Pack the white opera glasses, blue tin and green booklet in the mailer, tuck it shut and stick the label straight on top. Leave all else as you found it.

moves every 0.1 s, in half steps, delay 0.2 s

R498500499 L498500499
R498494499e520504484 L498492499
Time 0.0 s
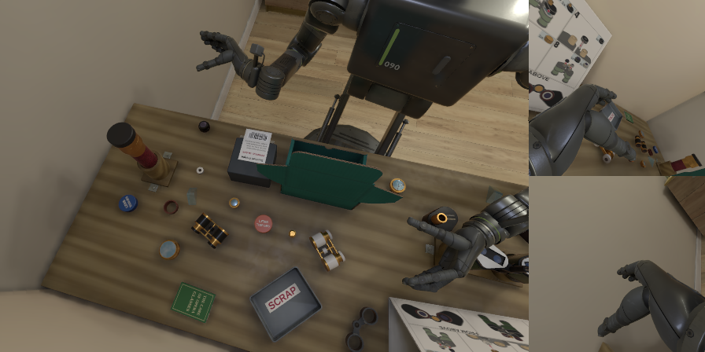C570 R453645401400504503503496600096t515488623i521606624m504606625r487607622l472604602e531678436 L572641261402504518517495598096t515512623i521394624m504394625r487393622l472396602e691656311

R498478499e550504461 L500476500e491496511
R500460500e568496439 L500458500e485488519
R502446501e568484432 L500446500e482480520
R501444498e558476433 L498444499e483474515
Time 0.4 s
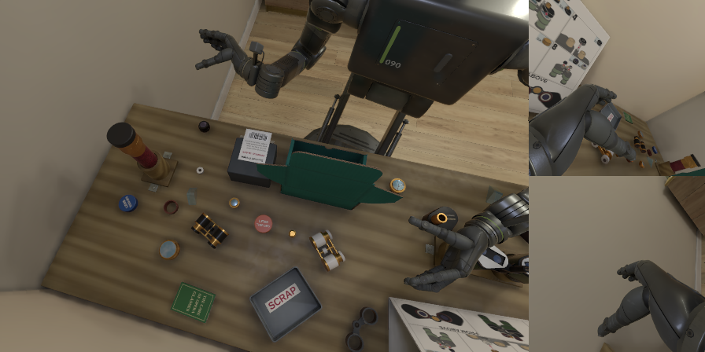C570 R453641401400504503503496600096t515488623i521606624m504606625r487607622l472604602e538679430 L572637261402504518517495598096t515512623i521394624m504394625r487393622l472396602e690655312

R499450497e550468442 L499450497e483474515
R498458496e547462450 L498462496e485474516
R497470498e551458455 L498474496e487472520
Re542474461 Le490488515
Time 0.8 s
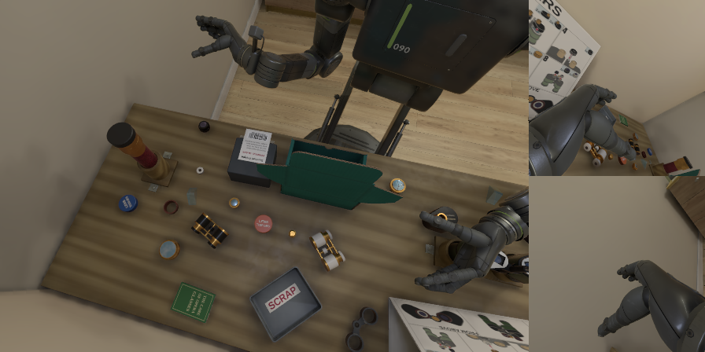C570 R453631401400504503503496600096t515488623i521606624m504606625r487607622l472604602e548673418 L572627261402504518517495598096t515512623i521394624m504394625r487393622l472396602e686650315

hold
R499504497
hold
hold
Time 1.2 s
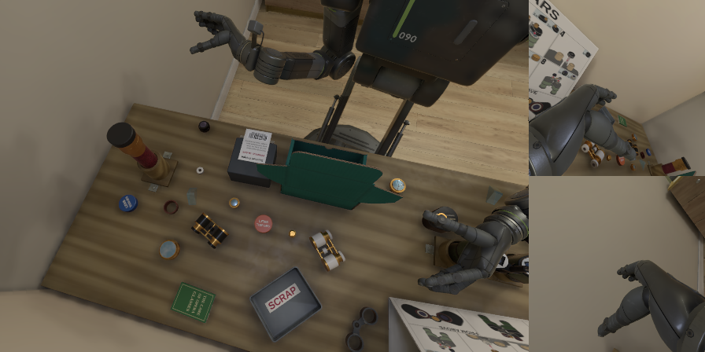C570 R453630401400504503503496600096t515488623i521606624m504606625r487607622l472604602e554670413 L572626261402504518517495598096t515512623i521394624m504394625r487393622l472396602e685649317

R498498499
Rm500497500
Ri498500500m500480498r500487501l500497502
Ri496500500m500453483r500460494l502476507
Ri495500500m502444459r502439468l506444494
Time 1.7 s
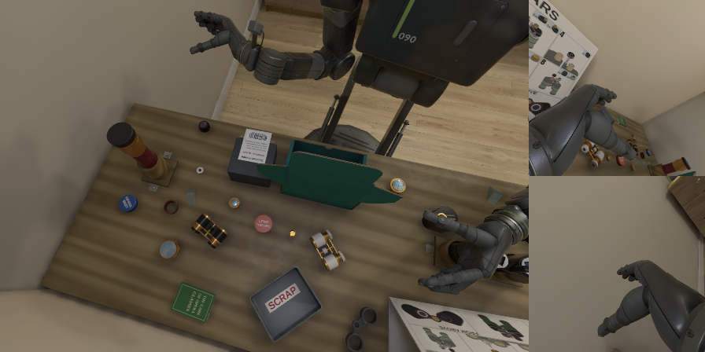C570 R453630401400504503503496600096t515488623i521606624m504600625r488604622l472604603e554670413 L572626261402504518517495598096t515512623i521394624m504394625r487393622l472396602e685649317

Rm503461454r503449451l507439465
Ri498500500m502485467r502476453l504462454
Rr501496474l501491465 L498500499
Rl500500488
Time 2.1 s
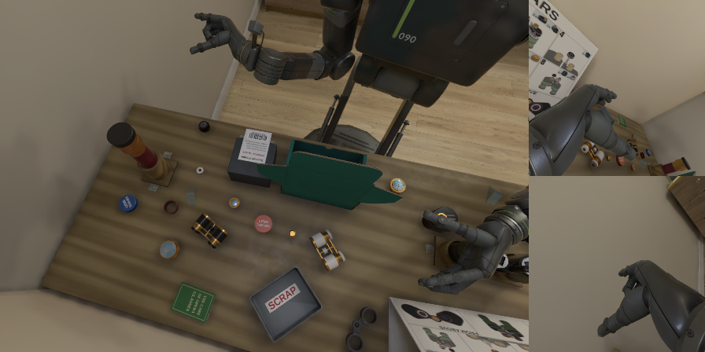C570 R453630401400503503503496600071t515488623i516604624m506544578r490540576l479537575e554670413 L572626261402504518517495598096t515512623i521394624m504394625r487393622l472396602e685649317

Rr500500498l501500498
R497498498r500500499l501500498
R492490490502496504500l500501497
R486476474506492513500l500501497e486504496
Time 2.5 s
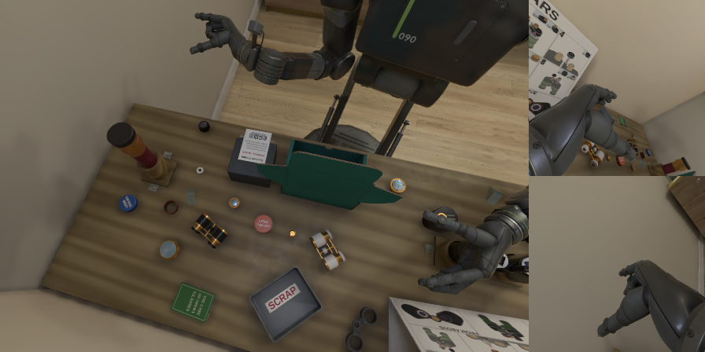C570 R453630401400503503503496600072t515488623i515605624m506544575r490540567l479538562e554670413 L572626261402504518517495598096t515512623i521394624m504394625r487393622l472396602e685649317

R478460457510486521500e477504492
R472444437512480529500e467506488
R470430418517474537500e457504489
R472418396522466543500e448504488
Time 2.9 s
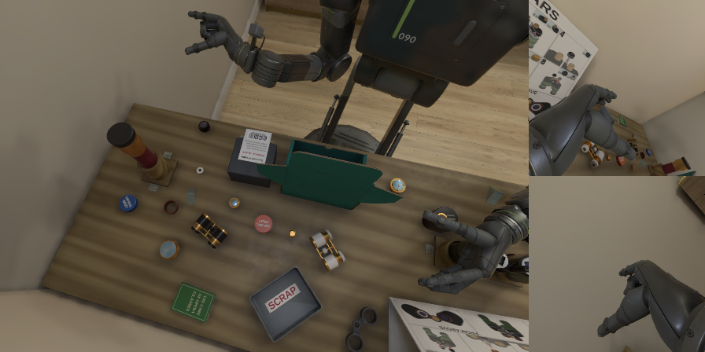C570 R449622393401491495496491599072t515488623i515606624m506544575r490540566l478539560e549671411 L572626261402504518517495598096t515512623i521394624m504394625r487393622l472396602e685649317

R480408377526460548500e439504487
R489404355531454551500e430502486
R503404335537450553500e423498483
R515414319546448554500e415492483
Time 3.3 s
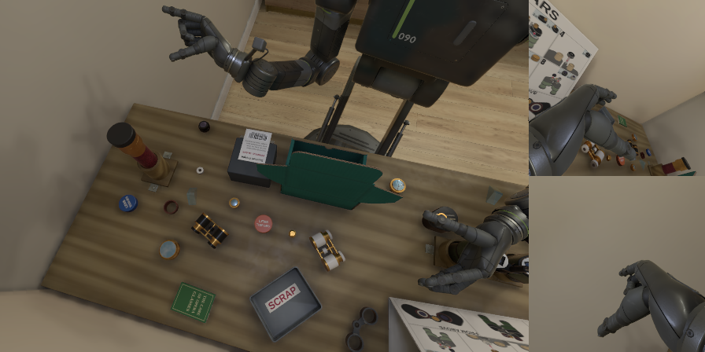C570 R446604369412465467477470593072t515488623i515606624m506544575r490540566l478539560e538671408 L572626261402504518517495598096t515512623i521394624m504394625r487393622l472396602e685649317

R529432309552444553500e413488484
R539456301561444549500e408482483
R543484301569446545500e407476482
R540512306576452540500e404468483
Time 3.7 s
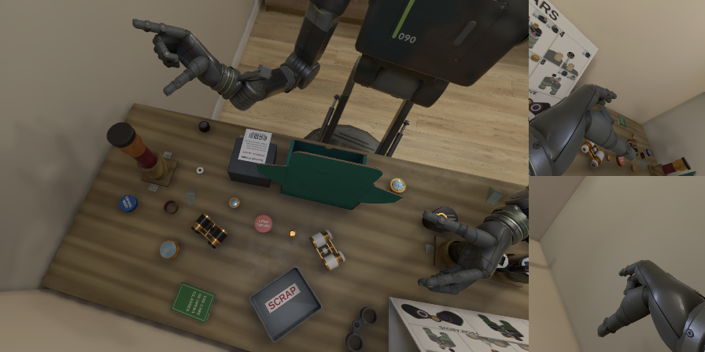C570 R452590332445458428465433566072t515488623i515606624m506544575r490540566l478539560e521669404 L572626261402504518517495598096t515512623i521394624m504394625r487393622l472396602e685649317

R533542317584456533500e401460483
R526566331586464525500e398452484
R519584350590470520500e394442483
R511594369589476517500
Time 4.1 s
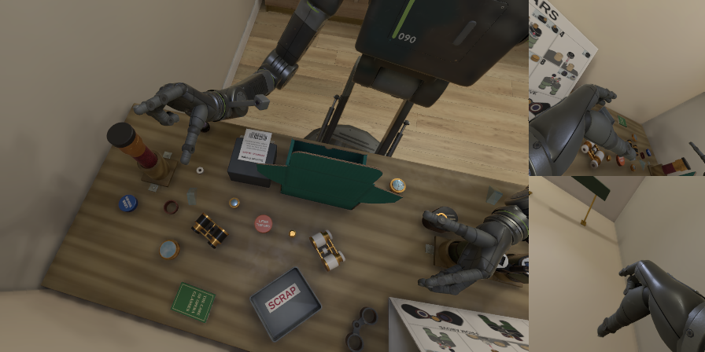C570 R460598295476495403472405512072t515488623i515606624m506544575r490540566l478539560e503663400 L572626261402504518517495598096t515512623i521394624m504394625r487393622l472396602e685649317

R489602395591488511500e391418484
R460600429586504508500e394408491
R435584472572520506500e412410500
R411568502559532508500e427416505
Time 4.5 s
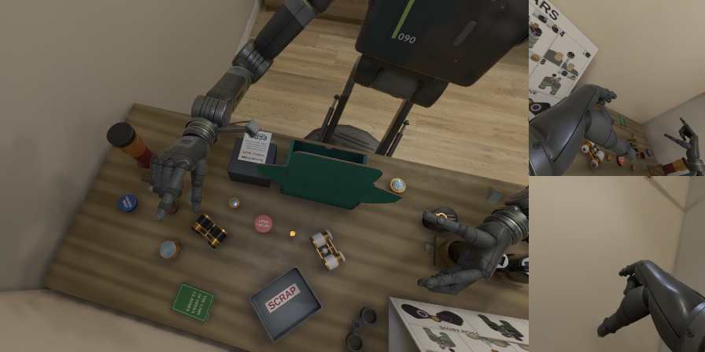C570 R459618274484547413481412456072t515488623i515606624m506544575r490540566l478539560e483648396 L572626261402504518517495598096t515512623i521394624m504394625r487393622l472396602e685649317

R397550523549538508500e440422508
R391534539538540508500e450430511
R398516546528540509500e462440514
R410506547521536509500e471452512
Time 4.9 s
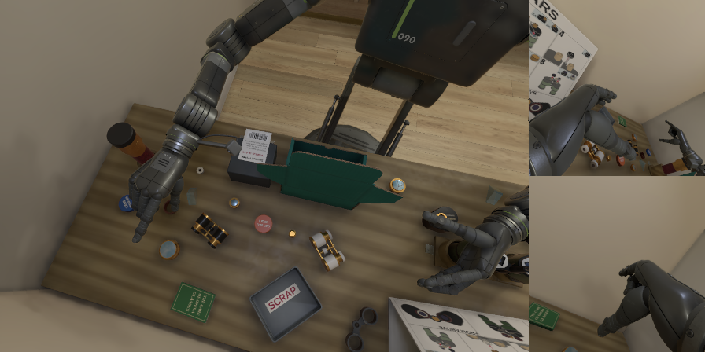C570 R439631278464572440472431434072t515488623i515606624m506544575r490540566l478539560e471634398 L572626261402504518517495598096t515512623i521394624m504394625r487393622l472396602e685649317

R429498540513530509500e480464509
R452498531508522505500e487476506
R475494517
R493498507502504501500
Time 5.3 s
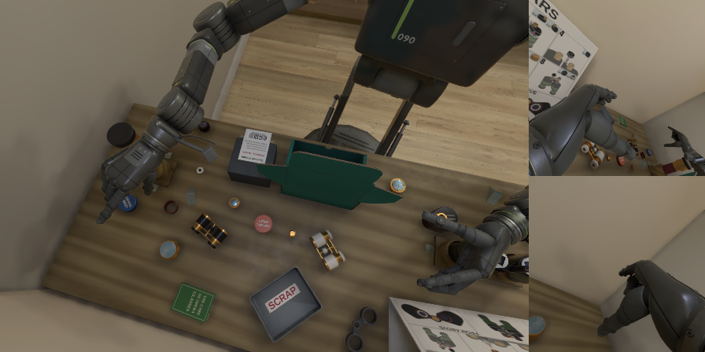C570 R423632286449575457461436434072t515488623i515606624m506544575r490540566l478539560e467626400 L572626261402504518517495598096t515512623i521394624m504394625r487393622l472396602e685649317

hold
R503498499
hold
R501498498t500502500i500499500
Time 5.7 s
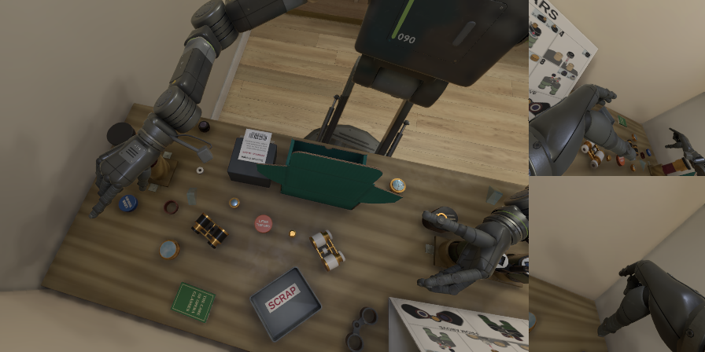C570 R422632287448575459460436434072t515488623i515606624m506544575r490540566l478539560e466625400 L572626261402504518517495598096t515512623i521394624m504394625r487393622l472396602e685649317

R495508497508504503500t500507502i500493502
R487520491518508505500t500512501i500489501
R472534489527512506500t500515501i500485501
R460542488533516507500t500504501i500496501m500500499
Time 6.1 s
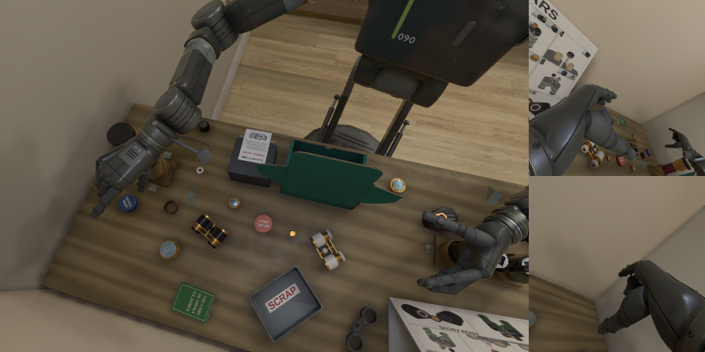C570 R421633287446576464459439432062t515494625i516599625m506544575r490540566l478539560e467625398 L572626261402504518517495598096t515512623i521394624m504394625r487393622l472396602e685649317

R448550495536516507500t500499500i499500500m500499500
R444554502537516505500t500502500i500497500
R443558511537516502500t500502499i500498499
R448558514536516500500i500497499
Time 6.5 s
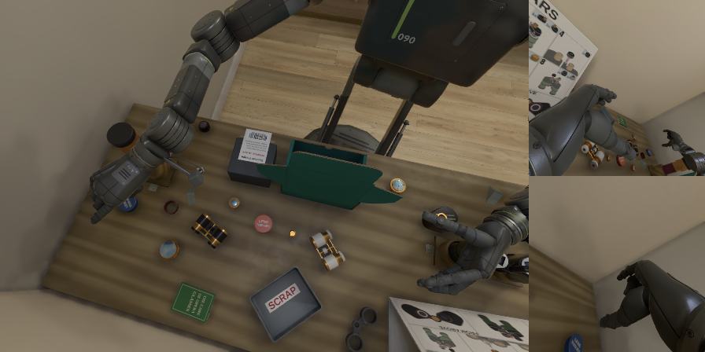C570 R411643286441580488454454424052t515500625i515592626m506543574r490540566l478539560e468625387 L572626261402504518517495598096t515512623i521394624m504394625r487393622l472396602e685649317

R455558518537514495500t500502500i500499500m500501500
R465558520536514492500t500503500i500495500m500501499
R476560522536514492500t500501500i500499500m500501500
R486560522534514491500t500501500i500498500
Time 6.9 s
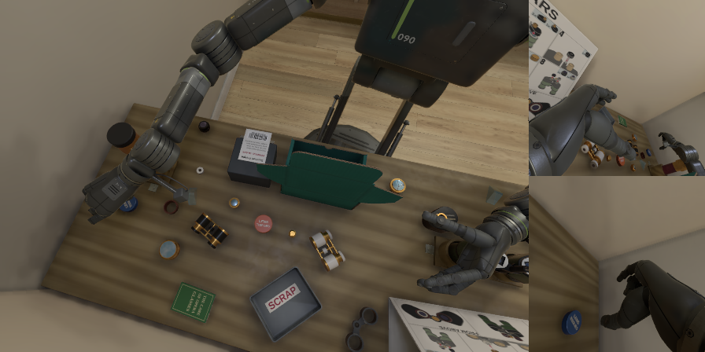C570 R402655290443581514445475420047t515503625i515588625m506544574r490540566l478539560e470623377 L572626261402504518517495598096t515512623i521394624m504394625r487393622l472396602e685649317

R494554520533512490500t500501500i500502500
R501544517528510490500
R504528512519506493500
R503510507508502498500
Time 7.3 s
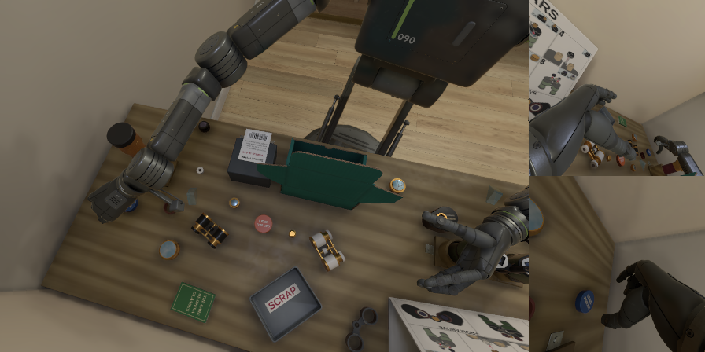C570 R400667295450579536438497422046t515505625i515588625m506544574r490540566l478539560e474622367 L572626261402504518517495598096t515512623i521394624m504394625r487393622l472396602e685649317

hold
hold
hold
R502498501
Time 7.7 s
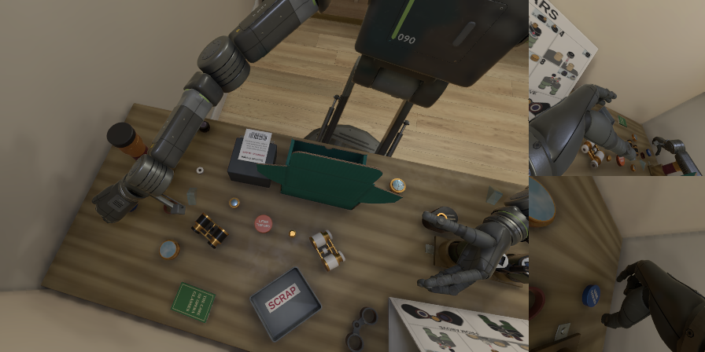C570 R400668296451578540437500422046t515505625i515589625m506544574r490540566l478539560e474622365 L572626261402504518517495598096t515512623i521394624m504394625r487393622l472396602e685649317

hold
R503496502
hold
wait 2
R499514504
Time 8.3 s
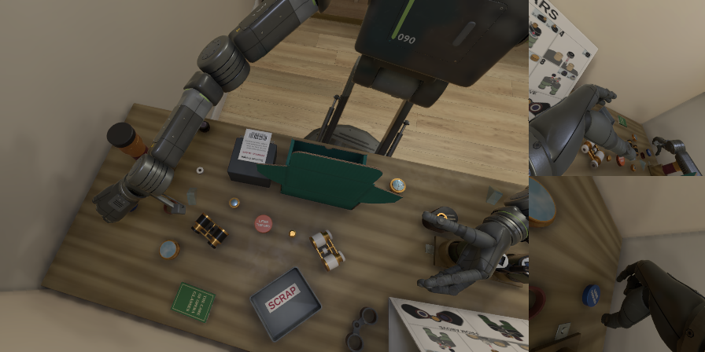C570 R401668296451578540437500422046t515505625i515589625m506544574r490540566l478539560e474622366 L572626261402504518517495598096t515512623i521394624m504394625r487393622l472396602e685649317

R497530508500502500500
R496542509
R496540507
R495540508
R495536508
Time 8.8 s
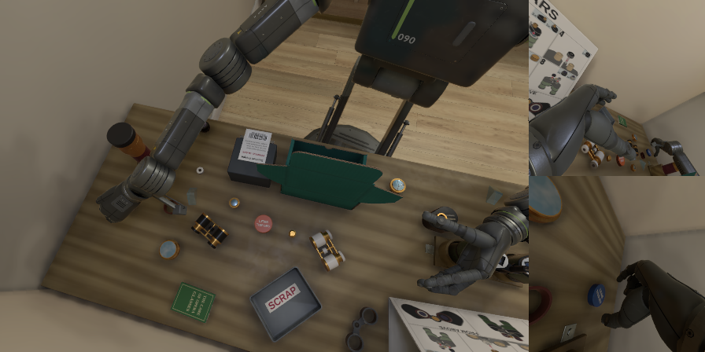C570 R400674297452578540436500423046t515505625i515589625m506544574r490540566l478539560e476624364 L572626261402504518517495598096t515512623i521394624m504394625r487393622l472396602e685649317

R495530508
R496522507
R498512503
hold
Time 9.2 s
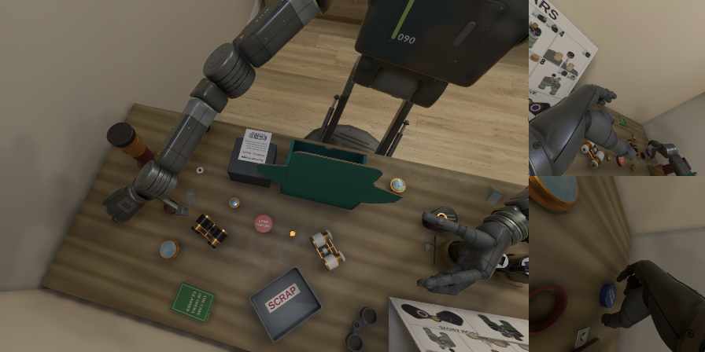C570 R398681298452578540436501423046t515505625i515589625m506544574r490540566l478539560e478625362 L572626261402504518517495598096t515512623i521394624m504394625r487393622l472396602e685649317

R502498501
hold
hold
R500498500t500504500i500494500
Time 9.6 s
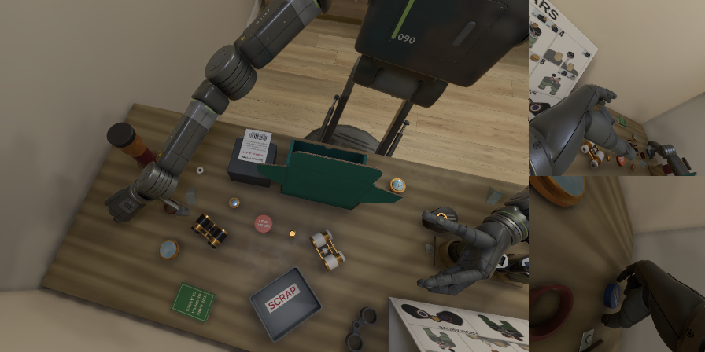C570 R398683299452578540436500423046t515505625i515589625m506544574r490540566l478539560e478625362 L572626260402504518517495598096t515512623i521394624m504394625r487393622l472396602e685649317

Rt500510500i500488500
R502488501t500511500i500488500
R502474501t500510500i500488500
R501448503t500509500i500495500
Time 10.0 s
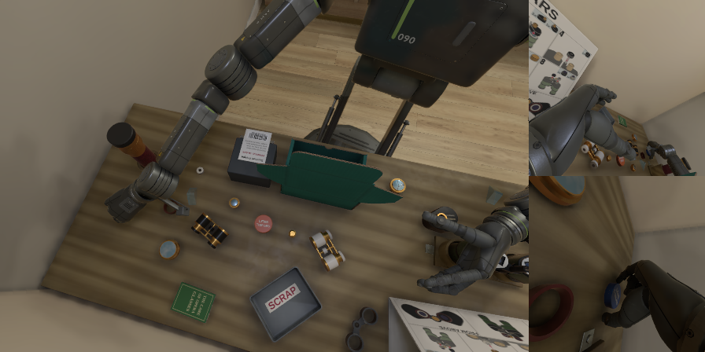C570 R398683298452578540436500423036t515511625i515580625m506544574r490540566l478539560e478625362 L572626261402504518517495598096t515512623i521394624m504394625r487393622l472396602e685649317

R506428499t500499500i500498500e476480525
R530426486501500503500t500504499i501493499m500499498r500500498l501500499
R562444471502500504500t500509498i501488498m500500497r500500497l501500497
R587472459504500505500t500512498i501488498m500500497
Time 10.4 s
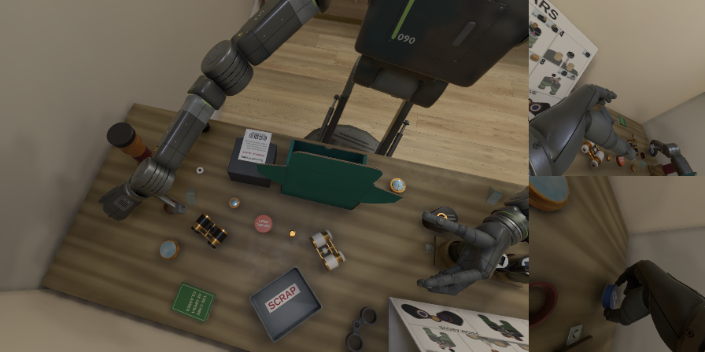C570 R399673298451578540436500423031t515514625i515576626m506544574r490540566l478539559e474623366 L571626261402504518517495598096t515512623i521394624m504394625r487393622l472396602e685649317

R596488455506500506500t501515498i501486498m500500497r500500497l501500497
R600498453506500506500m500500497r500500497
R597498453506500506500m500500497l501500498
R589498458m500500497r500500497l500500498
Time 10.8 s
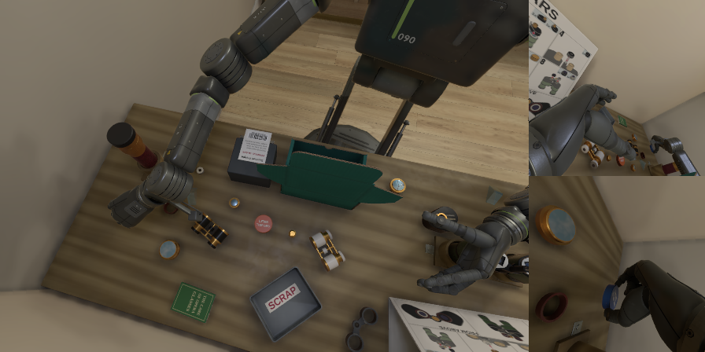C570 R415668290448575542437500423029t515515624i515574626m506544570r490540562l479539556e477626364 L572626261402504518517495598096t515512623i521394624m504394625r487393622l472396602e685649317

R575498465503500502500
R546498480m500500497r500501497l500500498
R520498491502500501500
Rm500500497r500501498l500501498
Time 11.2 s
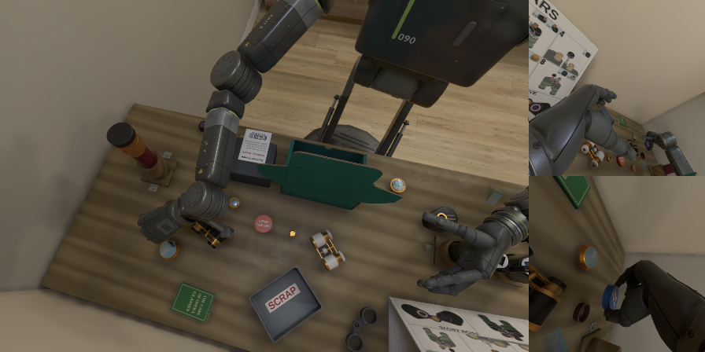C570 R431668282447572544437500423029t515515624i515574626m506544567r490540559l479539554e483628358 L572626260402504518517495598096t515512623i521394624m504394625r487393622l472396602e685649317

hold
hold
Rm500501499r499501499l500501499
hold
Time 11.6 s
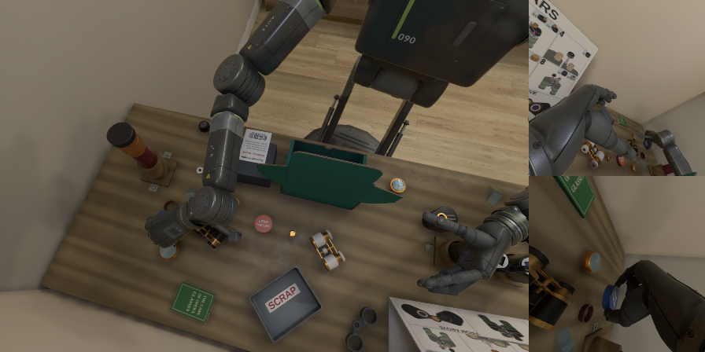C570 R432668282446572544437500423029t515515624i515574626m506544564r490541557l479540552e483628358 L572626261402504518517495598096t515512623i521394624m504394625r487393622l472396602e685649317

hold
R498498503r500502499l500501500
hold
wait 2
R502494501 L501496503
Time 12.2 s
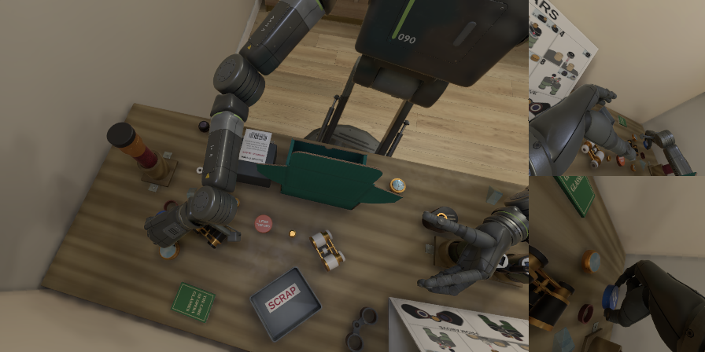C570 R432668282446572544437500423029t515515624i515574626m506545563r490543556l478542551e483628358 L572626260402504518517495598096t515512623i521394624m504394625r487393622l472396602e685649317

R502484501e507494497 L501486503e494498506
R502466501e519486496 L501468503e489486510
R501450503499500502500e529478495 L501450503e485472512
R501444503e533472493 L501444503e486464510
R501446503e532468492 L501448503e486462510
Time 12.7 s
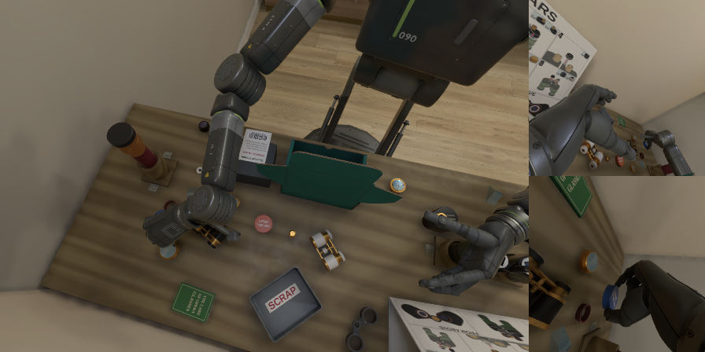C570 R432664282446572544437500423029t515515624i515574626m506545563r490543556l478542551e486625357 L572622261402504518517495598096t515512623i521394624m504394625r487393622l472396602e683646319

R502456501e530466491 L500456500e491462511
R502474501e530478491 L500472500e491472511
Re522496493 Le495490508
hold
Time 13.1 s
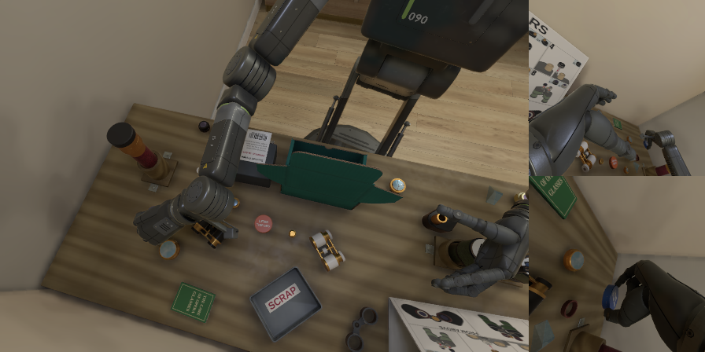C570 R432654282446572544437500423029t515515624i515574626m506545563r490543556l478542551e491619356 L572613260402504518517495598096t515512623i521394624m504394625r487393622l472396602e681639321

R501498503500500500500
hold
hold
hold
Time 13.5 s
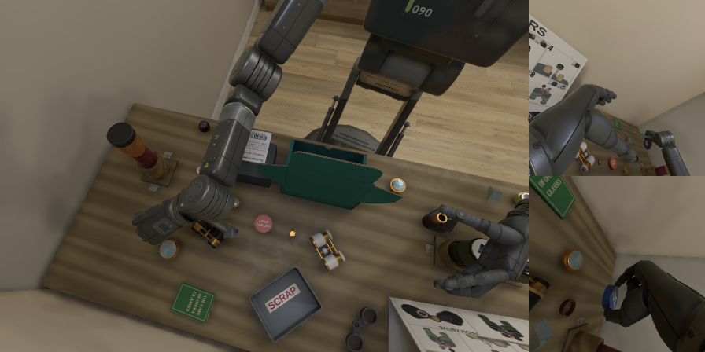C570 R432654282446572544437500423029t515515624i515574626m506545563r490543556l478542551e493620356 L572612260402504518517495598096t515512623i521394624m504394625r487393622l472396602e681639321

B493495500
B482485500
B469475500
B463469500
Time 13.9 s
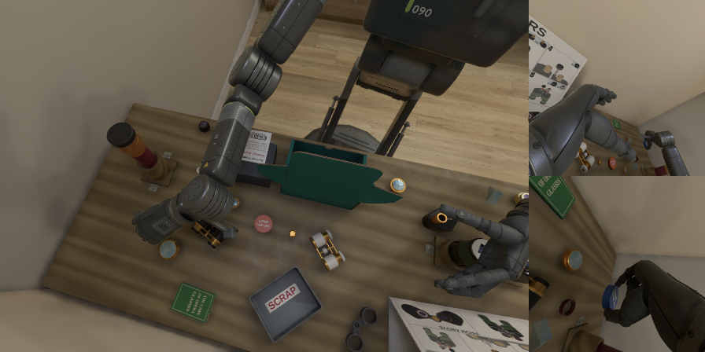C570 R432654283446572544437500423029t515515624i515574626m506545563r490543556l478542551e492620360 L571613261402504518517494598096t515512623i521394624m504394625r487393622l472396602e680639325

B463470500
B470476500
B484487500
hold
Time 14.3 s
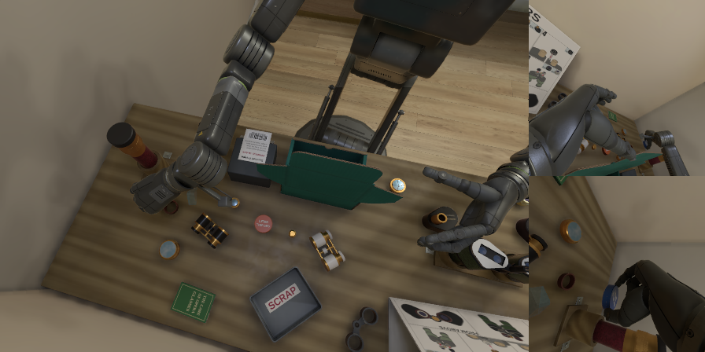C570 R426654304446572544437499423029t515515624i515574626m506545563r490543556l478542551e488620378 L567611283402504518518496598096t515512623i521394624m504394625r487393622l472396602e676639343

hold
hold
hold
hold
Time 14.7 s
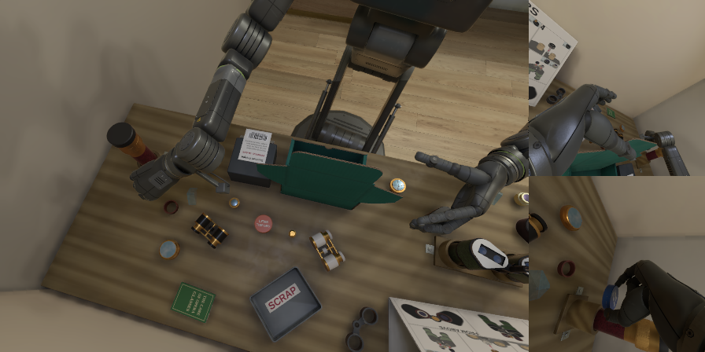C570 R427654304446572544437500423029t515515624i515574626m506545563r490543556l478542551e488620378 L567613282402504517517495598096t515512623i521394624m504394625r487393622l472396602e675639344

hold
hold
hold
hold
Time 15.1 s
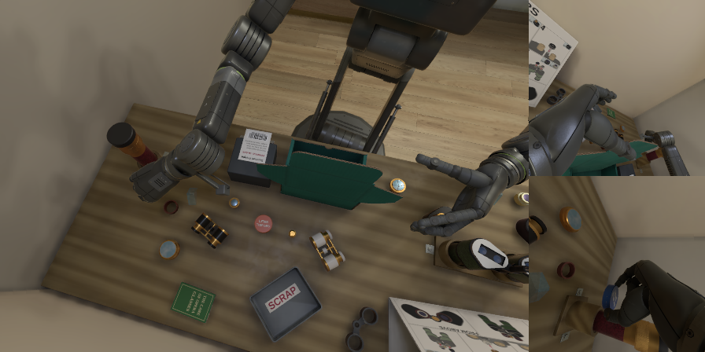C570 R426654305446572544437500423029t515515624i515574626m506545563r490543556l478542551e487620379 L566612284402504518517495598096t515512623i521394624m504394625r487393622l472396602e675639344

hold
R524472511492494497500
R548444522485488497500
R572424532479484499500
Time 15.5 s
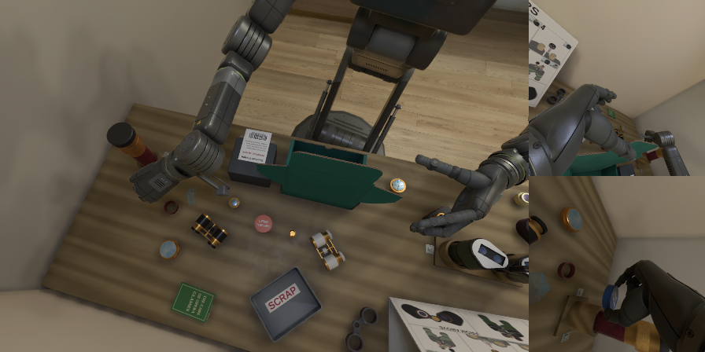C570 R427654305446572544437500423029t515515624i515574626m506545563r490543556l478542551e487621380 L566612283402504518517495598096t515512623i521394624m504394625r487393622l472396602e675639344

R585422538479480499500
R598432544481478500500
R605446547482478502500
R610462550487478506500
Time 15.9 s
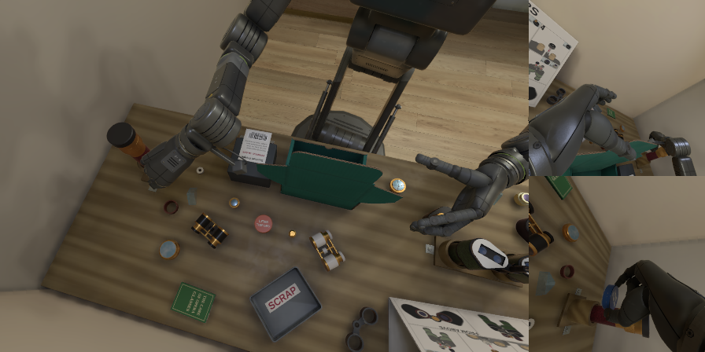C570 R441641310443578527446490416029t515515624i515574626m506545563r490543556l478542551e484629393 L566612284402504518517495598096t515512623i521394624m504394625r487393622l472396602e675639344

R614474552490476508500
R615492551496476509500e510530554
R616506549498476511500e513528549
R616520545502478511500e520528539
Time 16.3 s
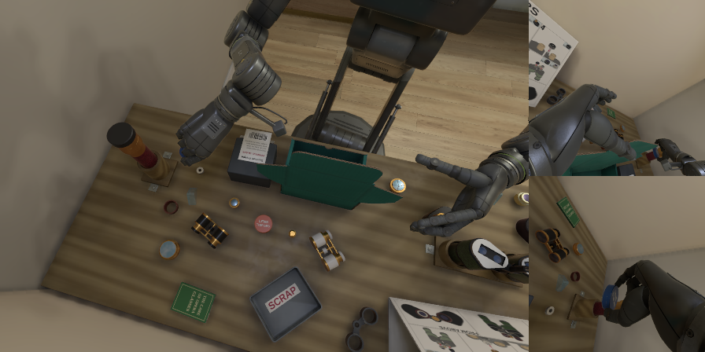C570 R462634319437577510461480410029t515515624i515574626m506545563r490543556l478542551e486636405 L566612284402504518517495598096t515512623i521394624m504394625r487393622l472396602e675639344

R615530539505478510500
R616540530509480508500
R615546522510482507500
R612554511512484503500
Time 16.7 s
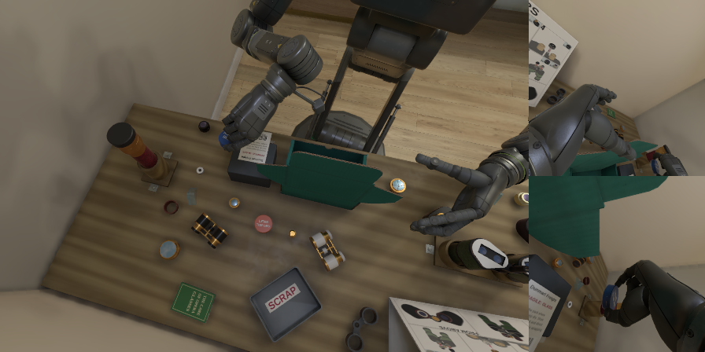C570 R484638326430572501477479405029t515515624i515574626m506545563r490543556l478542551e491642412 L566612284402504518517495598096t515512623i521394624m504394625r487393622l472396602e675639344

R608556499516484501500
R601558480519486493500e557520463
R595556464519490489500e562514449
R580548450518494483500e560508444
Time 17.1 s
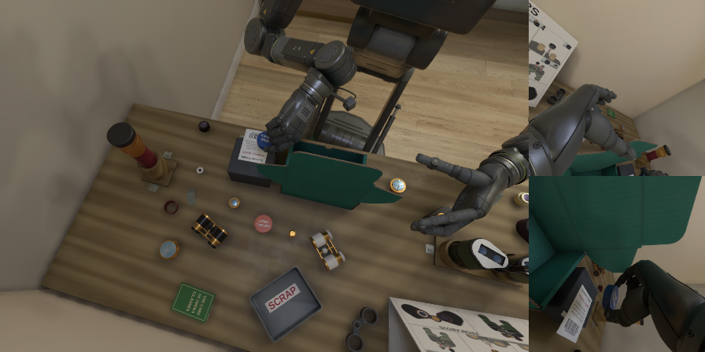C570 R505648328429570499488487402029t515515624i515574626m506545563r490543556l478542551e501647409 L566612284402504518517495598096t515512623i521394624m504394625r487393622l472396602e675639344

R565536447515496481500e555504445
R538520463
hold
hold
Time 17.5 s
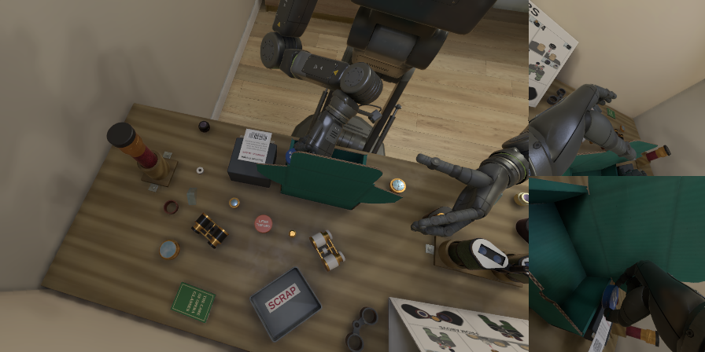C570 R521658319436577505492499400029t515515624i515574626m506545563r490543556l478542551e512648399 L567612284402504518517495598096t515512623i521394624m504394625r487393622l472396602e675639344

R496498502499500497500
hold
hold
hold
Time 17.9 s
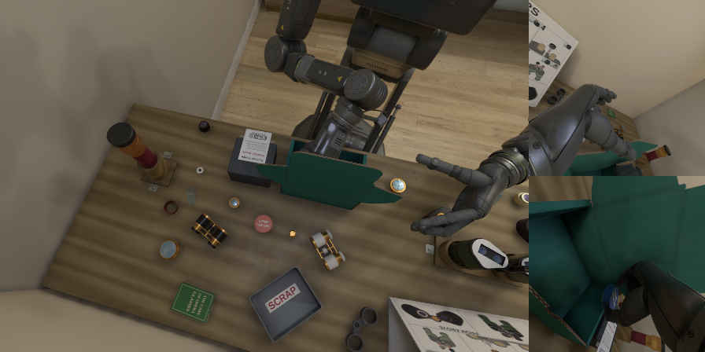C570 R522658318438578505492500400029t515515624i515574626m506545563r490543556l478542551e512648398 L566612284402504518517495598096t515512623i521394624m504394625r487393622l472396602e675639344

hold
hold
R496500502
hold
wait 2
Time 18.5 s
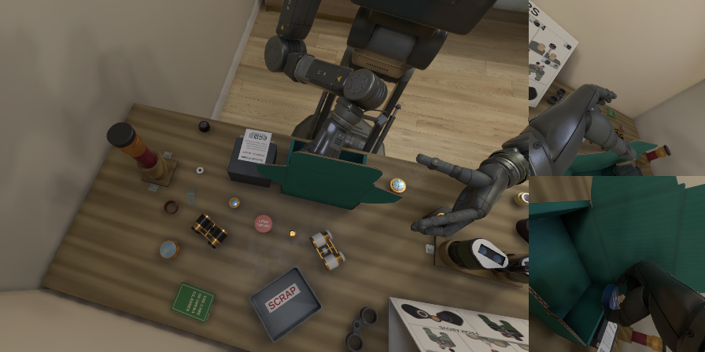C570 R522658318438578505492500400029t515515624i515574626m506545563r490543556l478542551e512648399 L567612284402504518517495598096t515512623i521394624m504394625r487393622l472396602e675639344

R500514512501500496500
R500532519500500488500
R500554519498500482500
R496564509497500479500
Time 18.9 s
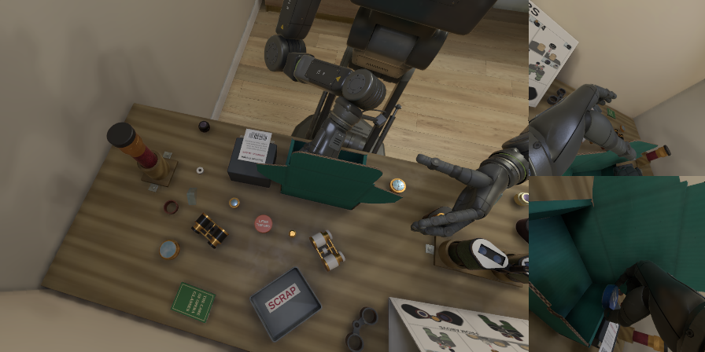C570 R522661319440580505492500400029t515515624i515574626m506545563r490543556l478542551e512649401 L567612283402504518517495598096t515512623i521394624m504394625r487393622l472396602e675639344

R496570502
R497566501500500493500
R500556500
R500544500
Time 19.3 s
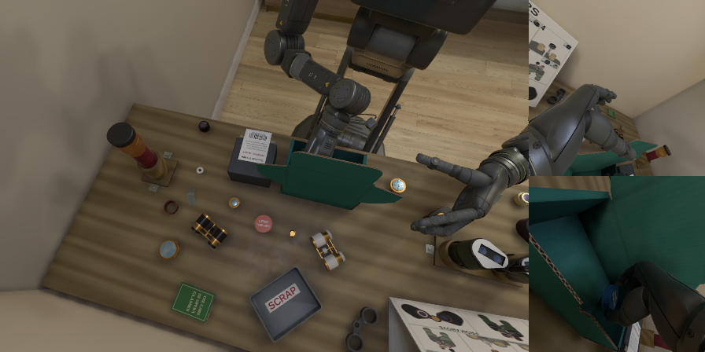C570 R522674320448585505492500400029t515515624i515574626m506545563r490543556l478542551e512652409 L566612284402504518517495598096t515512623i521394624m504394625r487393622l472396602e675639344

R500530500
R499522502
R499512502
hold
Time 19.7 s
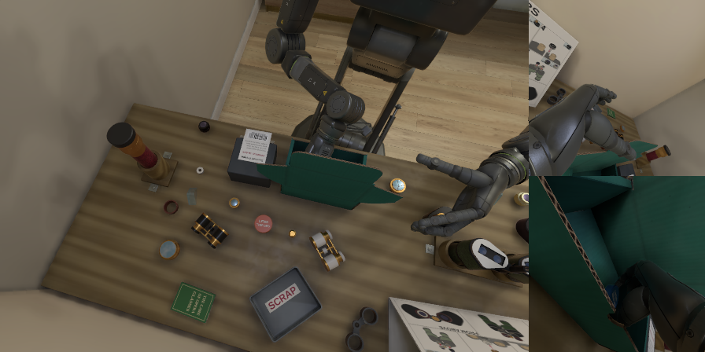C570 R522681320448586505492500400029t515515624i515574626m506545563r490543556l478542551e512652411 L567612284402504518517495598096t515512623i521394624m504394625r487393622l472396602e675639344

hold
Rt501507500i501493499
R497500501t501500500i500499500
R497498501t500499500i500501500
R497496501t500499500i500502500
R499484502t500498500i500502500
R499464502t500497500i500503500
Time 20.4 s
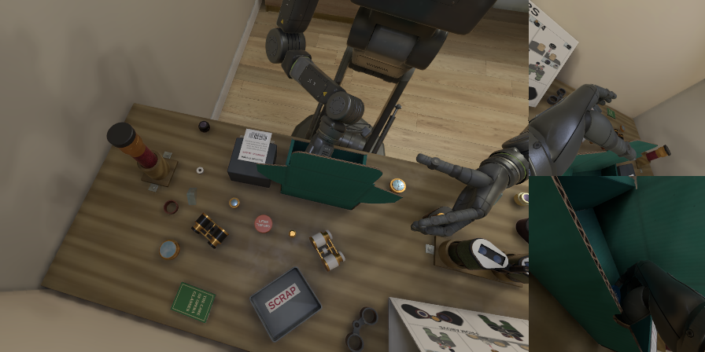C570 R522682320448586504492500400032t515513624i515576626m506545563r490543556l478542551e512652411 L567612284402504518517495598096t515512623i521394624m504394625r487393622l472396602e675639344

R500430500t500494500i500508500m500499504r500498504l501498502e491490477
R496402502t500497500m500498507r500499503l501498503e489486466
R482390512501500503500t500499500m500498507r500498507l501498505e482486469
R467400529501500506500t500501500m500500506r500499504e475488484
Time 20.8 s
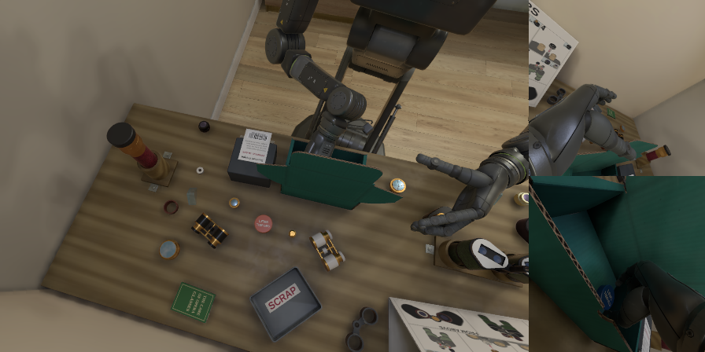C570 R522673320448586504492500400039t515509625i515582626m506544565r490542558l478541552e511651407 L567612284402504518517495598096t515512623i521394624m504394625r487393622l472396602e675639344

R443422551502500508500m500501504r500500504e455488514
R426446566501500510500m500501503r500500502l500500502e442486541
R413462575501502513500r500500502e435484563
R408464572501502513500m500500501r500500502l500500502e432478568
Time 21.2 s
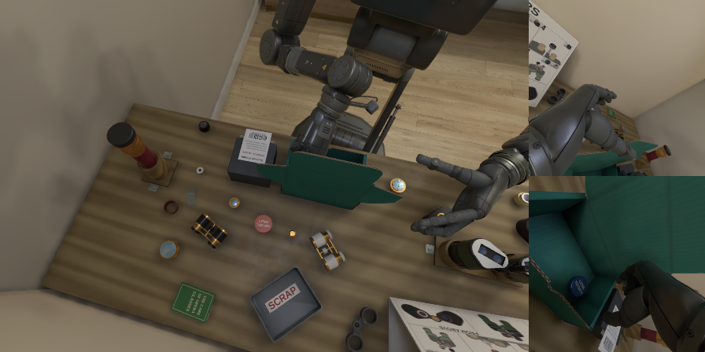C570 R515655327445584504492500400040t515509624i515584626m506543573r490541563l479539556e503648409 L567612283402504518517495598096t515512623i521394624m504394625r487393622l472396602e675639344

R405466562502500511500r500500502
R399468553502500511500r500499501l501500502
R395468544502500511500r500499501
R392470537501502510500
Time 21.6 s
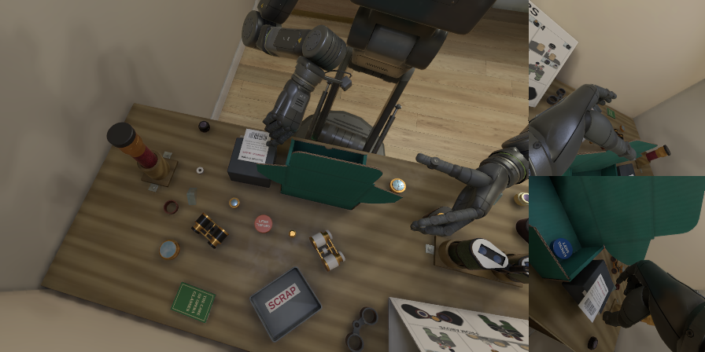C570 R496648340439579505492500400040t515509625i515584626m506544574r490541565l478539559e490643423 L566612284402504518517495598096t515512623i521394624m504394625r487393622l472396602e675639344

R390470533501500510500
R389472531501500510500
R398474529501500510500
R414478523500500507500
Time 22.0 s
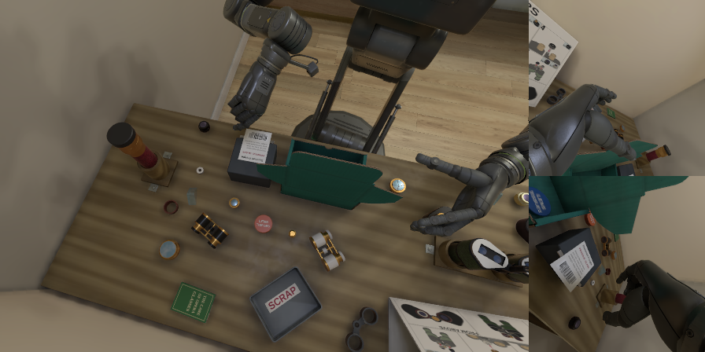C570 R475642348434575506492500400040t515509625i515584626m506544574r490540566l479539560e478633436 L566612284402504518517495598096t515512623i521394624m504394625r487393622l472396602e675639344

R447484516
hold
R498498499
hold
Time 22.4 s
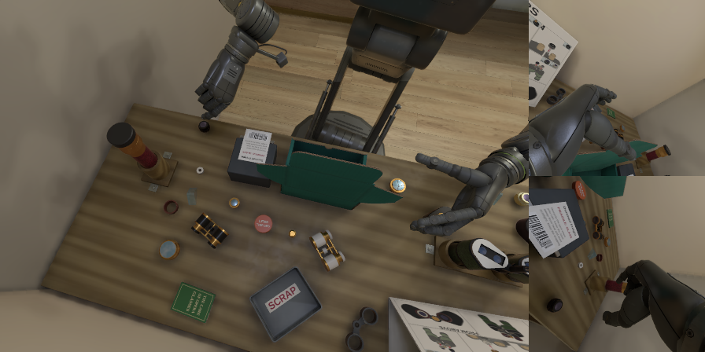C570 R461638352431572506492500400040t515509625i515584626m506544574r490540566l479539560e474626444 L566612284402504518517495598096t515512623i521394624m504394625r487393622l472396602e675639344

hold
hold
hold
R503500499
hold
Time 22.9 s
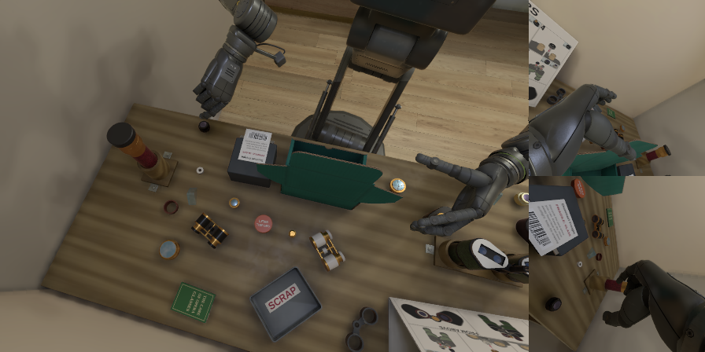C570 R461638351431572506492500400040t515509625i515584626m506544574r490540566l479539560e474626443 L566612284402504518517495598096t515512623i521394624m504394625r487393622l472396602e675639344

hold
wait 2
Li499500500m500507500r500502500
Li497500500m500533494r500520501l501508504
Li495500500m501555473r501551487l503537506
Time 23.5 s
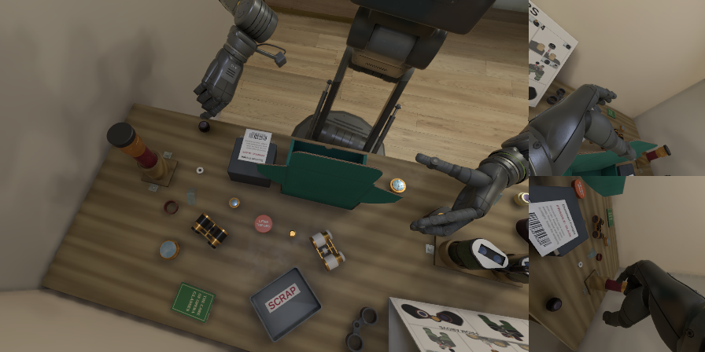C570 R461639351431572506492500400040t515509625i515584626m506544574r490540566l479539560e474626443 L566612284402504518517495598096t515512623i521394624m504395625r487394622l472396602e675639344

Li495500500m502551457r502562458l507561486
Lm502528461r502542447l506553460
Lr502515462l505527456
Lm500503492l501504474
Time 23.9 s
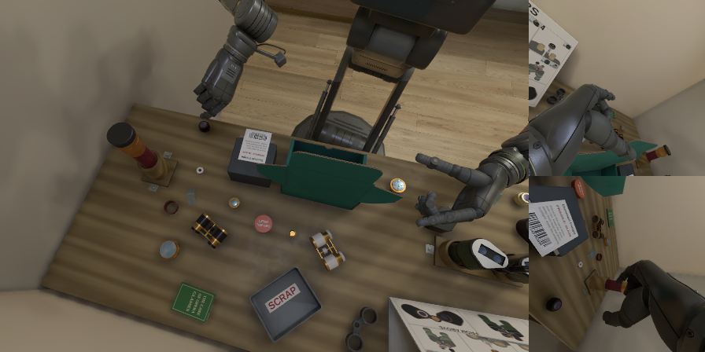C570 R461639351431572506492500400040t515509625i515584626m506544574r490540566l479539560e474626443 L566612284402504518517495598072t515512623i515395624m506455585r489459584l478457590e675639344

Lm500500494l500500491
Lr500500498
Lr500500498l500500498
Lr500500498l500500498
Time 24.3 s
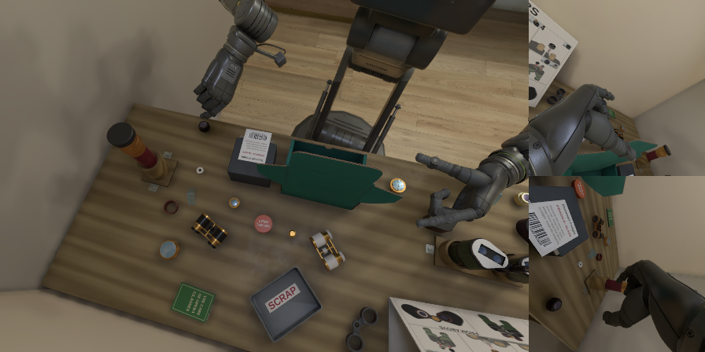C570 R461639351431572506492500400040t515509625i515584626m506544574r490540566l479539560e474626443 L566612284402504518517495598072t515512623i515395624m506456575r490460569l479461563e675639344

Lr500500498
Ll500500498
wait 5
L499500494494504491500t500498501i500506502
L499502490486508484500t500493502i500513502
L498504484480514475500t500488501i500516501
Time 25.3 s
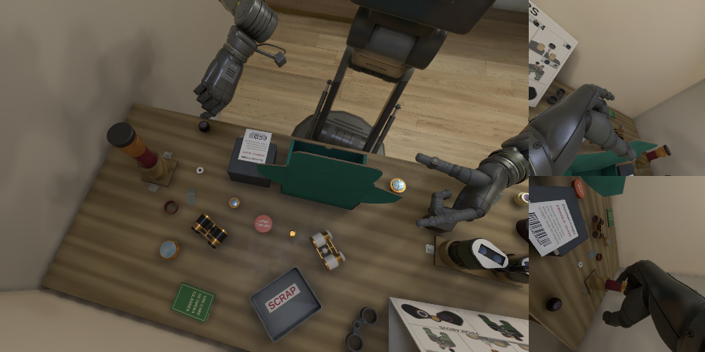C570 R461639351431572506492500400040t515509625i515584626m506544574r490540566l479539560e474626443 L566612284402504518517495598072t515512623i515395624m506456574r490460566l479461560e676638343

L495506482480516473500t500487501i500512500
L491506480478516471500i500503500
L489510481478516471500i500504500
L484514480479518470500i500503500
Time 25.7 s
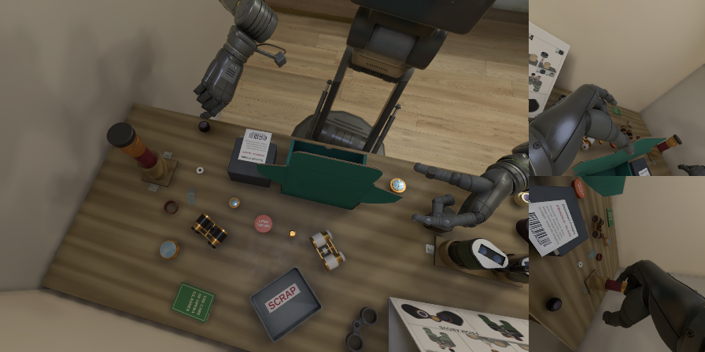C570 R461639351431572506492500400040t515509625i515584626m506544574r490540566l479539560e474626443 L566614281406523525526504596051t515500625i515412625m506456574r490460566l479461560e679629333

L481516481479520470500t500498498
L477520480481520471500t500503500i500502500
L474526478482520472500t500496500i500508500m500500499r500499499l500499498
L466532478482522472500t500497500i499500500m500501500r499500500l500500499
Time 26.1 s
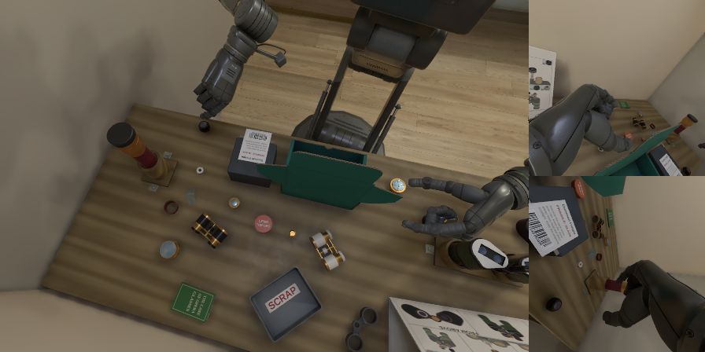C570 R461639351431572506492500400040t515509625i515584626m506544574r490540566l479539560e474626443 L563618278416545531540511591045t515495625i515415626m506456574r490460566l479461560e676623324

L462536478482522472500t500498499i500498500
L459544478482524472500t500498500m500500501r500500501
L458548477482524472500t500499500i501502500m500499500
L455556478482526472500t500493500i501509499m500500498r500499498l501499498
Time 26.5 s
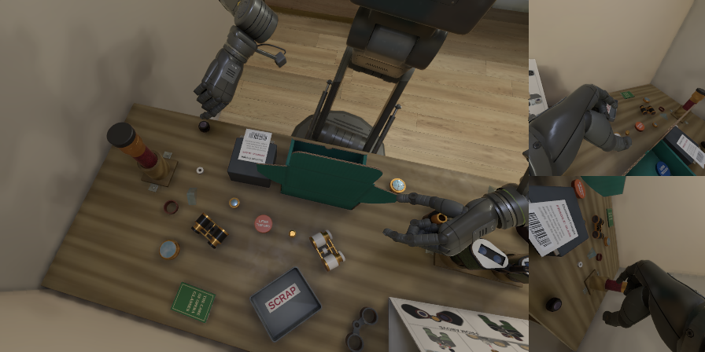C570 R461639351431572506492500400040t515509625i515584626m506544574r490540566l479539560e474626443 L557625274431563536555512583042t515494625i515416626m506457574r490460566l478461559e665621316

L454560479483524475500t500499500i500501500m501500500r500500499l501500500
L454566482483524475500i500496500m500500501r500500501
L456570483480524475500m500500501r500500501
L460572484479524474500l500500501
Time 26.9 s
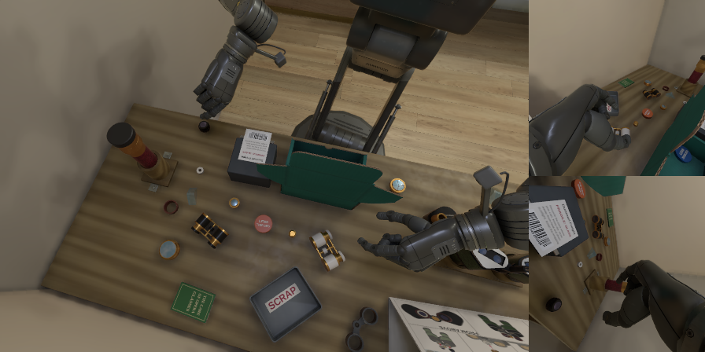C570 R461639351431572506492500400040t515509625i515584626m506544574r490540566l479539560e474626443 L549637269450578539570510571037t515490625i516420625m506457574r490460565l479461558e651620310

L464576486479524474500
L468574487478524476500
L472574489476522478500
L476568489478518479500
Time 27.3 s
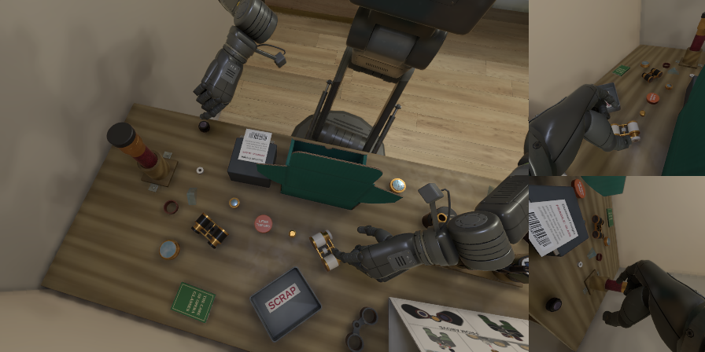C570 R461639351431572506492500400040t515509625i515584626m506544574r490540566l479539560e474626443 L541652266471589534582505557041t515492625i516415625m506456574r490460566l479461559e637618308

L481558492481516481500
L491534496489510488500
L498514499493504496500
hold
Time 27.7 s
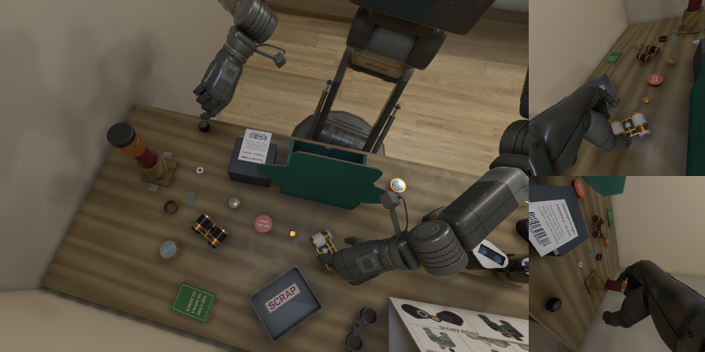C570 R461639351431572506492500400040t515509625i515584626m506544574r490540566l479539560e474626443 L537666264488596525589500545041t515492625i516415625m506456574r490460566l479461560e627618308

hold
hold
hold
L502496501
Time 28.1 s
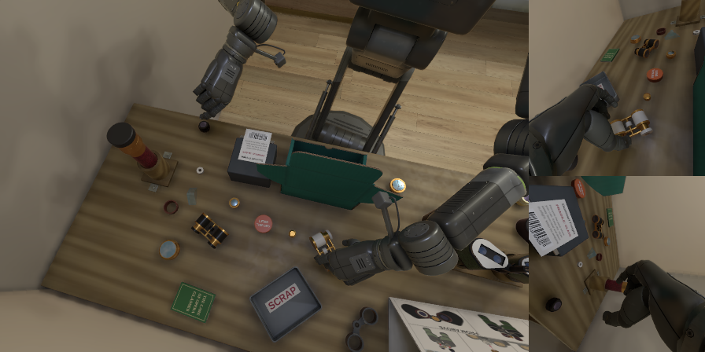C570 R461639351431572506492500400040t515509625i515584626m506544574r490540566l479539560e474626443 L537667264489597523589500545041t515492625i516415625m506456574r490460566l479461560e627618308

hold
L503496502
hold
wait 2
L502514501
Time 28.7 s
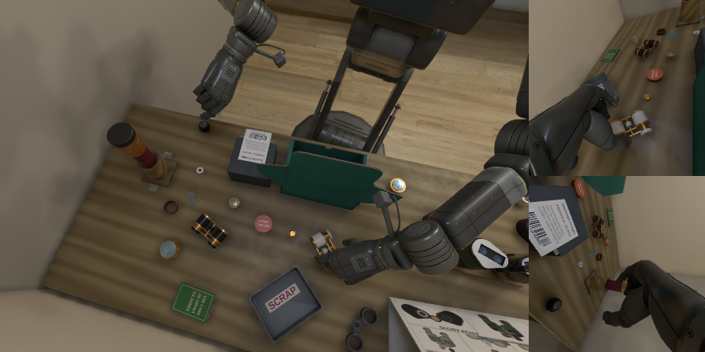C570 R461639351431572506492500400040t515509625i515584626m506544574r490540566l479539560e474626443 L537666264489597523589500545041t515492625i516415625m506456574r490460566l479461560e628618308

L502532504
L501544506502502501500
L501542506
L499540504
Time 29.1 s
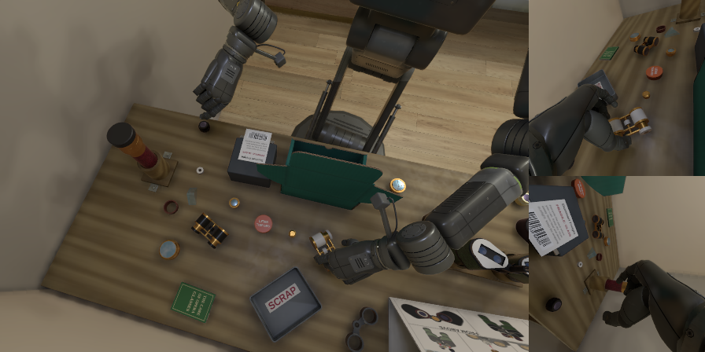C570 R461639351431572506492500400040t515509625i515584626m506544574r490540566l479539560e474626443 L537671264489597523590500545041t515492625i516415625m506456574r490460566l479461560e627620309

L499538504
L499532504
L501526506
L502514504
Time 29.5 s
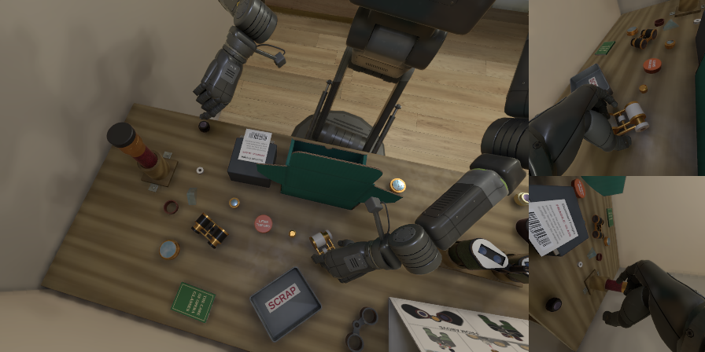C570 R461639351431572506492500400040t515509625i515584626m506544574r490540566l479539560e474626443 L537679265489596524590500544041t515492625i516415625m506456574r490460566l479461560e624622311

hold
hold
Lt500498500i500503500
L503498499t500493500i500508500
L503500499t500489500i500512500
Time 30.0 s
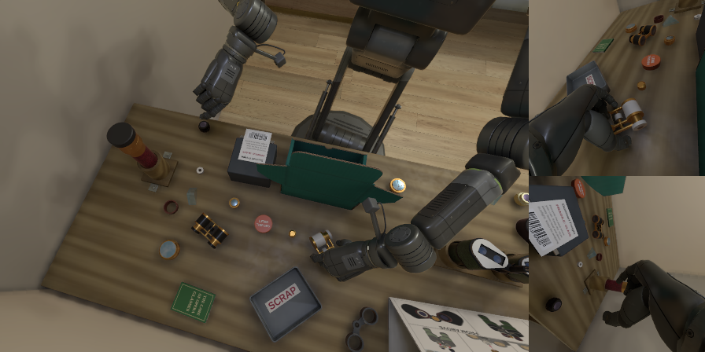C570 R461639351431572506492500400040t515509625i515584626m506544574r490540566l479539560e474626443 L537681265489596524590500544040t515491625i516416625m506456574r490460566l479461560e624623312

Lt500490500i500512500
Lt500490500i499508500
L502498501t500501500i500501500
Lt501495499i501506499m500500499r500500499l500500499
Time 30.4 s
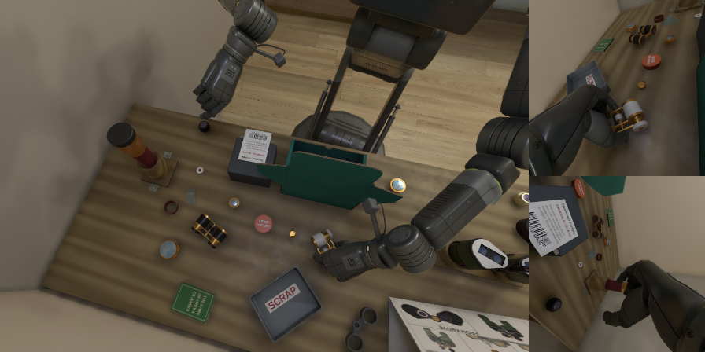C570 R461639351431572506492500400040t515509625i515584626m506544574r490540566l479539560e474626443 L537682265488596524590500544026t515482625i515426626m506457574r490460566l479461560e623623312

Lt501489497i502513497m500500497r500500497l500500497
L502496501t501485497i502516496l501500497
L502490501m500500497r500500497
L502478501t501483497i501516497m500500497r500500497l501499497
L503458499m500500497
L502440501m500500497r500500497e521480483
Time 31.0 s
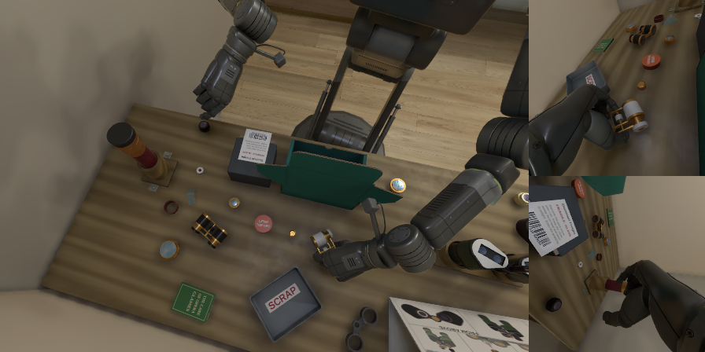C570 R461639351431572506492500400040t515509625i515584626m506544574r490540566l479539560e474626443 L537681265489596524590500544025t515482624i516428625m506456571r490460563l479461556e624623312

L502428501m500500497r500500497l500500498
L502432501
L503452499m500500497r500499497l500499498
hold
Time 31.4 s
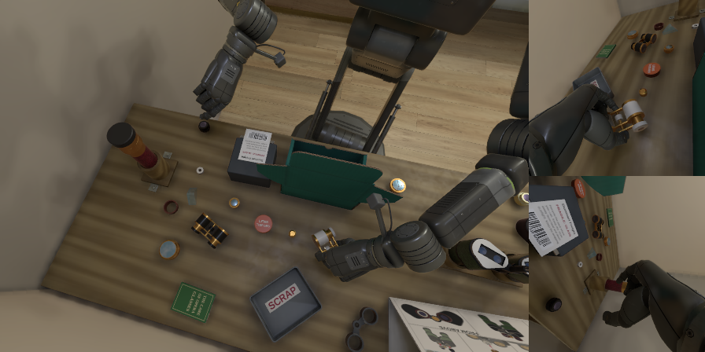C570 R461639351431572506492500400040t515509625i515584626m506544574r490540566l479539560e474626443 L537670265489597523590500544025t515482624i515428625m506456567r490460559l479460553e628619308

hold
Lm500499498r499499499l500499499
hold
L511484502503496502500
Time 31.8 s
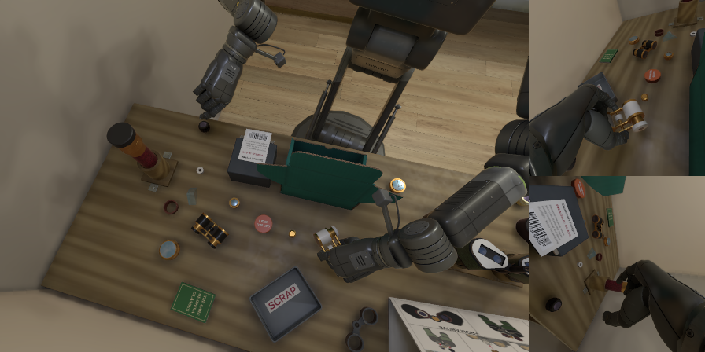C570 R461639351431572506492500400040t515509625i515584626m506544574r490540566l479539560e474626443 L537667265489596524590500544025t515482624i515428625m506456563r490458557l478459551e628618308

L525462502509486504500r500498499
L545436501516478505500
L561420501519474508500
L569410507520474510500
L575408513517476511500
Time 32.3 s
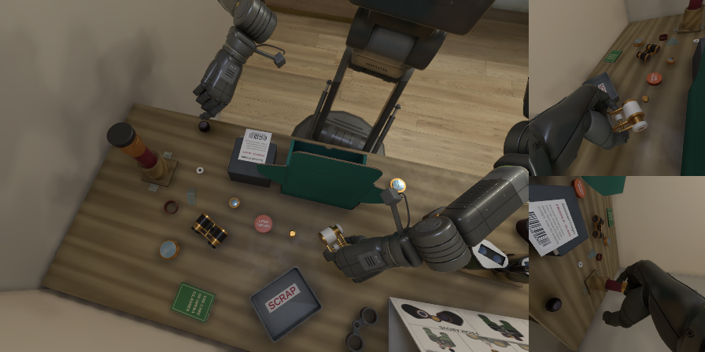C570 R461639351431572506492500400040t515509625i515584626m506544574r490540566l479539560e474626443 L542659265484594529585499553026t515482624i515428626m506455563r490457556l478458551e637617307

L575410520512480510500e590480504
L575412527509482508500e591474507
L574414536506484506500
L572420547503486502500
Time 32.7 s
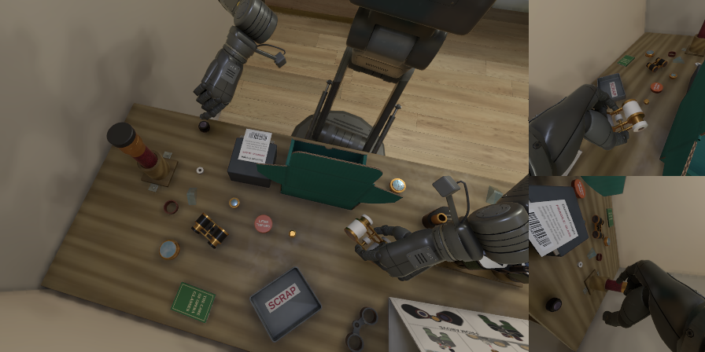C570 R461639351431572506492500400040t515509625i515584626m506544574r490540566l479539560e474626443 L555641268472590534576499565026t515482624i515428626m506455563r490457556l478458551e655614308

L568428561498488499500
L561438578496490495500
L546458594494490487500
L524482606493490481500
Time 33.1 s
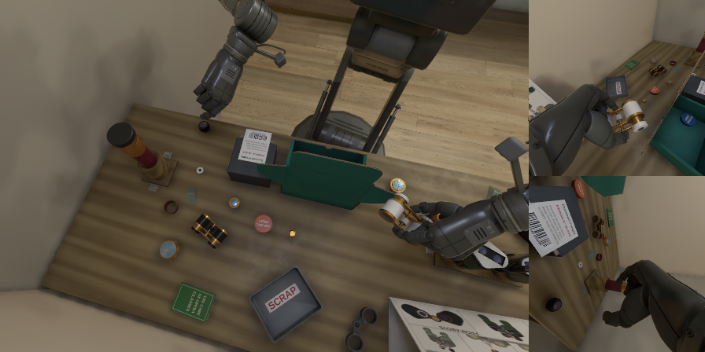C570 R461639351431572506492500400040t515509625i515584626m506544574r490540566l479539560e474626443 L569627278468589532569499573026t515482624i515428626m506455563r490457556l478458551e671608311

L497510610492490476500
L476532606490488475500
L457548596489488474500
L443558580489486476500
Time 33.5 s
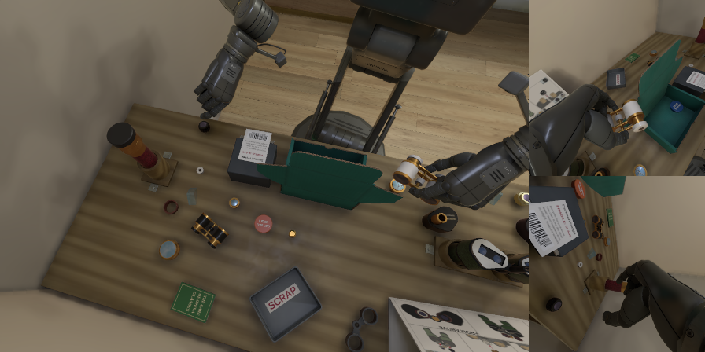C570 R461639351431572506492500400040t515509625i515584626m506544574r490540566l479539560e474626443 L573625298477594525563495578026t515482624i515428626m506455563r490457556l478458551e672608311

L434566565489486481500
L429570554491484485500
L424574539490482489500
L420576527489480495500
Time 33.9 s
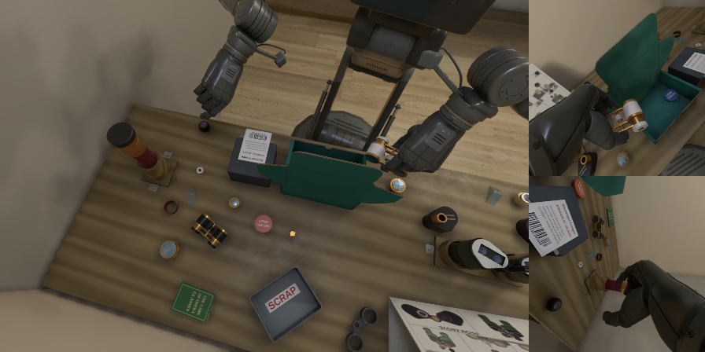C570 R461639351431572506492500400040t515509625i515584626m506544574r490540566l479539560e474626443 L562637312490598516554493584026t515482624i515427626m506455563r490457556l478458551e651617309

L423572512488482500500e419538521
L431562500490482505500e438530522
L449544493493486507500
L474522495
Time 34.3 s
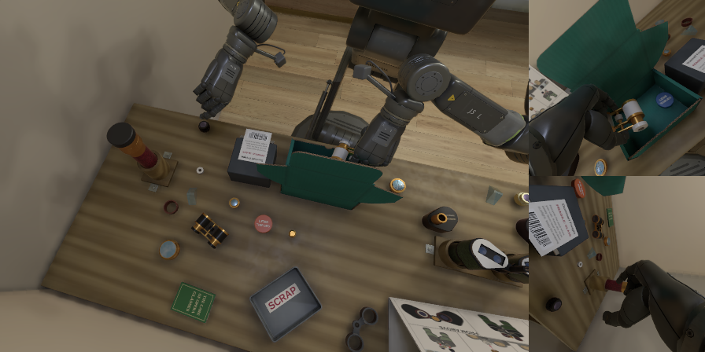C570 R461639351431572506492500400040t515509625i515584626m506544574r490540566l479539560e474626443 L547652317492599508543497590026t515482624i515427626m506455563r490457556l478458551e634625312

hold
hold
hold
hold
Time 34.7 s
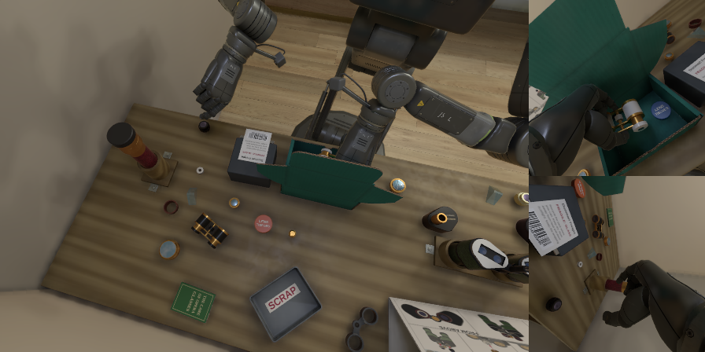C570 R461639351431572506492500400040t515509625i515584626m506544574r490540566l479539560e474626443 L542657316489599505539500592026t515482624i515427626m506455563r490457556l478458551e632627314

hold
L503518499
L503540499t500484497i502517496
L503560499498500499500
L503564499
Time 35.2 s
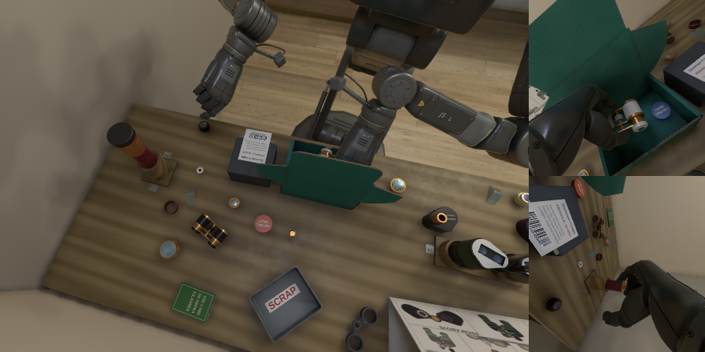C570 R461639351431572506492500400040t515509625i515584626m506544574r490540566l479539560e474626443 L542659316488599505539500592026t515482624i515427626m506455563r490457556l478458551e633628315

L503566499e510518514
L503562499e508516513
L501552498e507512512
L503540499e505510510
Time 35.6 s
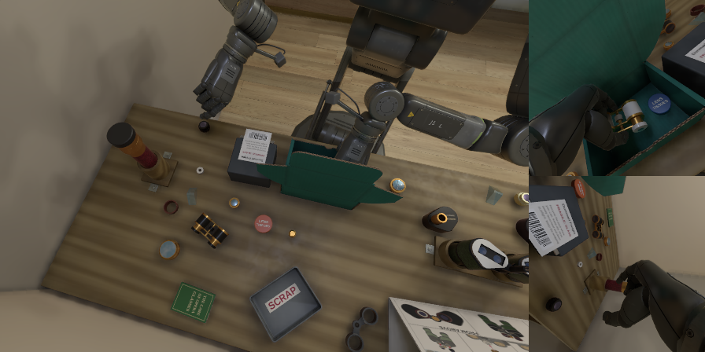C570 R461639351431572506492500400040t515509625i515584626m506544574r490540566l479539560e474626443 L542672316489599504539500592026t514482624i514428625m506455563r490457556l478458551e634632318

L503528499
L503518499
L502508501
hold
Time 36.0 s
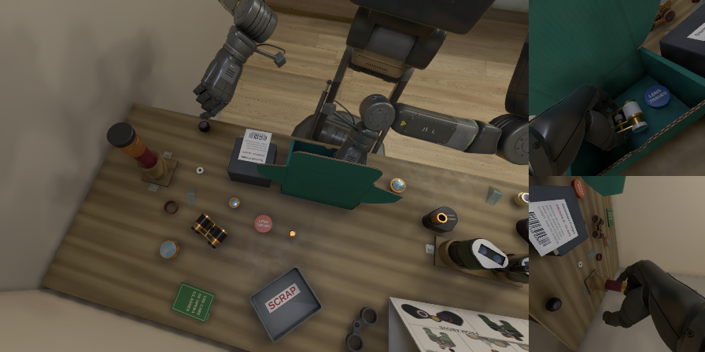C570 R461639351431572506492500400040t515509625i515584626m506544574r490540566l479539560e474626443 L542680315489599504539500592026t514482624i514428625m506455563r490457556l478458551e635634320

hold
hold
L501496498t501488498i502513497
Lt501496499i501504499
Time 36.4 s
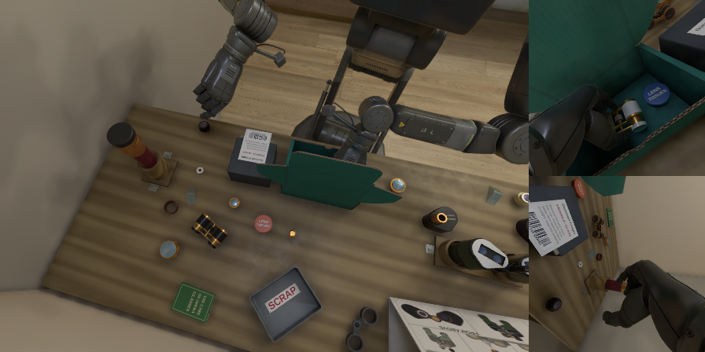C570 R461639351431572506492500400040t515509625i515584626m506544574r490540566l479539560e474626443 L542681316489599504539501592026t514482624i514428625m506455563r490457556l478458551e635634320

L501494498t500501500i500499500
L503492499t500501500i500498500
L503482499t500501500i500498500
L503466499t500502500i500498500
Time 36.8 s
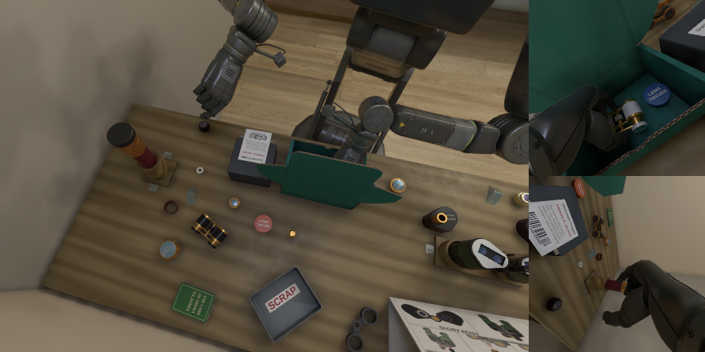C570 R461639351431572506492500400040t515509625i515584626m506544574r490540566l479539560e474626443 L542680316489599504539500592028t514484624i515426625m506455563r490457556l478458551e635634320

L502438501t500505500i500494500m500500502r500501501l500501501
L504414501t501503500m500501506r500500503e489474476
L523406498t501501500r500501504l500502505e504468472
L547416497i500499500m500500506r500503505l501501504
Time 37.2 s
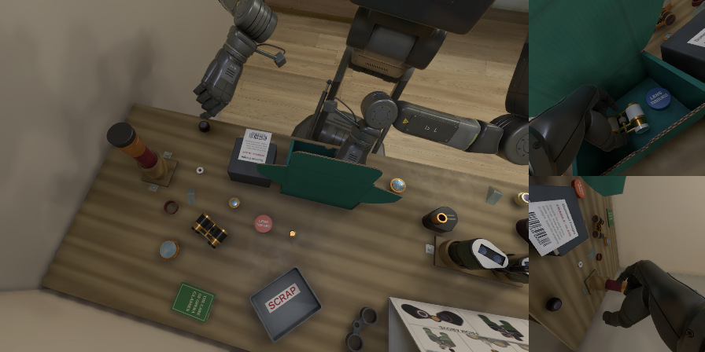C570 R461639351431572506492500400040t515509625i515584626m506544574r490540566l479539560e474626443 L542672316489599504539501592033t514487624i515422625m506456564r490457556l478459551e634631317

L580450497m500500506r500502506l501502504
L602478497r500500504l501501504
L615498496r500499503l500500504
L612500496m500500501r500500502l500500502e616472509
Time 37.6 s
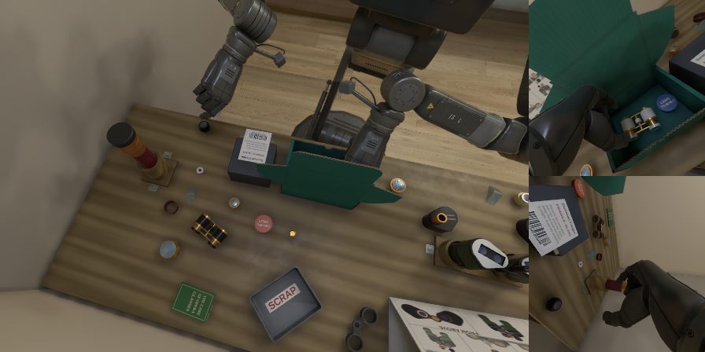C570 R461639351431572506492500400040t515509625i515584626m506544574r490540566l479539560e474626443 L552658315489599504539501592034t515487624i515419625m506456572r490460563l479461556e646627314

L602500497l500500501e609464511
L587500499r500501501e594464513
L553500499
L522498500
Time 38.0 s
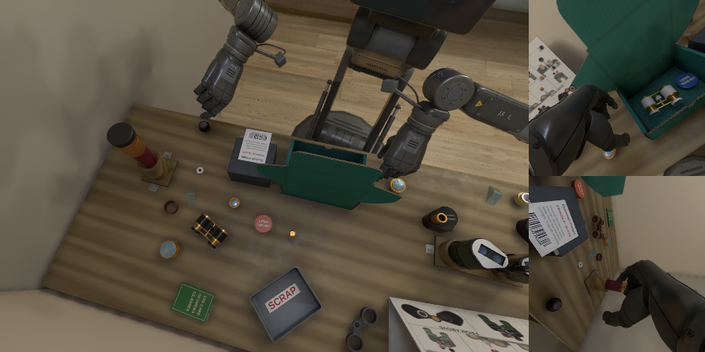C570 R461639351431572506492500400040t515509625i515584626m506544574r490540566l479539560e474626443 L573658315489599504539501592034t515487624i515419625m506456574r490459565l478461559e667621317

hold
hold
L499500497
L501500498 B500499503
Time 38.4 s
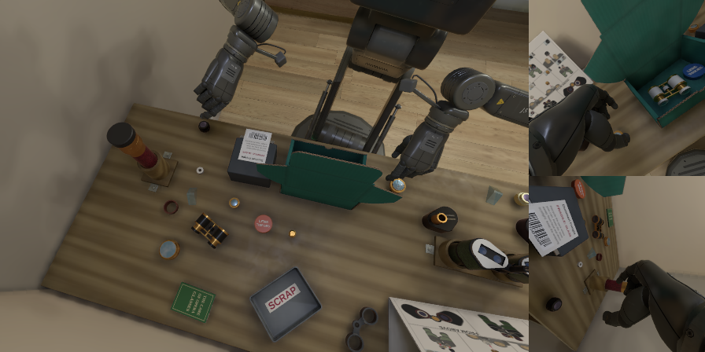C570 R461639351431572506492500400040t515509625i515584626m506544574r490540566l479539560e474626443 L578658315489599504539501592034t515487624i515419625m506456574r490460566l478461559e670619317

B502496513
B504491527
B506487542
B507483554
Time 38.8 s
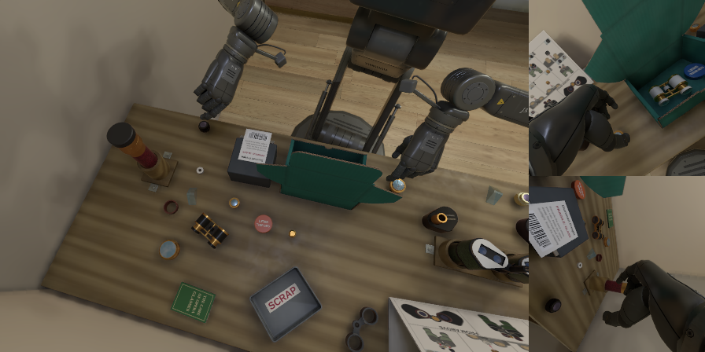C570 R462638349430572504494500400040t515509625i515584626m506544574r490540566l479539560e471626439 L579658315488599504537501593034t515487624i515419625m506456574r490460566l478461559e671619320

B509480564
B511477572
B512476576
B512476578
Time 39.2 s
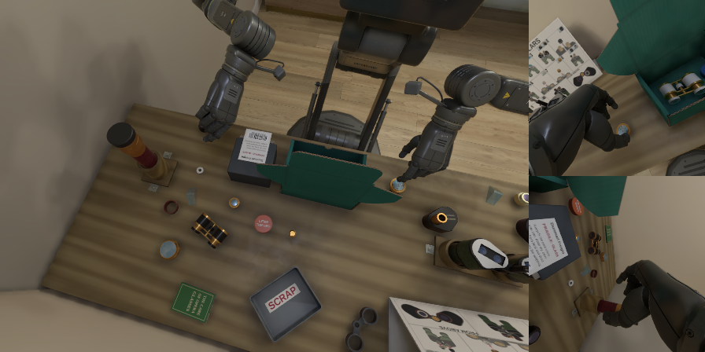C570 R464638329431572493510500401040t515509625i515584626m506544574r490540566l479539560e458626418 L586658315488599502521501598034t515487624i515419625m506456574r490460566l478461559e676619336

B511477578
B510478573
B510480567
B508483556
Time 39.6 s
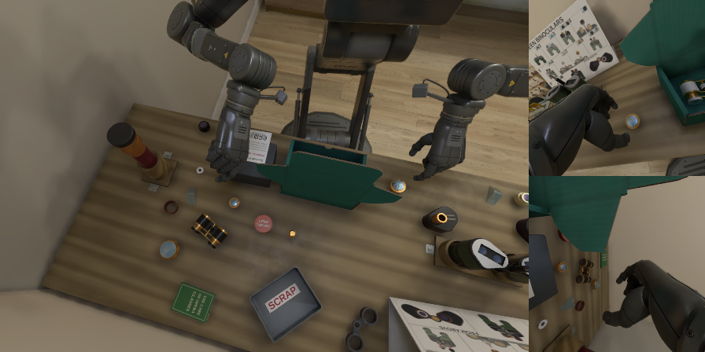C570 R473639303434572478532500405040t515509625i515584626m506544574r490540566l479539560e447626389 L595658316488599499499500600034t515487624i515419625m506456574r490460566l478461559e679619357

B506486545
B504490531
B503495516
hold
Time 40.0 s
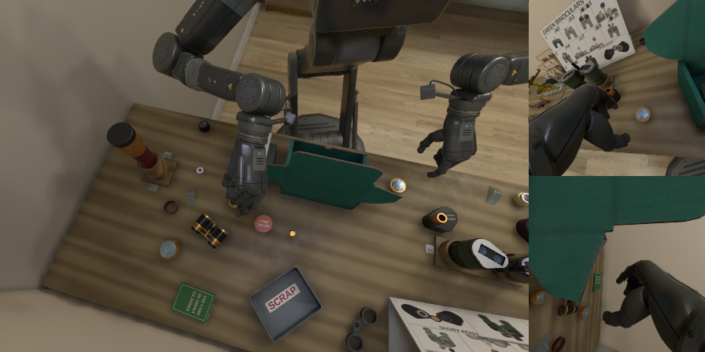C570 R482639287438572468546500411040t515509625i515584626m506544574r490540566l479539560e444626370 L601658318488599498484500599034t515487624i515419625m506456574r490460566l478461559e678619370

hold
hold
hold
hold
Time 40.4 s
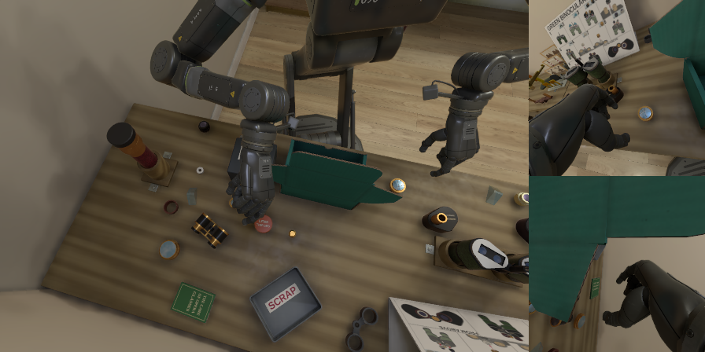C570 R484639285439572467547500412040t515509625i515584626m506544574r490540566l479539560e444626369 L602658318488599497482500598034t515487624i515419625m506456574r490460566l478461559e678619371

hold
hold
hold
R472500486500504491500t500496500i500504500
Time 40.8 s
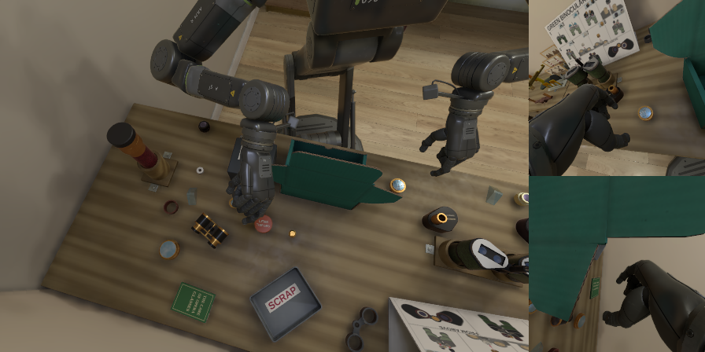C570 R483639285439572467547500412040t515509625i515584626m506544574r490540566l479539560e444626369 L602658318488599497482500598034t515487624i515419625m506456574r490460566l478461559e678619370

R439504470503510481500t500490500i500510500
R411510452502516471500t500488500i500511500
R407514443501518467500
R412518434498520466500
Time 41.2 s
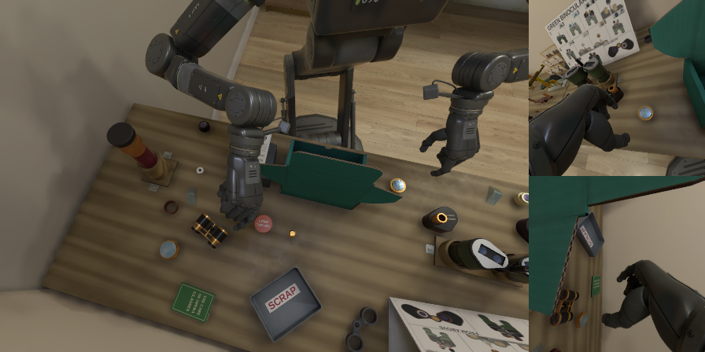C570 R474640281445578471542496409053t515501625i514594626m506544574r490540566l479539560e441623372 L602658318488599497482501598034t515487624i515419625m506456574r490460566l478461559e678619370

R421522430496520467500
R434524426493520466500
R443526427492520466500
R454528426492520466500
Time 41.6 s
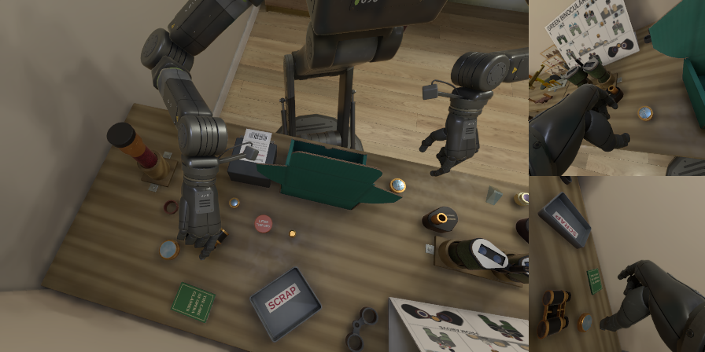C570 R458645268461589476527487405058t515497625i514596626m506544574r490540566l479539560e441623372 L602658318488599497482501598034t515487624i515419625m506456574r490460566l478461559e678619370

R462532429494520468500
R472534432496520467500
R479534437496518467500
R483534442498518466500
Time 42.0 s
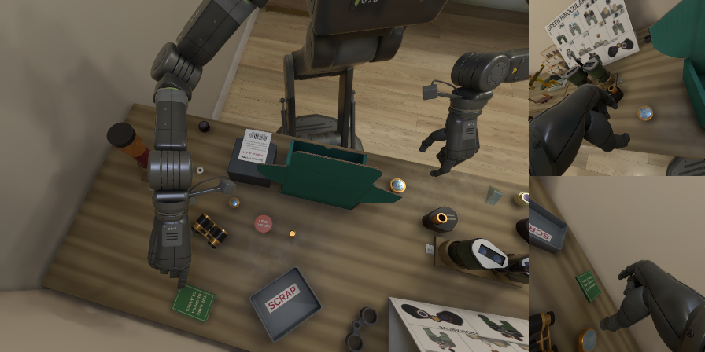C570 R450651254479595477510479403058t515497625i514596626m506544574r490540566l479539560e447627364 L602658318488599497482501598034t515487624i515419625m506456574r490460566l478461559e678619370

R485534447500518465500
R490532452502518466500
R493532459504518465500
R495530465507518466500
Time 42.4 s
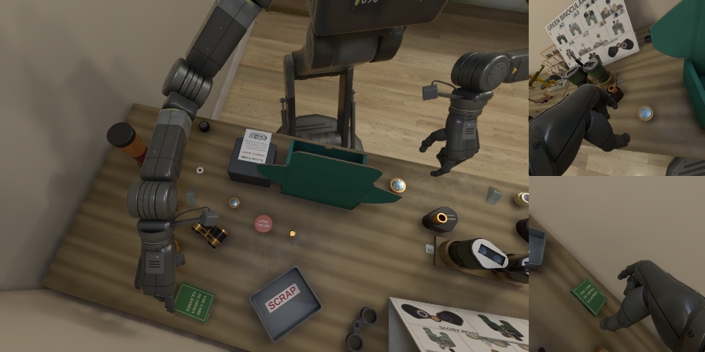C570 R448659243500598479493479403058t515497625i514596626m506544574r490540566l479539560e453628354 L602658318488599497482500598034t515487624i515419625m506456574r490460566l478461559e678619370

R496530471509518465500
R497528477511516466500
R496528482512516468500
R498524486513516470500
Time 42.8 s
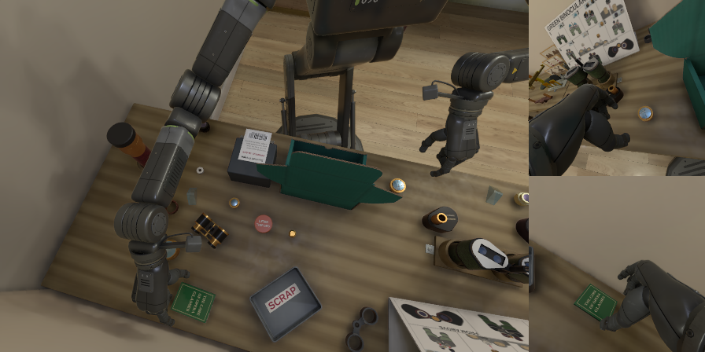C570 R447665237521596483477488403058t515497625i514596626m506544574r490540566l479539560e459626345 L602658318488599497482500598034t515487624i515419625m506456574r490460566l478461559e678619370

R500520491511514475500
R503510497507508486500
R502504499
hold
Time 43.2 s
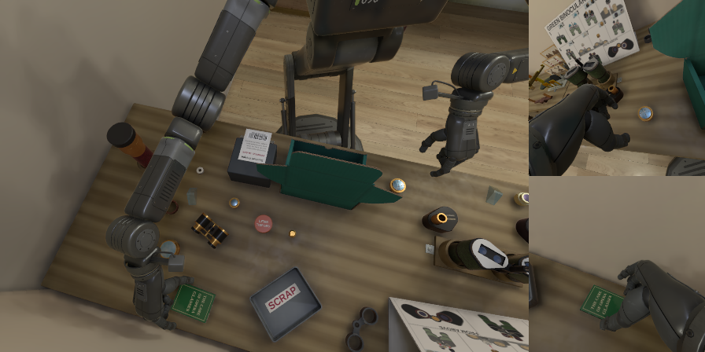C570 R448670235536593488468500405058t515497625i514596626m506544574r490540566l479539560e462622338 L602658318488599497482500598034t515487624i515419625m506456574r490460566l478461559e678619370

hold
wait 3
R502494504
hold
hold
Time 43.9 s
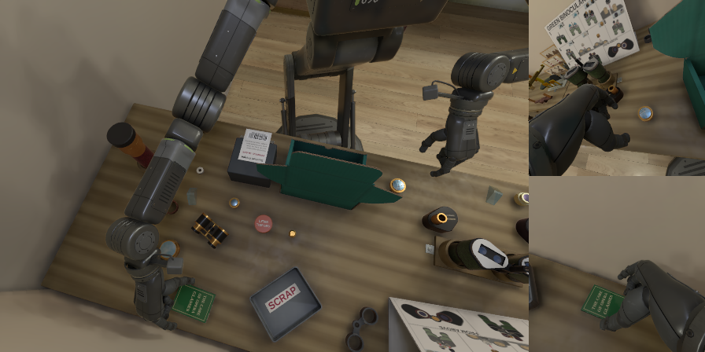C570 R448670235535593488468500405058t515497625i514596626m506544574r490540566l479539560e462622338 L602658318488599497482500598034t515487624i515419625m506456574r490460566l478461559e678619370

hold
R503514501
R506530499
R509542500
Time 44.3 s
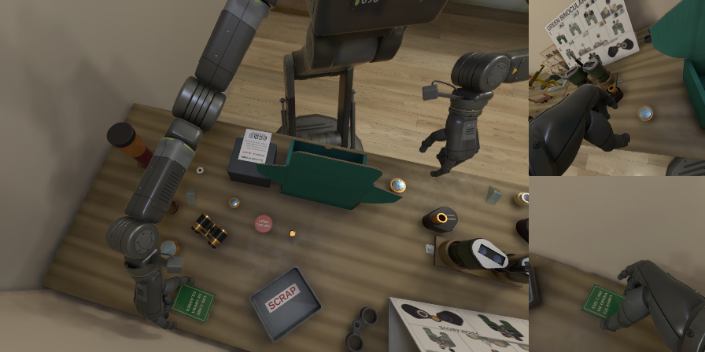C570 R448670235535593488468500405058t515497625i514596626m506544574r490540566l479539560e462622338 L602658318488599497482500598034t515487624i515419625m506456574r490460566l478461559e678619370

R508540499
R509540500
R506536499
R506530499
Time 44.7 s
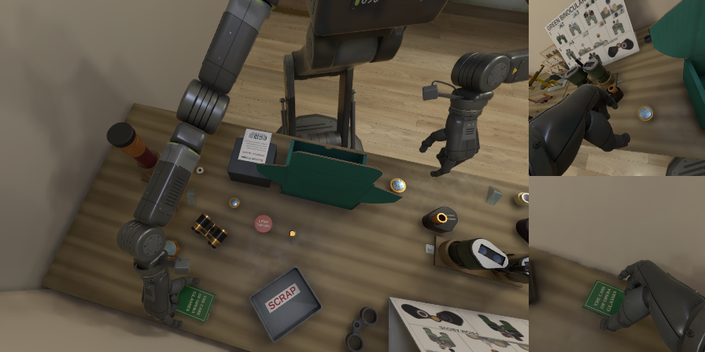C570 R449679235535593488468500405058t515497625i514596626m506544574r490540566l479539560e465623336 L602658318488599497482500598034t515487624i515419625m506456574r490460566l478461559e678619370

R506524499
R504514500
hold
Rt500501500
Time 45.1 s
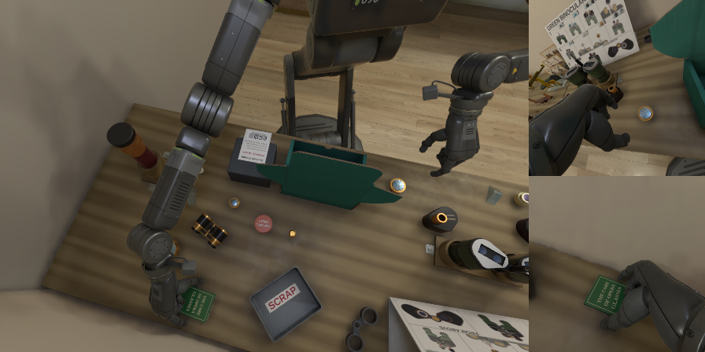C570 R450684234536593488468500405059t515496624i515596626m506544574r490540566l479539560e467622334 L602658318488599497482500598034t515487624i515419625m506456574r490460566l478461559e678619370

Rt500504501i501498501m500500499r500500499l500500498
Rm500500497r500500497
R502500504l500500497
R501496502i500498500m500500497r500500497
R501494502r500501498l500501498
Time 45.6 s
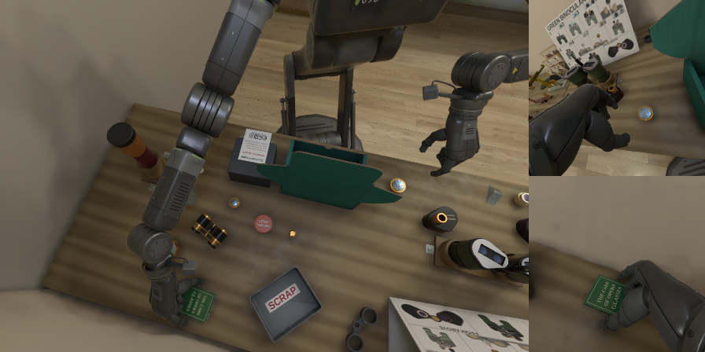C570 R450684234535593488468500405058t515496625i515596626m506544572r490540564l479539558e467622334 L602658318488599497482500598034t515487624i515419625m506456574r490460566l478461559e678619370

hold
R501494502m500500499
hold
Rt500501499i500499499m500500504r500499504l500499504
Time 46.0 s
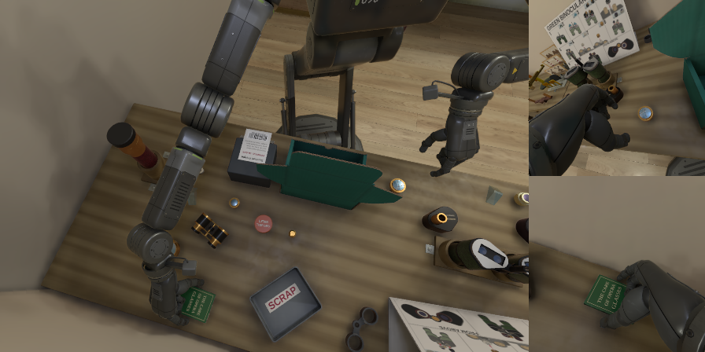C570 R450683234535593488468500405054t515499625i515594626m506544570r490541562l478540556e467622334 L602658318488599498482500598034t515487624i515419625m506456574r490460566l478461559e678619370

Rt500506499i500493499m500500505
Rt500508499i500492499
R501496502t500510500i500490500
Rt500502500i500497500l501500500
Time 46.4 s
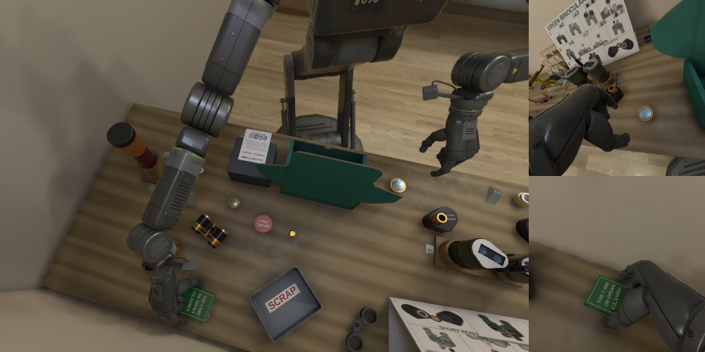C570 R450683234535593488468500405048t515503625i515589626m506543574r490540565l478539559e467622334 L602658318488599497482500598034t515487624i515419625m506456574r490460566l478461559e678619370

Rt500502500i500497500m500500498r500500498l501500498
R501496502t500503500i500496500m500500497
Rm500500497r500500497l500500498
R497474503t500504500m500500497r500501498l500501498
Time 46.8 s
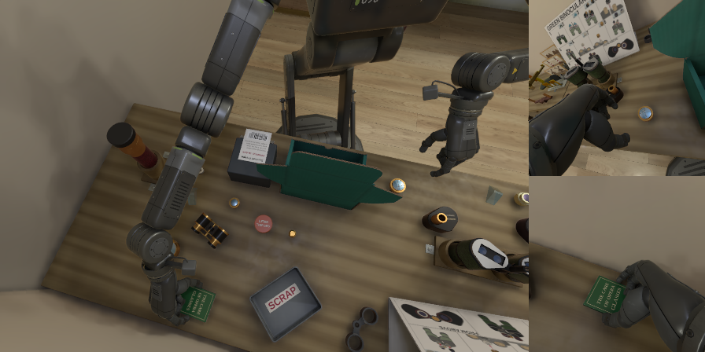C570 R450683234535593488468500405043t515506624i515586625m506544573r490540565l479539559e467622334 L602658318488599497482500598034t515487624i515419625m506456574r490460566l478461559e678619370

R494444505
R504422520498500496500
R525422541495500489500
R548440564495500483500
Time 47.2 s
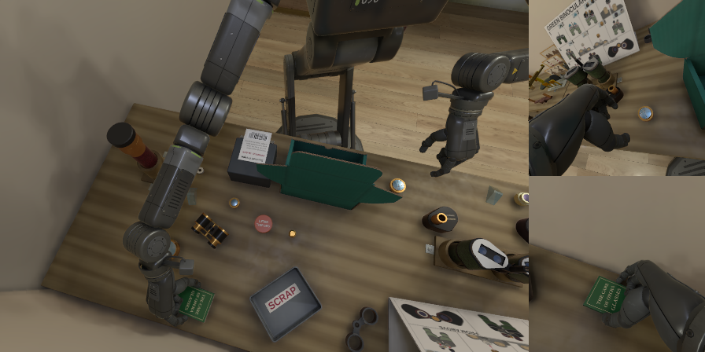C570 R449676235535593488468500405043t515507624i515585625m506544570r490541562l479540556e464624338 L602658318488599498482500598034t515487624i515419625m506456574r490460566l478461559e678619370

R564458574493498479500
R575470580495498478500
R578476581494500476500
R578478581494500476500
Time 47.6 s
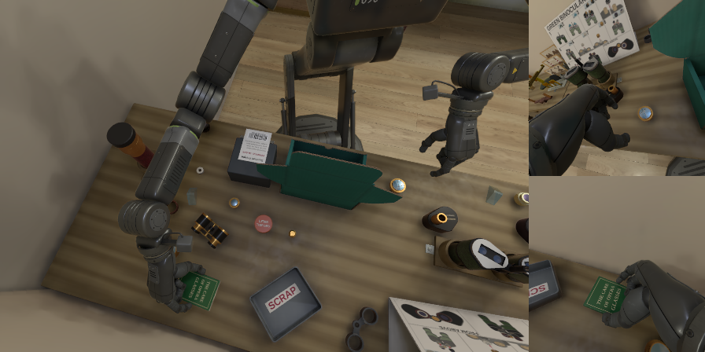C570 R458666246545588484468499405043t515507624i515585625m506544570r490541562l479540556e459634356 L602658318488599498482500598034t515487624i515419625m506456574r490460566l478461559e678619370

R578478581492500477500
R574478577493498479500
R565482567494498481500
R545488546496498486500
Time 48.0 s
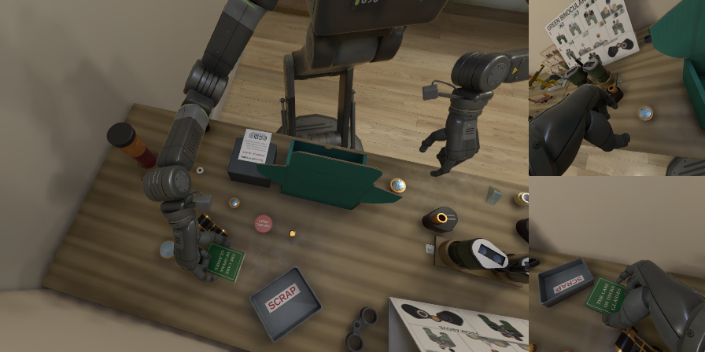C570 R474661262557580480467499405043t515507624i515585625m506544570r490541562l479540556e461642373 L602658318488599497482500598034t515487624i515419625m506456574r490460566l478461559e678619370

R522494521499500492500
hold
hold
R499498498
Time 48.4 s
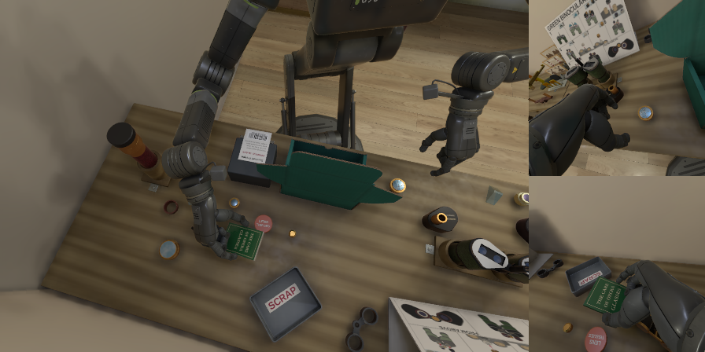C570 R481659270563575478468500405043t515507624i515585625m506544570r490541562l479540556e463645379 L602658318488599497482501598034t515487624i515419625m506456574r490460566l478461559e678619370

hold
hold
hold
R501500497
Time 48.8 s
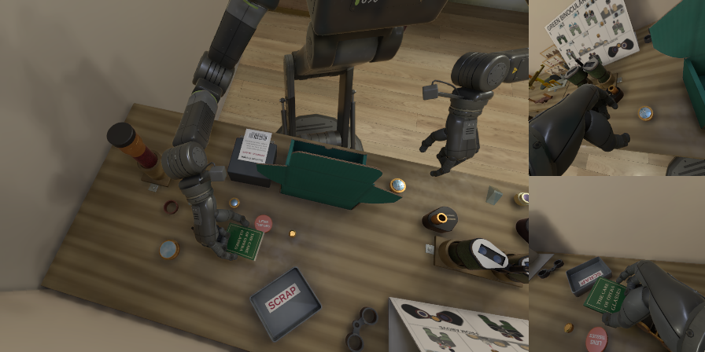C570 R481659269563575479468500405043t515507624i515585625m506544570r490541562l479540556e462645378 L602658318488599497482501598034t515487624i515419625m506456574r490460566l478461559e678619370

hold
hold
hold
B499500498
B492503489
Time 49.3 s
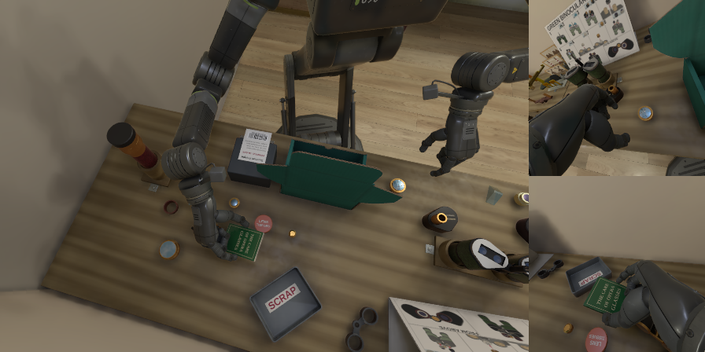C570 R481659269563575479468500405043t515507624i515585625m506544570r490541562l479540556e462644378 L602658318488599497482500598034t515487624i515419625m506456574r490460566l478461559e678619370

B480507473
B467511455
B457515441
B450518432
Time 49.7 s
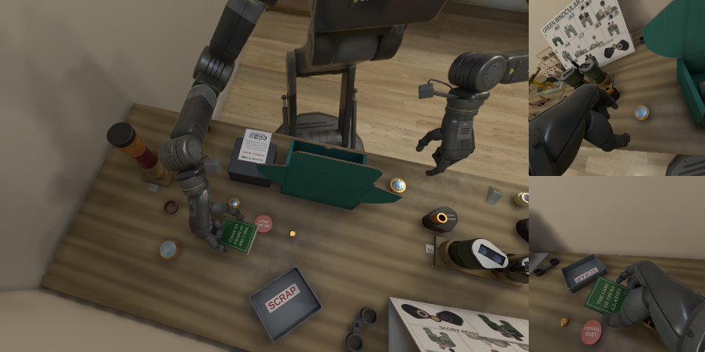C570 R474660281561575475462501408043t515507624i515585625m506544570r490541562l479540556e463645392 L597659321488599499489500599034t515487624i515419625m506456574r490460566l478461559e677619370

B447520428
B449519430
B454517437
B462514447
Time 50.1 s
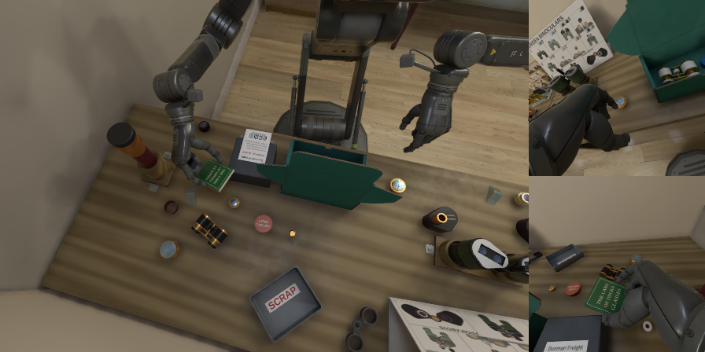C570 R459659324555575463444500417043t515507624i515585625m506544570r490541562l479540556e469645433 L588658339488599500509501600034t515487624i515419625m506456574r490460566l478461559e675619369

B473509463
B486505479
hold
hold
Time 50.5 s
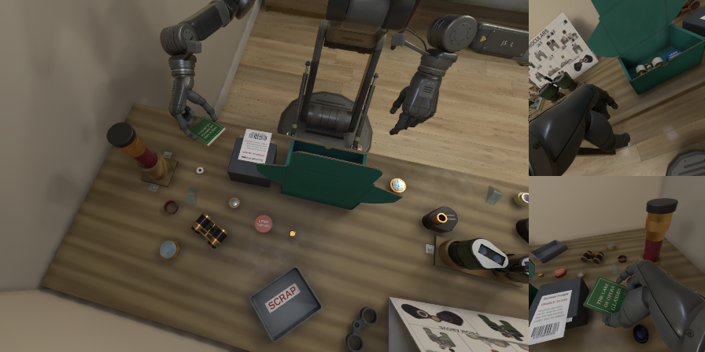C570 R454659349550575456435500424043t515507624i515585625m506544570r490541562l479540556e477645456 L584658349488599502520501598034t515487624i515419625m506456574r490460566l478461559e673619368

hold
hold
hold
hold
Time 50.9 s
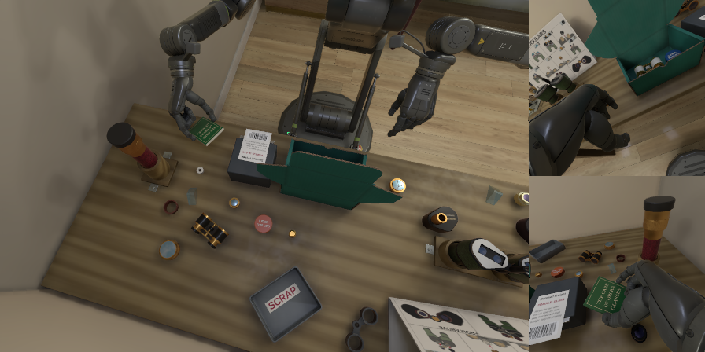C570 R453660347550575457435500424043t515507624i515585625m506544570r490541562l479540556e477645455 L583658347488599502520500598034t515487624i515419625m506456574r490460566l478461559e673619368

hold
hold
R506498497
R531492488506494497500
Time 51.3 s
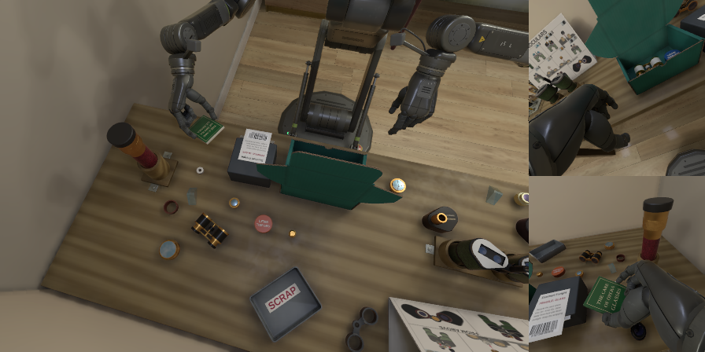C570 R453659348550575457435500424043t515507624i515585625m506544570r490541562l479540556e477645456 L583658348488599502520501598034t515487624i515419625m506456574r490460566l478461559e673619368

R562486479511490491500
R589478469515486487500
R601474464517484486500
R606470466517484488500
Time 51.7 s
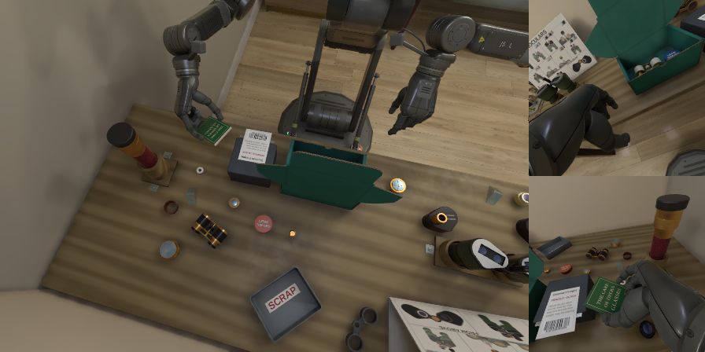C570 R463657345556575464439508421042t515507624i515585625m506544570r490541562l479540556e476644452 L583658348488599502520501598034t515487624i515419625m506456574r490460566l478461559e673619368

R608470468518486490500
R607470470517488491500
R610470470515488493500
R608474468513490496500
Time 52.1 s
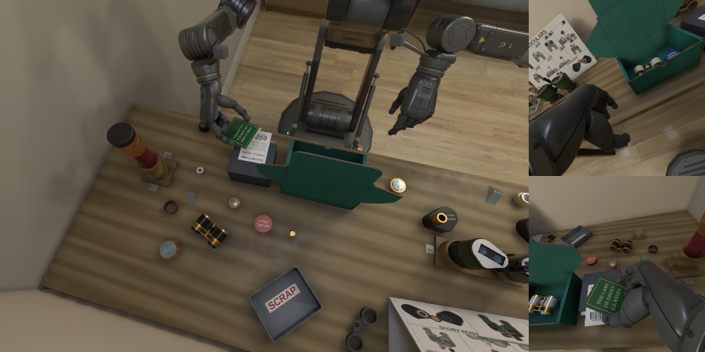C570 R484652339564574478448521417042t515507624i515585625m506544570r490541562l479540556e477644440 L583658348488599502520500598034t515487624i515419625m506456574r490460566l478461559e673619368

R611480468508492500500
R611488466503492506500
R611496463499492510500
R607508459493490516500
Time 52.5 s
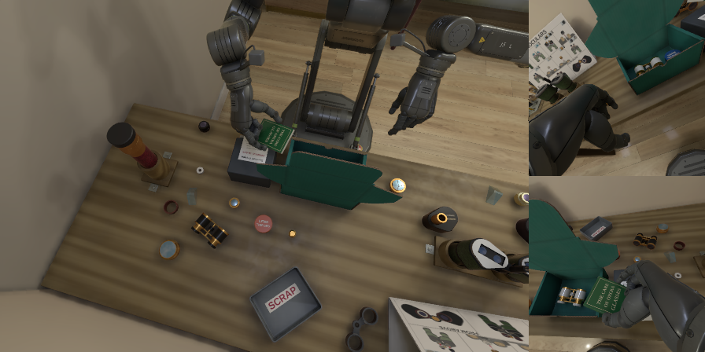C570 R506648333565574487453527416042t515507624i515585625m506544570r490541562l479540556e483645429 L583658348488599502520500598034t515487624i515419625m506456574r490460566l478461559e673619368

R605518454488490519500
R602530452483488523500
R595534450482488524500
R585538452482488524500e531498471
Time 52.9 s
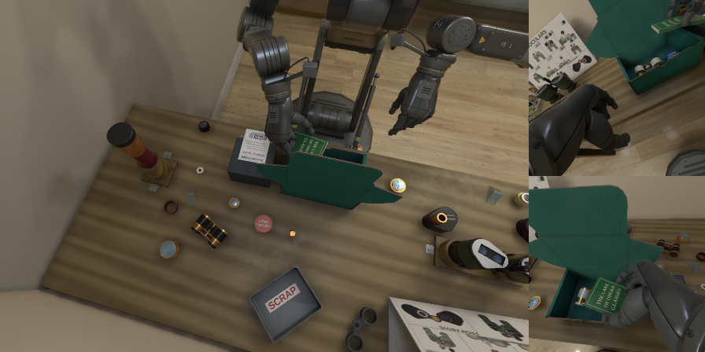C570 R526652324557581486456515411042t515507624i515585625m506544570r490541562l479540556e492647420 L584658348488599502520500598034t515487624i515419625m506456574r490460566l478461559e673619368

R571534458483490520500e508490472
R541522478490494513500e494490483
R514508491e496494493
Re497498500
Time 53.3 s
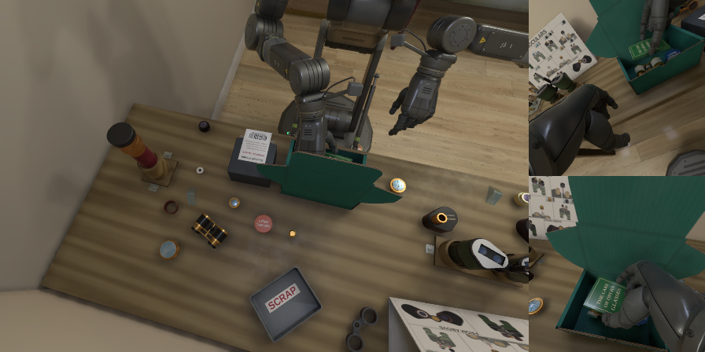C570 R540659315546587482462501408042t515507624i515585625m506544570r490541562l479540556e496645415 L584659348488599502520500598034t515487624i515419625m506456574r490460566l478461559e673620368

hold
hold
hold
hold
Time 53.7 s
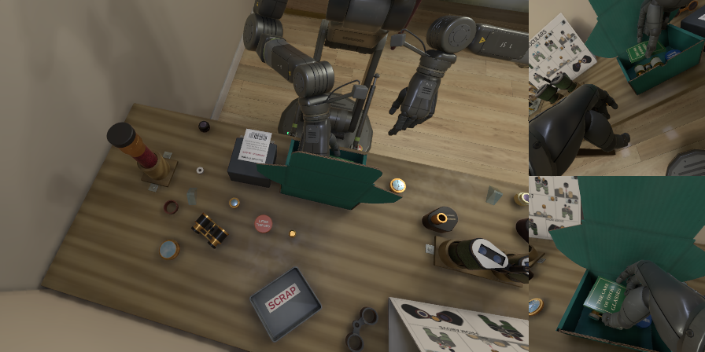C570 R540659315546587481462500408042t515507624i515585625m506544570r490541562l479540556e496645415 L584658348488599502520500598034t515487624i515419625m506456574r490460566l478461559e673619368

R497500503
hold
hold
hold
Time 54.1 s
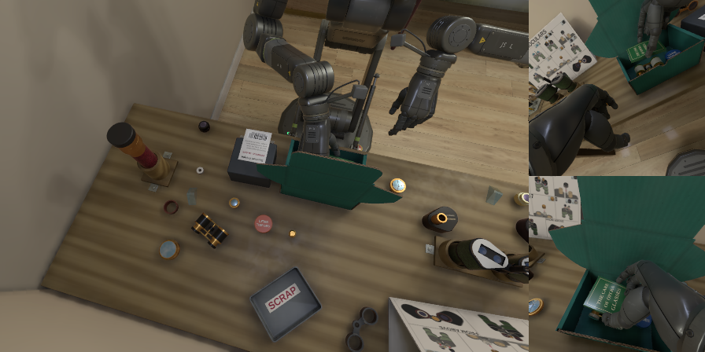C570 R540659315546587481462500408042t515507624i515585625m506544570r490541562l479540556e496645415 L584658348488599502520500598034t515487624i515419625m506456574r490460566l478461559e673619368

R501506501502502510500
R503516500506502520500
R504536501507500521500e490488482
R501550501506500514500e483488489
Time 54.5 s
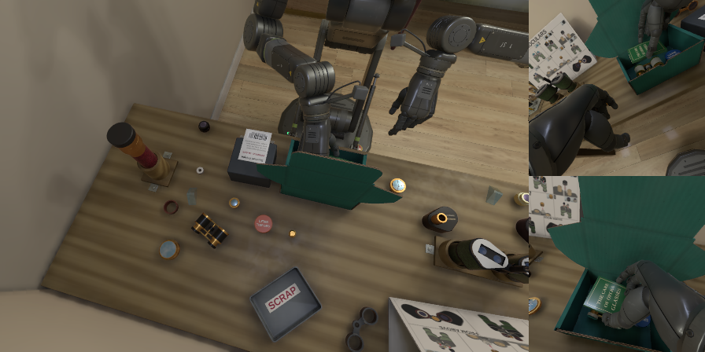C570 R540661316541590482461500408042t515507624i515585625m506544570r490541562l479540556e497645414 L584658348488599502520500598034t515487624i515419625m506456574r490460566l478461559e673619368

R497556503504500507500e487498502
R499546501t499504500r500500499e502506510
R499536501e504506510
R501524501e503504508
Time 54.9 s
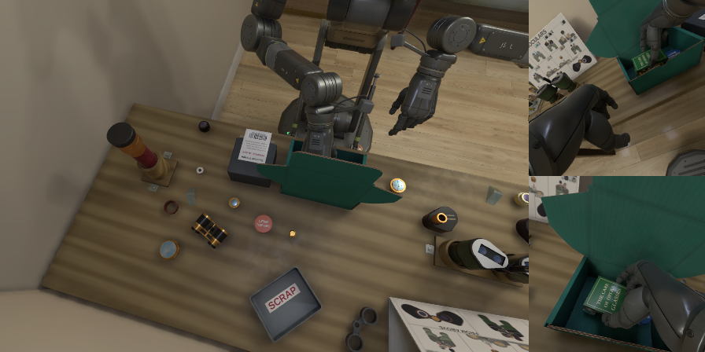C570 R540671316535593485461500408042t515507624i515585625m506544570r490541562l479540556e495644413 L584659348488599502520500598034t515487624i515419625m506456574r490460566l478461559e673620368

hold
R500504503
hold
hold
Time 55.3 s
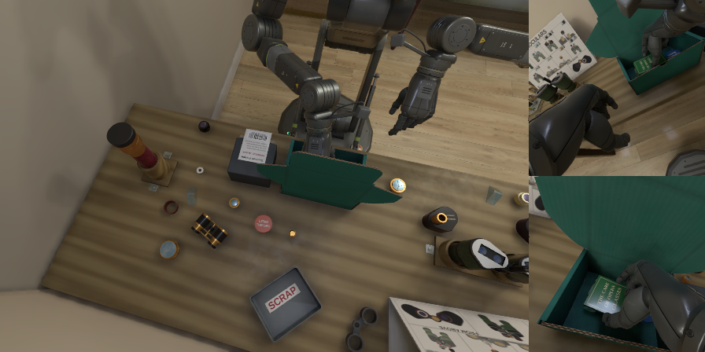C570 R540674316535593485461500408043t514507624i515586625m506544570r490541561l479540556e495645414 L584658348488599502520500598034t515487624i515419625m506456574r490460566l478461559e673619368

R499498501t500502500i500498500
R499496501t499500500i500499500
Rt500499500i500501500
R497494500t500498500i500502500
R499486501t500498500i500503500
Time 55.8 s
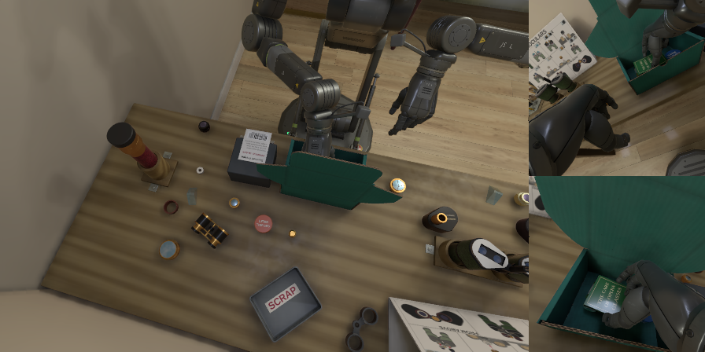C570 R540674316535593485461500408044t514506624i515586625m506544570r490541561l479540556e495645414 L584658348488599502520500598034t515487624i515419625m506456574r490460566l478461559e673619368

R499472501t500497500i500503500
R500448500t500494500i500506500m500500502r500500502l500500501
R500428506499500499500t501495500m500500503l500500502
R506432531497500494500i500504500m500500503l500499503
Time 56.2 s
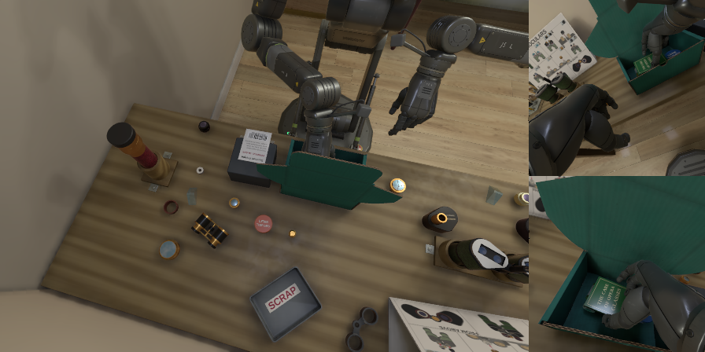C570 R540670316535593485461500408048t514504624i515589625m506544570r490541562l479540556e495644413 L584658348488599502520500598034t515487624i515419625m506456574r490460566l478461559e673619368

R512450559496500490500m500500502r500500502
R517476575494500486500m500500502
R515488570494500486500r500500502e484520557
R509498548
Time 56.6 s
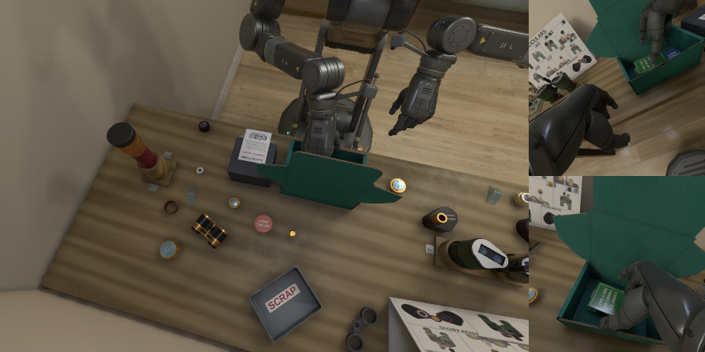C570 R542659323538591483461499408054t515500624i515594625m506544573r491541564l479539559e493645418 L584658348488599502520500598034t515487624i515419625m506456574r490460566l478461559e673619368

hold
hold
hold
R500498500
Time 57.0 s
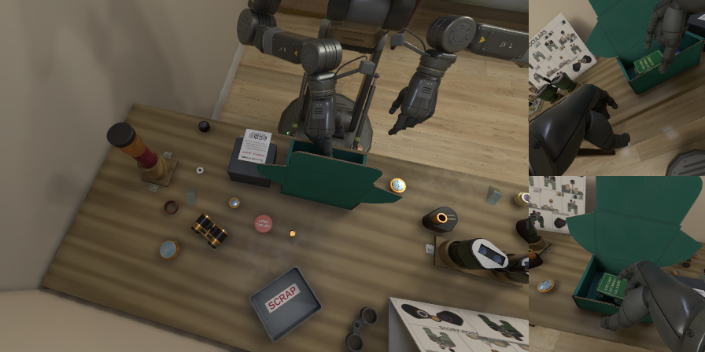C570 R544658330543588481461499408054t515499624i515594625m506544574r491541566l479539559e491647423 L584658348488599502520500598034t515487624i515419625m506456574r490460566l478461559e673620368

Li501499500m500500501
Lt500506501i502493501m499499512r500500503l501500501
Lt500515501i504484501m498489533r499499525l501502514
Lt500521500i505482500m498461547r497474550l499490538
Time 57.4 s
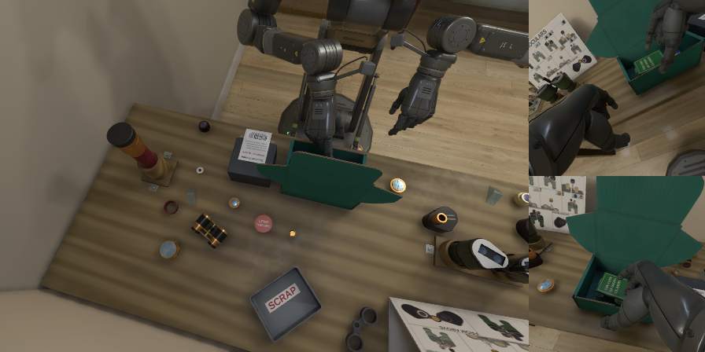C570 R544658330543588481461500408054t515499624i515594625m506544574r491541566l479539559e491647423 L584658348488599502520500598036t515488624i515417626m506457577r490460567l479461560e673620368

Lt501519498i505483498m499441537r495448551l493458547
Lm500449517r498437528l492438529
Lm500476502r500464508l494449506
Lm500491499r502483498l499476494
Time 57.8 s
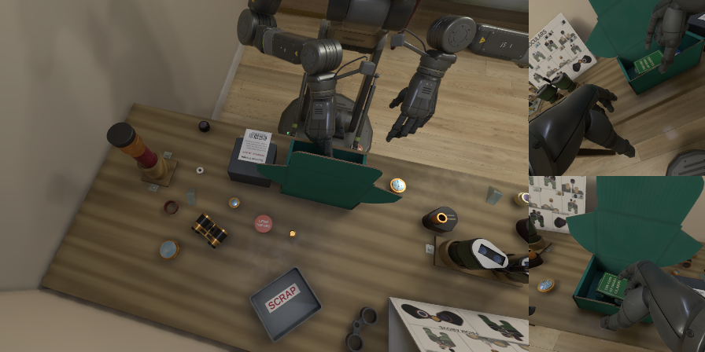C570 R544658330543588481461500408054t515499624i515594625m506544574r491541566l479539559e491647423 L584658348488599502520500598096t515511624i521396625m504403626r486414624l473425610e673620368

Li500499500r501492498l500489495
Rm500500501
Rt500497500i502503500m499501511r499500503l501500501 Ll500497498
Rt500493500i504508500m498512533r499500525l501498515 Ll500499499
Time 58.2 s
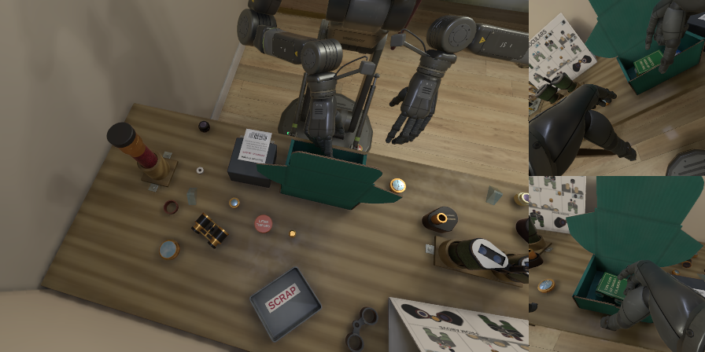C570 R544658330543588481461500408054t515499624i515594625m506544574r491541566l479539559e491647423 L584658348488599502520500598096t515512623i521395624m504394625r488395621l472397603e673620368

Rt500490499i505508500m498541547r496526551l499509538
Rt500492499i504507499m499554538r496553551l494540546 Ll501501501
Rm500544517r498564528l491561529 Ll501501501
Rm500524501l494553505
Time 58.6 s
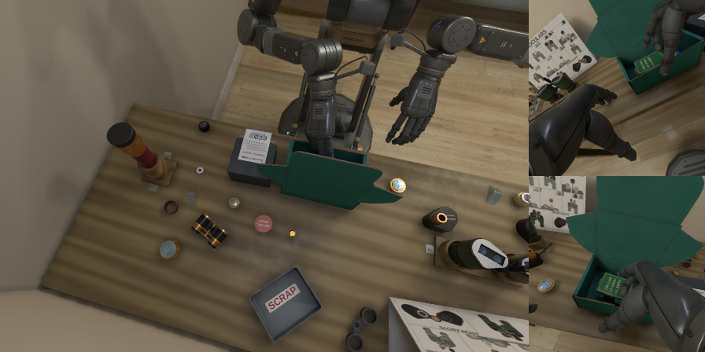C570 R544658330543588481461500408086t515490624i520603625m504578623r487563616l478548598e491647423 L584658348488599502520500598096t516512623i521395625m504394625r488394621l472396602e673620368

Rm500513499r501517498l499526495 Ll500499499
Rt500499500r501506499l501510495
Rl500506497
Rr500502500
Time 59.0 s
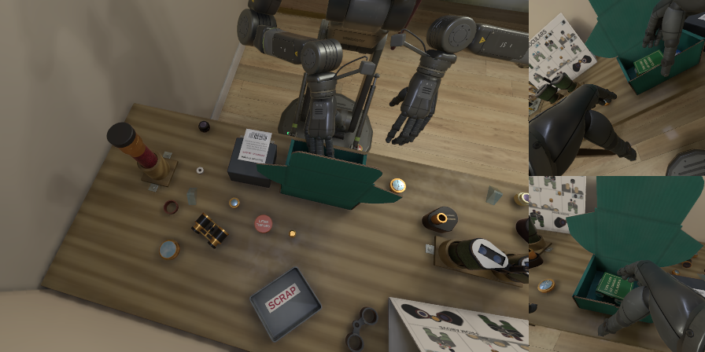C570 R544658330543588481461500408096t515488623i521605624m504605625r487605622l472600605e491647423 L584658348488599502520500598096t515512623i521395625m504394625r488394621l473398604e673620368

R499482496496498504500t500510502i500494501m500494500r500493500l500493503 L496500490501500504500t500495501i500506501m500506500r500507500l499505503
R501452487490494513500t500512501i500489501m500488500r500488500l500491505 L492500470507500513500t500489501i500512501m500511500r500512500l500510505
R502416480482492522500t500512501i500489500m500488500r500488500 L489500451512500522500t499488501m500512500r500513500l500511505
R502392477476490527500t500511500m500488500r500488500l500495502 L485498438516500529500t499487500i500506499m500512500r500513500l500511502
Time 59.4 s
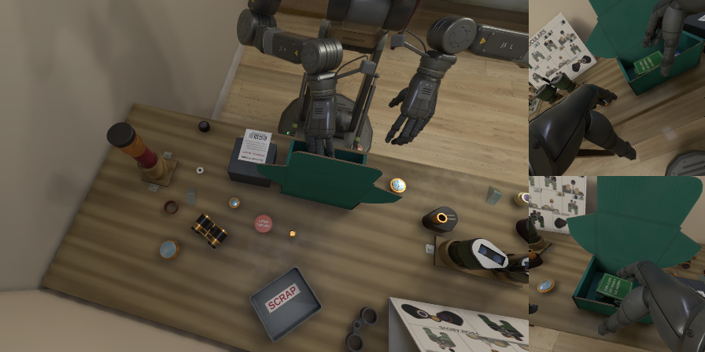C570 R543655329540589480462496407088t515496625i520598627m504600625r488600622l472597606e491646421 L583659346485599504521499598091t516507624i521402627m504400625r488400621l472404607e674619368

R500384483474492527500t500512500i501493499m500488500r500488500l501491502 L479496438516502532500t500487500i500507499m500512500r500513500l500511501
R497380492472494526500t500512500i501489500m500488500r500488500l501487502e489462445 L476492441516500532500t500487500i500510499m500512500r500513500l500511500
R490380493472498523500t500511500i500487500m500488500r500488500l500485501 L474488447515500534500t500488500i500510500m500512500r500512500l500511500
R479384488474502524500t500510500i500488500m500488500r500488500l500487500 L469486451515500534500t500489500i500511500m500512500r500512500l500504500
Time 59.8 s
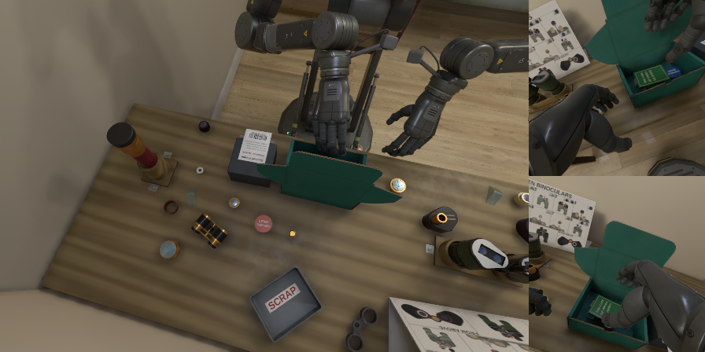C570 R543634325526591466470474408061t515510625i521587625m504585625r488584622l473586609e490640410 L578658334466593515522493597061t515491624i521414625m504415625r488417621l473419609e678616369

R470394468479504524500t500509500i500488500m500489500r500493500l500496500 L462486453512500534500t500490500i500512500m500511500r500505500l500504500
R465408444486506526500t500507500i500495500m500495500r500495500l500496500 L458490454510500535500t500497500i500507500m500505500r500505500l500502500
R462428427493506524500t500503500i500496500m500497500r500497500 L458494454509498534500t500497500i500505500m500503500e481510490
R465444421496504521500t500500499 L461500457506498531500t500499500i500501500
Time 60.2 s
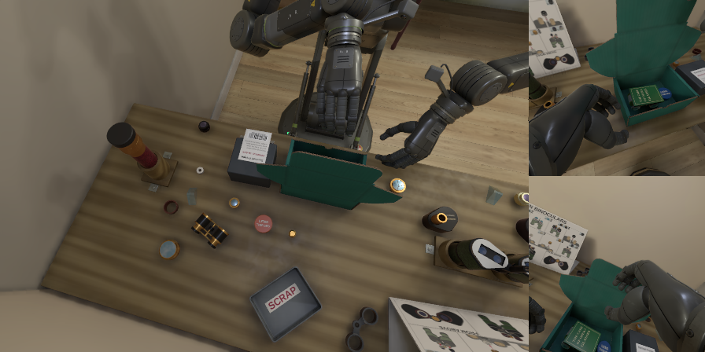C570 R538613319510588453474457414036t515521625i521572625m504572625r488573622l473575609e489631399 L571655325446581522524489596037t515479624i521427625m504428625r488427621l473426609e676616368

R475464440499502516500t500504499i500495500m500497500e497454463 L470498468505500521500t501490498i500505499m500503499
R485480469t500501500i500499500m500499500 L483500486503500511500t500499500i500501500m499500500
Rt500504500i500498500m500499500 Lt500493499i500505500m500502500
Rt500499501i500501500m500501500 Lt500503501i500499501m500499501
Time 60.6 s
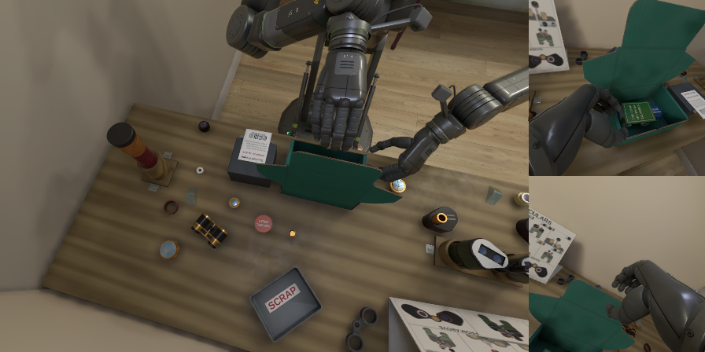C570 R532605306499588452477453414030t515524624i521569625m504570625r488571622l472573609e489622390 L565655318434570526526489596028t515474623i521431625m504430625r488429621l473427609e673618366

Ri500501500 Li500499500
R500500503499500501500t500499500 Lm500499500
R499500501
hold
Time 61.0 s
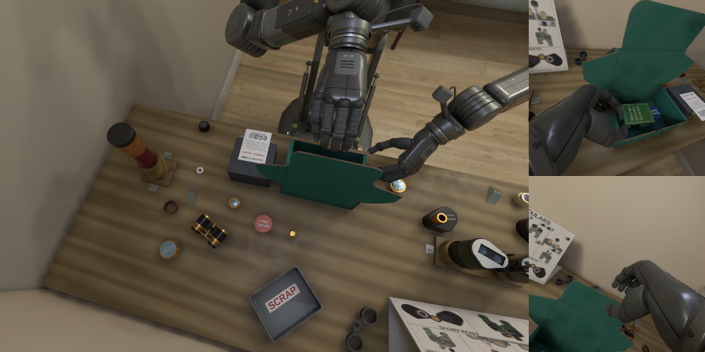C570 R532605307499588452477453415032t515523625i521570625m504570625r488571622l472573609e489622391 L565655318434570525525489596031t515476624i521430625m504430626r488429621l473427609e673618366

L497498503
hold
hold
hold
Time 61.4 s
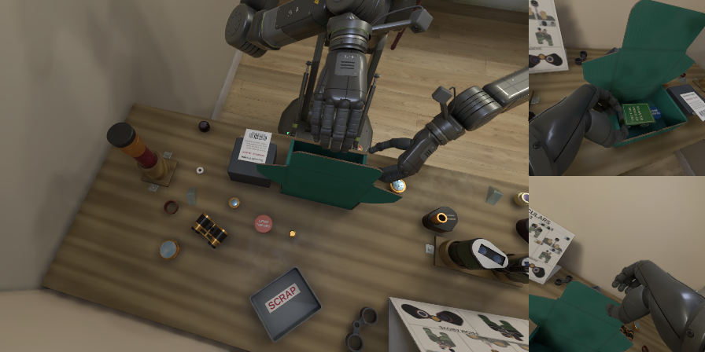C570 R532605307498588452478453415032t515524624i521570625m504570625r488571622l472573609e488622391 L565655318434570525525489596032t515477624i521430625m504430625r488429621l473427609e673618366

R500516494 L500514503
R498534484 L500530503499500501500
R498546479501502499500 L501540504
R498542479 L500534503
R500536480 L500528503
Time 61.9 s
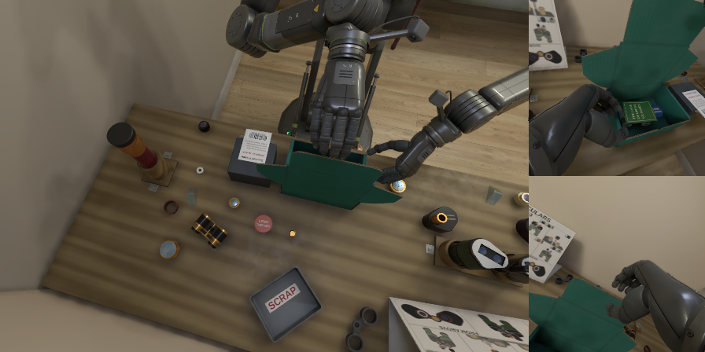C570 R532611304498588452477453415032t515524624i521570625m504570625r488571622l472573609e489624392 L565660318433570525525490596032t515477624i521430625m504430625r488429621l473427609e673620368

R498532484 L500522503
R497518492 L499518504
Lm500498501
Lt499500500
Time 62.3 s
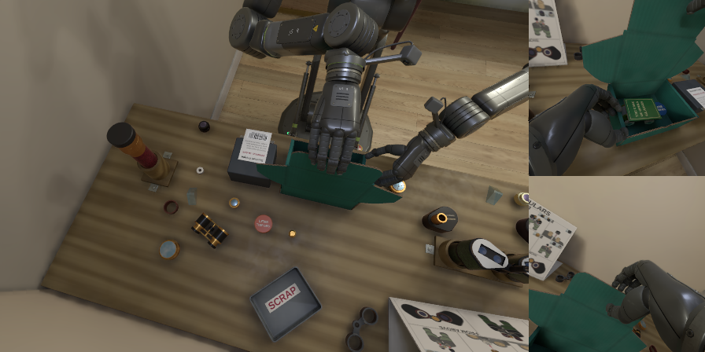C570 R532617300498588452477453415032t515524624i521570625m504570625r488571622l472573609e490626393 L565664318432570524525491596031t516477624i522431625m504430625r488429621l473427609e672621369

R499500501
Li498499501
Rt500505500i500495500m500495500r500495500l500495500 Li498498501m500498501
Lt498499500
Ri500495500m500495500r500495500l500495500
Rt500504500i500495500m500495500r500495500l500495500 Li498497500
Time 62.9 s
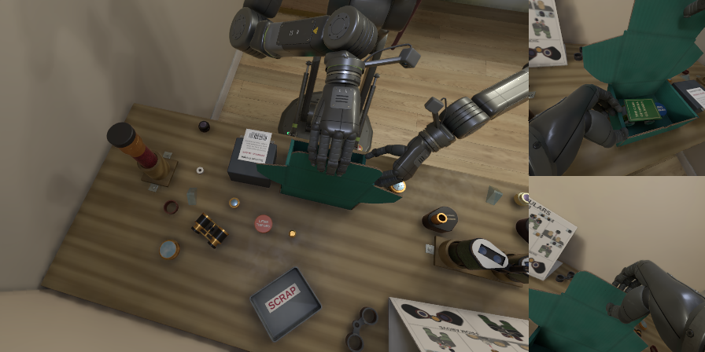C570 R533618300498588452477453415025t515527624i521567625m504567626r488568622l472569609e490626393 L565663318432570524525491596031t515477624i521431625m504430625r488429621l473427609e672621369

R497498500t500504500i500495500m500495500r500495500l500495500
Ri500495500m500495500r500495500l500495500 Li498497500
Rt500504500i500494500m500494500r500495500l500495500 Lm501497501
Rt500504500i500494500m500495500r500495500l500495500 Li498497501
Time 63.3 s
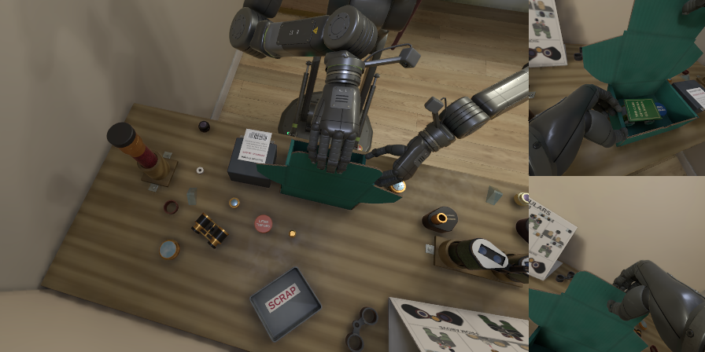C570 R532617300498588452477453415015t515531624i521561626m504561626r488562622l472563609e490626393 L565663318432570524525491596031t515477625i521431625m504430625r488429621l473427609e672621369

Rt500504500i500494500m500494500r500494500l500495500
Rt500504500i500494500m500494500r500494500l501494500
Rt500504500i500495500m500494500r500494500l501494500 Li498496500
Rt500506498i499496498m500499499r500494500l501499500
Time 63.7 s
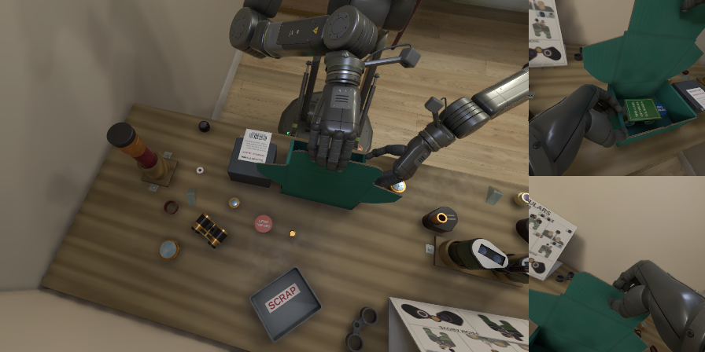C570 R533617300498588452477453415004t515535625i521554626m504554626r488555622l472558610e490626393 L565663318432570524525491596031t514476624i521431625m504430625r488429621l473427609e672621369

Rt502521492i499489495m500497497l501498499 Lt500500499
Rt504533483i498484491m500494495l501498499 Li498496501
R499500507493500502500t504534482i499484492m500493496r501493497
R502502518483500503500t505534483i500483492m501492496r501492496 Lt500500501
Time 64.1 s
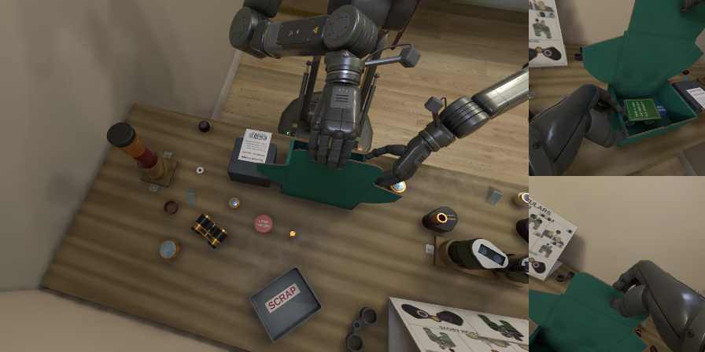C570 R533618300498588452477453415000t515537624i520551625m504551624r487551623l472556609e490626393 L565663318432570524525491596031t515476624i521430625m504430625r488429621l473427609e672621369

R503504531472500506500
R505506538466502509500l501497499e482536547
R505510532461502509500
R502512521461502509500 Lm500498501
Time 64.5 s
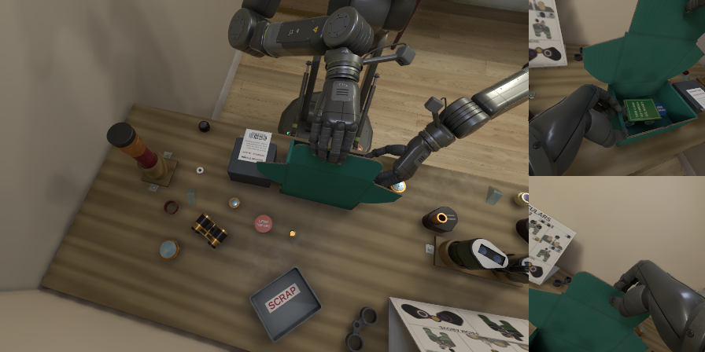C570 R534618305495580440480440423000t515538624i519551625m505551624r487551622l472556609e488631400 L565663318432570524525492596032t515476625i521430625m504429625r488429621l473427609e672621369

R499518510461500509500
R499524501462502508500 Lt501501499m500499501
R496530496462502508500
R494536492461502509500e511528538 Lt500501500i499497501
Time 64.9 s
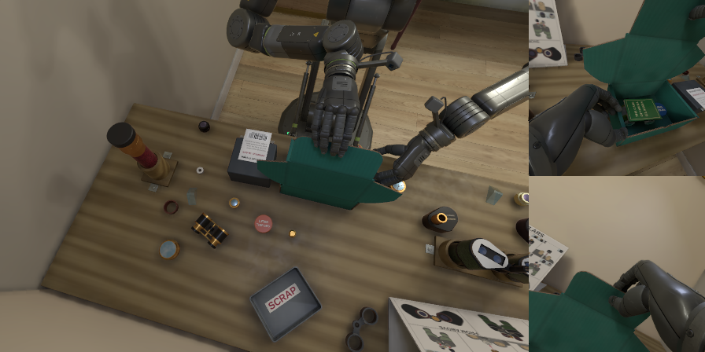C570 R534619307490561421485421441000t515538624i520551625m505551624r487551622l472556609e486638409 L565663318432570524525492596032t515476625i521429625m504429626r488429621l473427609e672621369

R493542487461502509500t504532484r502491496l500497499
R491544486462502508500 Lm501500501
R493548487465502508500
R493552487469500506500
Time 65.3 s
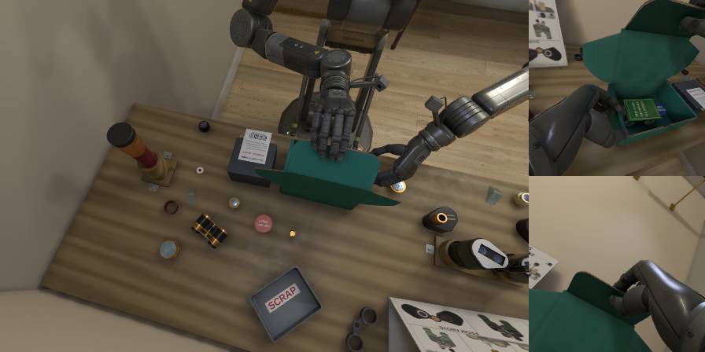C570 R534624306487538408491407463000t515539623i520551625m505551624r487551623l472554609e488642416 L565663318432570524525492596033t515477624i521429626m504429626r488429621l473427609e672621369

R494556489473500505500 L496512504
R494558489480500503500 Lm500501500
R496554490484500502500
R496548490489500500500t504533483i500485493r502491496l501499500 Li499497500
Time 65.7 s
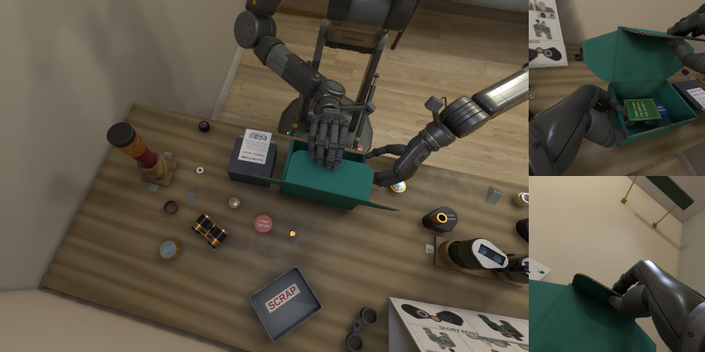C570 R534632304485519403496402482000t515538624i520550624m505551624r487550622l472553608e491644416 L565663318432570523525492596033t515477625i521430626m504429626r488429621l473427609e672621369

R494536492
Lm500501499
R496520496
R496518499
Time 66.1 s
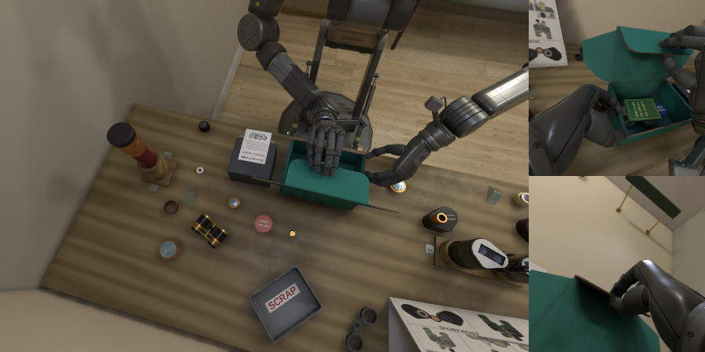C570 R533637303485511402498401489000t515538624i519550625m505552624r487551623l473552608e493644414 L565663318432570524525492596033t515477625i521429625m504429626r488429621l473427609e672621369

hold
R497516500t503526488i500489495m500494497r502492496 Lt500503500i498495501m500497501r500497500l500497500
R499508504510500496500t501509497i500496498m500498499r501497499 L497512509i498493501m500496501r500496500l500496500
R499498510511498494500t500499500i500501500m500501500r500501500l500501500 L499512513t500503500m500496500
R502486516514498494500t500499500i500501500m500501500r500501500l500502500 Li499493500m500496500
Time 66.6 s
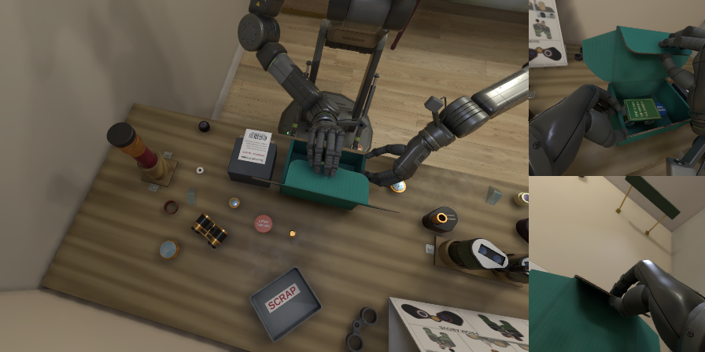C570 R533637303484511402498401489000t515538624i519551625m505552624r487551623l473552608e493644414 L565663318432570524525492596034t515478625i521429625m504429625r488428621l472425609e672621369

R502474518515500493500t500499499i500502500m500502500r500502500l500503500
R500466520521500493500t500499499i500502500m500503500r500503500l500503500
R502464521525500491500t500495500i500508500m500506501r500507500l499507500
R502460521527500492500t500490500i501515500m500512501r499517499l499509501e493504516
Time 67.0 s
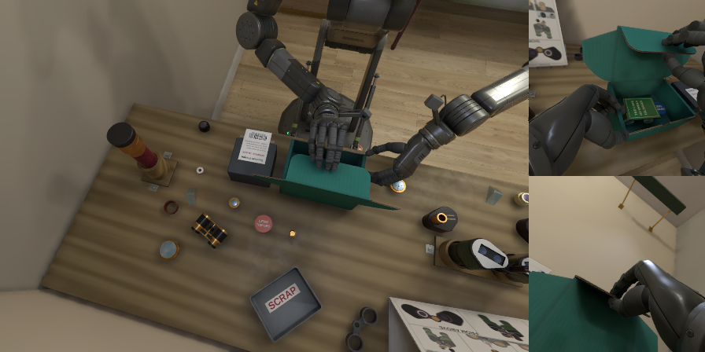C570 R534634307485520403495402481003t515535624i519553625m505554624r487553623l473554608e491645419 L565663319432570523525492596040t515480625i521425625m504425625r488425621l472423609e673622369

R505460527525500494500t500486501i501518500m499514501r501519499l498516501e493502510
R505458544520500494500t500488500i502516500m499514500r501511499l500515501e490502516
R505458561514500494500i501508500m499509500r501507500l500511500e488504524 Li498497501
R491450558515498493500l501506500
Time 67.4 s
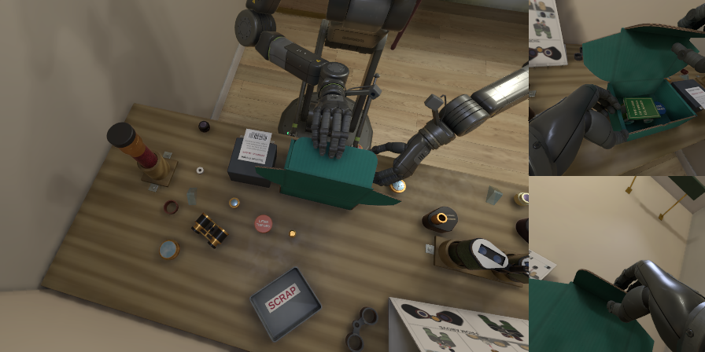C570 R535627312487537408491407464029t515524624i520570625m505567625r487571622l471568609e490646422 L565663319432570524525492596040t515480625i521425625m504425625r488425621l472423609e673622369

R477440544521496490500 Li498498502m501499501
R459436519528494485500 Li498498501
R453440499532494484500
R447444485535492481500e451446450
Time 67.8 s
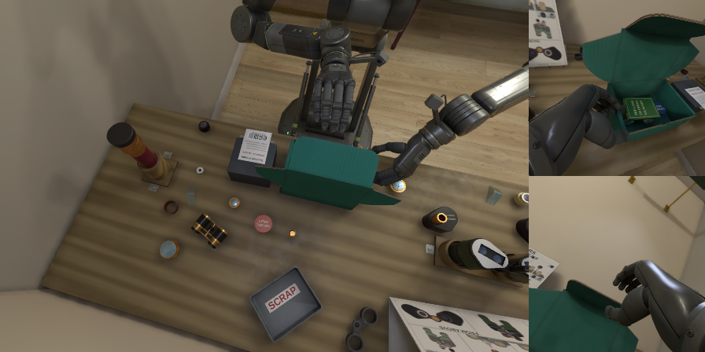C570 R534617323491549413486413453040t514519624i521575625m504574625r487575622l472576610e484644423 L566663319432570523525492596040t515480625i521425626m504425625r488425621l472423609e673622369

R447446482535492478500e451440447 L496510504i499498500
R447450480534492474500e455440454 L497492503
R450458480532494473500e463446461 L501470496
R451468475526492470500 L518446470500502497500
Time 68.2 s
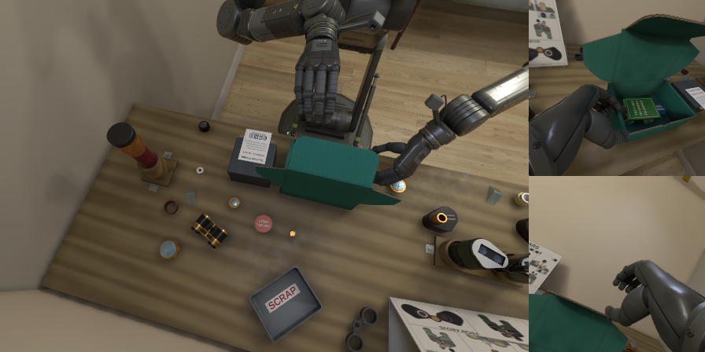C570 R524607321502567426478428434041t514519624i521575625m504574625r487575622l472576610e475633414 L566663319432570523525492596040t515480625i521425626m504425625r488425621l472423609e673621369

R453482474523492467500 L539434443497502497500i500501500m500501500
R456502471518492464500 L560436424494500497500i501502500
R456522471516490463500 L564444420494498497500
R453546471514488463500 L564450414494496500500
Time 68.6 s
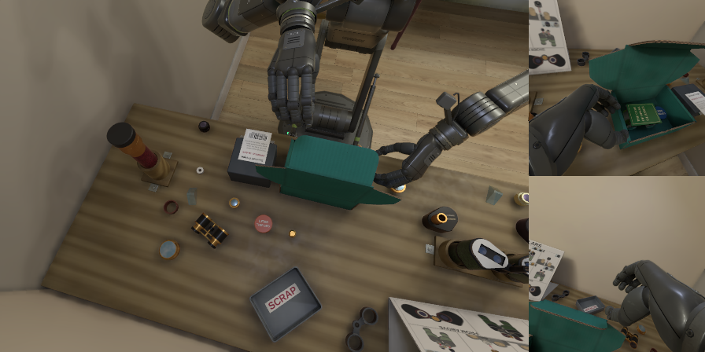C570 R516602316521577440469447421041t514519624i521575625m504574625r487575622l472577610e470626411 L570654312434571524526491596041t515480625i520424626m505425626r488425621l472423609e676613366

R447564474514486463500 L549452411494496503500
R440582481516486466500 L513452415493498504500
R432590487519486469500 L475452428489502506500
R426588493524486473500 L446476461490504504500e450502465
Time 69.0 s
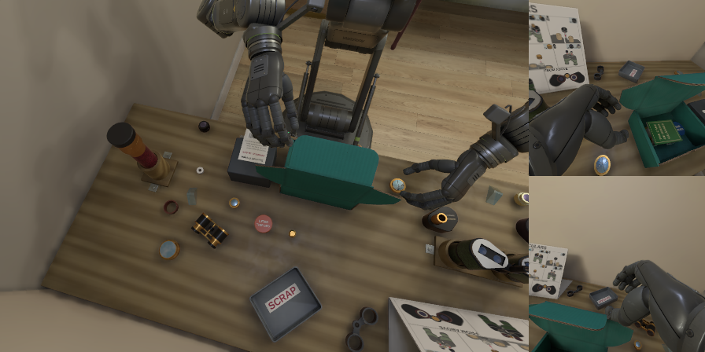C570 R507612310544575450465463414041t514519624i521575625m504574625r487575622l472577610e466627418 L581645295433572520523495597040t515481625i521425626m505425626r488425621l472423609e676608362

R425586497526484476500 L435504493
R429578501531486480500 L438522512
R445574502531486483500 L448522516
R483564497524490487500 L470514510
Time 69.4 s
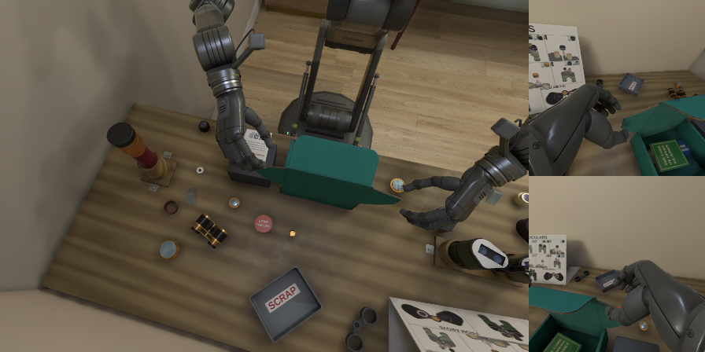C570 R494629309562572468469484406041t514519624i521575625m504574625r487575622l472577610e461624422 L571642288432571518526500597040t515481625i521425626m505425626r488425621l472423609e667610357

R527552490514494494500
R552540486507498498500
R551526488 L503498503
R532514495
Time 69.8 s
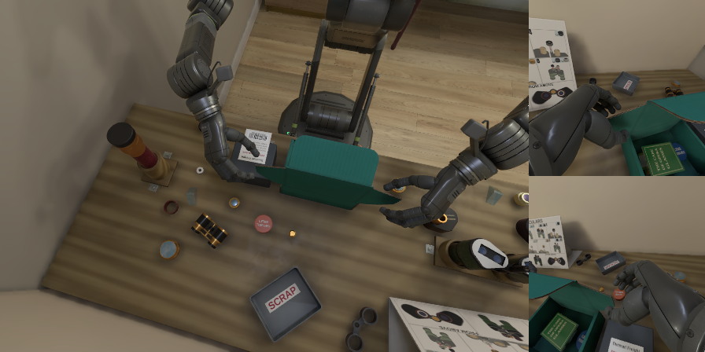C570 R492642309569571482474500403041t514519624i521575625m504574625r487575622l472577610e464625417 L566644289432571518525500597040t515481625i521425626m505425626r488425621l472423609e664611356

hold
R501498501
hold
hold
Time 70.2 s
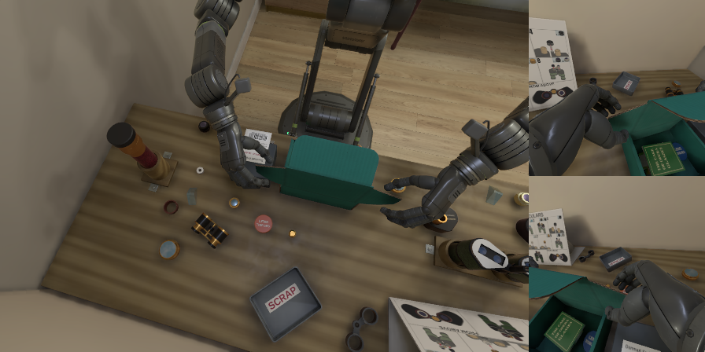C570 R498644307568571482474501403041t514519624i521575625m504574625r487575622l472577610e466626417 L566644289432571518525500597040t515481625i521425626m505425626r488425621l472423609e664611356

hold
hold
R503496503 L503496503
hold
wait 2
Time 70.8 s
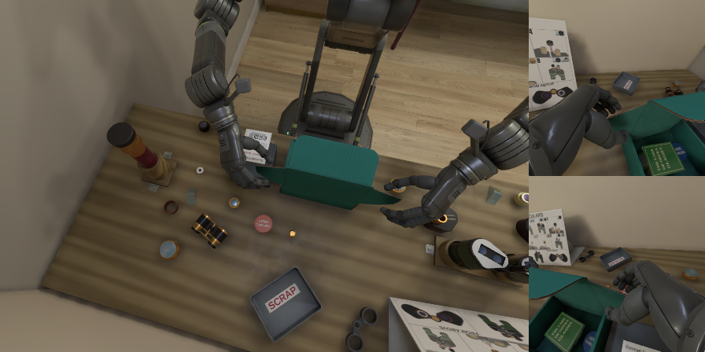C570 R498644307568571482474501403041t514519624i521575625m504574625r487575622l472576610e466626416 L566644289432571518525500597040t515481625i521425626m505425626r488425621l472423609e665611357

R500498503t501503500i500499500m500498500r500497500l500499500 Lt500497500i500505500m499504500r500502500l500502500
Rt501508500i500493500m500492500r500491500l500493500 Lt500491500i500511500m499510500r500508500l500507500
Rt500512500i500490500m500489500r500487500l500489500 L500498503t500488500i500514500m500513500r500511500l500511500
R500498503t500510500i500489500m500488500r500487500l500489500 Lt500488500i500513499m500514499r500511500l500511500
Rt500510500i500490500m500490500r500494500l500489500 L500498503500502500500t500490500m500507499r500510500l500511500
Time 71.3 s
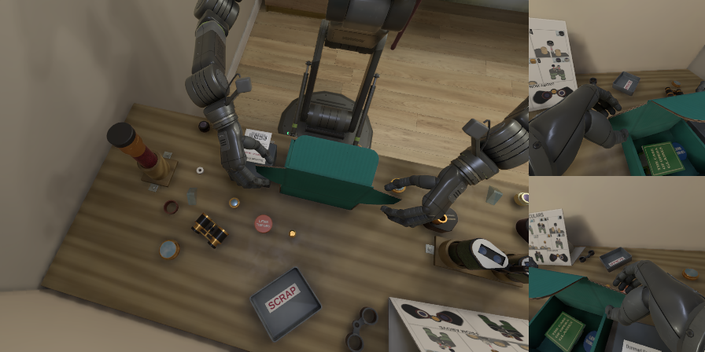C570 R498644307568571482474501403031t515524624i521571625m504569625r487569622l472572610e466626417 L566644289432571518525500597028t515475625i521432626m504432626r488430621l472427610e665611357

R500498506t500508500i500491500m500495500r500495500l500494500 Lt500496500m500505500r500505500l500506500
Rt500502500i500496500m500497500l500496499 L499498501m500501500r500504500l500504500
Rt500502500i500497500 Lt501496498i500504499m500503499
Rt500502500i500499500m500498500l500499500 Lt500498500i500501500m500501500
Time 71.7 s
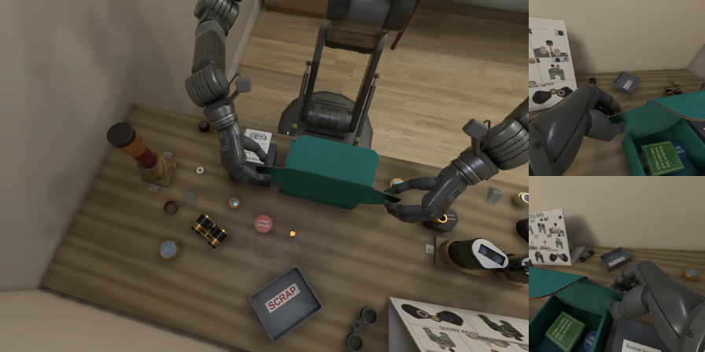C570 R498644308568571482474501403008t515535624i521558625m504558625r487559622l472561610e466626417 L566644289432571518526500597007t515465625i521443625m504442626r488441621l472439610e665611356

R500498503t500501500m500499500 L500498503t500496499i500501500m500501500
R500498503497500500500t500501500 Lt500494498i500502499m500502499
R500498506497502500500t501506498i500497499m500498499 L500498506500498500500t500501500i500499500m500499500
R503498508500512500500t500501500i500500501m500501500 L502498510500490500500m500499500
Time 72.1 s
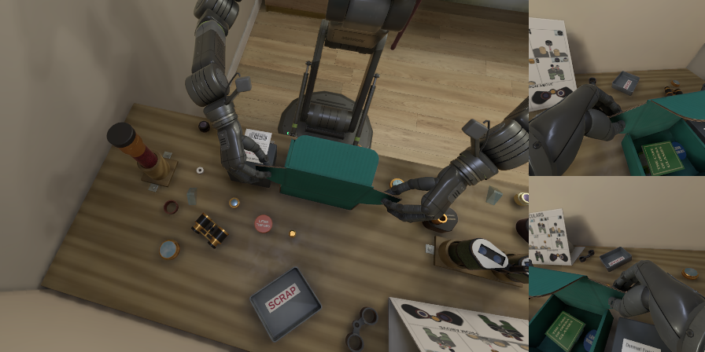C570 R498644308568571482474501403005t515536624i521557625m504557625r487558622l473559609e466626417 L566644289432571518526500597003t515462624i521444625m504444625r488443621l472440610e664611356

R504498513500524500500m500501500 L502498516500478500500i500498501
R507498518500532500500t499497501i500501500 L503498520500468500500
R510496521500538500500 L502498524500462500500
R513496521500540500500t500499500 L500496523500460500500i500501500
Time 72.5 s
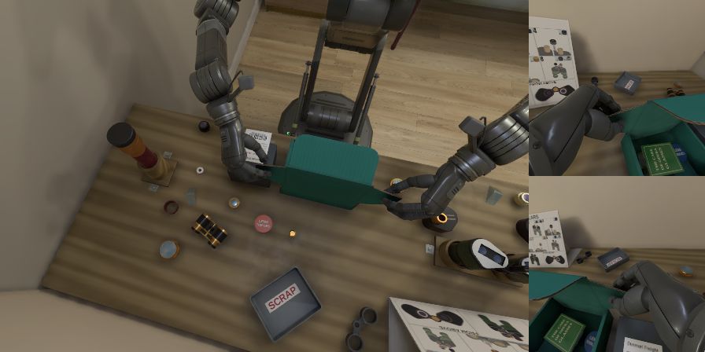C570 R498645309566571475464500407004t515538624i521557626m504557625r487558622l473559609e465629422 L566644291430571512517500599005t515463624i521443625m504443625r488442621l472440610e666613359

R514498520500540500500r500499499 L499496521500460500500
R513498518500540500500 L498498520500460500500e482538516
R514498517500540500500t500501500l500498500 L495498523499460501500
R517498517500540500500t501505499i500498500m500499500l500495500 L493498521499460501500r500502499
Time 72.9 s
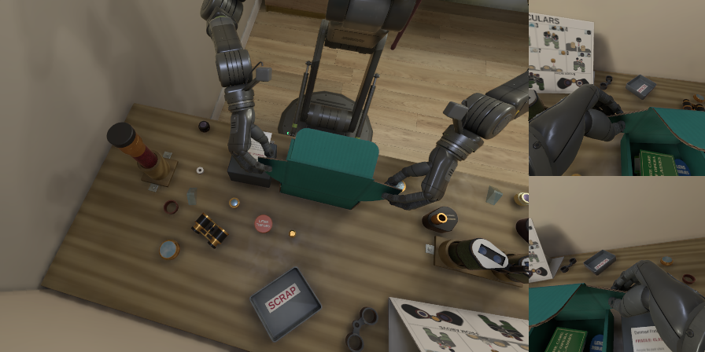C570 R500644312557571458441500419006t515536624i521557625m504557625r487559622l473559609e470635426 L566644294430571493491500600006t515464624i521443626m504443625r488441622l472440610e665621363

R519498515500540500500t502510497i500496499m500498499 L492496523501460501500t501499500r500503499
R520498514501540499500r501497499 L490498521501460501500r500504499
R523498511501540499500t502506498m500498499e556528485 L488498521500460500500r500505499
R526498511500540500500t501503499r501497499l500499500 L485498524500460500500
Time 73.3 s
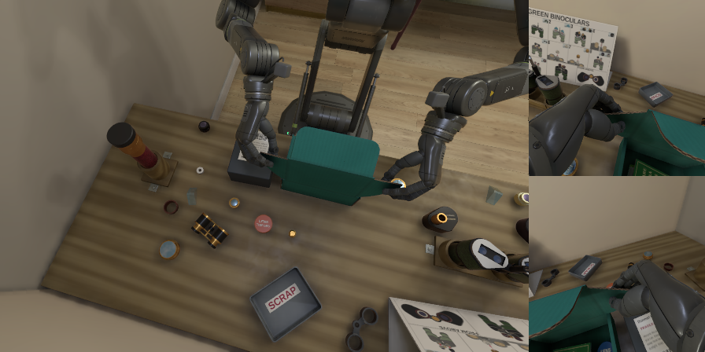C570 R501644315543571444422499438002t514539624i521554625m504557625r487561622l473555609e480643427 L566644297434571475464500593006t514464624i521444626m504443625r487440622l472440610e658628365

R527498509500538500500i500500499r501496499 L482500524500460500500r501506498e432526498
R537498511500534500500 L472500529501466501500r501506498
R548498508501526499500i500499500r500497499 L462498530500474500500r501506498
R557498502501514499500t502504499i500497499m500497499 L451500531503486500500r501507498
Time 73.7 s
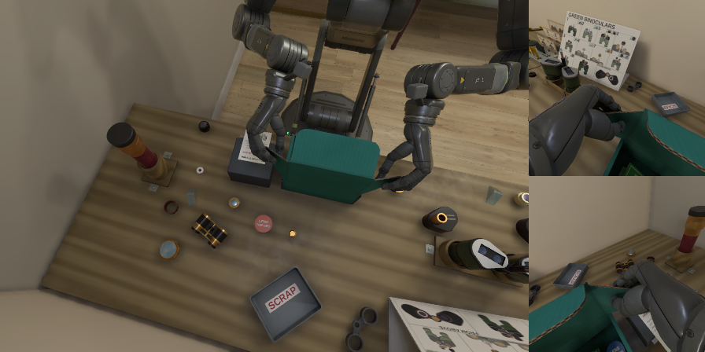C570 R504644316527571435408499461001t514540623i521555624m504557625r488560622l473554609e491647423 L564644300443570457440501580005t515463624i521444626m504443625r487441622l472440610e646634366

R554500496t501506498r500499500e526498476 L452500523501494499500
R538500495t501505499e505494483 L463500515r501501500
Rt499504499i500494498 Li500503499r500497501
Rt498503499r500499500 Lt499500500i500506498r500496501
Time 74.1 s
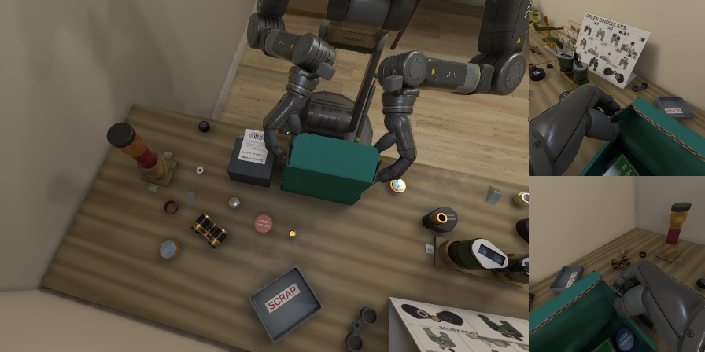C570 R513643317521570432404500470001t516541623i521560626m504555624r488558621l473554609e498648420 L557643305448570452433500574007t516463624i521440627m504443625r488447620l472440610e636636366

Rt498502499 Lt498500500i500508497
Rt497501499i500493498m501500500 Li500509497r500498500
R507502501t499501499i500496499m501500500 L496502504t498506500i500503497m500494500r500493500l500494500
R500500506500494500500t500501500i500501500m499500500 L504502507501502501500t498513499i500497497m500488500r500491500l500493500
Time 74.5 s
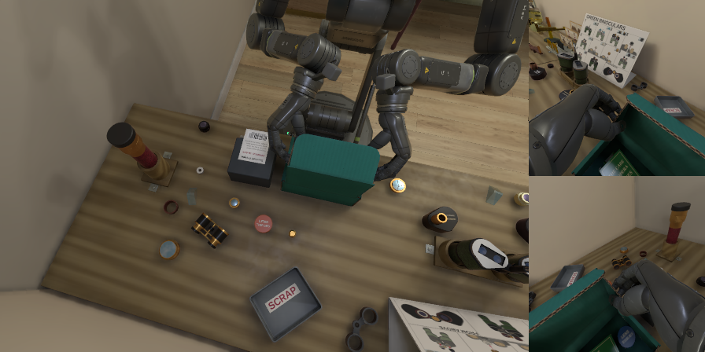C570 R513643317520570432404500471002t516540623i521561626m504555624r488557622l473554609e498648419 L556643305448571452432501573008t516464624i521438626m504443625r488443621l472440610e636636366

R490500510500492500500t501500500m499501500r500502500l500501500 L514500508t498520499i500489498m500486500r500486500l500486500
R480500512500490500500t500499500i500502500m499502500r500503500l500502500 L521498510500500500500t499514500i500488499m500488501l500487500
R473500508500488500500t500497500i500502500m500503500r500504500l500503500 L527498504499504499500t501506500i500490499m500493500r500491500
R469500501500484500500t500496500i500503500m500503500r500503500l500504500 L530500492501510499500i500495500
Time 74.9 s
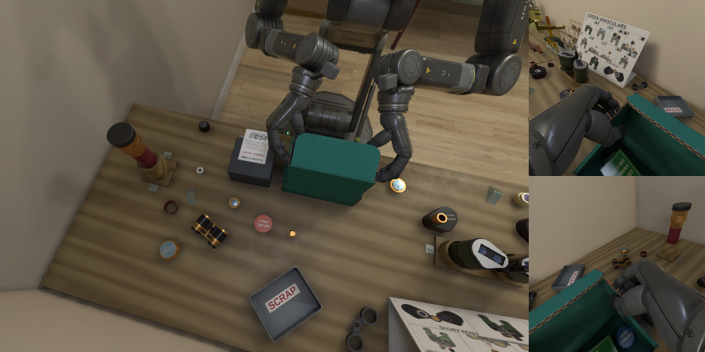C570 R512644318522570433405500468004t517540623i521562626m503556625r488557621l473554609e495648422 L558644306448570452432500574034t514479624i521430624m504431625r488432621l472430610e638637367

R466494501500480500500t499489501i500508500m501509500r500509500l500508500 L534498485501516499500t501498500i500499501e557484496
R466486509501480501500t499484501i500512500m501515500r500513500l499517500 L535492487500520500500i500502502e562478496
R465474522500482500500t499485501r500513500l500516500 L540482497500520500500e565478499
R467466532500484500500t500490500i500504499l500512500 L541472509500516500500e562478505
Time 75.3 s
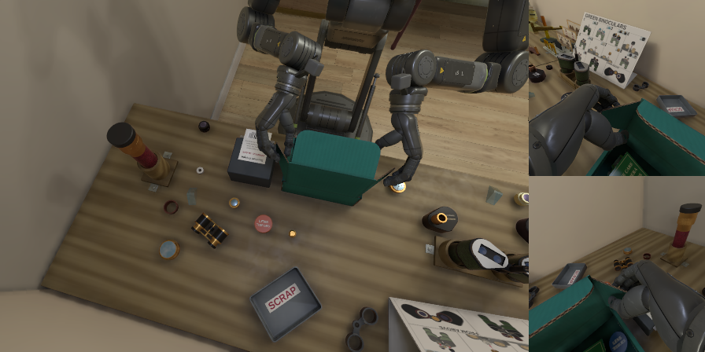C570 R506643318530570435409500458018t516533624i521568626m504564625r488565622l473561609e487646426 L564644304445571456438500578042t515481624i521423624m504426625r488425621l472423610e648634367

R468460525500480500500t500495500l500506500 L547462506500518500500e568470502
R472458506500470503500 L548450488500528500500
R474460483501462504500 L543450467500536500500
R477466469501460504500 L528462457500540500500
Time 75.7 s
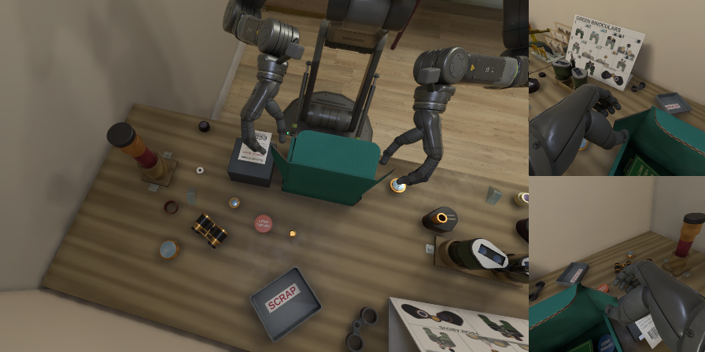C570 R500637323538571440415500447039t515520624i521574625m504574625r488575622l472576610e476641430 L572638305440571463448500585040t515481624i521426625m504426625r488425621l472423610e661628367

R481480462500458503500 L511484457500542500500
R482494458499458504500 L498498459499544499500
R487508456497458503500e469460478 L488510466497542497500
R489520456499460501500 L481520471497542497500
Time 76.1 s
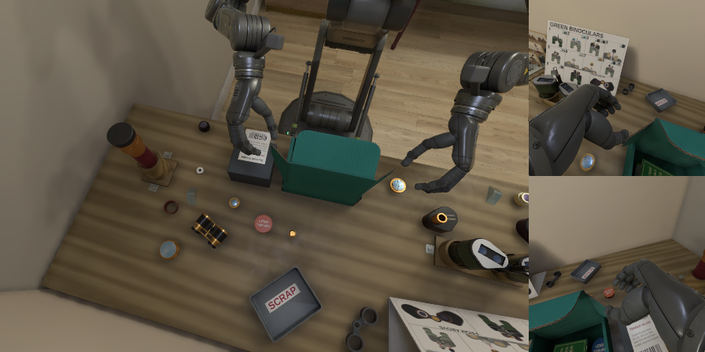C570 R496632317550572453433498425039t515520624i521574625m504574625r488575622l472577610e467633426 L576632297432571481473500596040t515481624i521426625m504426625r488425621l472423610e670619365

R497530460500460500500 L478528476499542499500
R501534467501460499500 L476530479499542499500
R505532477501460499500 L477530483500542500500
R507528487501460496500 L477526489501542501500
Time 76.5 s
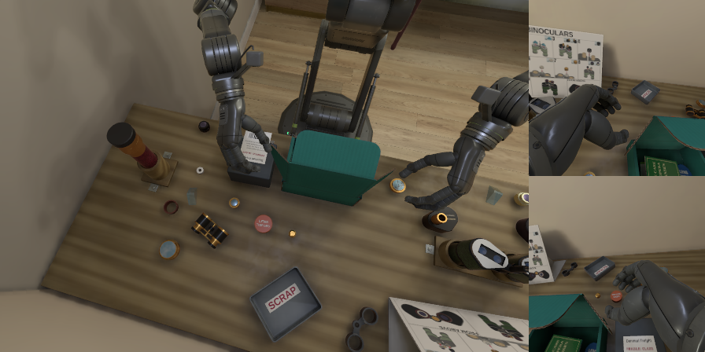C570 R495636309561573468456497410039t515520624i521574625m504574625r488575622l472577610e464627420 L572637292430572500502501600040t515481624i521426625m504426625r488425621l472423610e670615362

R508520497501462496500 L483520495501540501500
R510512504501464496500 L489512500501536501500
R507504507501474499500 L494506503501528501500
R504502507501486499500
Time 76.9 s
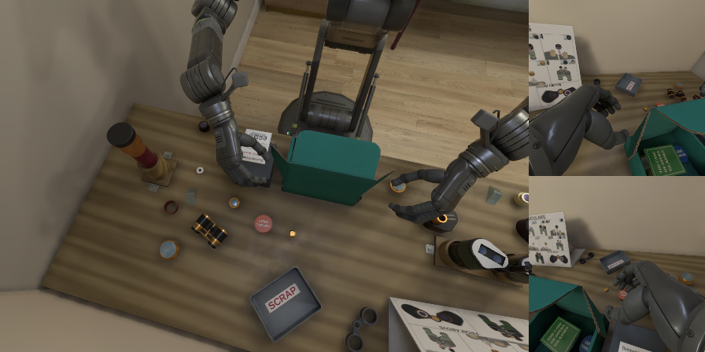C570 R496642307569571486481499402039t515520624i521574625m504574625r488575622l472577610e465624414 L568642290433571519528501596040t515481624i521426625m504426625r488425621l472423610e666612358

hold
hold
hold
R514498514496496501500 L495498517496504501500
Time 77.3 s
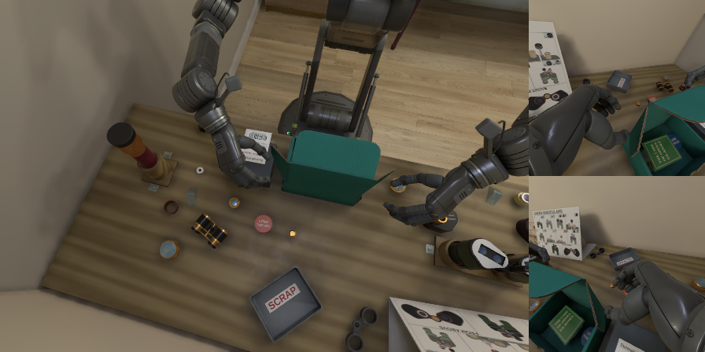C570 R497642308571571493490500401039t515520624i521574625m504574625r488575622l472577610e466624413 L568642291434571526537500593040t515481624i521426625m504426625r488425621l472423610e664613357

R529498525492494503500 L488498536492508503500
R542498532485490505500 L480498550486510503500e516504512
R549498533482490505500 L474498553483510503500
R554502530480490506500 L467502551480510503500
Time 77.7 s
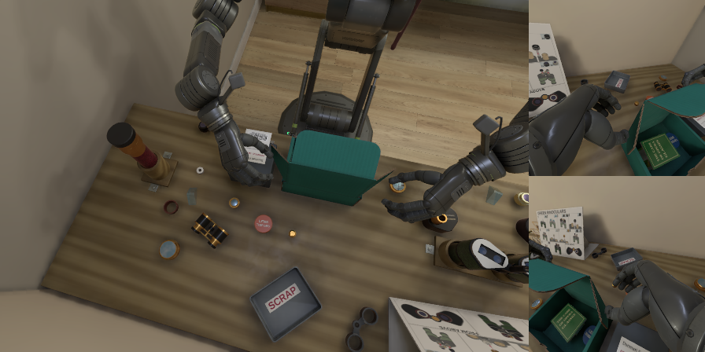C570 R500642311570571492493496400039t515520624i521574625m504574625r488575622l472577610e465626417 L566643295434571526540504592040t515480624i521426625m504426625r488425621l472423610e666613359

R554506527476492507500 L464508549476508505500
R547510526469492509500 L470510546469508506500
R539514529463492509500i500500501 L480514544463508509500t501500500
R527520535461494509500t501499500 L494518541459506511500
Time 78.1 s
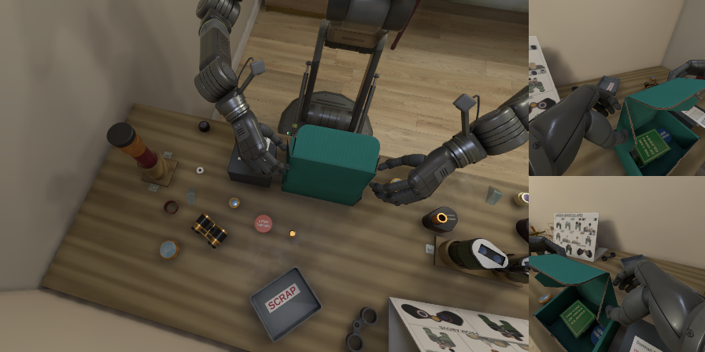C570 R510643316567573486499481402040t514520624i521574625m504574625r488575622l472577610e467631423 L560644304434573519545518587040t514481624i521426625m504426625r488425621l472423610e668616362

R519526538459498511500 L502524541459502511500t501500501
R512532539459500511500 L509530539458500509500
R509534537459500511500 L509534537459500511500t501501501
R506534531462500508500 L509534531462500511500t502501500
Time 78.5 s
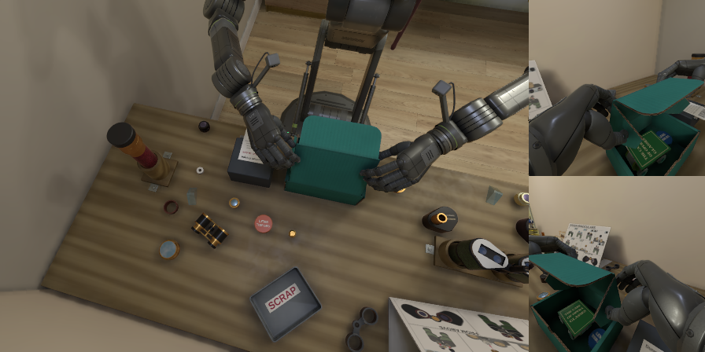C570 R515647322562571468505456410041t514519624i521575626m504574625r488575622l472577610e470638435 L559647311430571502546543577040t514480624i521426625m504426625r488425621l472423610e671624370

R505530524468500508500t502500501 L507530524468500508500
R502520513482500505500i500498500 L504520513480498503500
L501510504
hold
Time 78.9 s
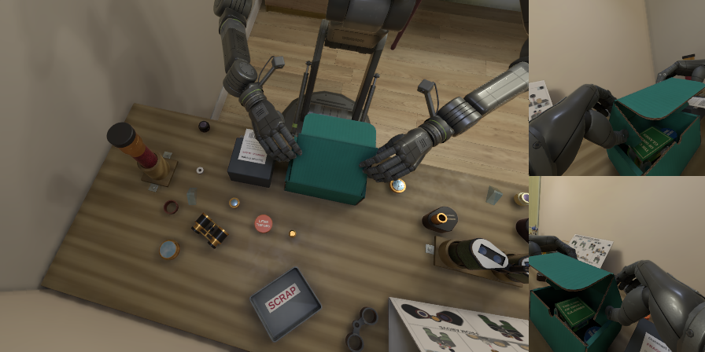C570 R516653327558565452508436423041t514519625i521575626m504574625r488575622l472577610e476644444 L561653316426566485543563564040t515480624i521425625m504426625r488425621l472423610e673631379

R500502500500500500500t502501500 Lt502502500i500501500
Ri499498499
hold
hold
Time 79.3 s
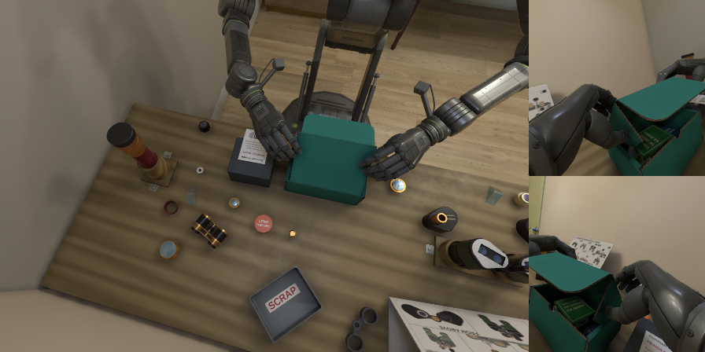C570 R515653327558565451508435424041t515518625i521575626m504574625r488575622l472577610e476644444 L561653316426565484543564564040t515481624i521425625m504426625r488425621l472423610e672631380

R485492505t501498499i500502500m500504500r500503500l500504500 L503498500499504499500
R470478510t501497499i500503500 L508498500499506496500
R466454523503506497500e455470523 L513498498498506493500
R479432536507510493500t499498500 L513500501500506494500i499502499
R497414547510512490500 L509498503
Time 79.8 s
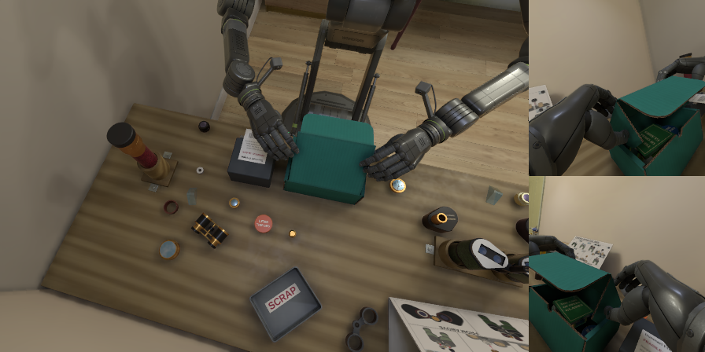C570 R512651328558565451508436424045t516517624i521577625m504578625r488578622l472580610e472642447 L562653316427567485545564562041t516481624i521425626m504426625r488425621l472423610e675627377

R518410548510512490500e475476534 Lt500500501
R547430532508516494500e541534515 Lt500499500i500501500r500502500l501501500
R572456512508522497500 L503500500499500499500t500494499i500503500m500501500r500505500l501505500
R589482491507524498500 L503500500t500491499i500504500m500502500
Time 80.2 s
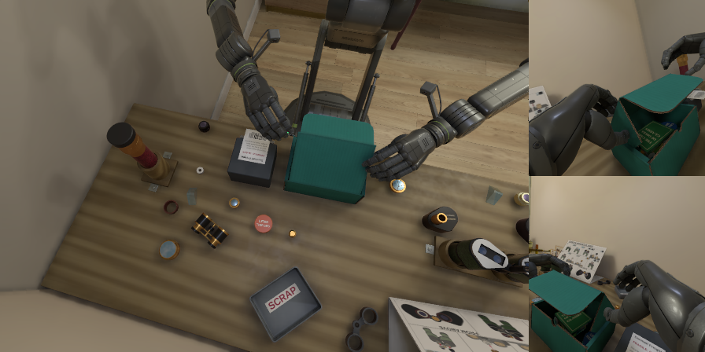C570 R512636337558565450498440420047t515515624i521577625m504578625r488578622l472581610e467638453 L563653316428568487548563561042t516482625i520424625m504426625r488425621l472423610e676624375

R594496480504524501500 Lt500493499
R594510477501522504500 Lm500502500r500502500l500502500
R587518479499518504500e630542481 Lt500499500m500502500r500503500l500503500
R566526483494512503500e575520497 Lt500501500
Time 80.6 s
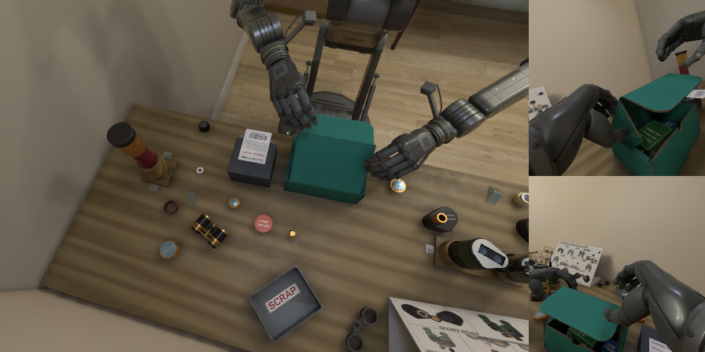C570 R529633335550567445486443419047t515515624i521577625m504578625r488578622l472581610e495653447 L563653316428568486548563561034t515475624i521424625m504427625r488430621l473428610e676624375

R545530488492504503500e527506507 Li500503500
R521522495e500500508 Lt500502501
Re496498504 Lt500505501i500501500m500497500r500492500l500493500
R500504500
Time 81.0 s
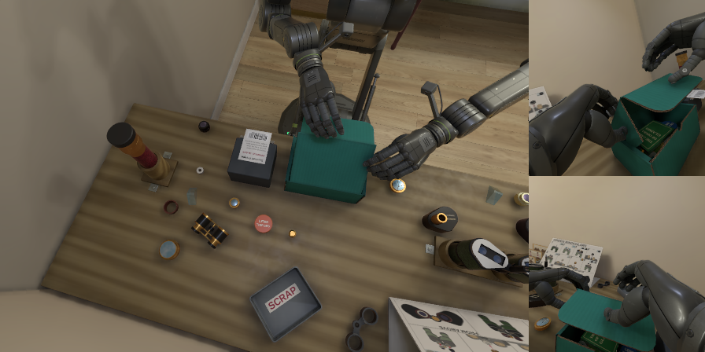C570 R541637331545565439481440422047t515515624i521577625m504578625r488578622l472581610e505656447 L563653316428568486548563561034t515475624i521425626m504428625r488433621l473430610e676624375

Lt500504500
Rt499500500 Li501502500
hold
Li500503499
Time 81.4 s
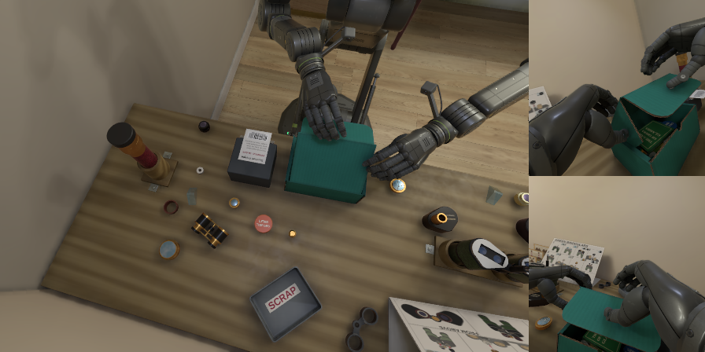C570 R542638331545565439482440422047t515516624i521577625m504578625r488578622l472581610e504656447 L563653316428568486548563561041t515481624i521424626m504425625r488425621l473424610e676624375

R496500499 L497500500
L496500499m500501500
R496500499
Li500503500
Li500503500
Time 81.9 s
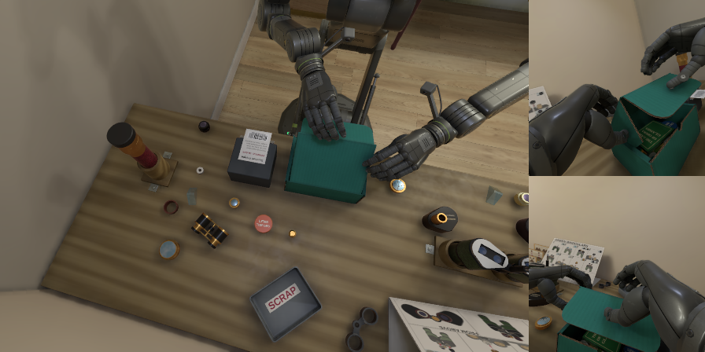C570 R541638331545565439482440422047t515516624i521577625m504578625r488578622l472581610e504656447 L563653316428568486548563561040t515481624i521425625m504426625r488425621l473424610e676624375

hold
Rr500498500l500497500 L507500498t500505500i500498500m500495500r500496500l500495500
Rt500505500i500498500m500499500 L525500494t500506500i500495500m500494500r500494500l500493500
Rt500509499i500496500m500498500 L538500492506498500500i500495500
Rt500513498i500493499m500497499 L534500494518492498500
Rt500511498i500494499m500496499 L518504501531488497500
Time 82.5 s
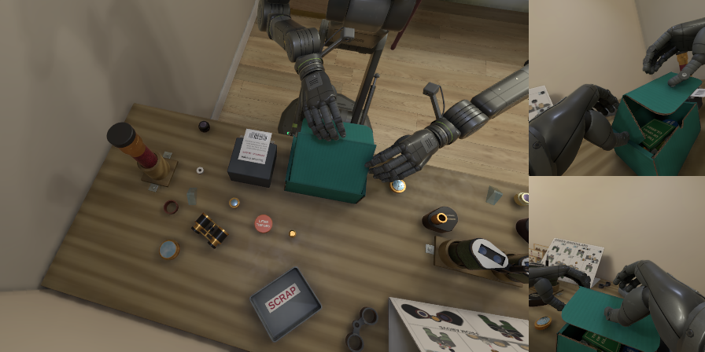C570 R541638331545565439482440422041t516520624i521576625m504577625r488576622l472578610e504656447 L567654315428568487548562562050t515486624i521421625m504421625r488420621l473417610e679620374

Rt499493501i500502500m500499500 L506506503537484497500
Rt499488502i500504501m500500501 L499506504537484497500
Rt498485502 L496508504540484497500
Rt498489501 L496506504538484495500
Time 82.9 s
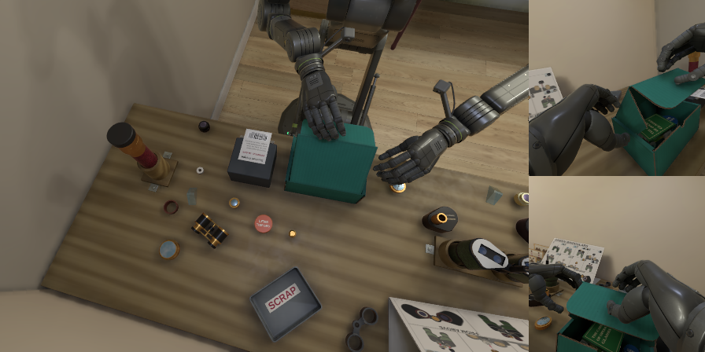C570 R541638331545565439482440422037t516523624i521574625m504575625r488576622l472578610e504656447 L570655316430572496542546578052t515487624i521420625m504420625r488419621l473417610e679624378

L497506503538484495500e486516500
L499508504538484495500
Rt499498500 L499508504540484497500
Rt499500500 L497506506537484497500
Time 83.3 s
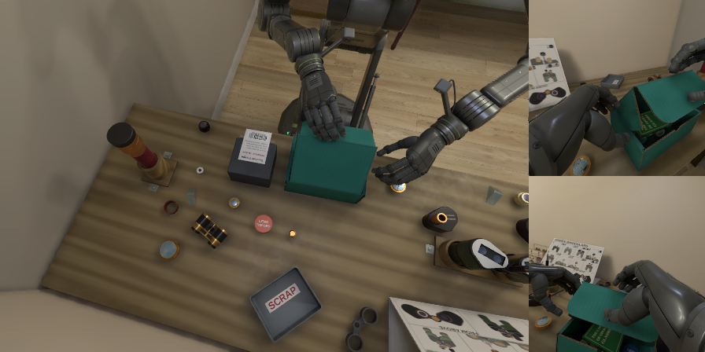C570 R541638331545566439482440422046t515514625i521575625m504575625r488576622l472578610e504656447 L570657317432573508534522591052t515487624i521420625m504420625r488419621l473417610e676628379

L497506503537484497500
Rt500502500 L493510504534486497500
Rt500503500 L485520505528490497500
R497504500t500504500 L479528507518494498500
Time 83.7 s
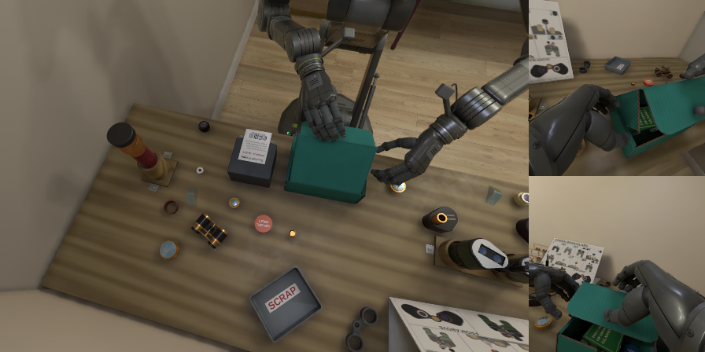C570 R541638331545565439482440422047t515514625i521575625m504575625r488576622l472578610e504656447 L569659318432571519524498597052t515487624i521420625m504420625r488419621l473417610e673630378

R499512501496498501500t500504500 L485532505510496498500
R500522503490498502500 L493528502
R501532504480498503500t499503499 L496518501
R500540503473500505500
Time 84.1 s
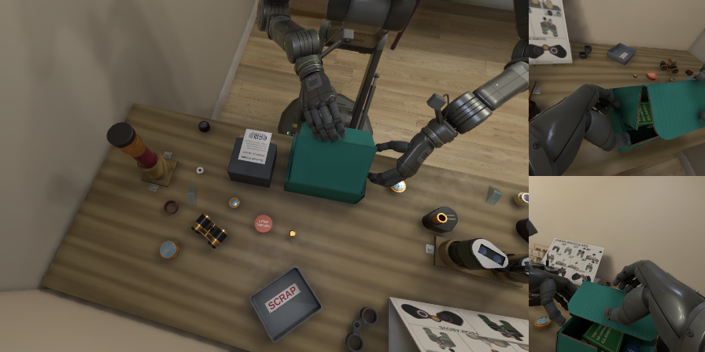C570 R541640331545564437483437424043t515517625i521575625m504575625r488577622l472578610e503656449 L567663319432570522521490597051t515487624i522421625m504420625r488419621l473417610e669632378

R499544496470500508500
R497542489470500508500r499498500l500500499 Li498499501
R494540486472500506500 L496512501503502497500
R496538487475500506500r500498500 Li497498501
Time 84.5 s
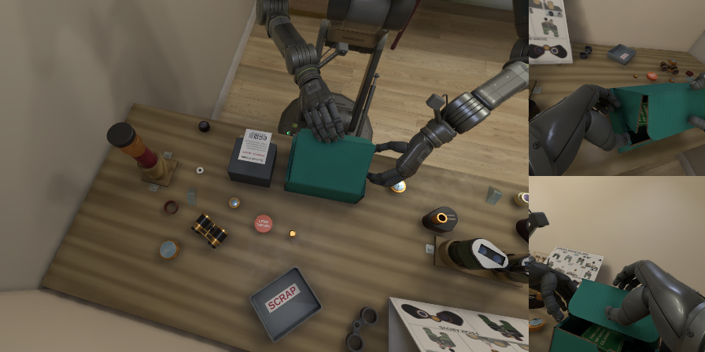C570 R542646332542552426486423438043t515518624i521575625m505577625r488577622l472578609e503656455 L567663319431570521521491597051t515487624i522420625m504420625r488419621l473417610e669633378

R497536494480500503500
R499534501486500503500m499499500r501500500
R500532506492500503500r500501500 Li498497500
R500528506496500501500t499499501i500498500 Li498496500
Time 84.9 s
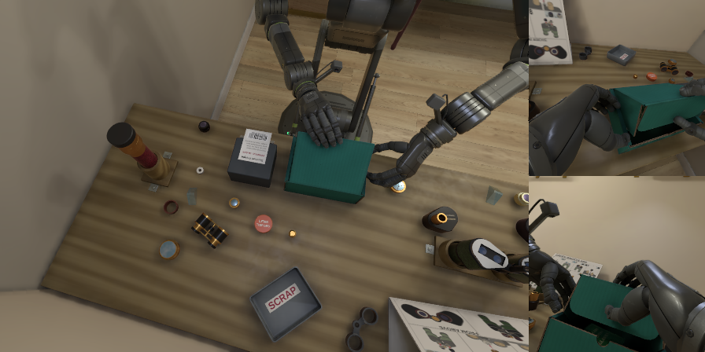C570 R541651331541542419488415449041t516520624i521576625m504576625r488575622l472578609e502655455 L567663319431570521521491597051t515487624i521421626m504420625r488419621l473417610e669633378

R499528504t498499501
R497522503m500498500
R497516500t498499500i500498500 Li498496500
hold
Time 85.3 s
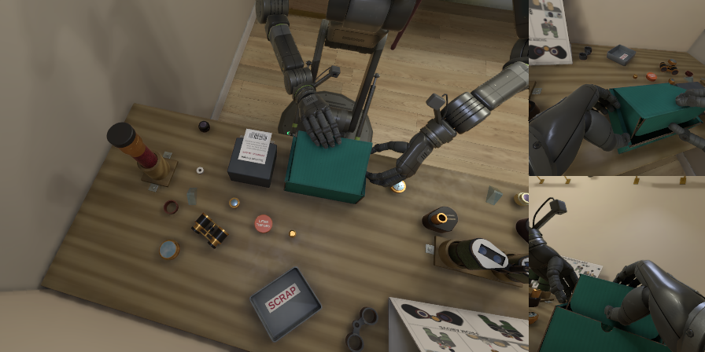C570 R542656332541540418489413452042t515519625i521576625m503576625r487576621l472578609e503655457 L567663319431570521521491597052t515487624i521421625m504420625r488419621l473417610e669633378

hold
Li498496500m501499500
Rt498499500i500501500m501500500r500501500l500501501 Li498495500
R493502499508500500500t498493500i500506500m501506500r500506500l501504500
R489502503520500497500t498492500i500507500m501507500l501504500
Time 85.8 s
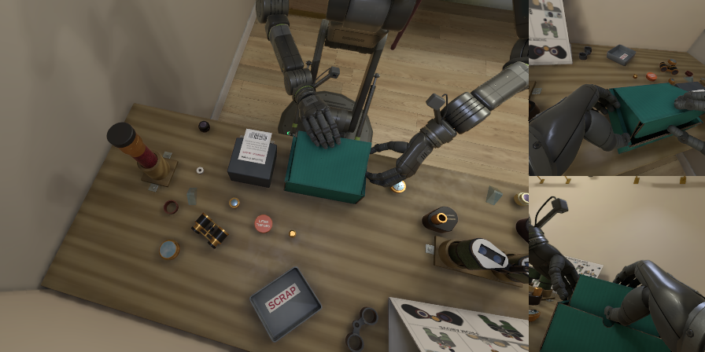C570 R542656333541540418489413451042t515518625i521575626m504575625r487576621l472578609e503655457 L567663319431570521521491597052t515487624i521420625m504420625r488419621l473417610e669633378

R485498507528500494500t499493500m500506500r500504500l500504500
R485496510534500491500t499496499i500502500m500502500
R487498510535498492500t500500499
R490502510538498492500t501502500m500499500
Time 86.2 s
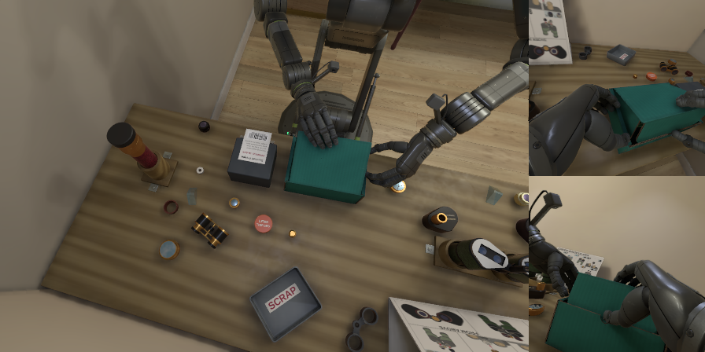C570 R540656334543552426486423438057t514510625i521582626m504582625r487583622l473583609e501655459 L567663319431570521521491597052t515487624i521420625m504420625r488419621l473417610e669633378

R492506509538500492500m499498500r500497500 Li497494501
R496508507538502492500
R497516506535502492500r499496500 Lm501499501
R497524506534500494500m500498499r499495500
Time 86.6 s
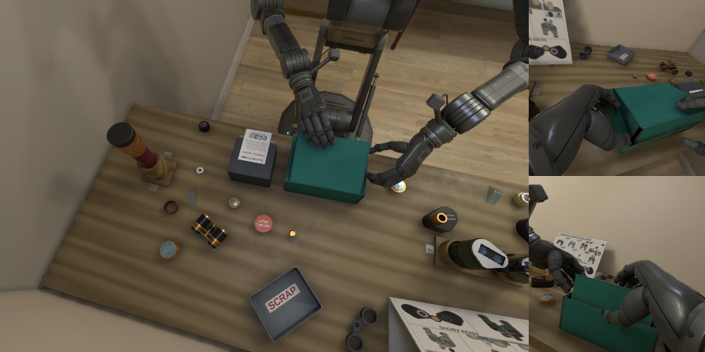C570 R540657337546566441483441421055t515512624i521582626m504582626r488585622l473584609e499654458 L567663319431570521521491597052t515487624i521420625m504419625r488419621l473417610e669633378

R497530506528500494500
R496532504521502495500r499494499
R497530503513502496500m500501501r499493499
R497524500
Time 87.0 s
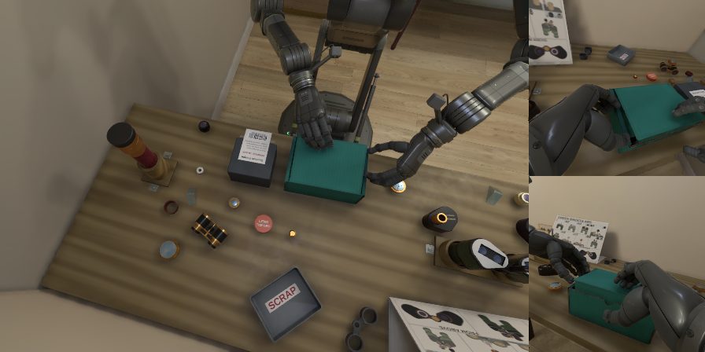C570 R540662339549574453481457412054t515512625i521582626m504580625r488584622l473584609e499655456 L567663319431570521521491597052t515487624i521421626m504420625r488419621l473417610e669633378

R499514499m500501500 Li497493500
Rr500496500
R499506499 Lm500500501
R499506499503500500500
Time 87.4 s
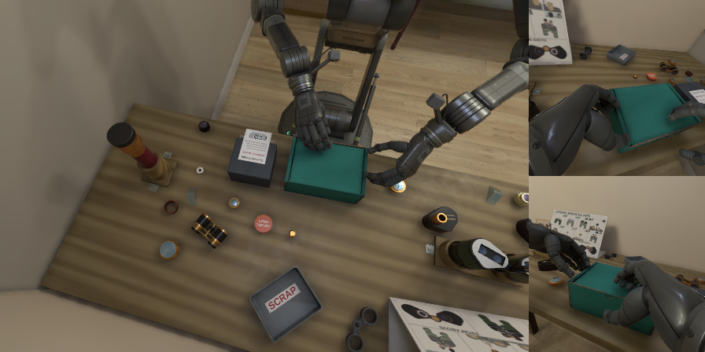C570 R540665339549574454481458411055t515512625i521582626m504581625r488582621l472584609e499655456 L567663319431570521521491597052t515487624i521420626m504419625r488419621l473417610e669633378

hold
Li498493500
R500498500t500504500i500496500m500496500r499494500l500496500 L496508501t500501500i498491499m501498500r500499500
R502482507t500510500i500490500m500490500r500490500l500490500 L496490501
R495464517497502500500t500512500i500488500m500488500r500488500l500488500 L497472497499502499500
R478456529487506507500t500501500i500499500m500500501r500495500l500495500 L497454489486504500500i498494500
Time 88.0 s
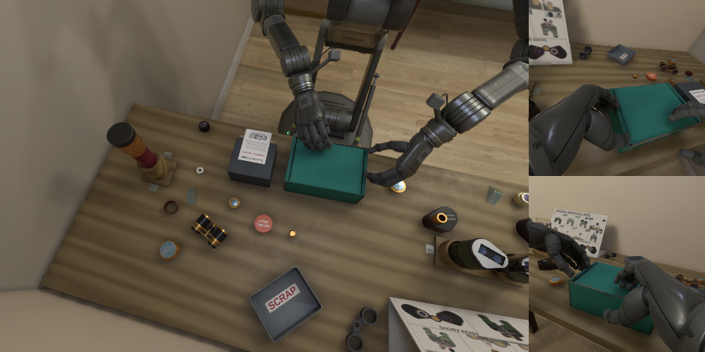C570 R540664340549575455481459411047t515515625i521578626m504577625r487578621l473579609e499655456 L567663319432570522521490597055t515487624i521417625m504418625r488418621l473417610e669633378

R460464539479510513500t501506499i500497499m500499500r500496500l500496500 L498454484476504502500i501504501
R446480545475514520500t500502500i500497500m500497500 L500460480468504502500i502506501m500501500
R436496546475516523500t500504500i500495500l500498500 L500470477463506501500i502506500
R430506544476518527500t500502500i500499500m500499500 L500474472463506498500
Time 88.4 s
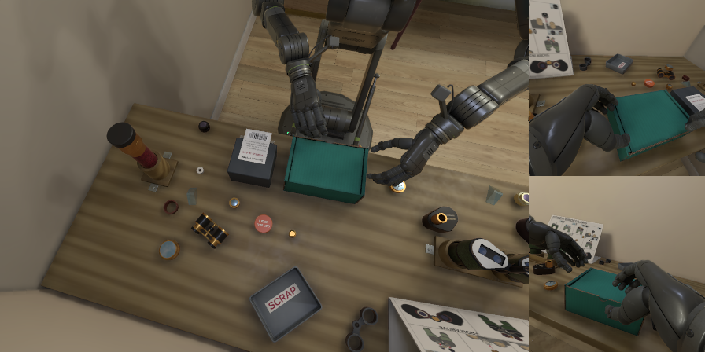C570 R533657346540573444479448417034t515523624i521571625m504572625r488570621l473571609e500653467 L566655316432572514523504597056t515488624i520415626m505418626r488418621l473417610e670631377

R427510541478518529500t501510498i500496499m500498499 L501476470462506496500
R423514537479520527500t500501500i500499500m500499500 L500478472463504495500
R419514535479520527500t500505499i500496500m500498500 L500480475466504495500
R414514531481520529500t499496501i500501501 L498482479469504495500
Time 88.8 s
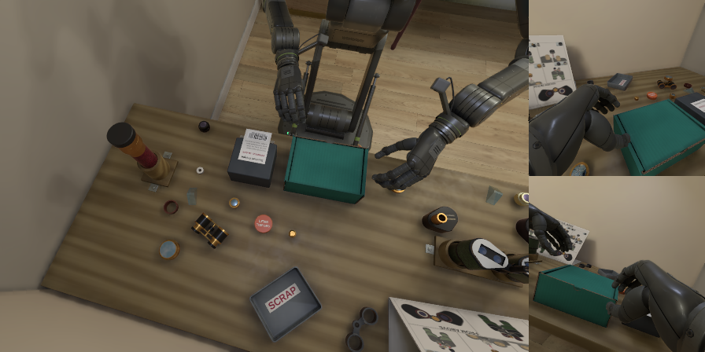C570 R518658354519568430481432429024t516529623i521567625m504569625r488569621l473571609e504650482 L567650310434575498528527592054t515488624i521418625m505419626r488418621l473417610e670631377

R411510526482520527500i500501500 L498486484474504495500
R415508518483518523500 L498494490
R431504511485514519500 L499498496
R459502505
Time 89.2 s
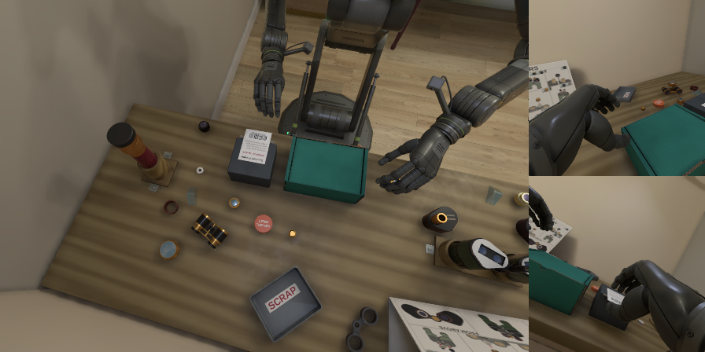C570 R501660359498560420486421440027t515526624i521568625m504568625r488569621l473571609e510647489 L567648307436576486531542586054t515488624i521418625m505419626r488418621l473417610e670632377

R486500500497504503500
R499500499
hold
hold
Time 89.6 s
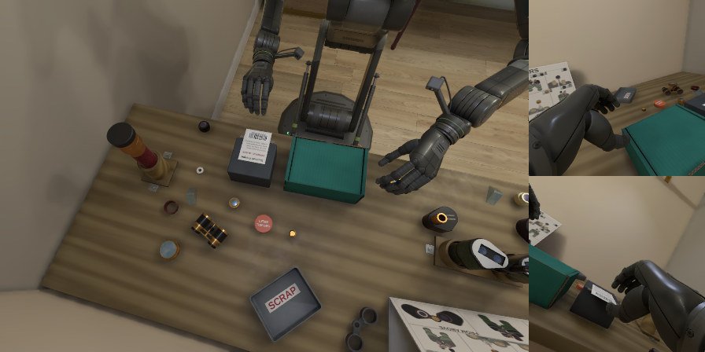C570 R496660360492557418487418444027t515525624i521568625m504568625r488569621l473571609e511647489 L567648307436576486531541586054t515488624i521418625m505419626r488418621l473417610e670632377

hold
L500500497
R500498497
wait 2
L499500499
hold
R500500497
R497508486
R495518473
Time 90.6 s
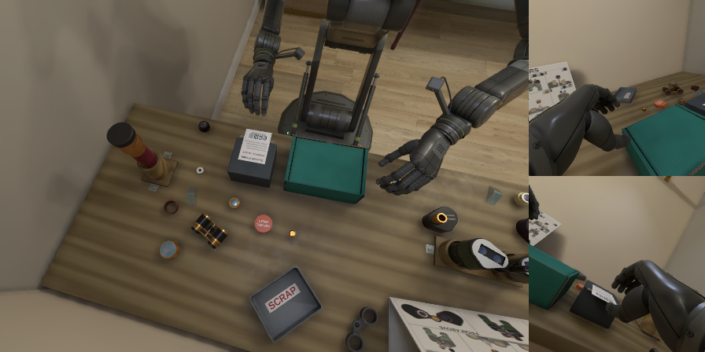C570 R496660360492557418487418444027t515525624i521568625m504568625r488569621l473571609e511648489 L567648306436576486531541586054t515488624i521418625m505419626r488418621l473417610e670632377

R491524463
R489522459
R489520459
R491516463
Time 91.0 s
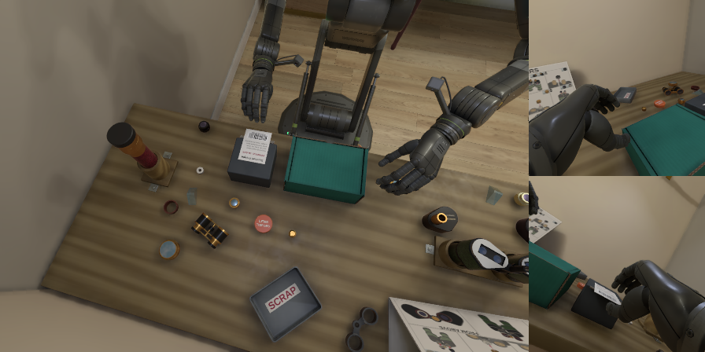C570 R494664353493557418487418444027t515525624i521568625m504568625r488569621l473571609e510650483 L567648306436576486531541586054t515488624i521418625m505419626r488418621l473417610e670632377

R492512468
R495510473
R495506482
R497502492499500501500
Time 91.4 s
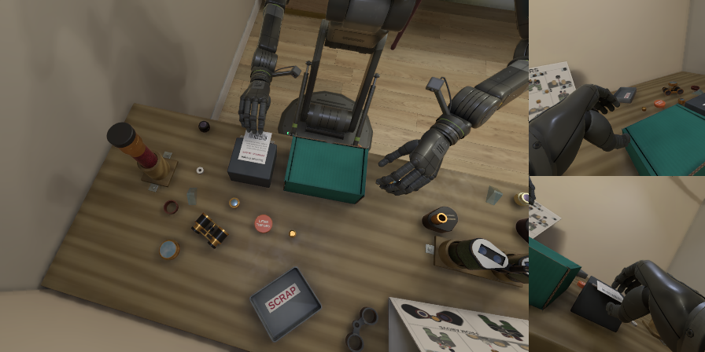C570 R493667347493557418487418444027t515525624i521568625m504568625r488569621l473571609e509653476 L567648306436576486531541586054t515488624i521418625m505419626r488418621l473417610e670632377

R499500499
hold
hold
hold
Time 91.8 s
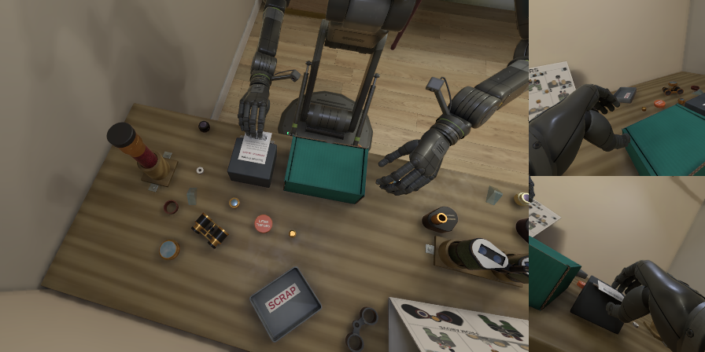C570 R493667346492557418488418445027t515525624i521568625m504568625r488569621l473571609e509653475 L567648306436576487531541586054t515488624i521418625m505419626r488418621l473417610e670632377

hold
hold
R501500501
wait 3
Rt500505500i500496500m500496500r500496500l500495500
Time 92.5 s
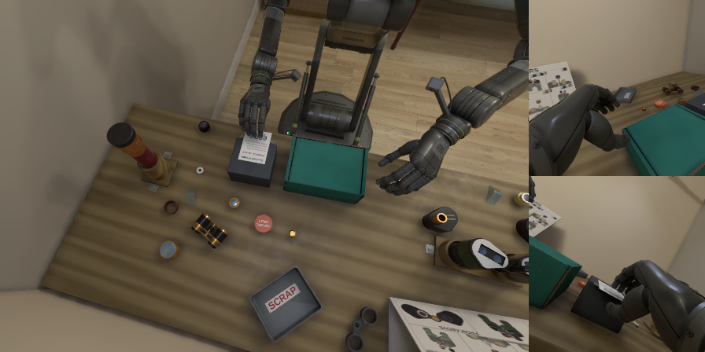C570 R493668346492557418488418445027t515525624i521568625m504568625r488569621l473571609e510653475 L567648306436576486531541586054t515488624i521418625m505419626r488418621l473417610e670632377

Rm500495500
Rt500505500i500496500m500495500r500496500l500495500
Rt500505500i500495500m500495500r500496500l500495500
Rt500504500m500495500r500496500l500495500
Rt500505500i500495500m500495500r500496500l500495500
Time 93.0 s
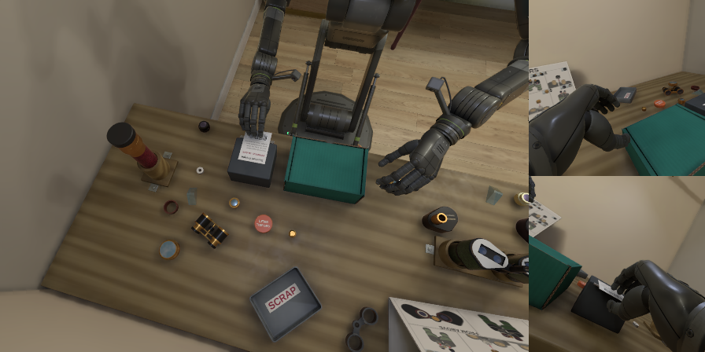C570 R493668346492557418488418445016t515531625i521563625m504562625r488564621l473565609e510653475 L567648306436576487531541586054t515488624i521418625m505419626r488418621l473417610e670632377

Rt500505500i500495500m500495500r500496500l500495500
Rt500505500i500495500m500495500r500496500l500495500
Rt500505500i500495500m500500499r500496500l500495500
R497500500t500506500i500495500m500501500r500496500l500495500
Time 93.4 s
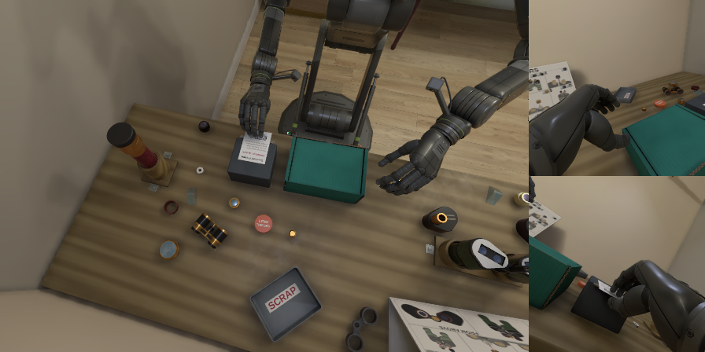C570 R493667346492556418488418445006t515536625i521557625m504557626r488559621l473558609e510653475 L567648306436576486531541586054t515488624i521418625m505419626r488418621l473417610e670632377

Rt500503499m500498499r500495500l500496500
Rt500507497i500496498m500496499r500493500l500497500
Rt501513494i499493496m500495498
Rt502518493i499491496m500495498r500498499
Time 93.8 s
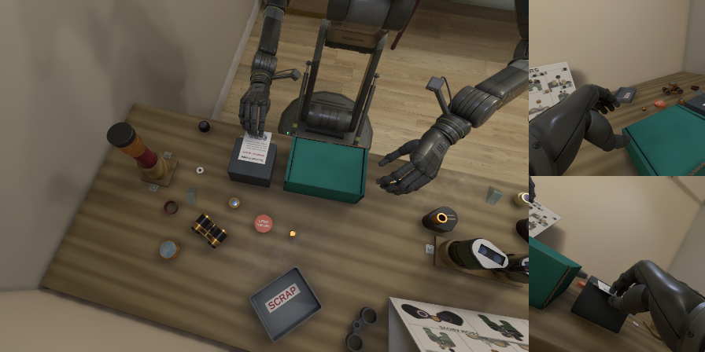C570 R493667346492556418488418445003t515538625i521554626m504557625r488554622l473553609e509653475 L567648307436576486531541586054t515488624i521418625m505419626r488418621l473417610e670632377

R499502499r501496498
R497496497t501514495r501495498 L499500499
R497486494i499491496m501495498r501496498
R498476493
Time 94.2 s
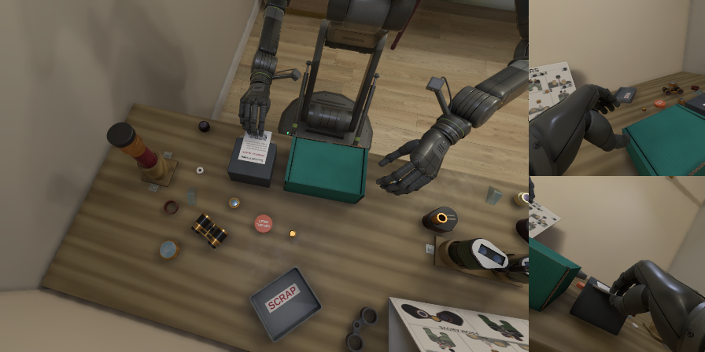C570 R493666346492556418488417445000t515542623i521554625m503555625r488554622l473552609e509653475 L567648306436576486531541586054t515488624i521418625m505419626r488418621l473417610e670632377

R497470492501500499500
R498466493
R498464493
R497460494t501511496i500490496r500501501
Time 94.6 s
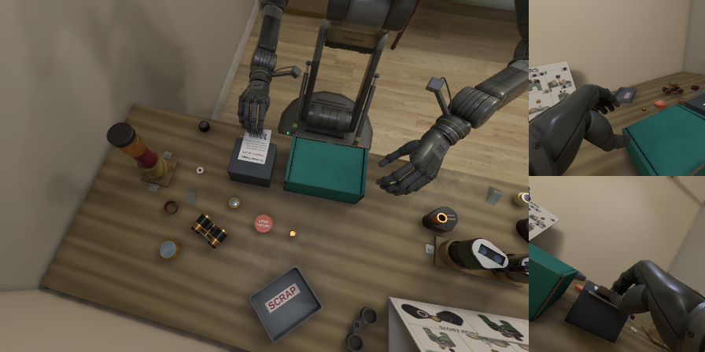C570 R492661345492557418488418444000t515543623i521554625m504554625r488551620l473552609e507653475 L567648306436576487531541586054t515488624i521418625m505419626r488418621l473417610e670632377

R497452497
R499442501
R502436507
R503436511
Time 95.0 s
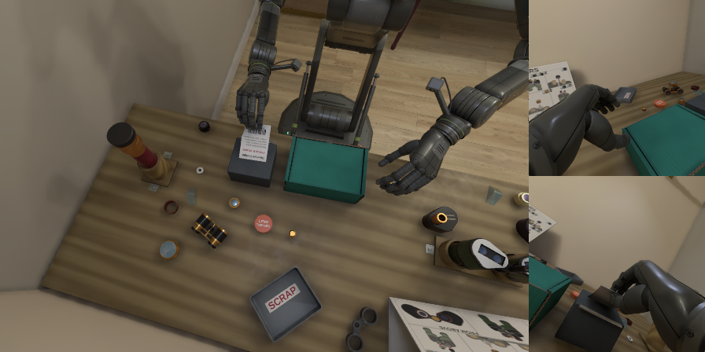C570 R492653344492557418488418444000t515543623i522554625m504555625r488552621l473552609e504652474 L567648306436576487531541586054t515488624i521418625m505419626r488418621l473417610e670632377

R503448511
R502470507
hold
hold
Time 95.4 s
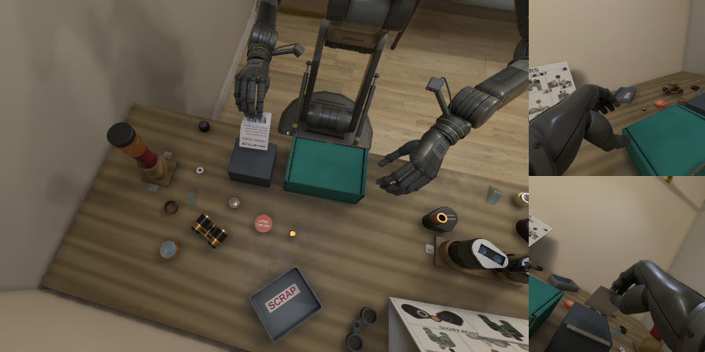C570 R493643346492557418488418444000t515543623i522554625m504555625r488552621l473552609e502651475 L567648306436576486531541586054t515488624i521418625m505419626r488418621l473417610e670632377

hold
hold
hold
Lt510495501i500493500m499498500
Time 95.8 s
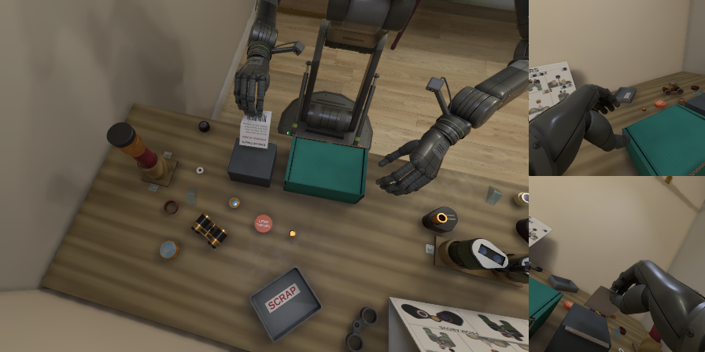C570 R493642346492557418488418444000t515543623i522554625m504555625r488552621l473552609e502651475 L567648306436576487531541586054t515488624i521418625m505419626r488418621l473417610e670632377

Lt538475496i501480498m499485502r499492501l499497499
Rt501510496m500495497r500499500 Lt553452481i504458487m500462499r498478499l496488496
Lt543435463i505450475m500445487r497458491l492476490
Lt506432454i504465479m501452481r496452481l490470483
Lt488452466i502484488m500467479r497466482l492474481
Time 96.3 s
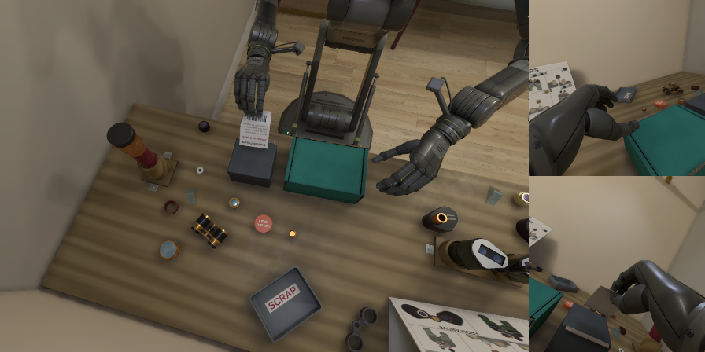C570 R493643346492557418488418444000t515543623i522554625m504555625r488551621l473552609e502651475 L567648306436576487531541586052t562456616i523387619m504392627r486403622l470409607e670632377

Lt491480484i501493493m500490492r498485489l496488490
Lt496496498i498503503m500503502r499492493l499495495
Lt497512509i492530521m499534518r500512508l500504503
Lt489525513i491565528m500582507r503561517l504533515
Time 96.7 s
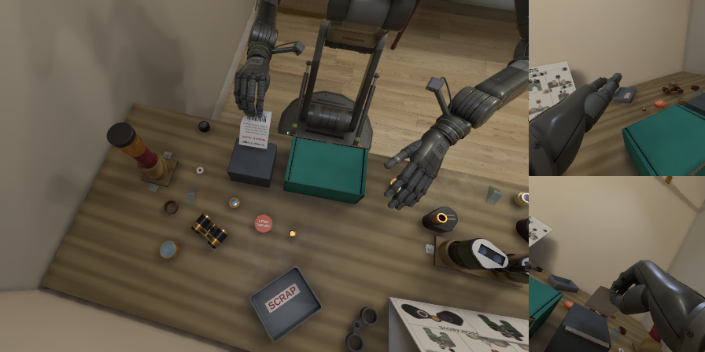C570 R493643346492557418488418444000t515543623i522554625m504555625r488551621l473552609e502651475 L567648306436576487531541586029t562399575i526360600m504352608r483361603l461380589e670632377

Lt477538509i494578518m502593472r506595489l512570503
Lt467544496i498558504m503565453r507580455l515573472
Lt474532494r503538450l509545457
Lt485519495i500510498
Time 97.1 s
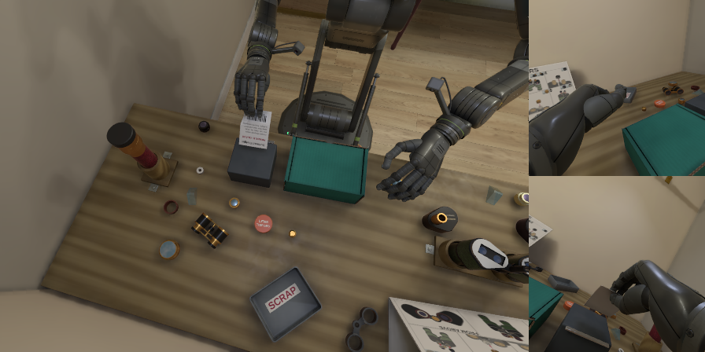C570 R493643346492557418488418444000t515543623i522554625m504555625r488551621l473552609e502651475 L567648306436576487531541586000t543429589i517431628m505446603r488441608l472434601e670632377

Lt494507498i500504499m500501493r501500492l503501491
Rt501509497i498490496 Lt497503498i500504499r500500497l501500496
R499500499e484494502 Lt498502498i500504499
Re470490502
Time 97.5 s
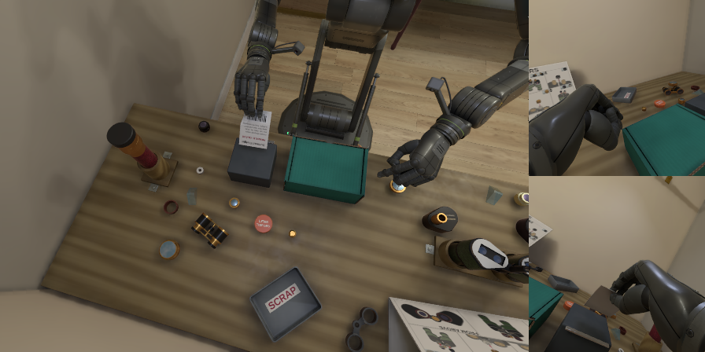C570 R493643346492557418488418444000t515543623i522554625m504555625r488551621l473552609e502651475 L567648306436576486531541586000t523455582i517449626m506456576r490460568l477462562e670632377

Re460486503
Re459486502
Re456484502
Re453482499
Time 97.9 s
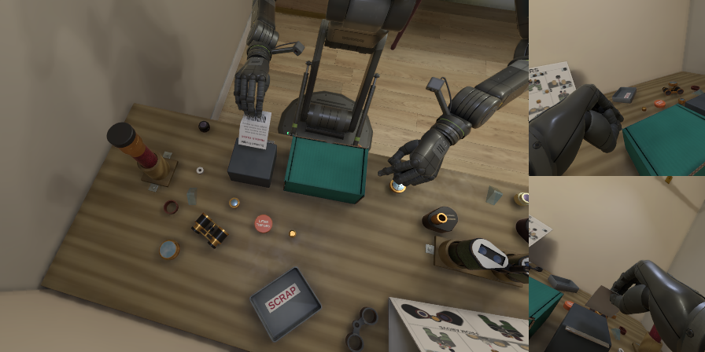C570 R493643346492557418488418444000t515543623i520553625m504554624r488551621l473552609e495649476 L567648306436576486531541586000t521456580i517452625m506456574r490460566l477462559e670631377

Re449478498
Re442474497
Re435468493
Re428462488
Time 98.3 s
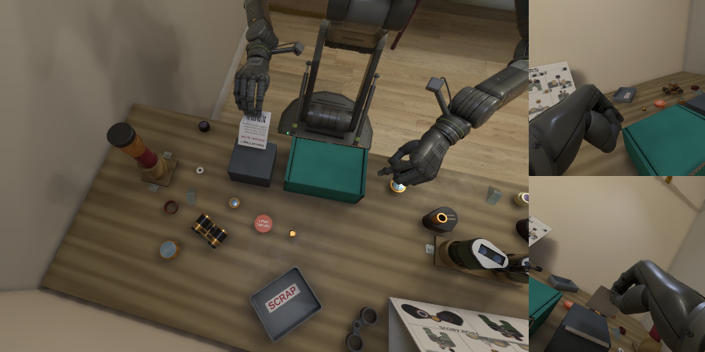C570 R493643346492557418488418444000t515543623i520553625m504554624r488551621l473552609e486645476 L567648306436576487531541586000t521456580i517452625m506456574r490460566l477462559e670631377

Re422454483
Re416446475
R514500491500502500500e437462464
R539504477500504503500e488504452
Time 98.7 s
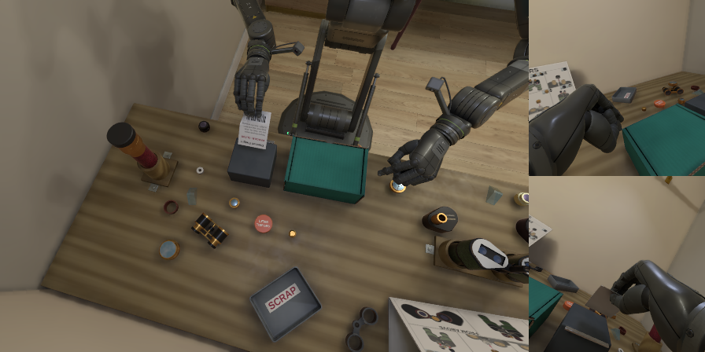C570 R493643346492557418488418444000t515543623i520553625m504554624r488551621l473552609e471637473 L567648306436576487531541586000t521456580i517452625m506456574r490460566l477462559e670631377

R571506461499506501500e540546441
R597504452497504500500e571568435
R608502449494502497500e584568434
R609502450493500496500e589560436
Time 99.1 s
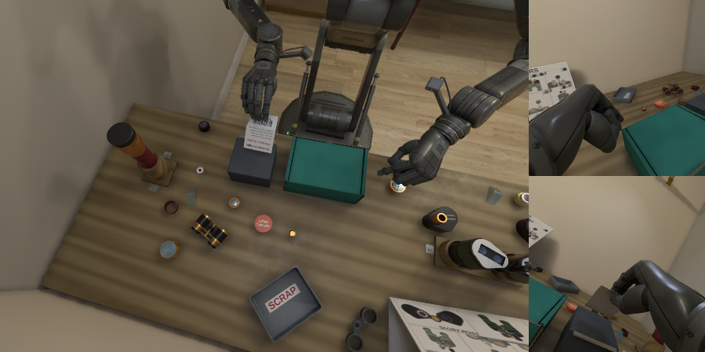C570 R501643341489556418487417445000t515543623i520553625m504554624r488551621l473552609e475642462 L567648306436576486531541586000t521456580i517452625m506456574r490460566l477462559e670631377

R609506450490500496500e595550442
R610508453489500497500e598542445
R605512454489500500500e595534447
R595512459490502502500e580522449
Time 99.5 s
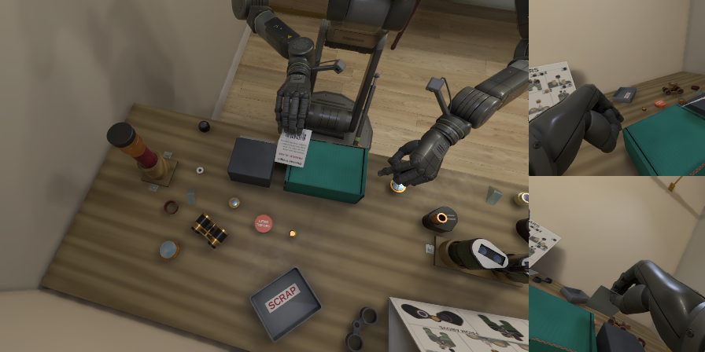C570 R523644331490552415485415450000t515543623i520553625m504554624r488551621l473552609e493653450 L567648306436576486531541586000t521456580i517452625m506456574r490460566l477462559e670631377

R573512470493502502500e550510454
R537504485
R508502497
Rt500509497i500489495m500495498r500499500l500499500
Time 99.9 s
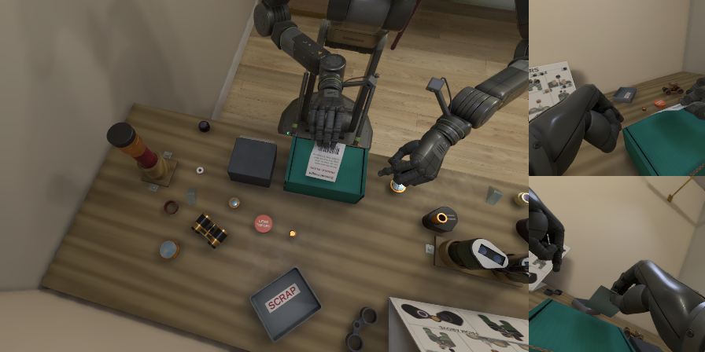C570 R540646324488546412485412456000t515543623i520553625m504554624r488551621l473552609e504655441 L567648306436576487531541586000t521456580i517452625m506456574r490460566l477462559e670631377

hold
hold
hold
hold
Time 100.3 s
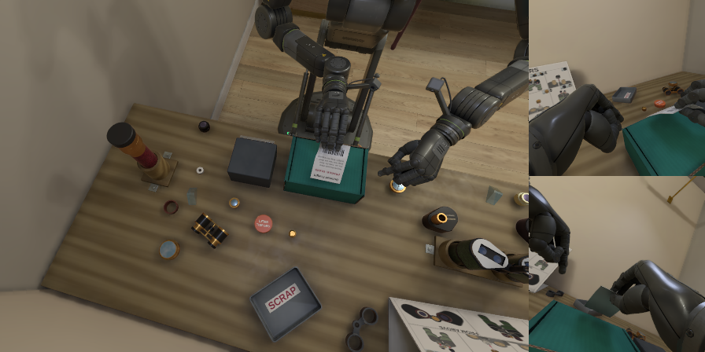C570 R540647324488546412485412456000t515543623i521553625m504554625r488550621l473551609e504655442 L567648306436576487531541586000t521456580i517452625m506456574r490460566l477462559e670631377

hold
hold
R497508503499500499500
R499518504 L493500502
R499530507499498499500 L470508505
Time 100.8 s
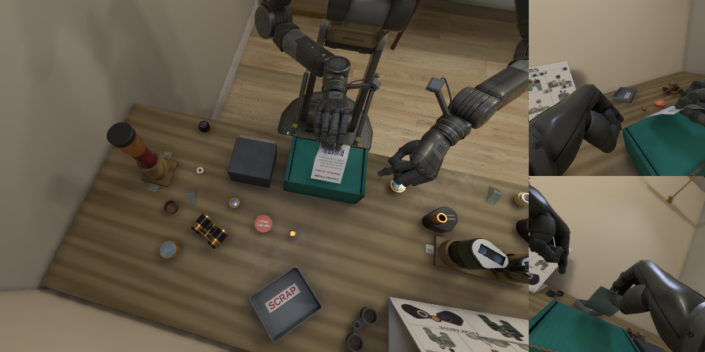C570 R540647324489546412485412456000t515542623i521553625m504554625r488550621l473551609e504655442 L567648306436576487531541586000t521456580i517452625m506456574r490460566l477462559e670631377

R500532508 L442516511
R500534511 L415524516497500500500
R500532514 L403528517e414546503
R500532517 L403532517
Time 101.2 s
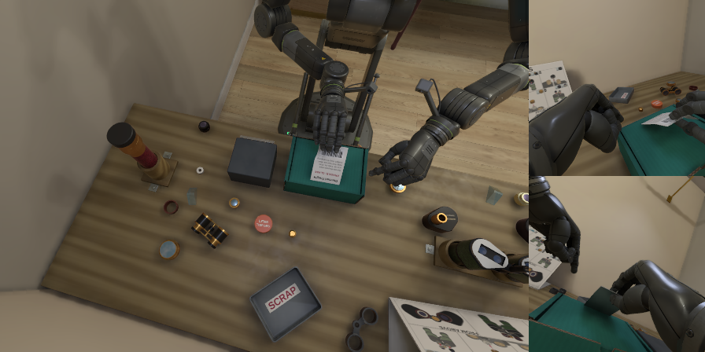C570 R540653325489545412485411456000t515542623i521553625m504554625r488550621l473551609e503655443 L558651308436575486531542585000t521456580i517452625m506456574r490460566l477462559e662637377

R502530518 L415536516
R503528514 L438538512
R503522511 L461536509
R503514506 L482524505
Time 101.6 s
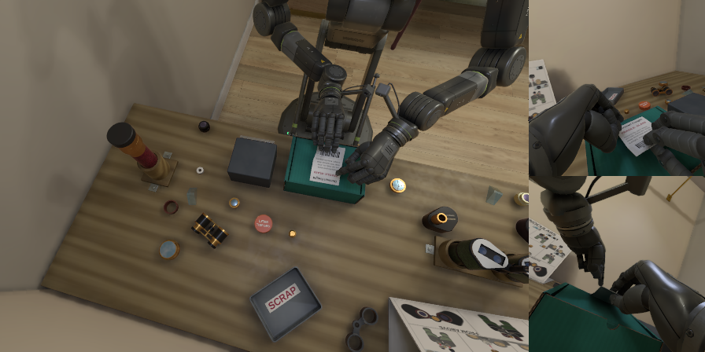C570 R541659329490545412484411456000t515542623i521553625m504554625r488550621l473551609e503656446 L541658311436575486531542585000t521456580i517452625m506456574r490460566l477462559e646644379

hold
R500500500t501510496i499490496r500498499
hold
hold
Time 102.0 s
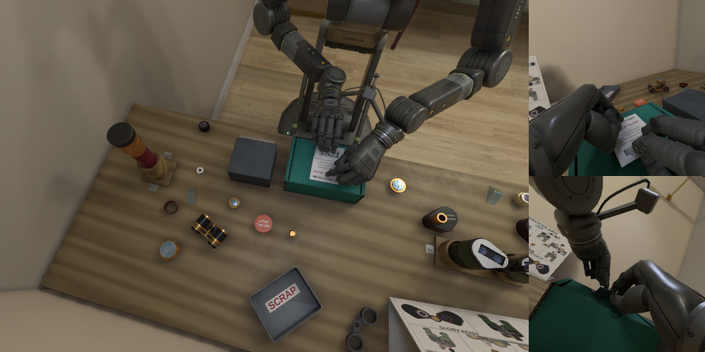C570 R541661329490545412485411456000t515542624i522553625m504554625r488551621l473551609e503656446 L539661311436575486531542585000t521456580i517452625m506456574r490460566l477462559e643645380

hold
hold
R501500499 L501498501
hold
hold
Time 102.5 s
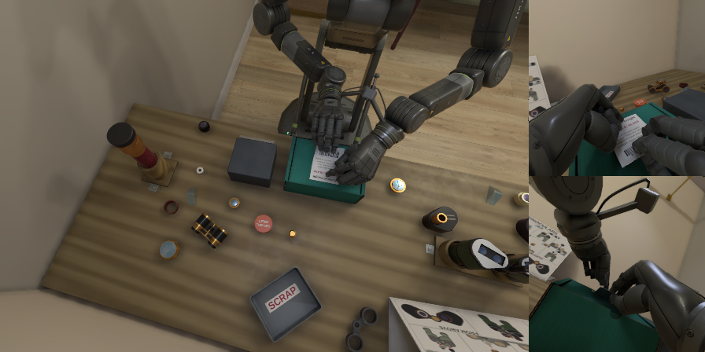C570 R541661329490545412485411456000t515542623i522552625m504554625r488550621l473551609e503656446 L539661311436575486531542585000t521456580i517452625m506456574r490460566l477462559e644645380

L500498500
hold
hold
L500506500
L500512500
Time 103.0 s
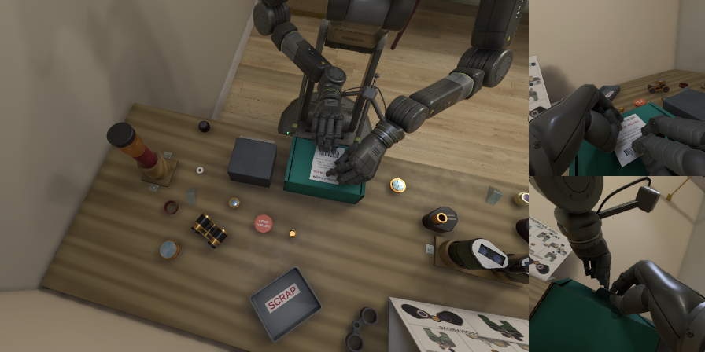C570 R541661329490545412485411456000t515542623i522552625m504554625r488550621l473551609e503656446 L539661311436575486531542585000t521456580i517452625m506456574r490460566l477462559e644645380

L500516500
Rr500497498 L500516500
L500514500
L500510500
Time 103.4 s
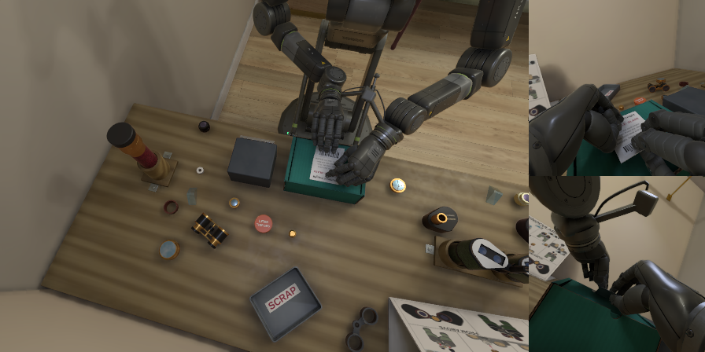C570 R541661329490545412485411456000t515542623i522552625m504554625r488550621l473551609e503656446 L539663311436575486531542585000t521456580i517452625m506456574r490460566l477462559e643646381

L500508500
hold
hold
R499494499t500505498i499495498m500498499r500499500 L500506500
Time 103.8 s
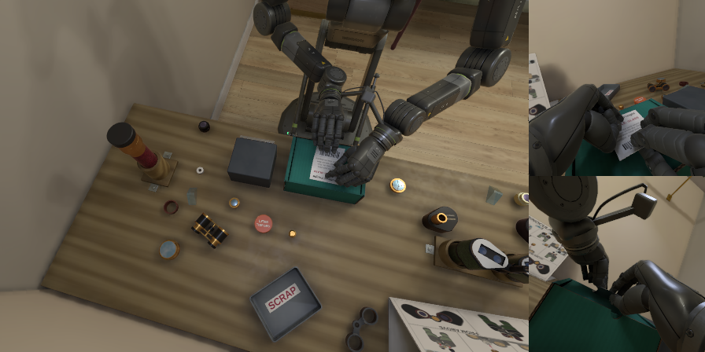C570 R541661329490545412485411456000t515542623i522552625m504554625r487550621l473551609e503656446 L539664311435575485531543585000t521456580i517452625m506456574r490460566l477462559e643646381

R497490497t499500500i500499500m500499500r500499500 L500502500
R496490496t500499500i500501500m500501500r500501500l500501500 L500496500i500501500
R496492496t500498500i500502500m500502500r500503500l500502500 L500488500
R496494496t500498500i500502500m500503500r500504500l500503500 L502480510
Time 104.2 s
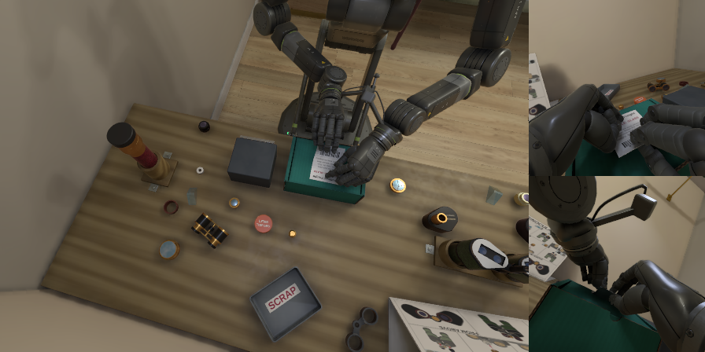C570 R541660329490546412485411456000t515541624i522553625m504554625r487549621l473551609e503656446 L539664311436575486531543585000t521456580i517452625m506456574r490460566l477462559e643646381

R497494497t499497500i500503500m500503500r500504500l500504500 L503478520
R499496499t499490500i500509500m500508500r500512501l500508500 L506488528
Rt499488500r500509501l500512500 L506498531
Rt499488500r500509501l499509500 L505510524
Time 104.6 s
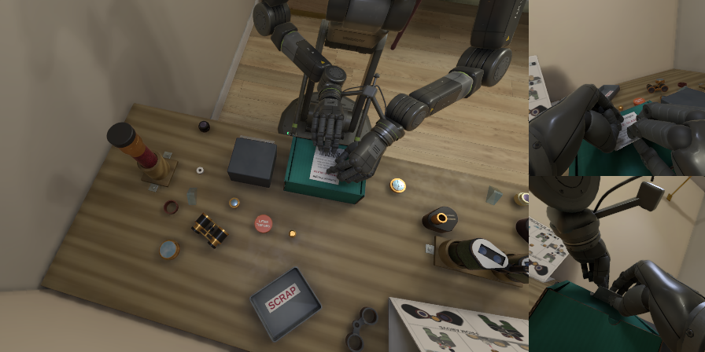C570 R541659328490546412485411456006t516537624i522557625m504558625r487556621l473557609e503655445 L540661314436575486531542585000t521456580i517453624m506456574r490460566l477462559e645647383

Rt499492501i499503501m500502501l500506500 L502518513
L500520503
L500520500
Rt499500500 L500514500
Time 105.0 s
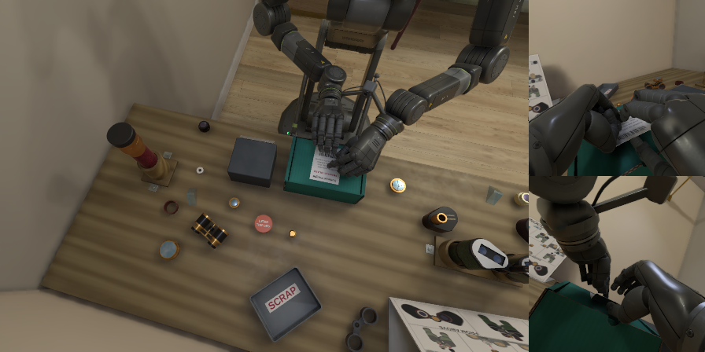C570 R541659328490545412485411456024t515524624i521564626m504564625r487565622l473566609e503655445 L541664318436575486531542585000t521456580i517453624m506456574r490460566l477462559e645648386

Rt499502500 L500514500
R500500506t499503500
R502498510t499504500 L499514499
R502498516
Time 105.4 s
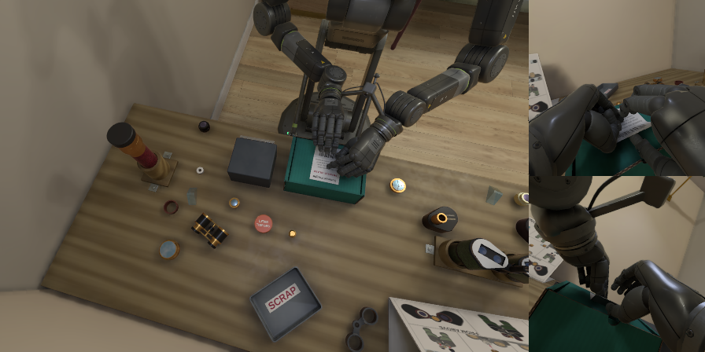C570 R541659328490545412485411456024t515525625i521564626m504564626r487565622l473566609e503655445 L541664318435575485530543585000t521456580i517453624m506456574r490460566l477462559e645648387

R505498521t499504499
R505496527t499505499
R508494530t500506499
R508492532t500506499 L501516499i499493503
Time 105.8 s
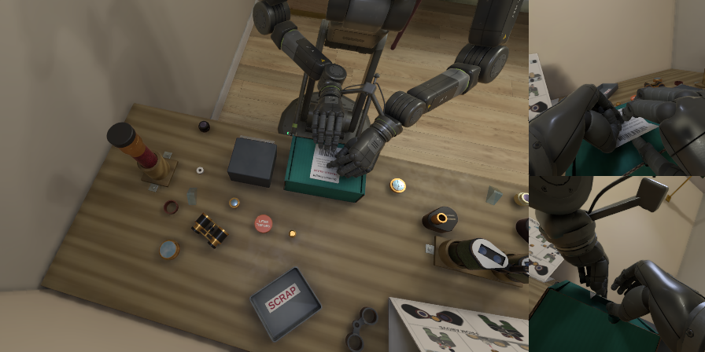C570 R541659331489545411485411456023t514526625i521564626m504564626r487565622l473567609e502656448 L540664318435574485530543585000t521456580i518458622m506456574r490460566l477462559e645648387

R509492534 Li498491503
R503498520t501500500 Li498491503
R500500506
Rt501498500 Li499494502
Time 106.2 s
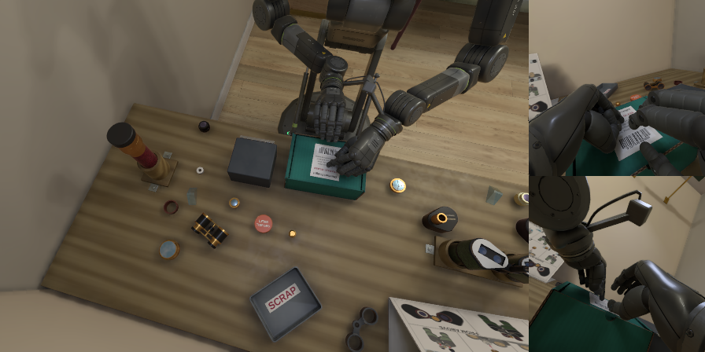C570 R543658337490545411485411456018t514531624i521564626m504564626r487565622l473567609e502655452 L540664318435575485531543585000t521456580i518454624m506456574r490460566l477462559e645648387

R499500496
Li499493502
Li498492502
Li498492502
R499500496
hold
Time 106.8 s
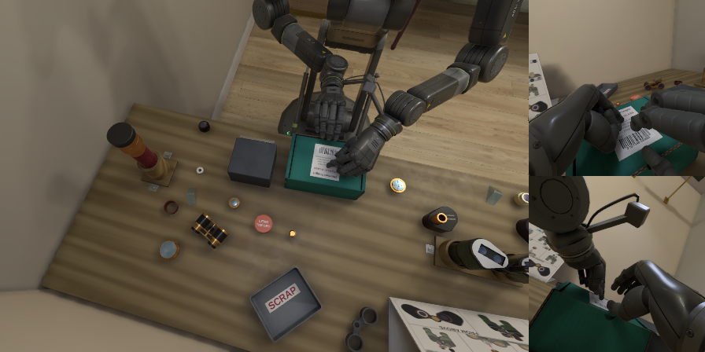C570 R543658337490545411485411456020t515529624i521564626m504564626r487565622l473567609e502655452 L540664318435575485531543585000t521456580i517453624m506456574r490460566l477462559e645648387

R499502496 Li498491502
hold
R499500496
Li498490503
R490490504 L500510494
R479476519 L501504496503496497500
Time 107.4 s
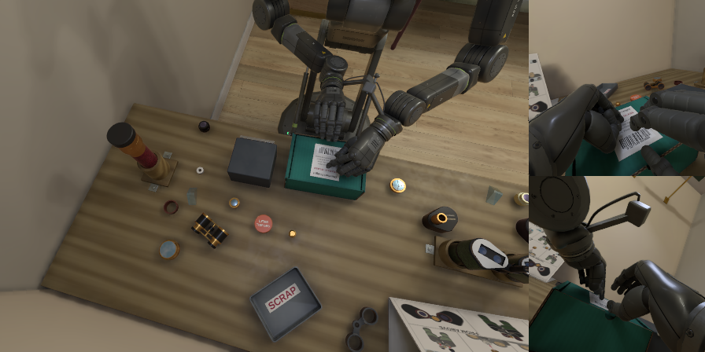C570 R543658337490545411485411456020t515529624i521564626m504564626r487565622l473567609e502655452 L540664318435575485531543585000t521456580i517453624m506456574r490460566l477462559e645648387

R457460530504502499500 L500496497i499495501
R434446536510502498500e447480546 L499490499i499496501
R416436535516500498500e431472542 L497482503i499498500
R407432533521500498500e417462534 L499478510i501504499
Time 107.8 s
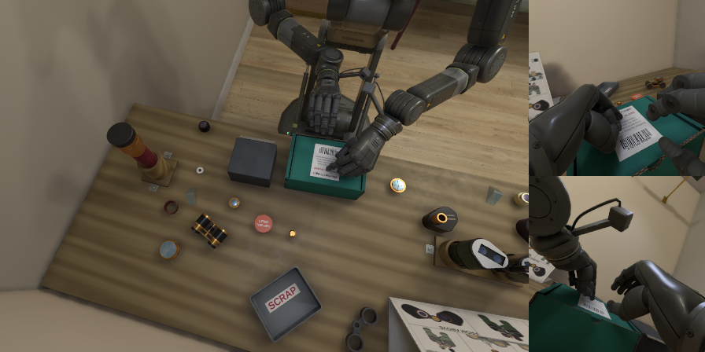C570 R535652342489548413484413454020t515529624i521564626m504564626r487565622l473567609e496654458 L541664318436575485530542586000t521456580i516446626m506456574r490460566l477462559e645649387

R411434531521500498500e414456523 L499482518i501507498
R420440528518500498500e413452513 L498492523i501505499
R442458519513500498500 L496506521i500503499
R472478509507500498500 L499516513
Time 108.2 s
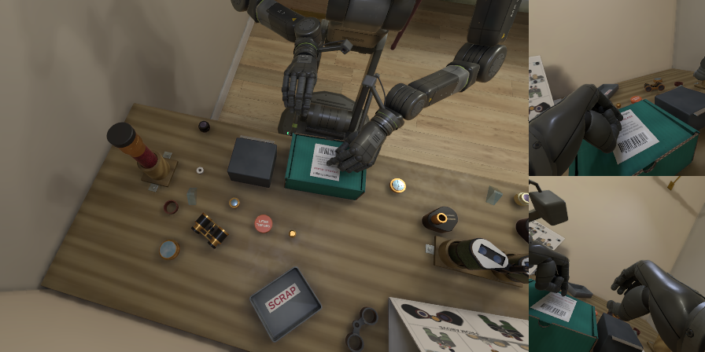C570 R518640348490559420483420443020t515529624i521564626m504564626r487565622l473567609e480645463 L540661321436576485530542586000t521456580i517450625m506456574r490460566l477462559e645649389

L501520504
L503522500i500501500
L501518499
L500514500
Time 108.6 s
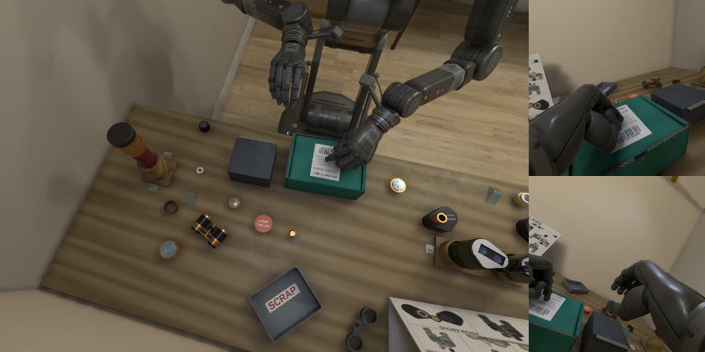C570 R514637350491562422482422440020t515529624i521564626m504564626r487565622l473567609e475643463 L540664323436575485530542586000t521456580i517452625m506456574r490460566l477462559e644651391

L501506499
L500494497
L501484504e506496494
R500500497 L505476515e509498503
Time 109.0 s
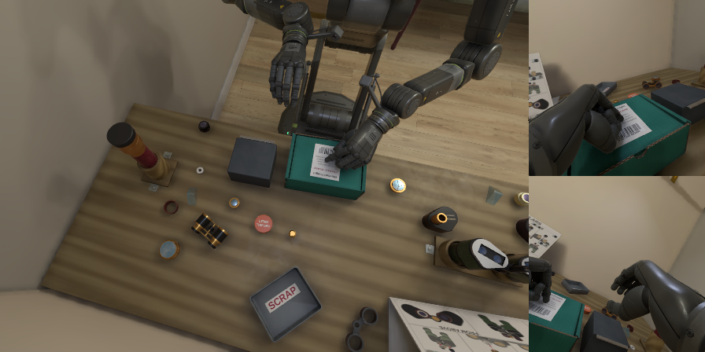C570 R514637350491562422482422440020t515529624i521564626m504564626r487565622l473567609e475643463 L540664323436575485529542586000t521456580i517452625m506456574r490460566l477462559e644651391

L506480528e510502515
L509492537e510508527
L508506532e509508528
L505516521e506506523
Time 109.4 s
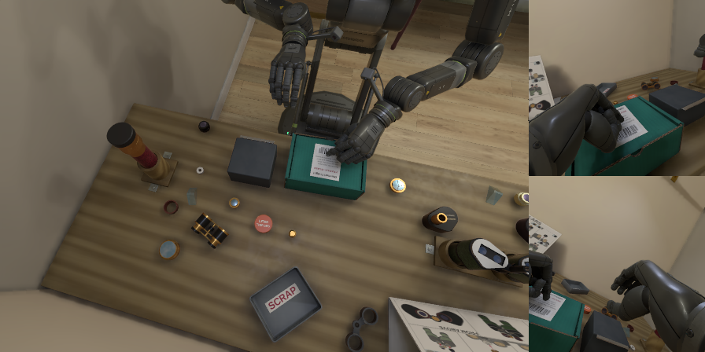C570 R514637350491562422482422440020t515529624i521564626m504564626r487565622l473567609e475643463 L541661327436575485530542586000t521456580i517453624m506456574r490460566l477462559e646651394

L502520507e502504516
L500522500e500504508
L501518499e500502506
L500514500e501502504
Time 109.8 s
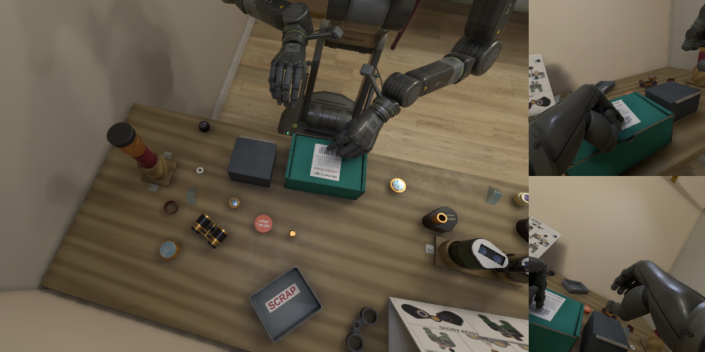C570 R514637350491562422482422440020t515529624i521564626m504564626r487565622l473567609e475643463 L541664330436575485530542586000t521456580i517453624m506456574r490460566l477462559e647652397

hold
Li500499500
hold
L500512497
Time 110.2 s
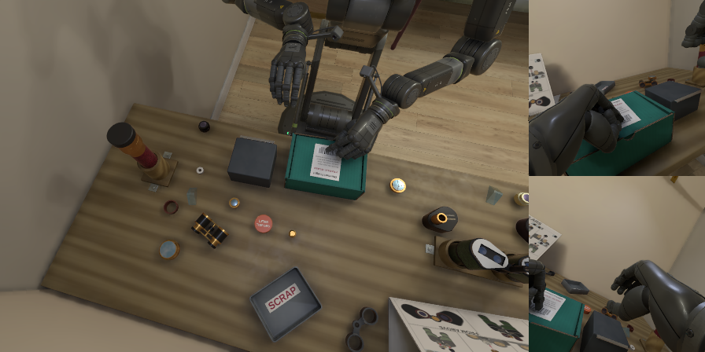C570 R514637350491562422482422440020t515529624i521564626m504564626r487565622l473567609e475643463 L541665330436575484529543585000t521456580i517453624m506456574r490460566l477462559e647652397

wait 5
R501500499
hold
hold
hold
L501490499i499498501
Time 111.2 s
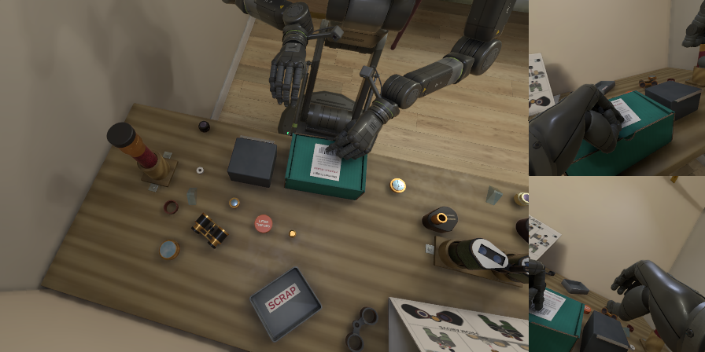C570 R515637350491562422482422440020t515529624i521564626m504564626r487565622l473567609e476643464 L541665330436575484529543585000t521456580i518453624m506456574r490460566l477462559e647652397

L504468499
L518446498500500500500i499496501
L541438501i500499500
L567444503499500501500
R501498499 L586456503500500503500
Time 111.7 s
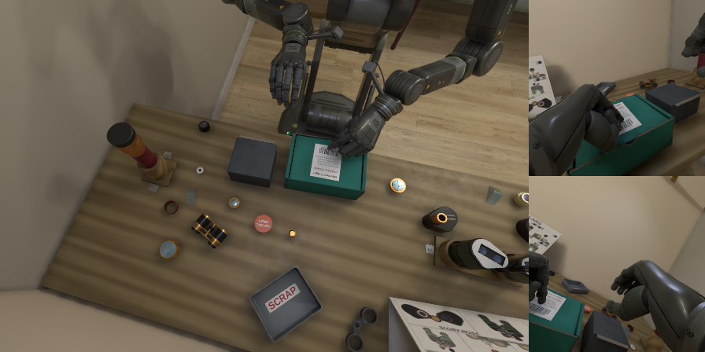C570 R514637350491562422482422440020t515529624i521564626m504564626r487565622l473567609e476643464 L543658330436575485529542586000t521456580i517452624m506456574r490460566l477462559e650651395

L596464504500500503500i500498501
L596466504500500503500i500498501e603448508
L588468504500500503500
L574472502500500503500
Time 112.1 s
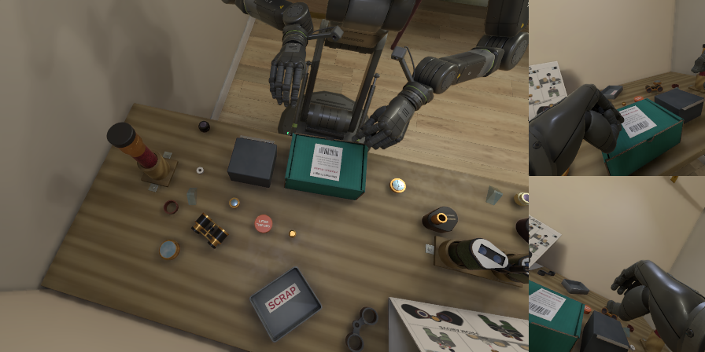C570 R515637350491562422482422440020t515529624i521564626m504564626r487565622l473567609e475643463 L560649331435574484529543586000t521456580i518454624m506456574r490460566l477462559e668643396

L545484502
L517492500
hold
hold
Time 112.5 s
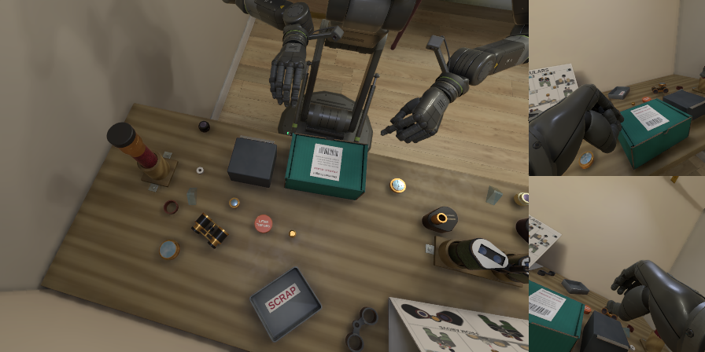C570 R515637350491562422482422440020t515529624i521564626m504564626r487565622l473567609e476643464 L573645332434573484528544586000t521456580i518453624m506456574r490460566l477462559e679636398

hold
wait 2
L500502497
hold
hold
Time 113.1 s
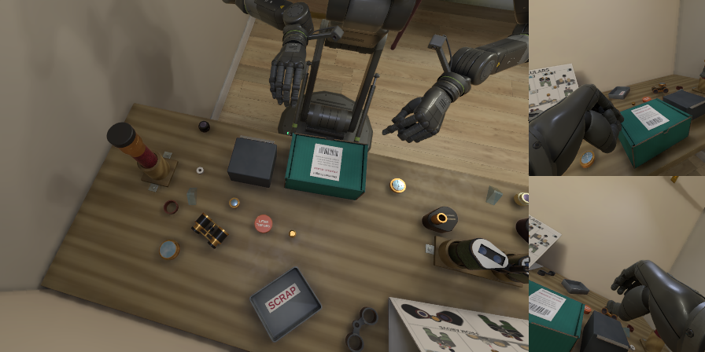C570 R515637350491562422482422440020t515529624i521564626m504564626r487565622l473567609e476643464 L572645332434573484528544586000t521456580i518453624m506456574r490460566l477462559e679636398

hold
hold
hold
hold
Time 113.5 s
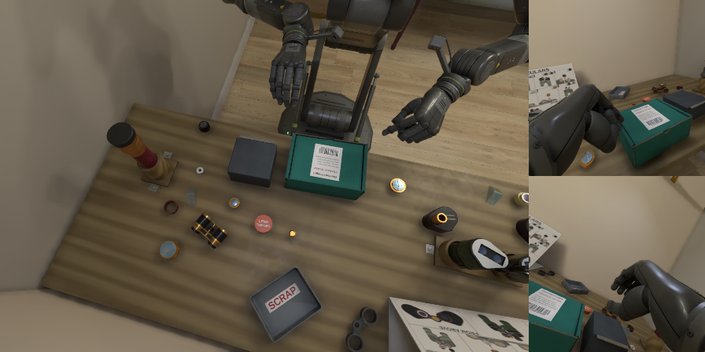C570 R515637350491562422482422440020t515529624i521564626m504564626r487565622l473567609e476643464 L572645332434573484528544586000t521456580i518453624m506456574r490460566l477462559e679636398

hold
hold
hold
hold
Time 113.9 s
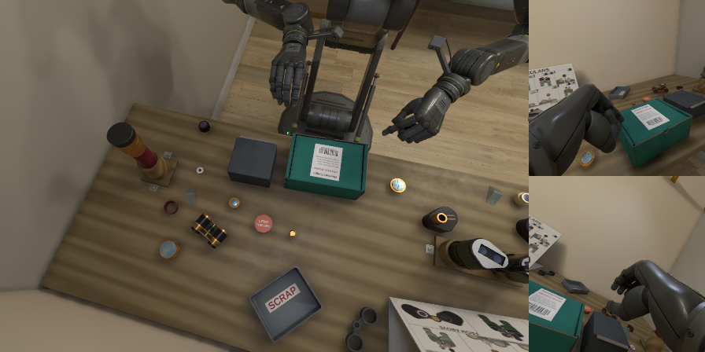C570 R515637350491562422482422440020t515529624i521564626m504564626r487565622l473567609e476643464 L572645332434573484528544586000t521456580i518453624m506456574r490460566l477462559e679636398

hold
hold
hold
hold
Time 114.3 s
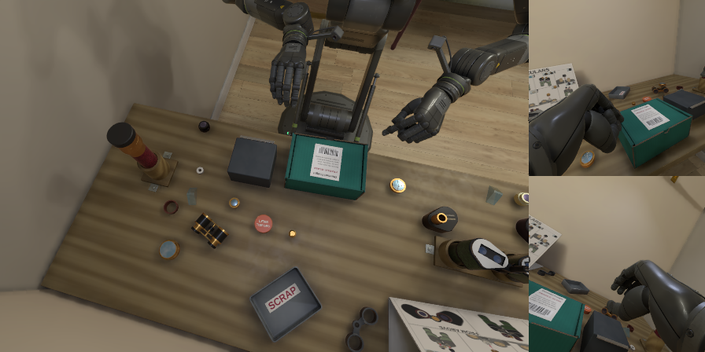C570 R515637350491562422482422440020t515529624i521564626m504564626r487565622l473567609e476643464 L572645332434573484528544586000t521456580i518453624m506456574r490460566l477462559e679636398

done
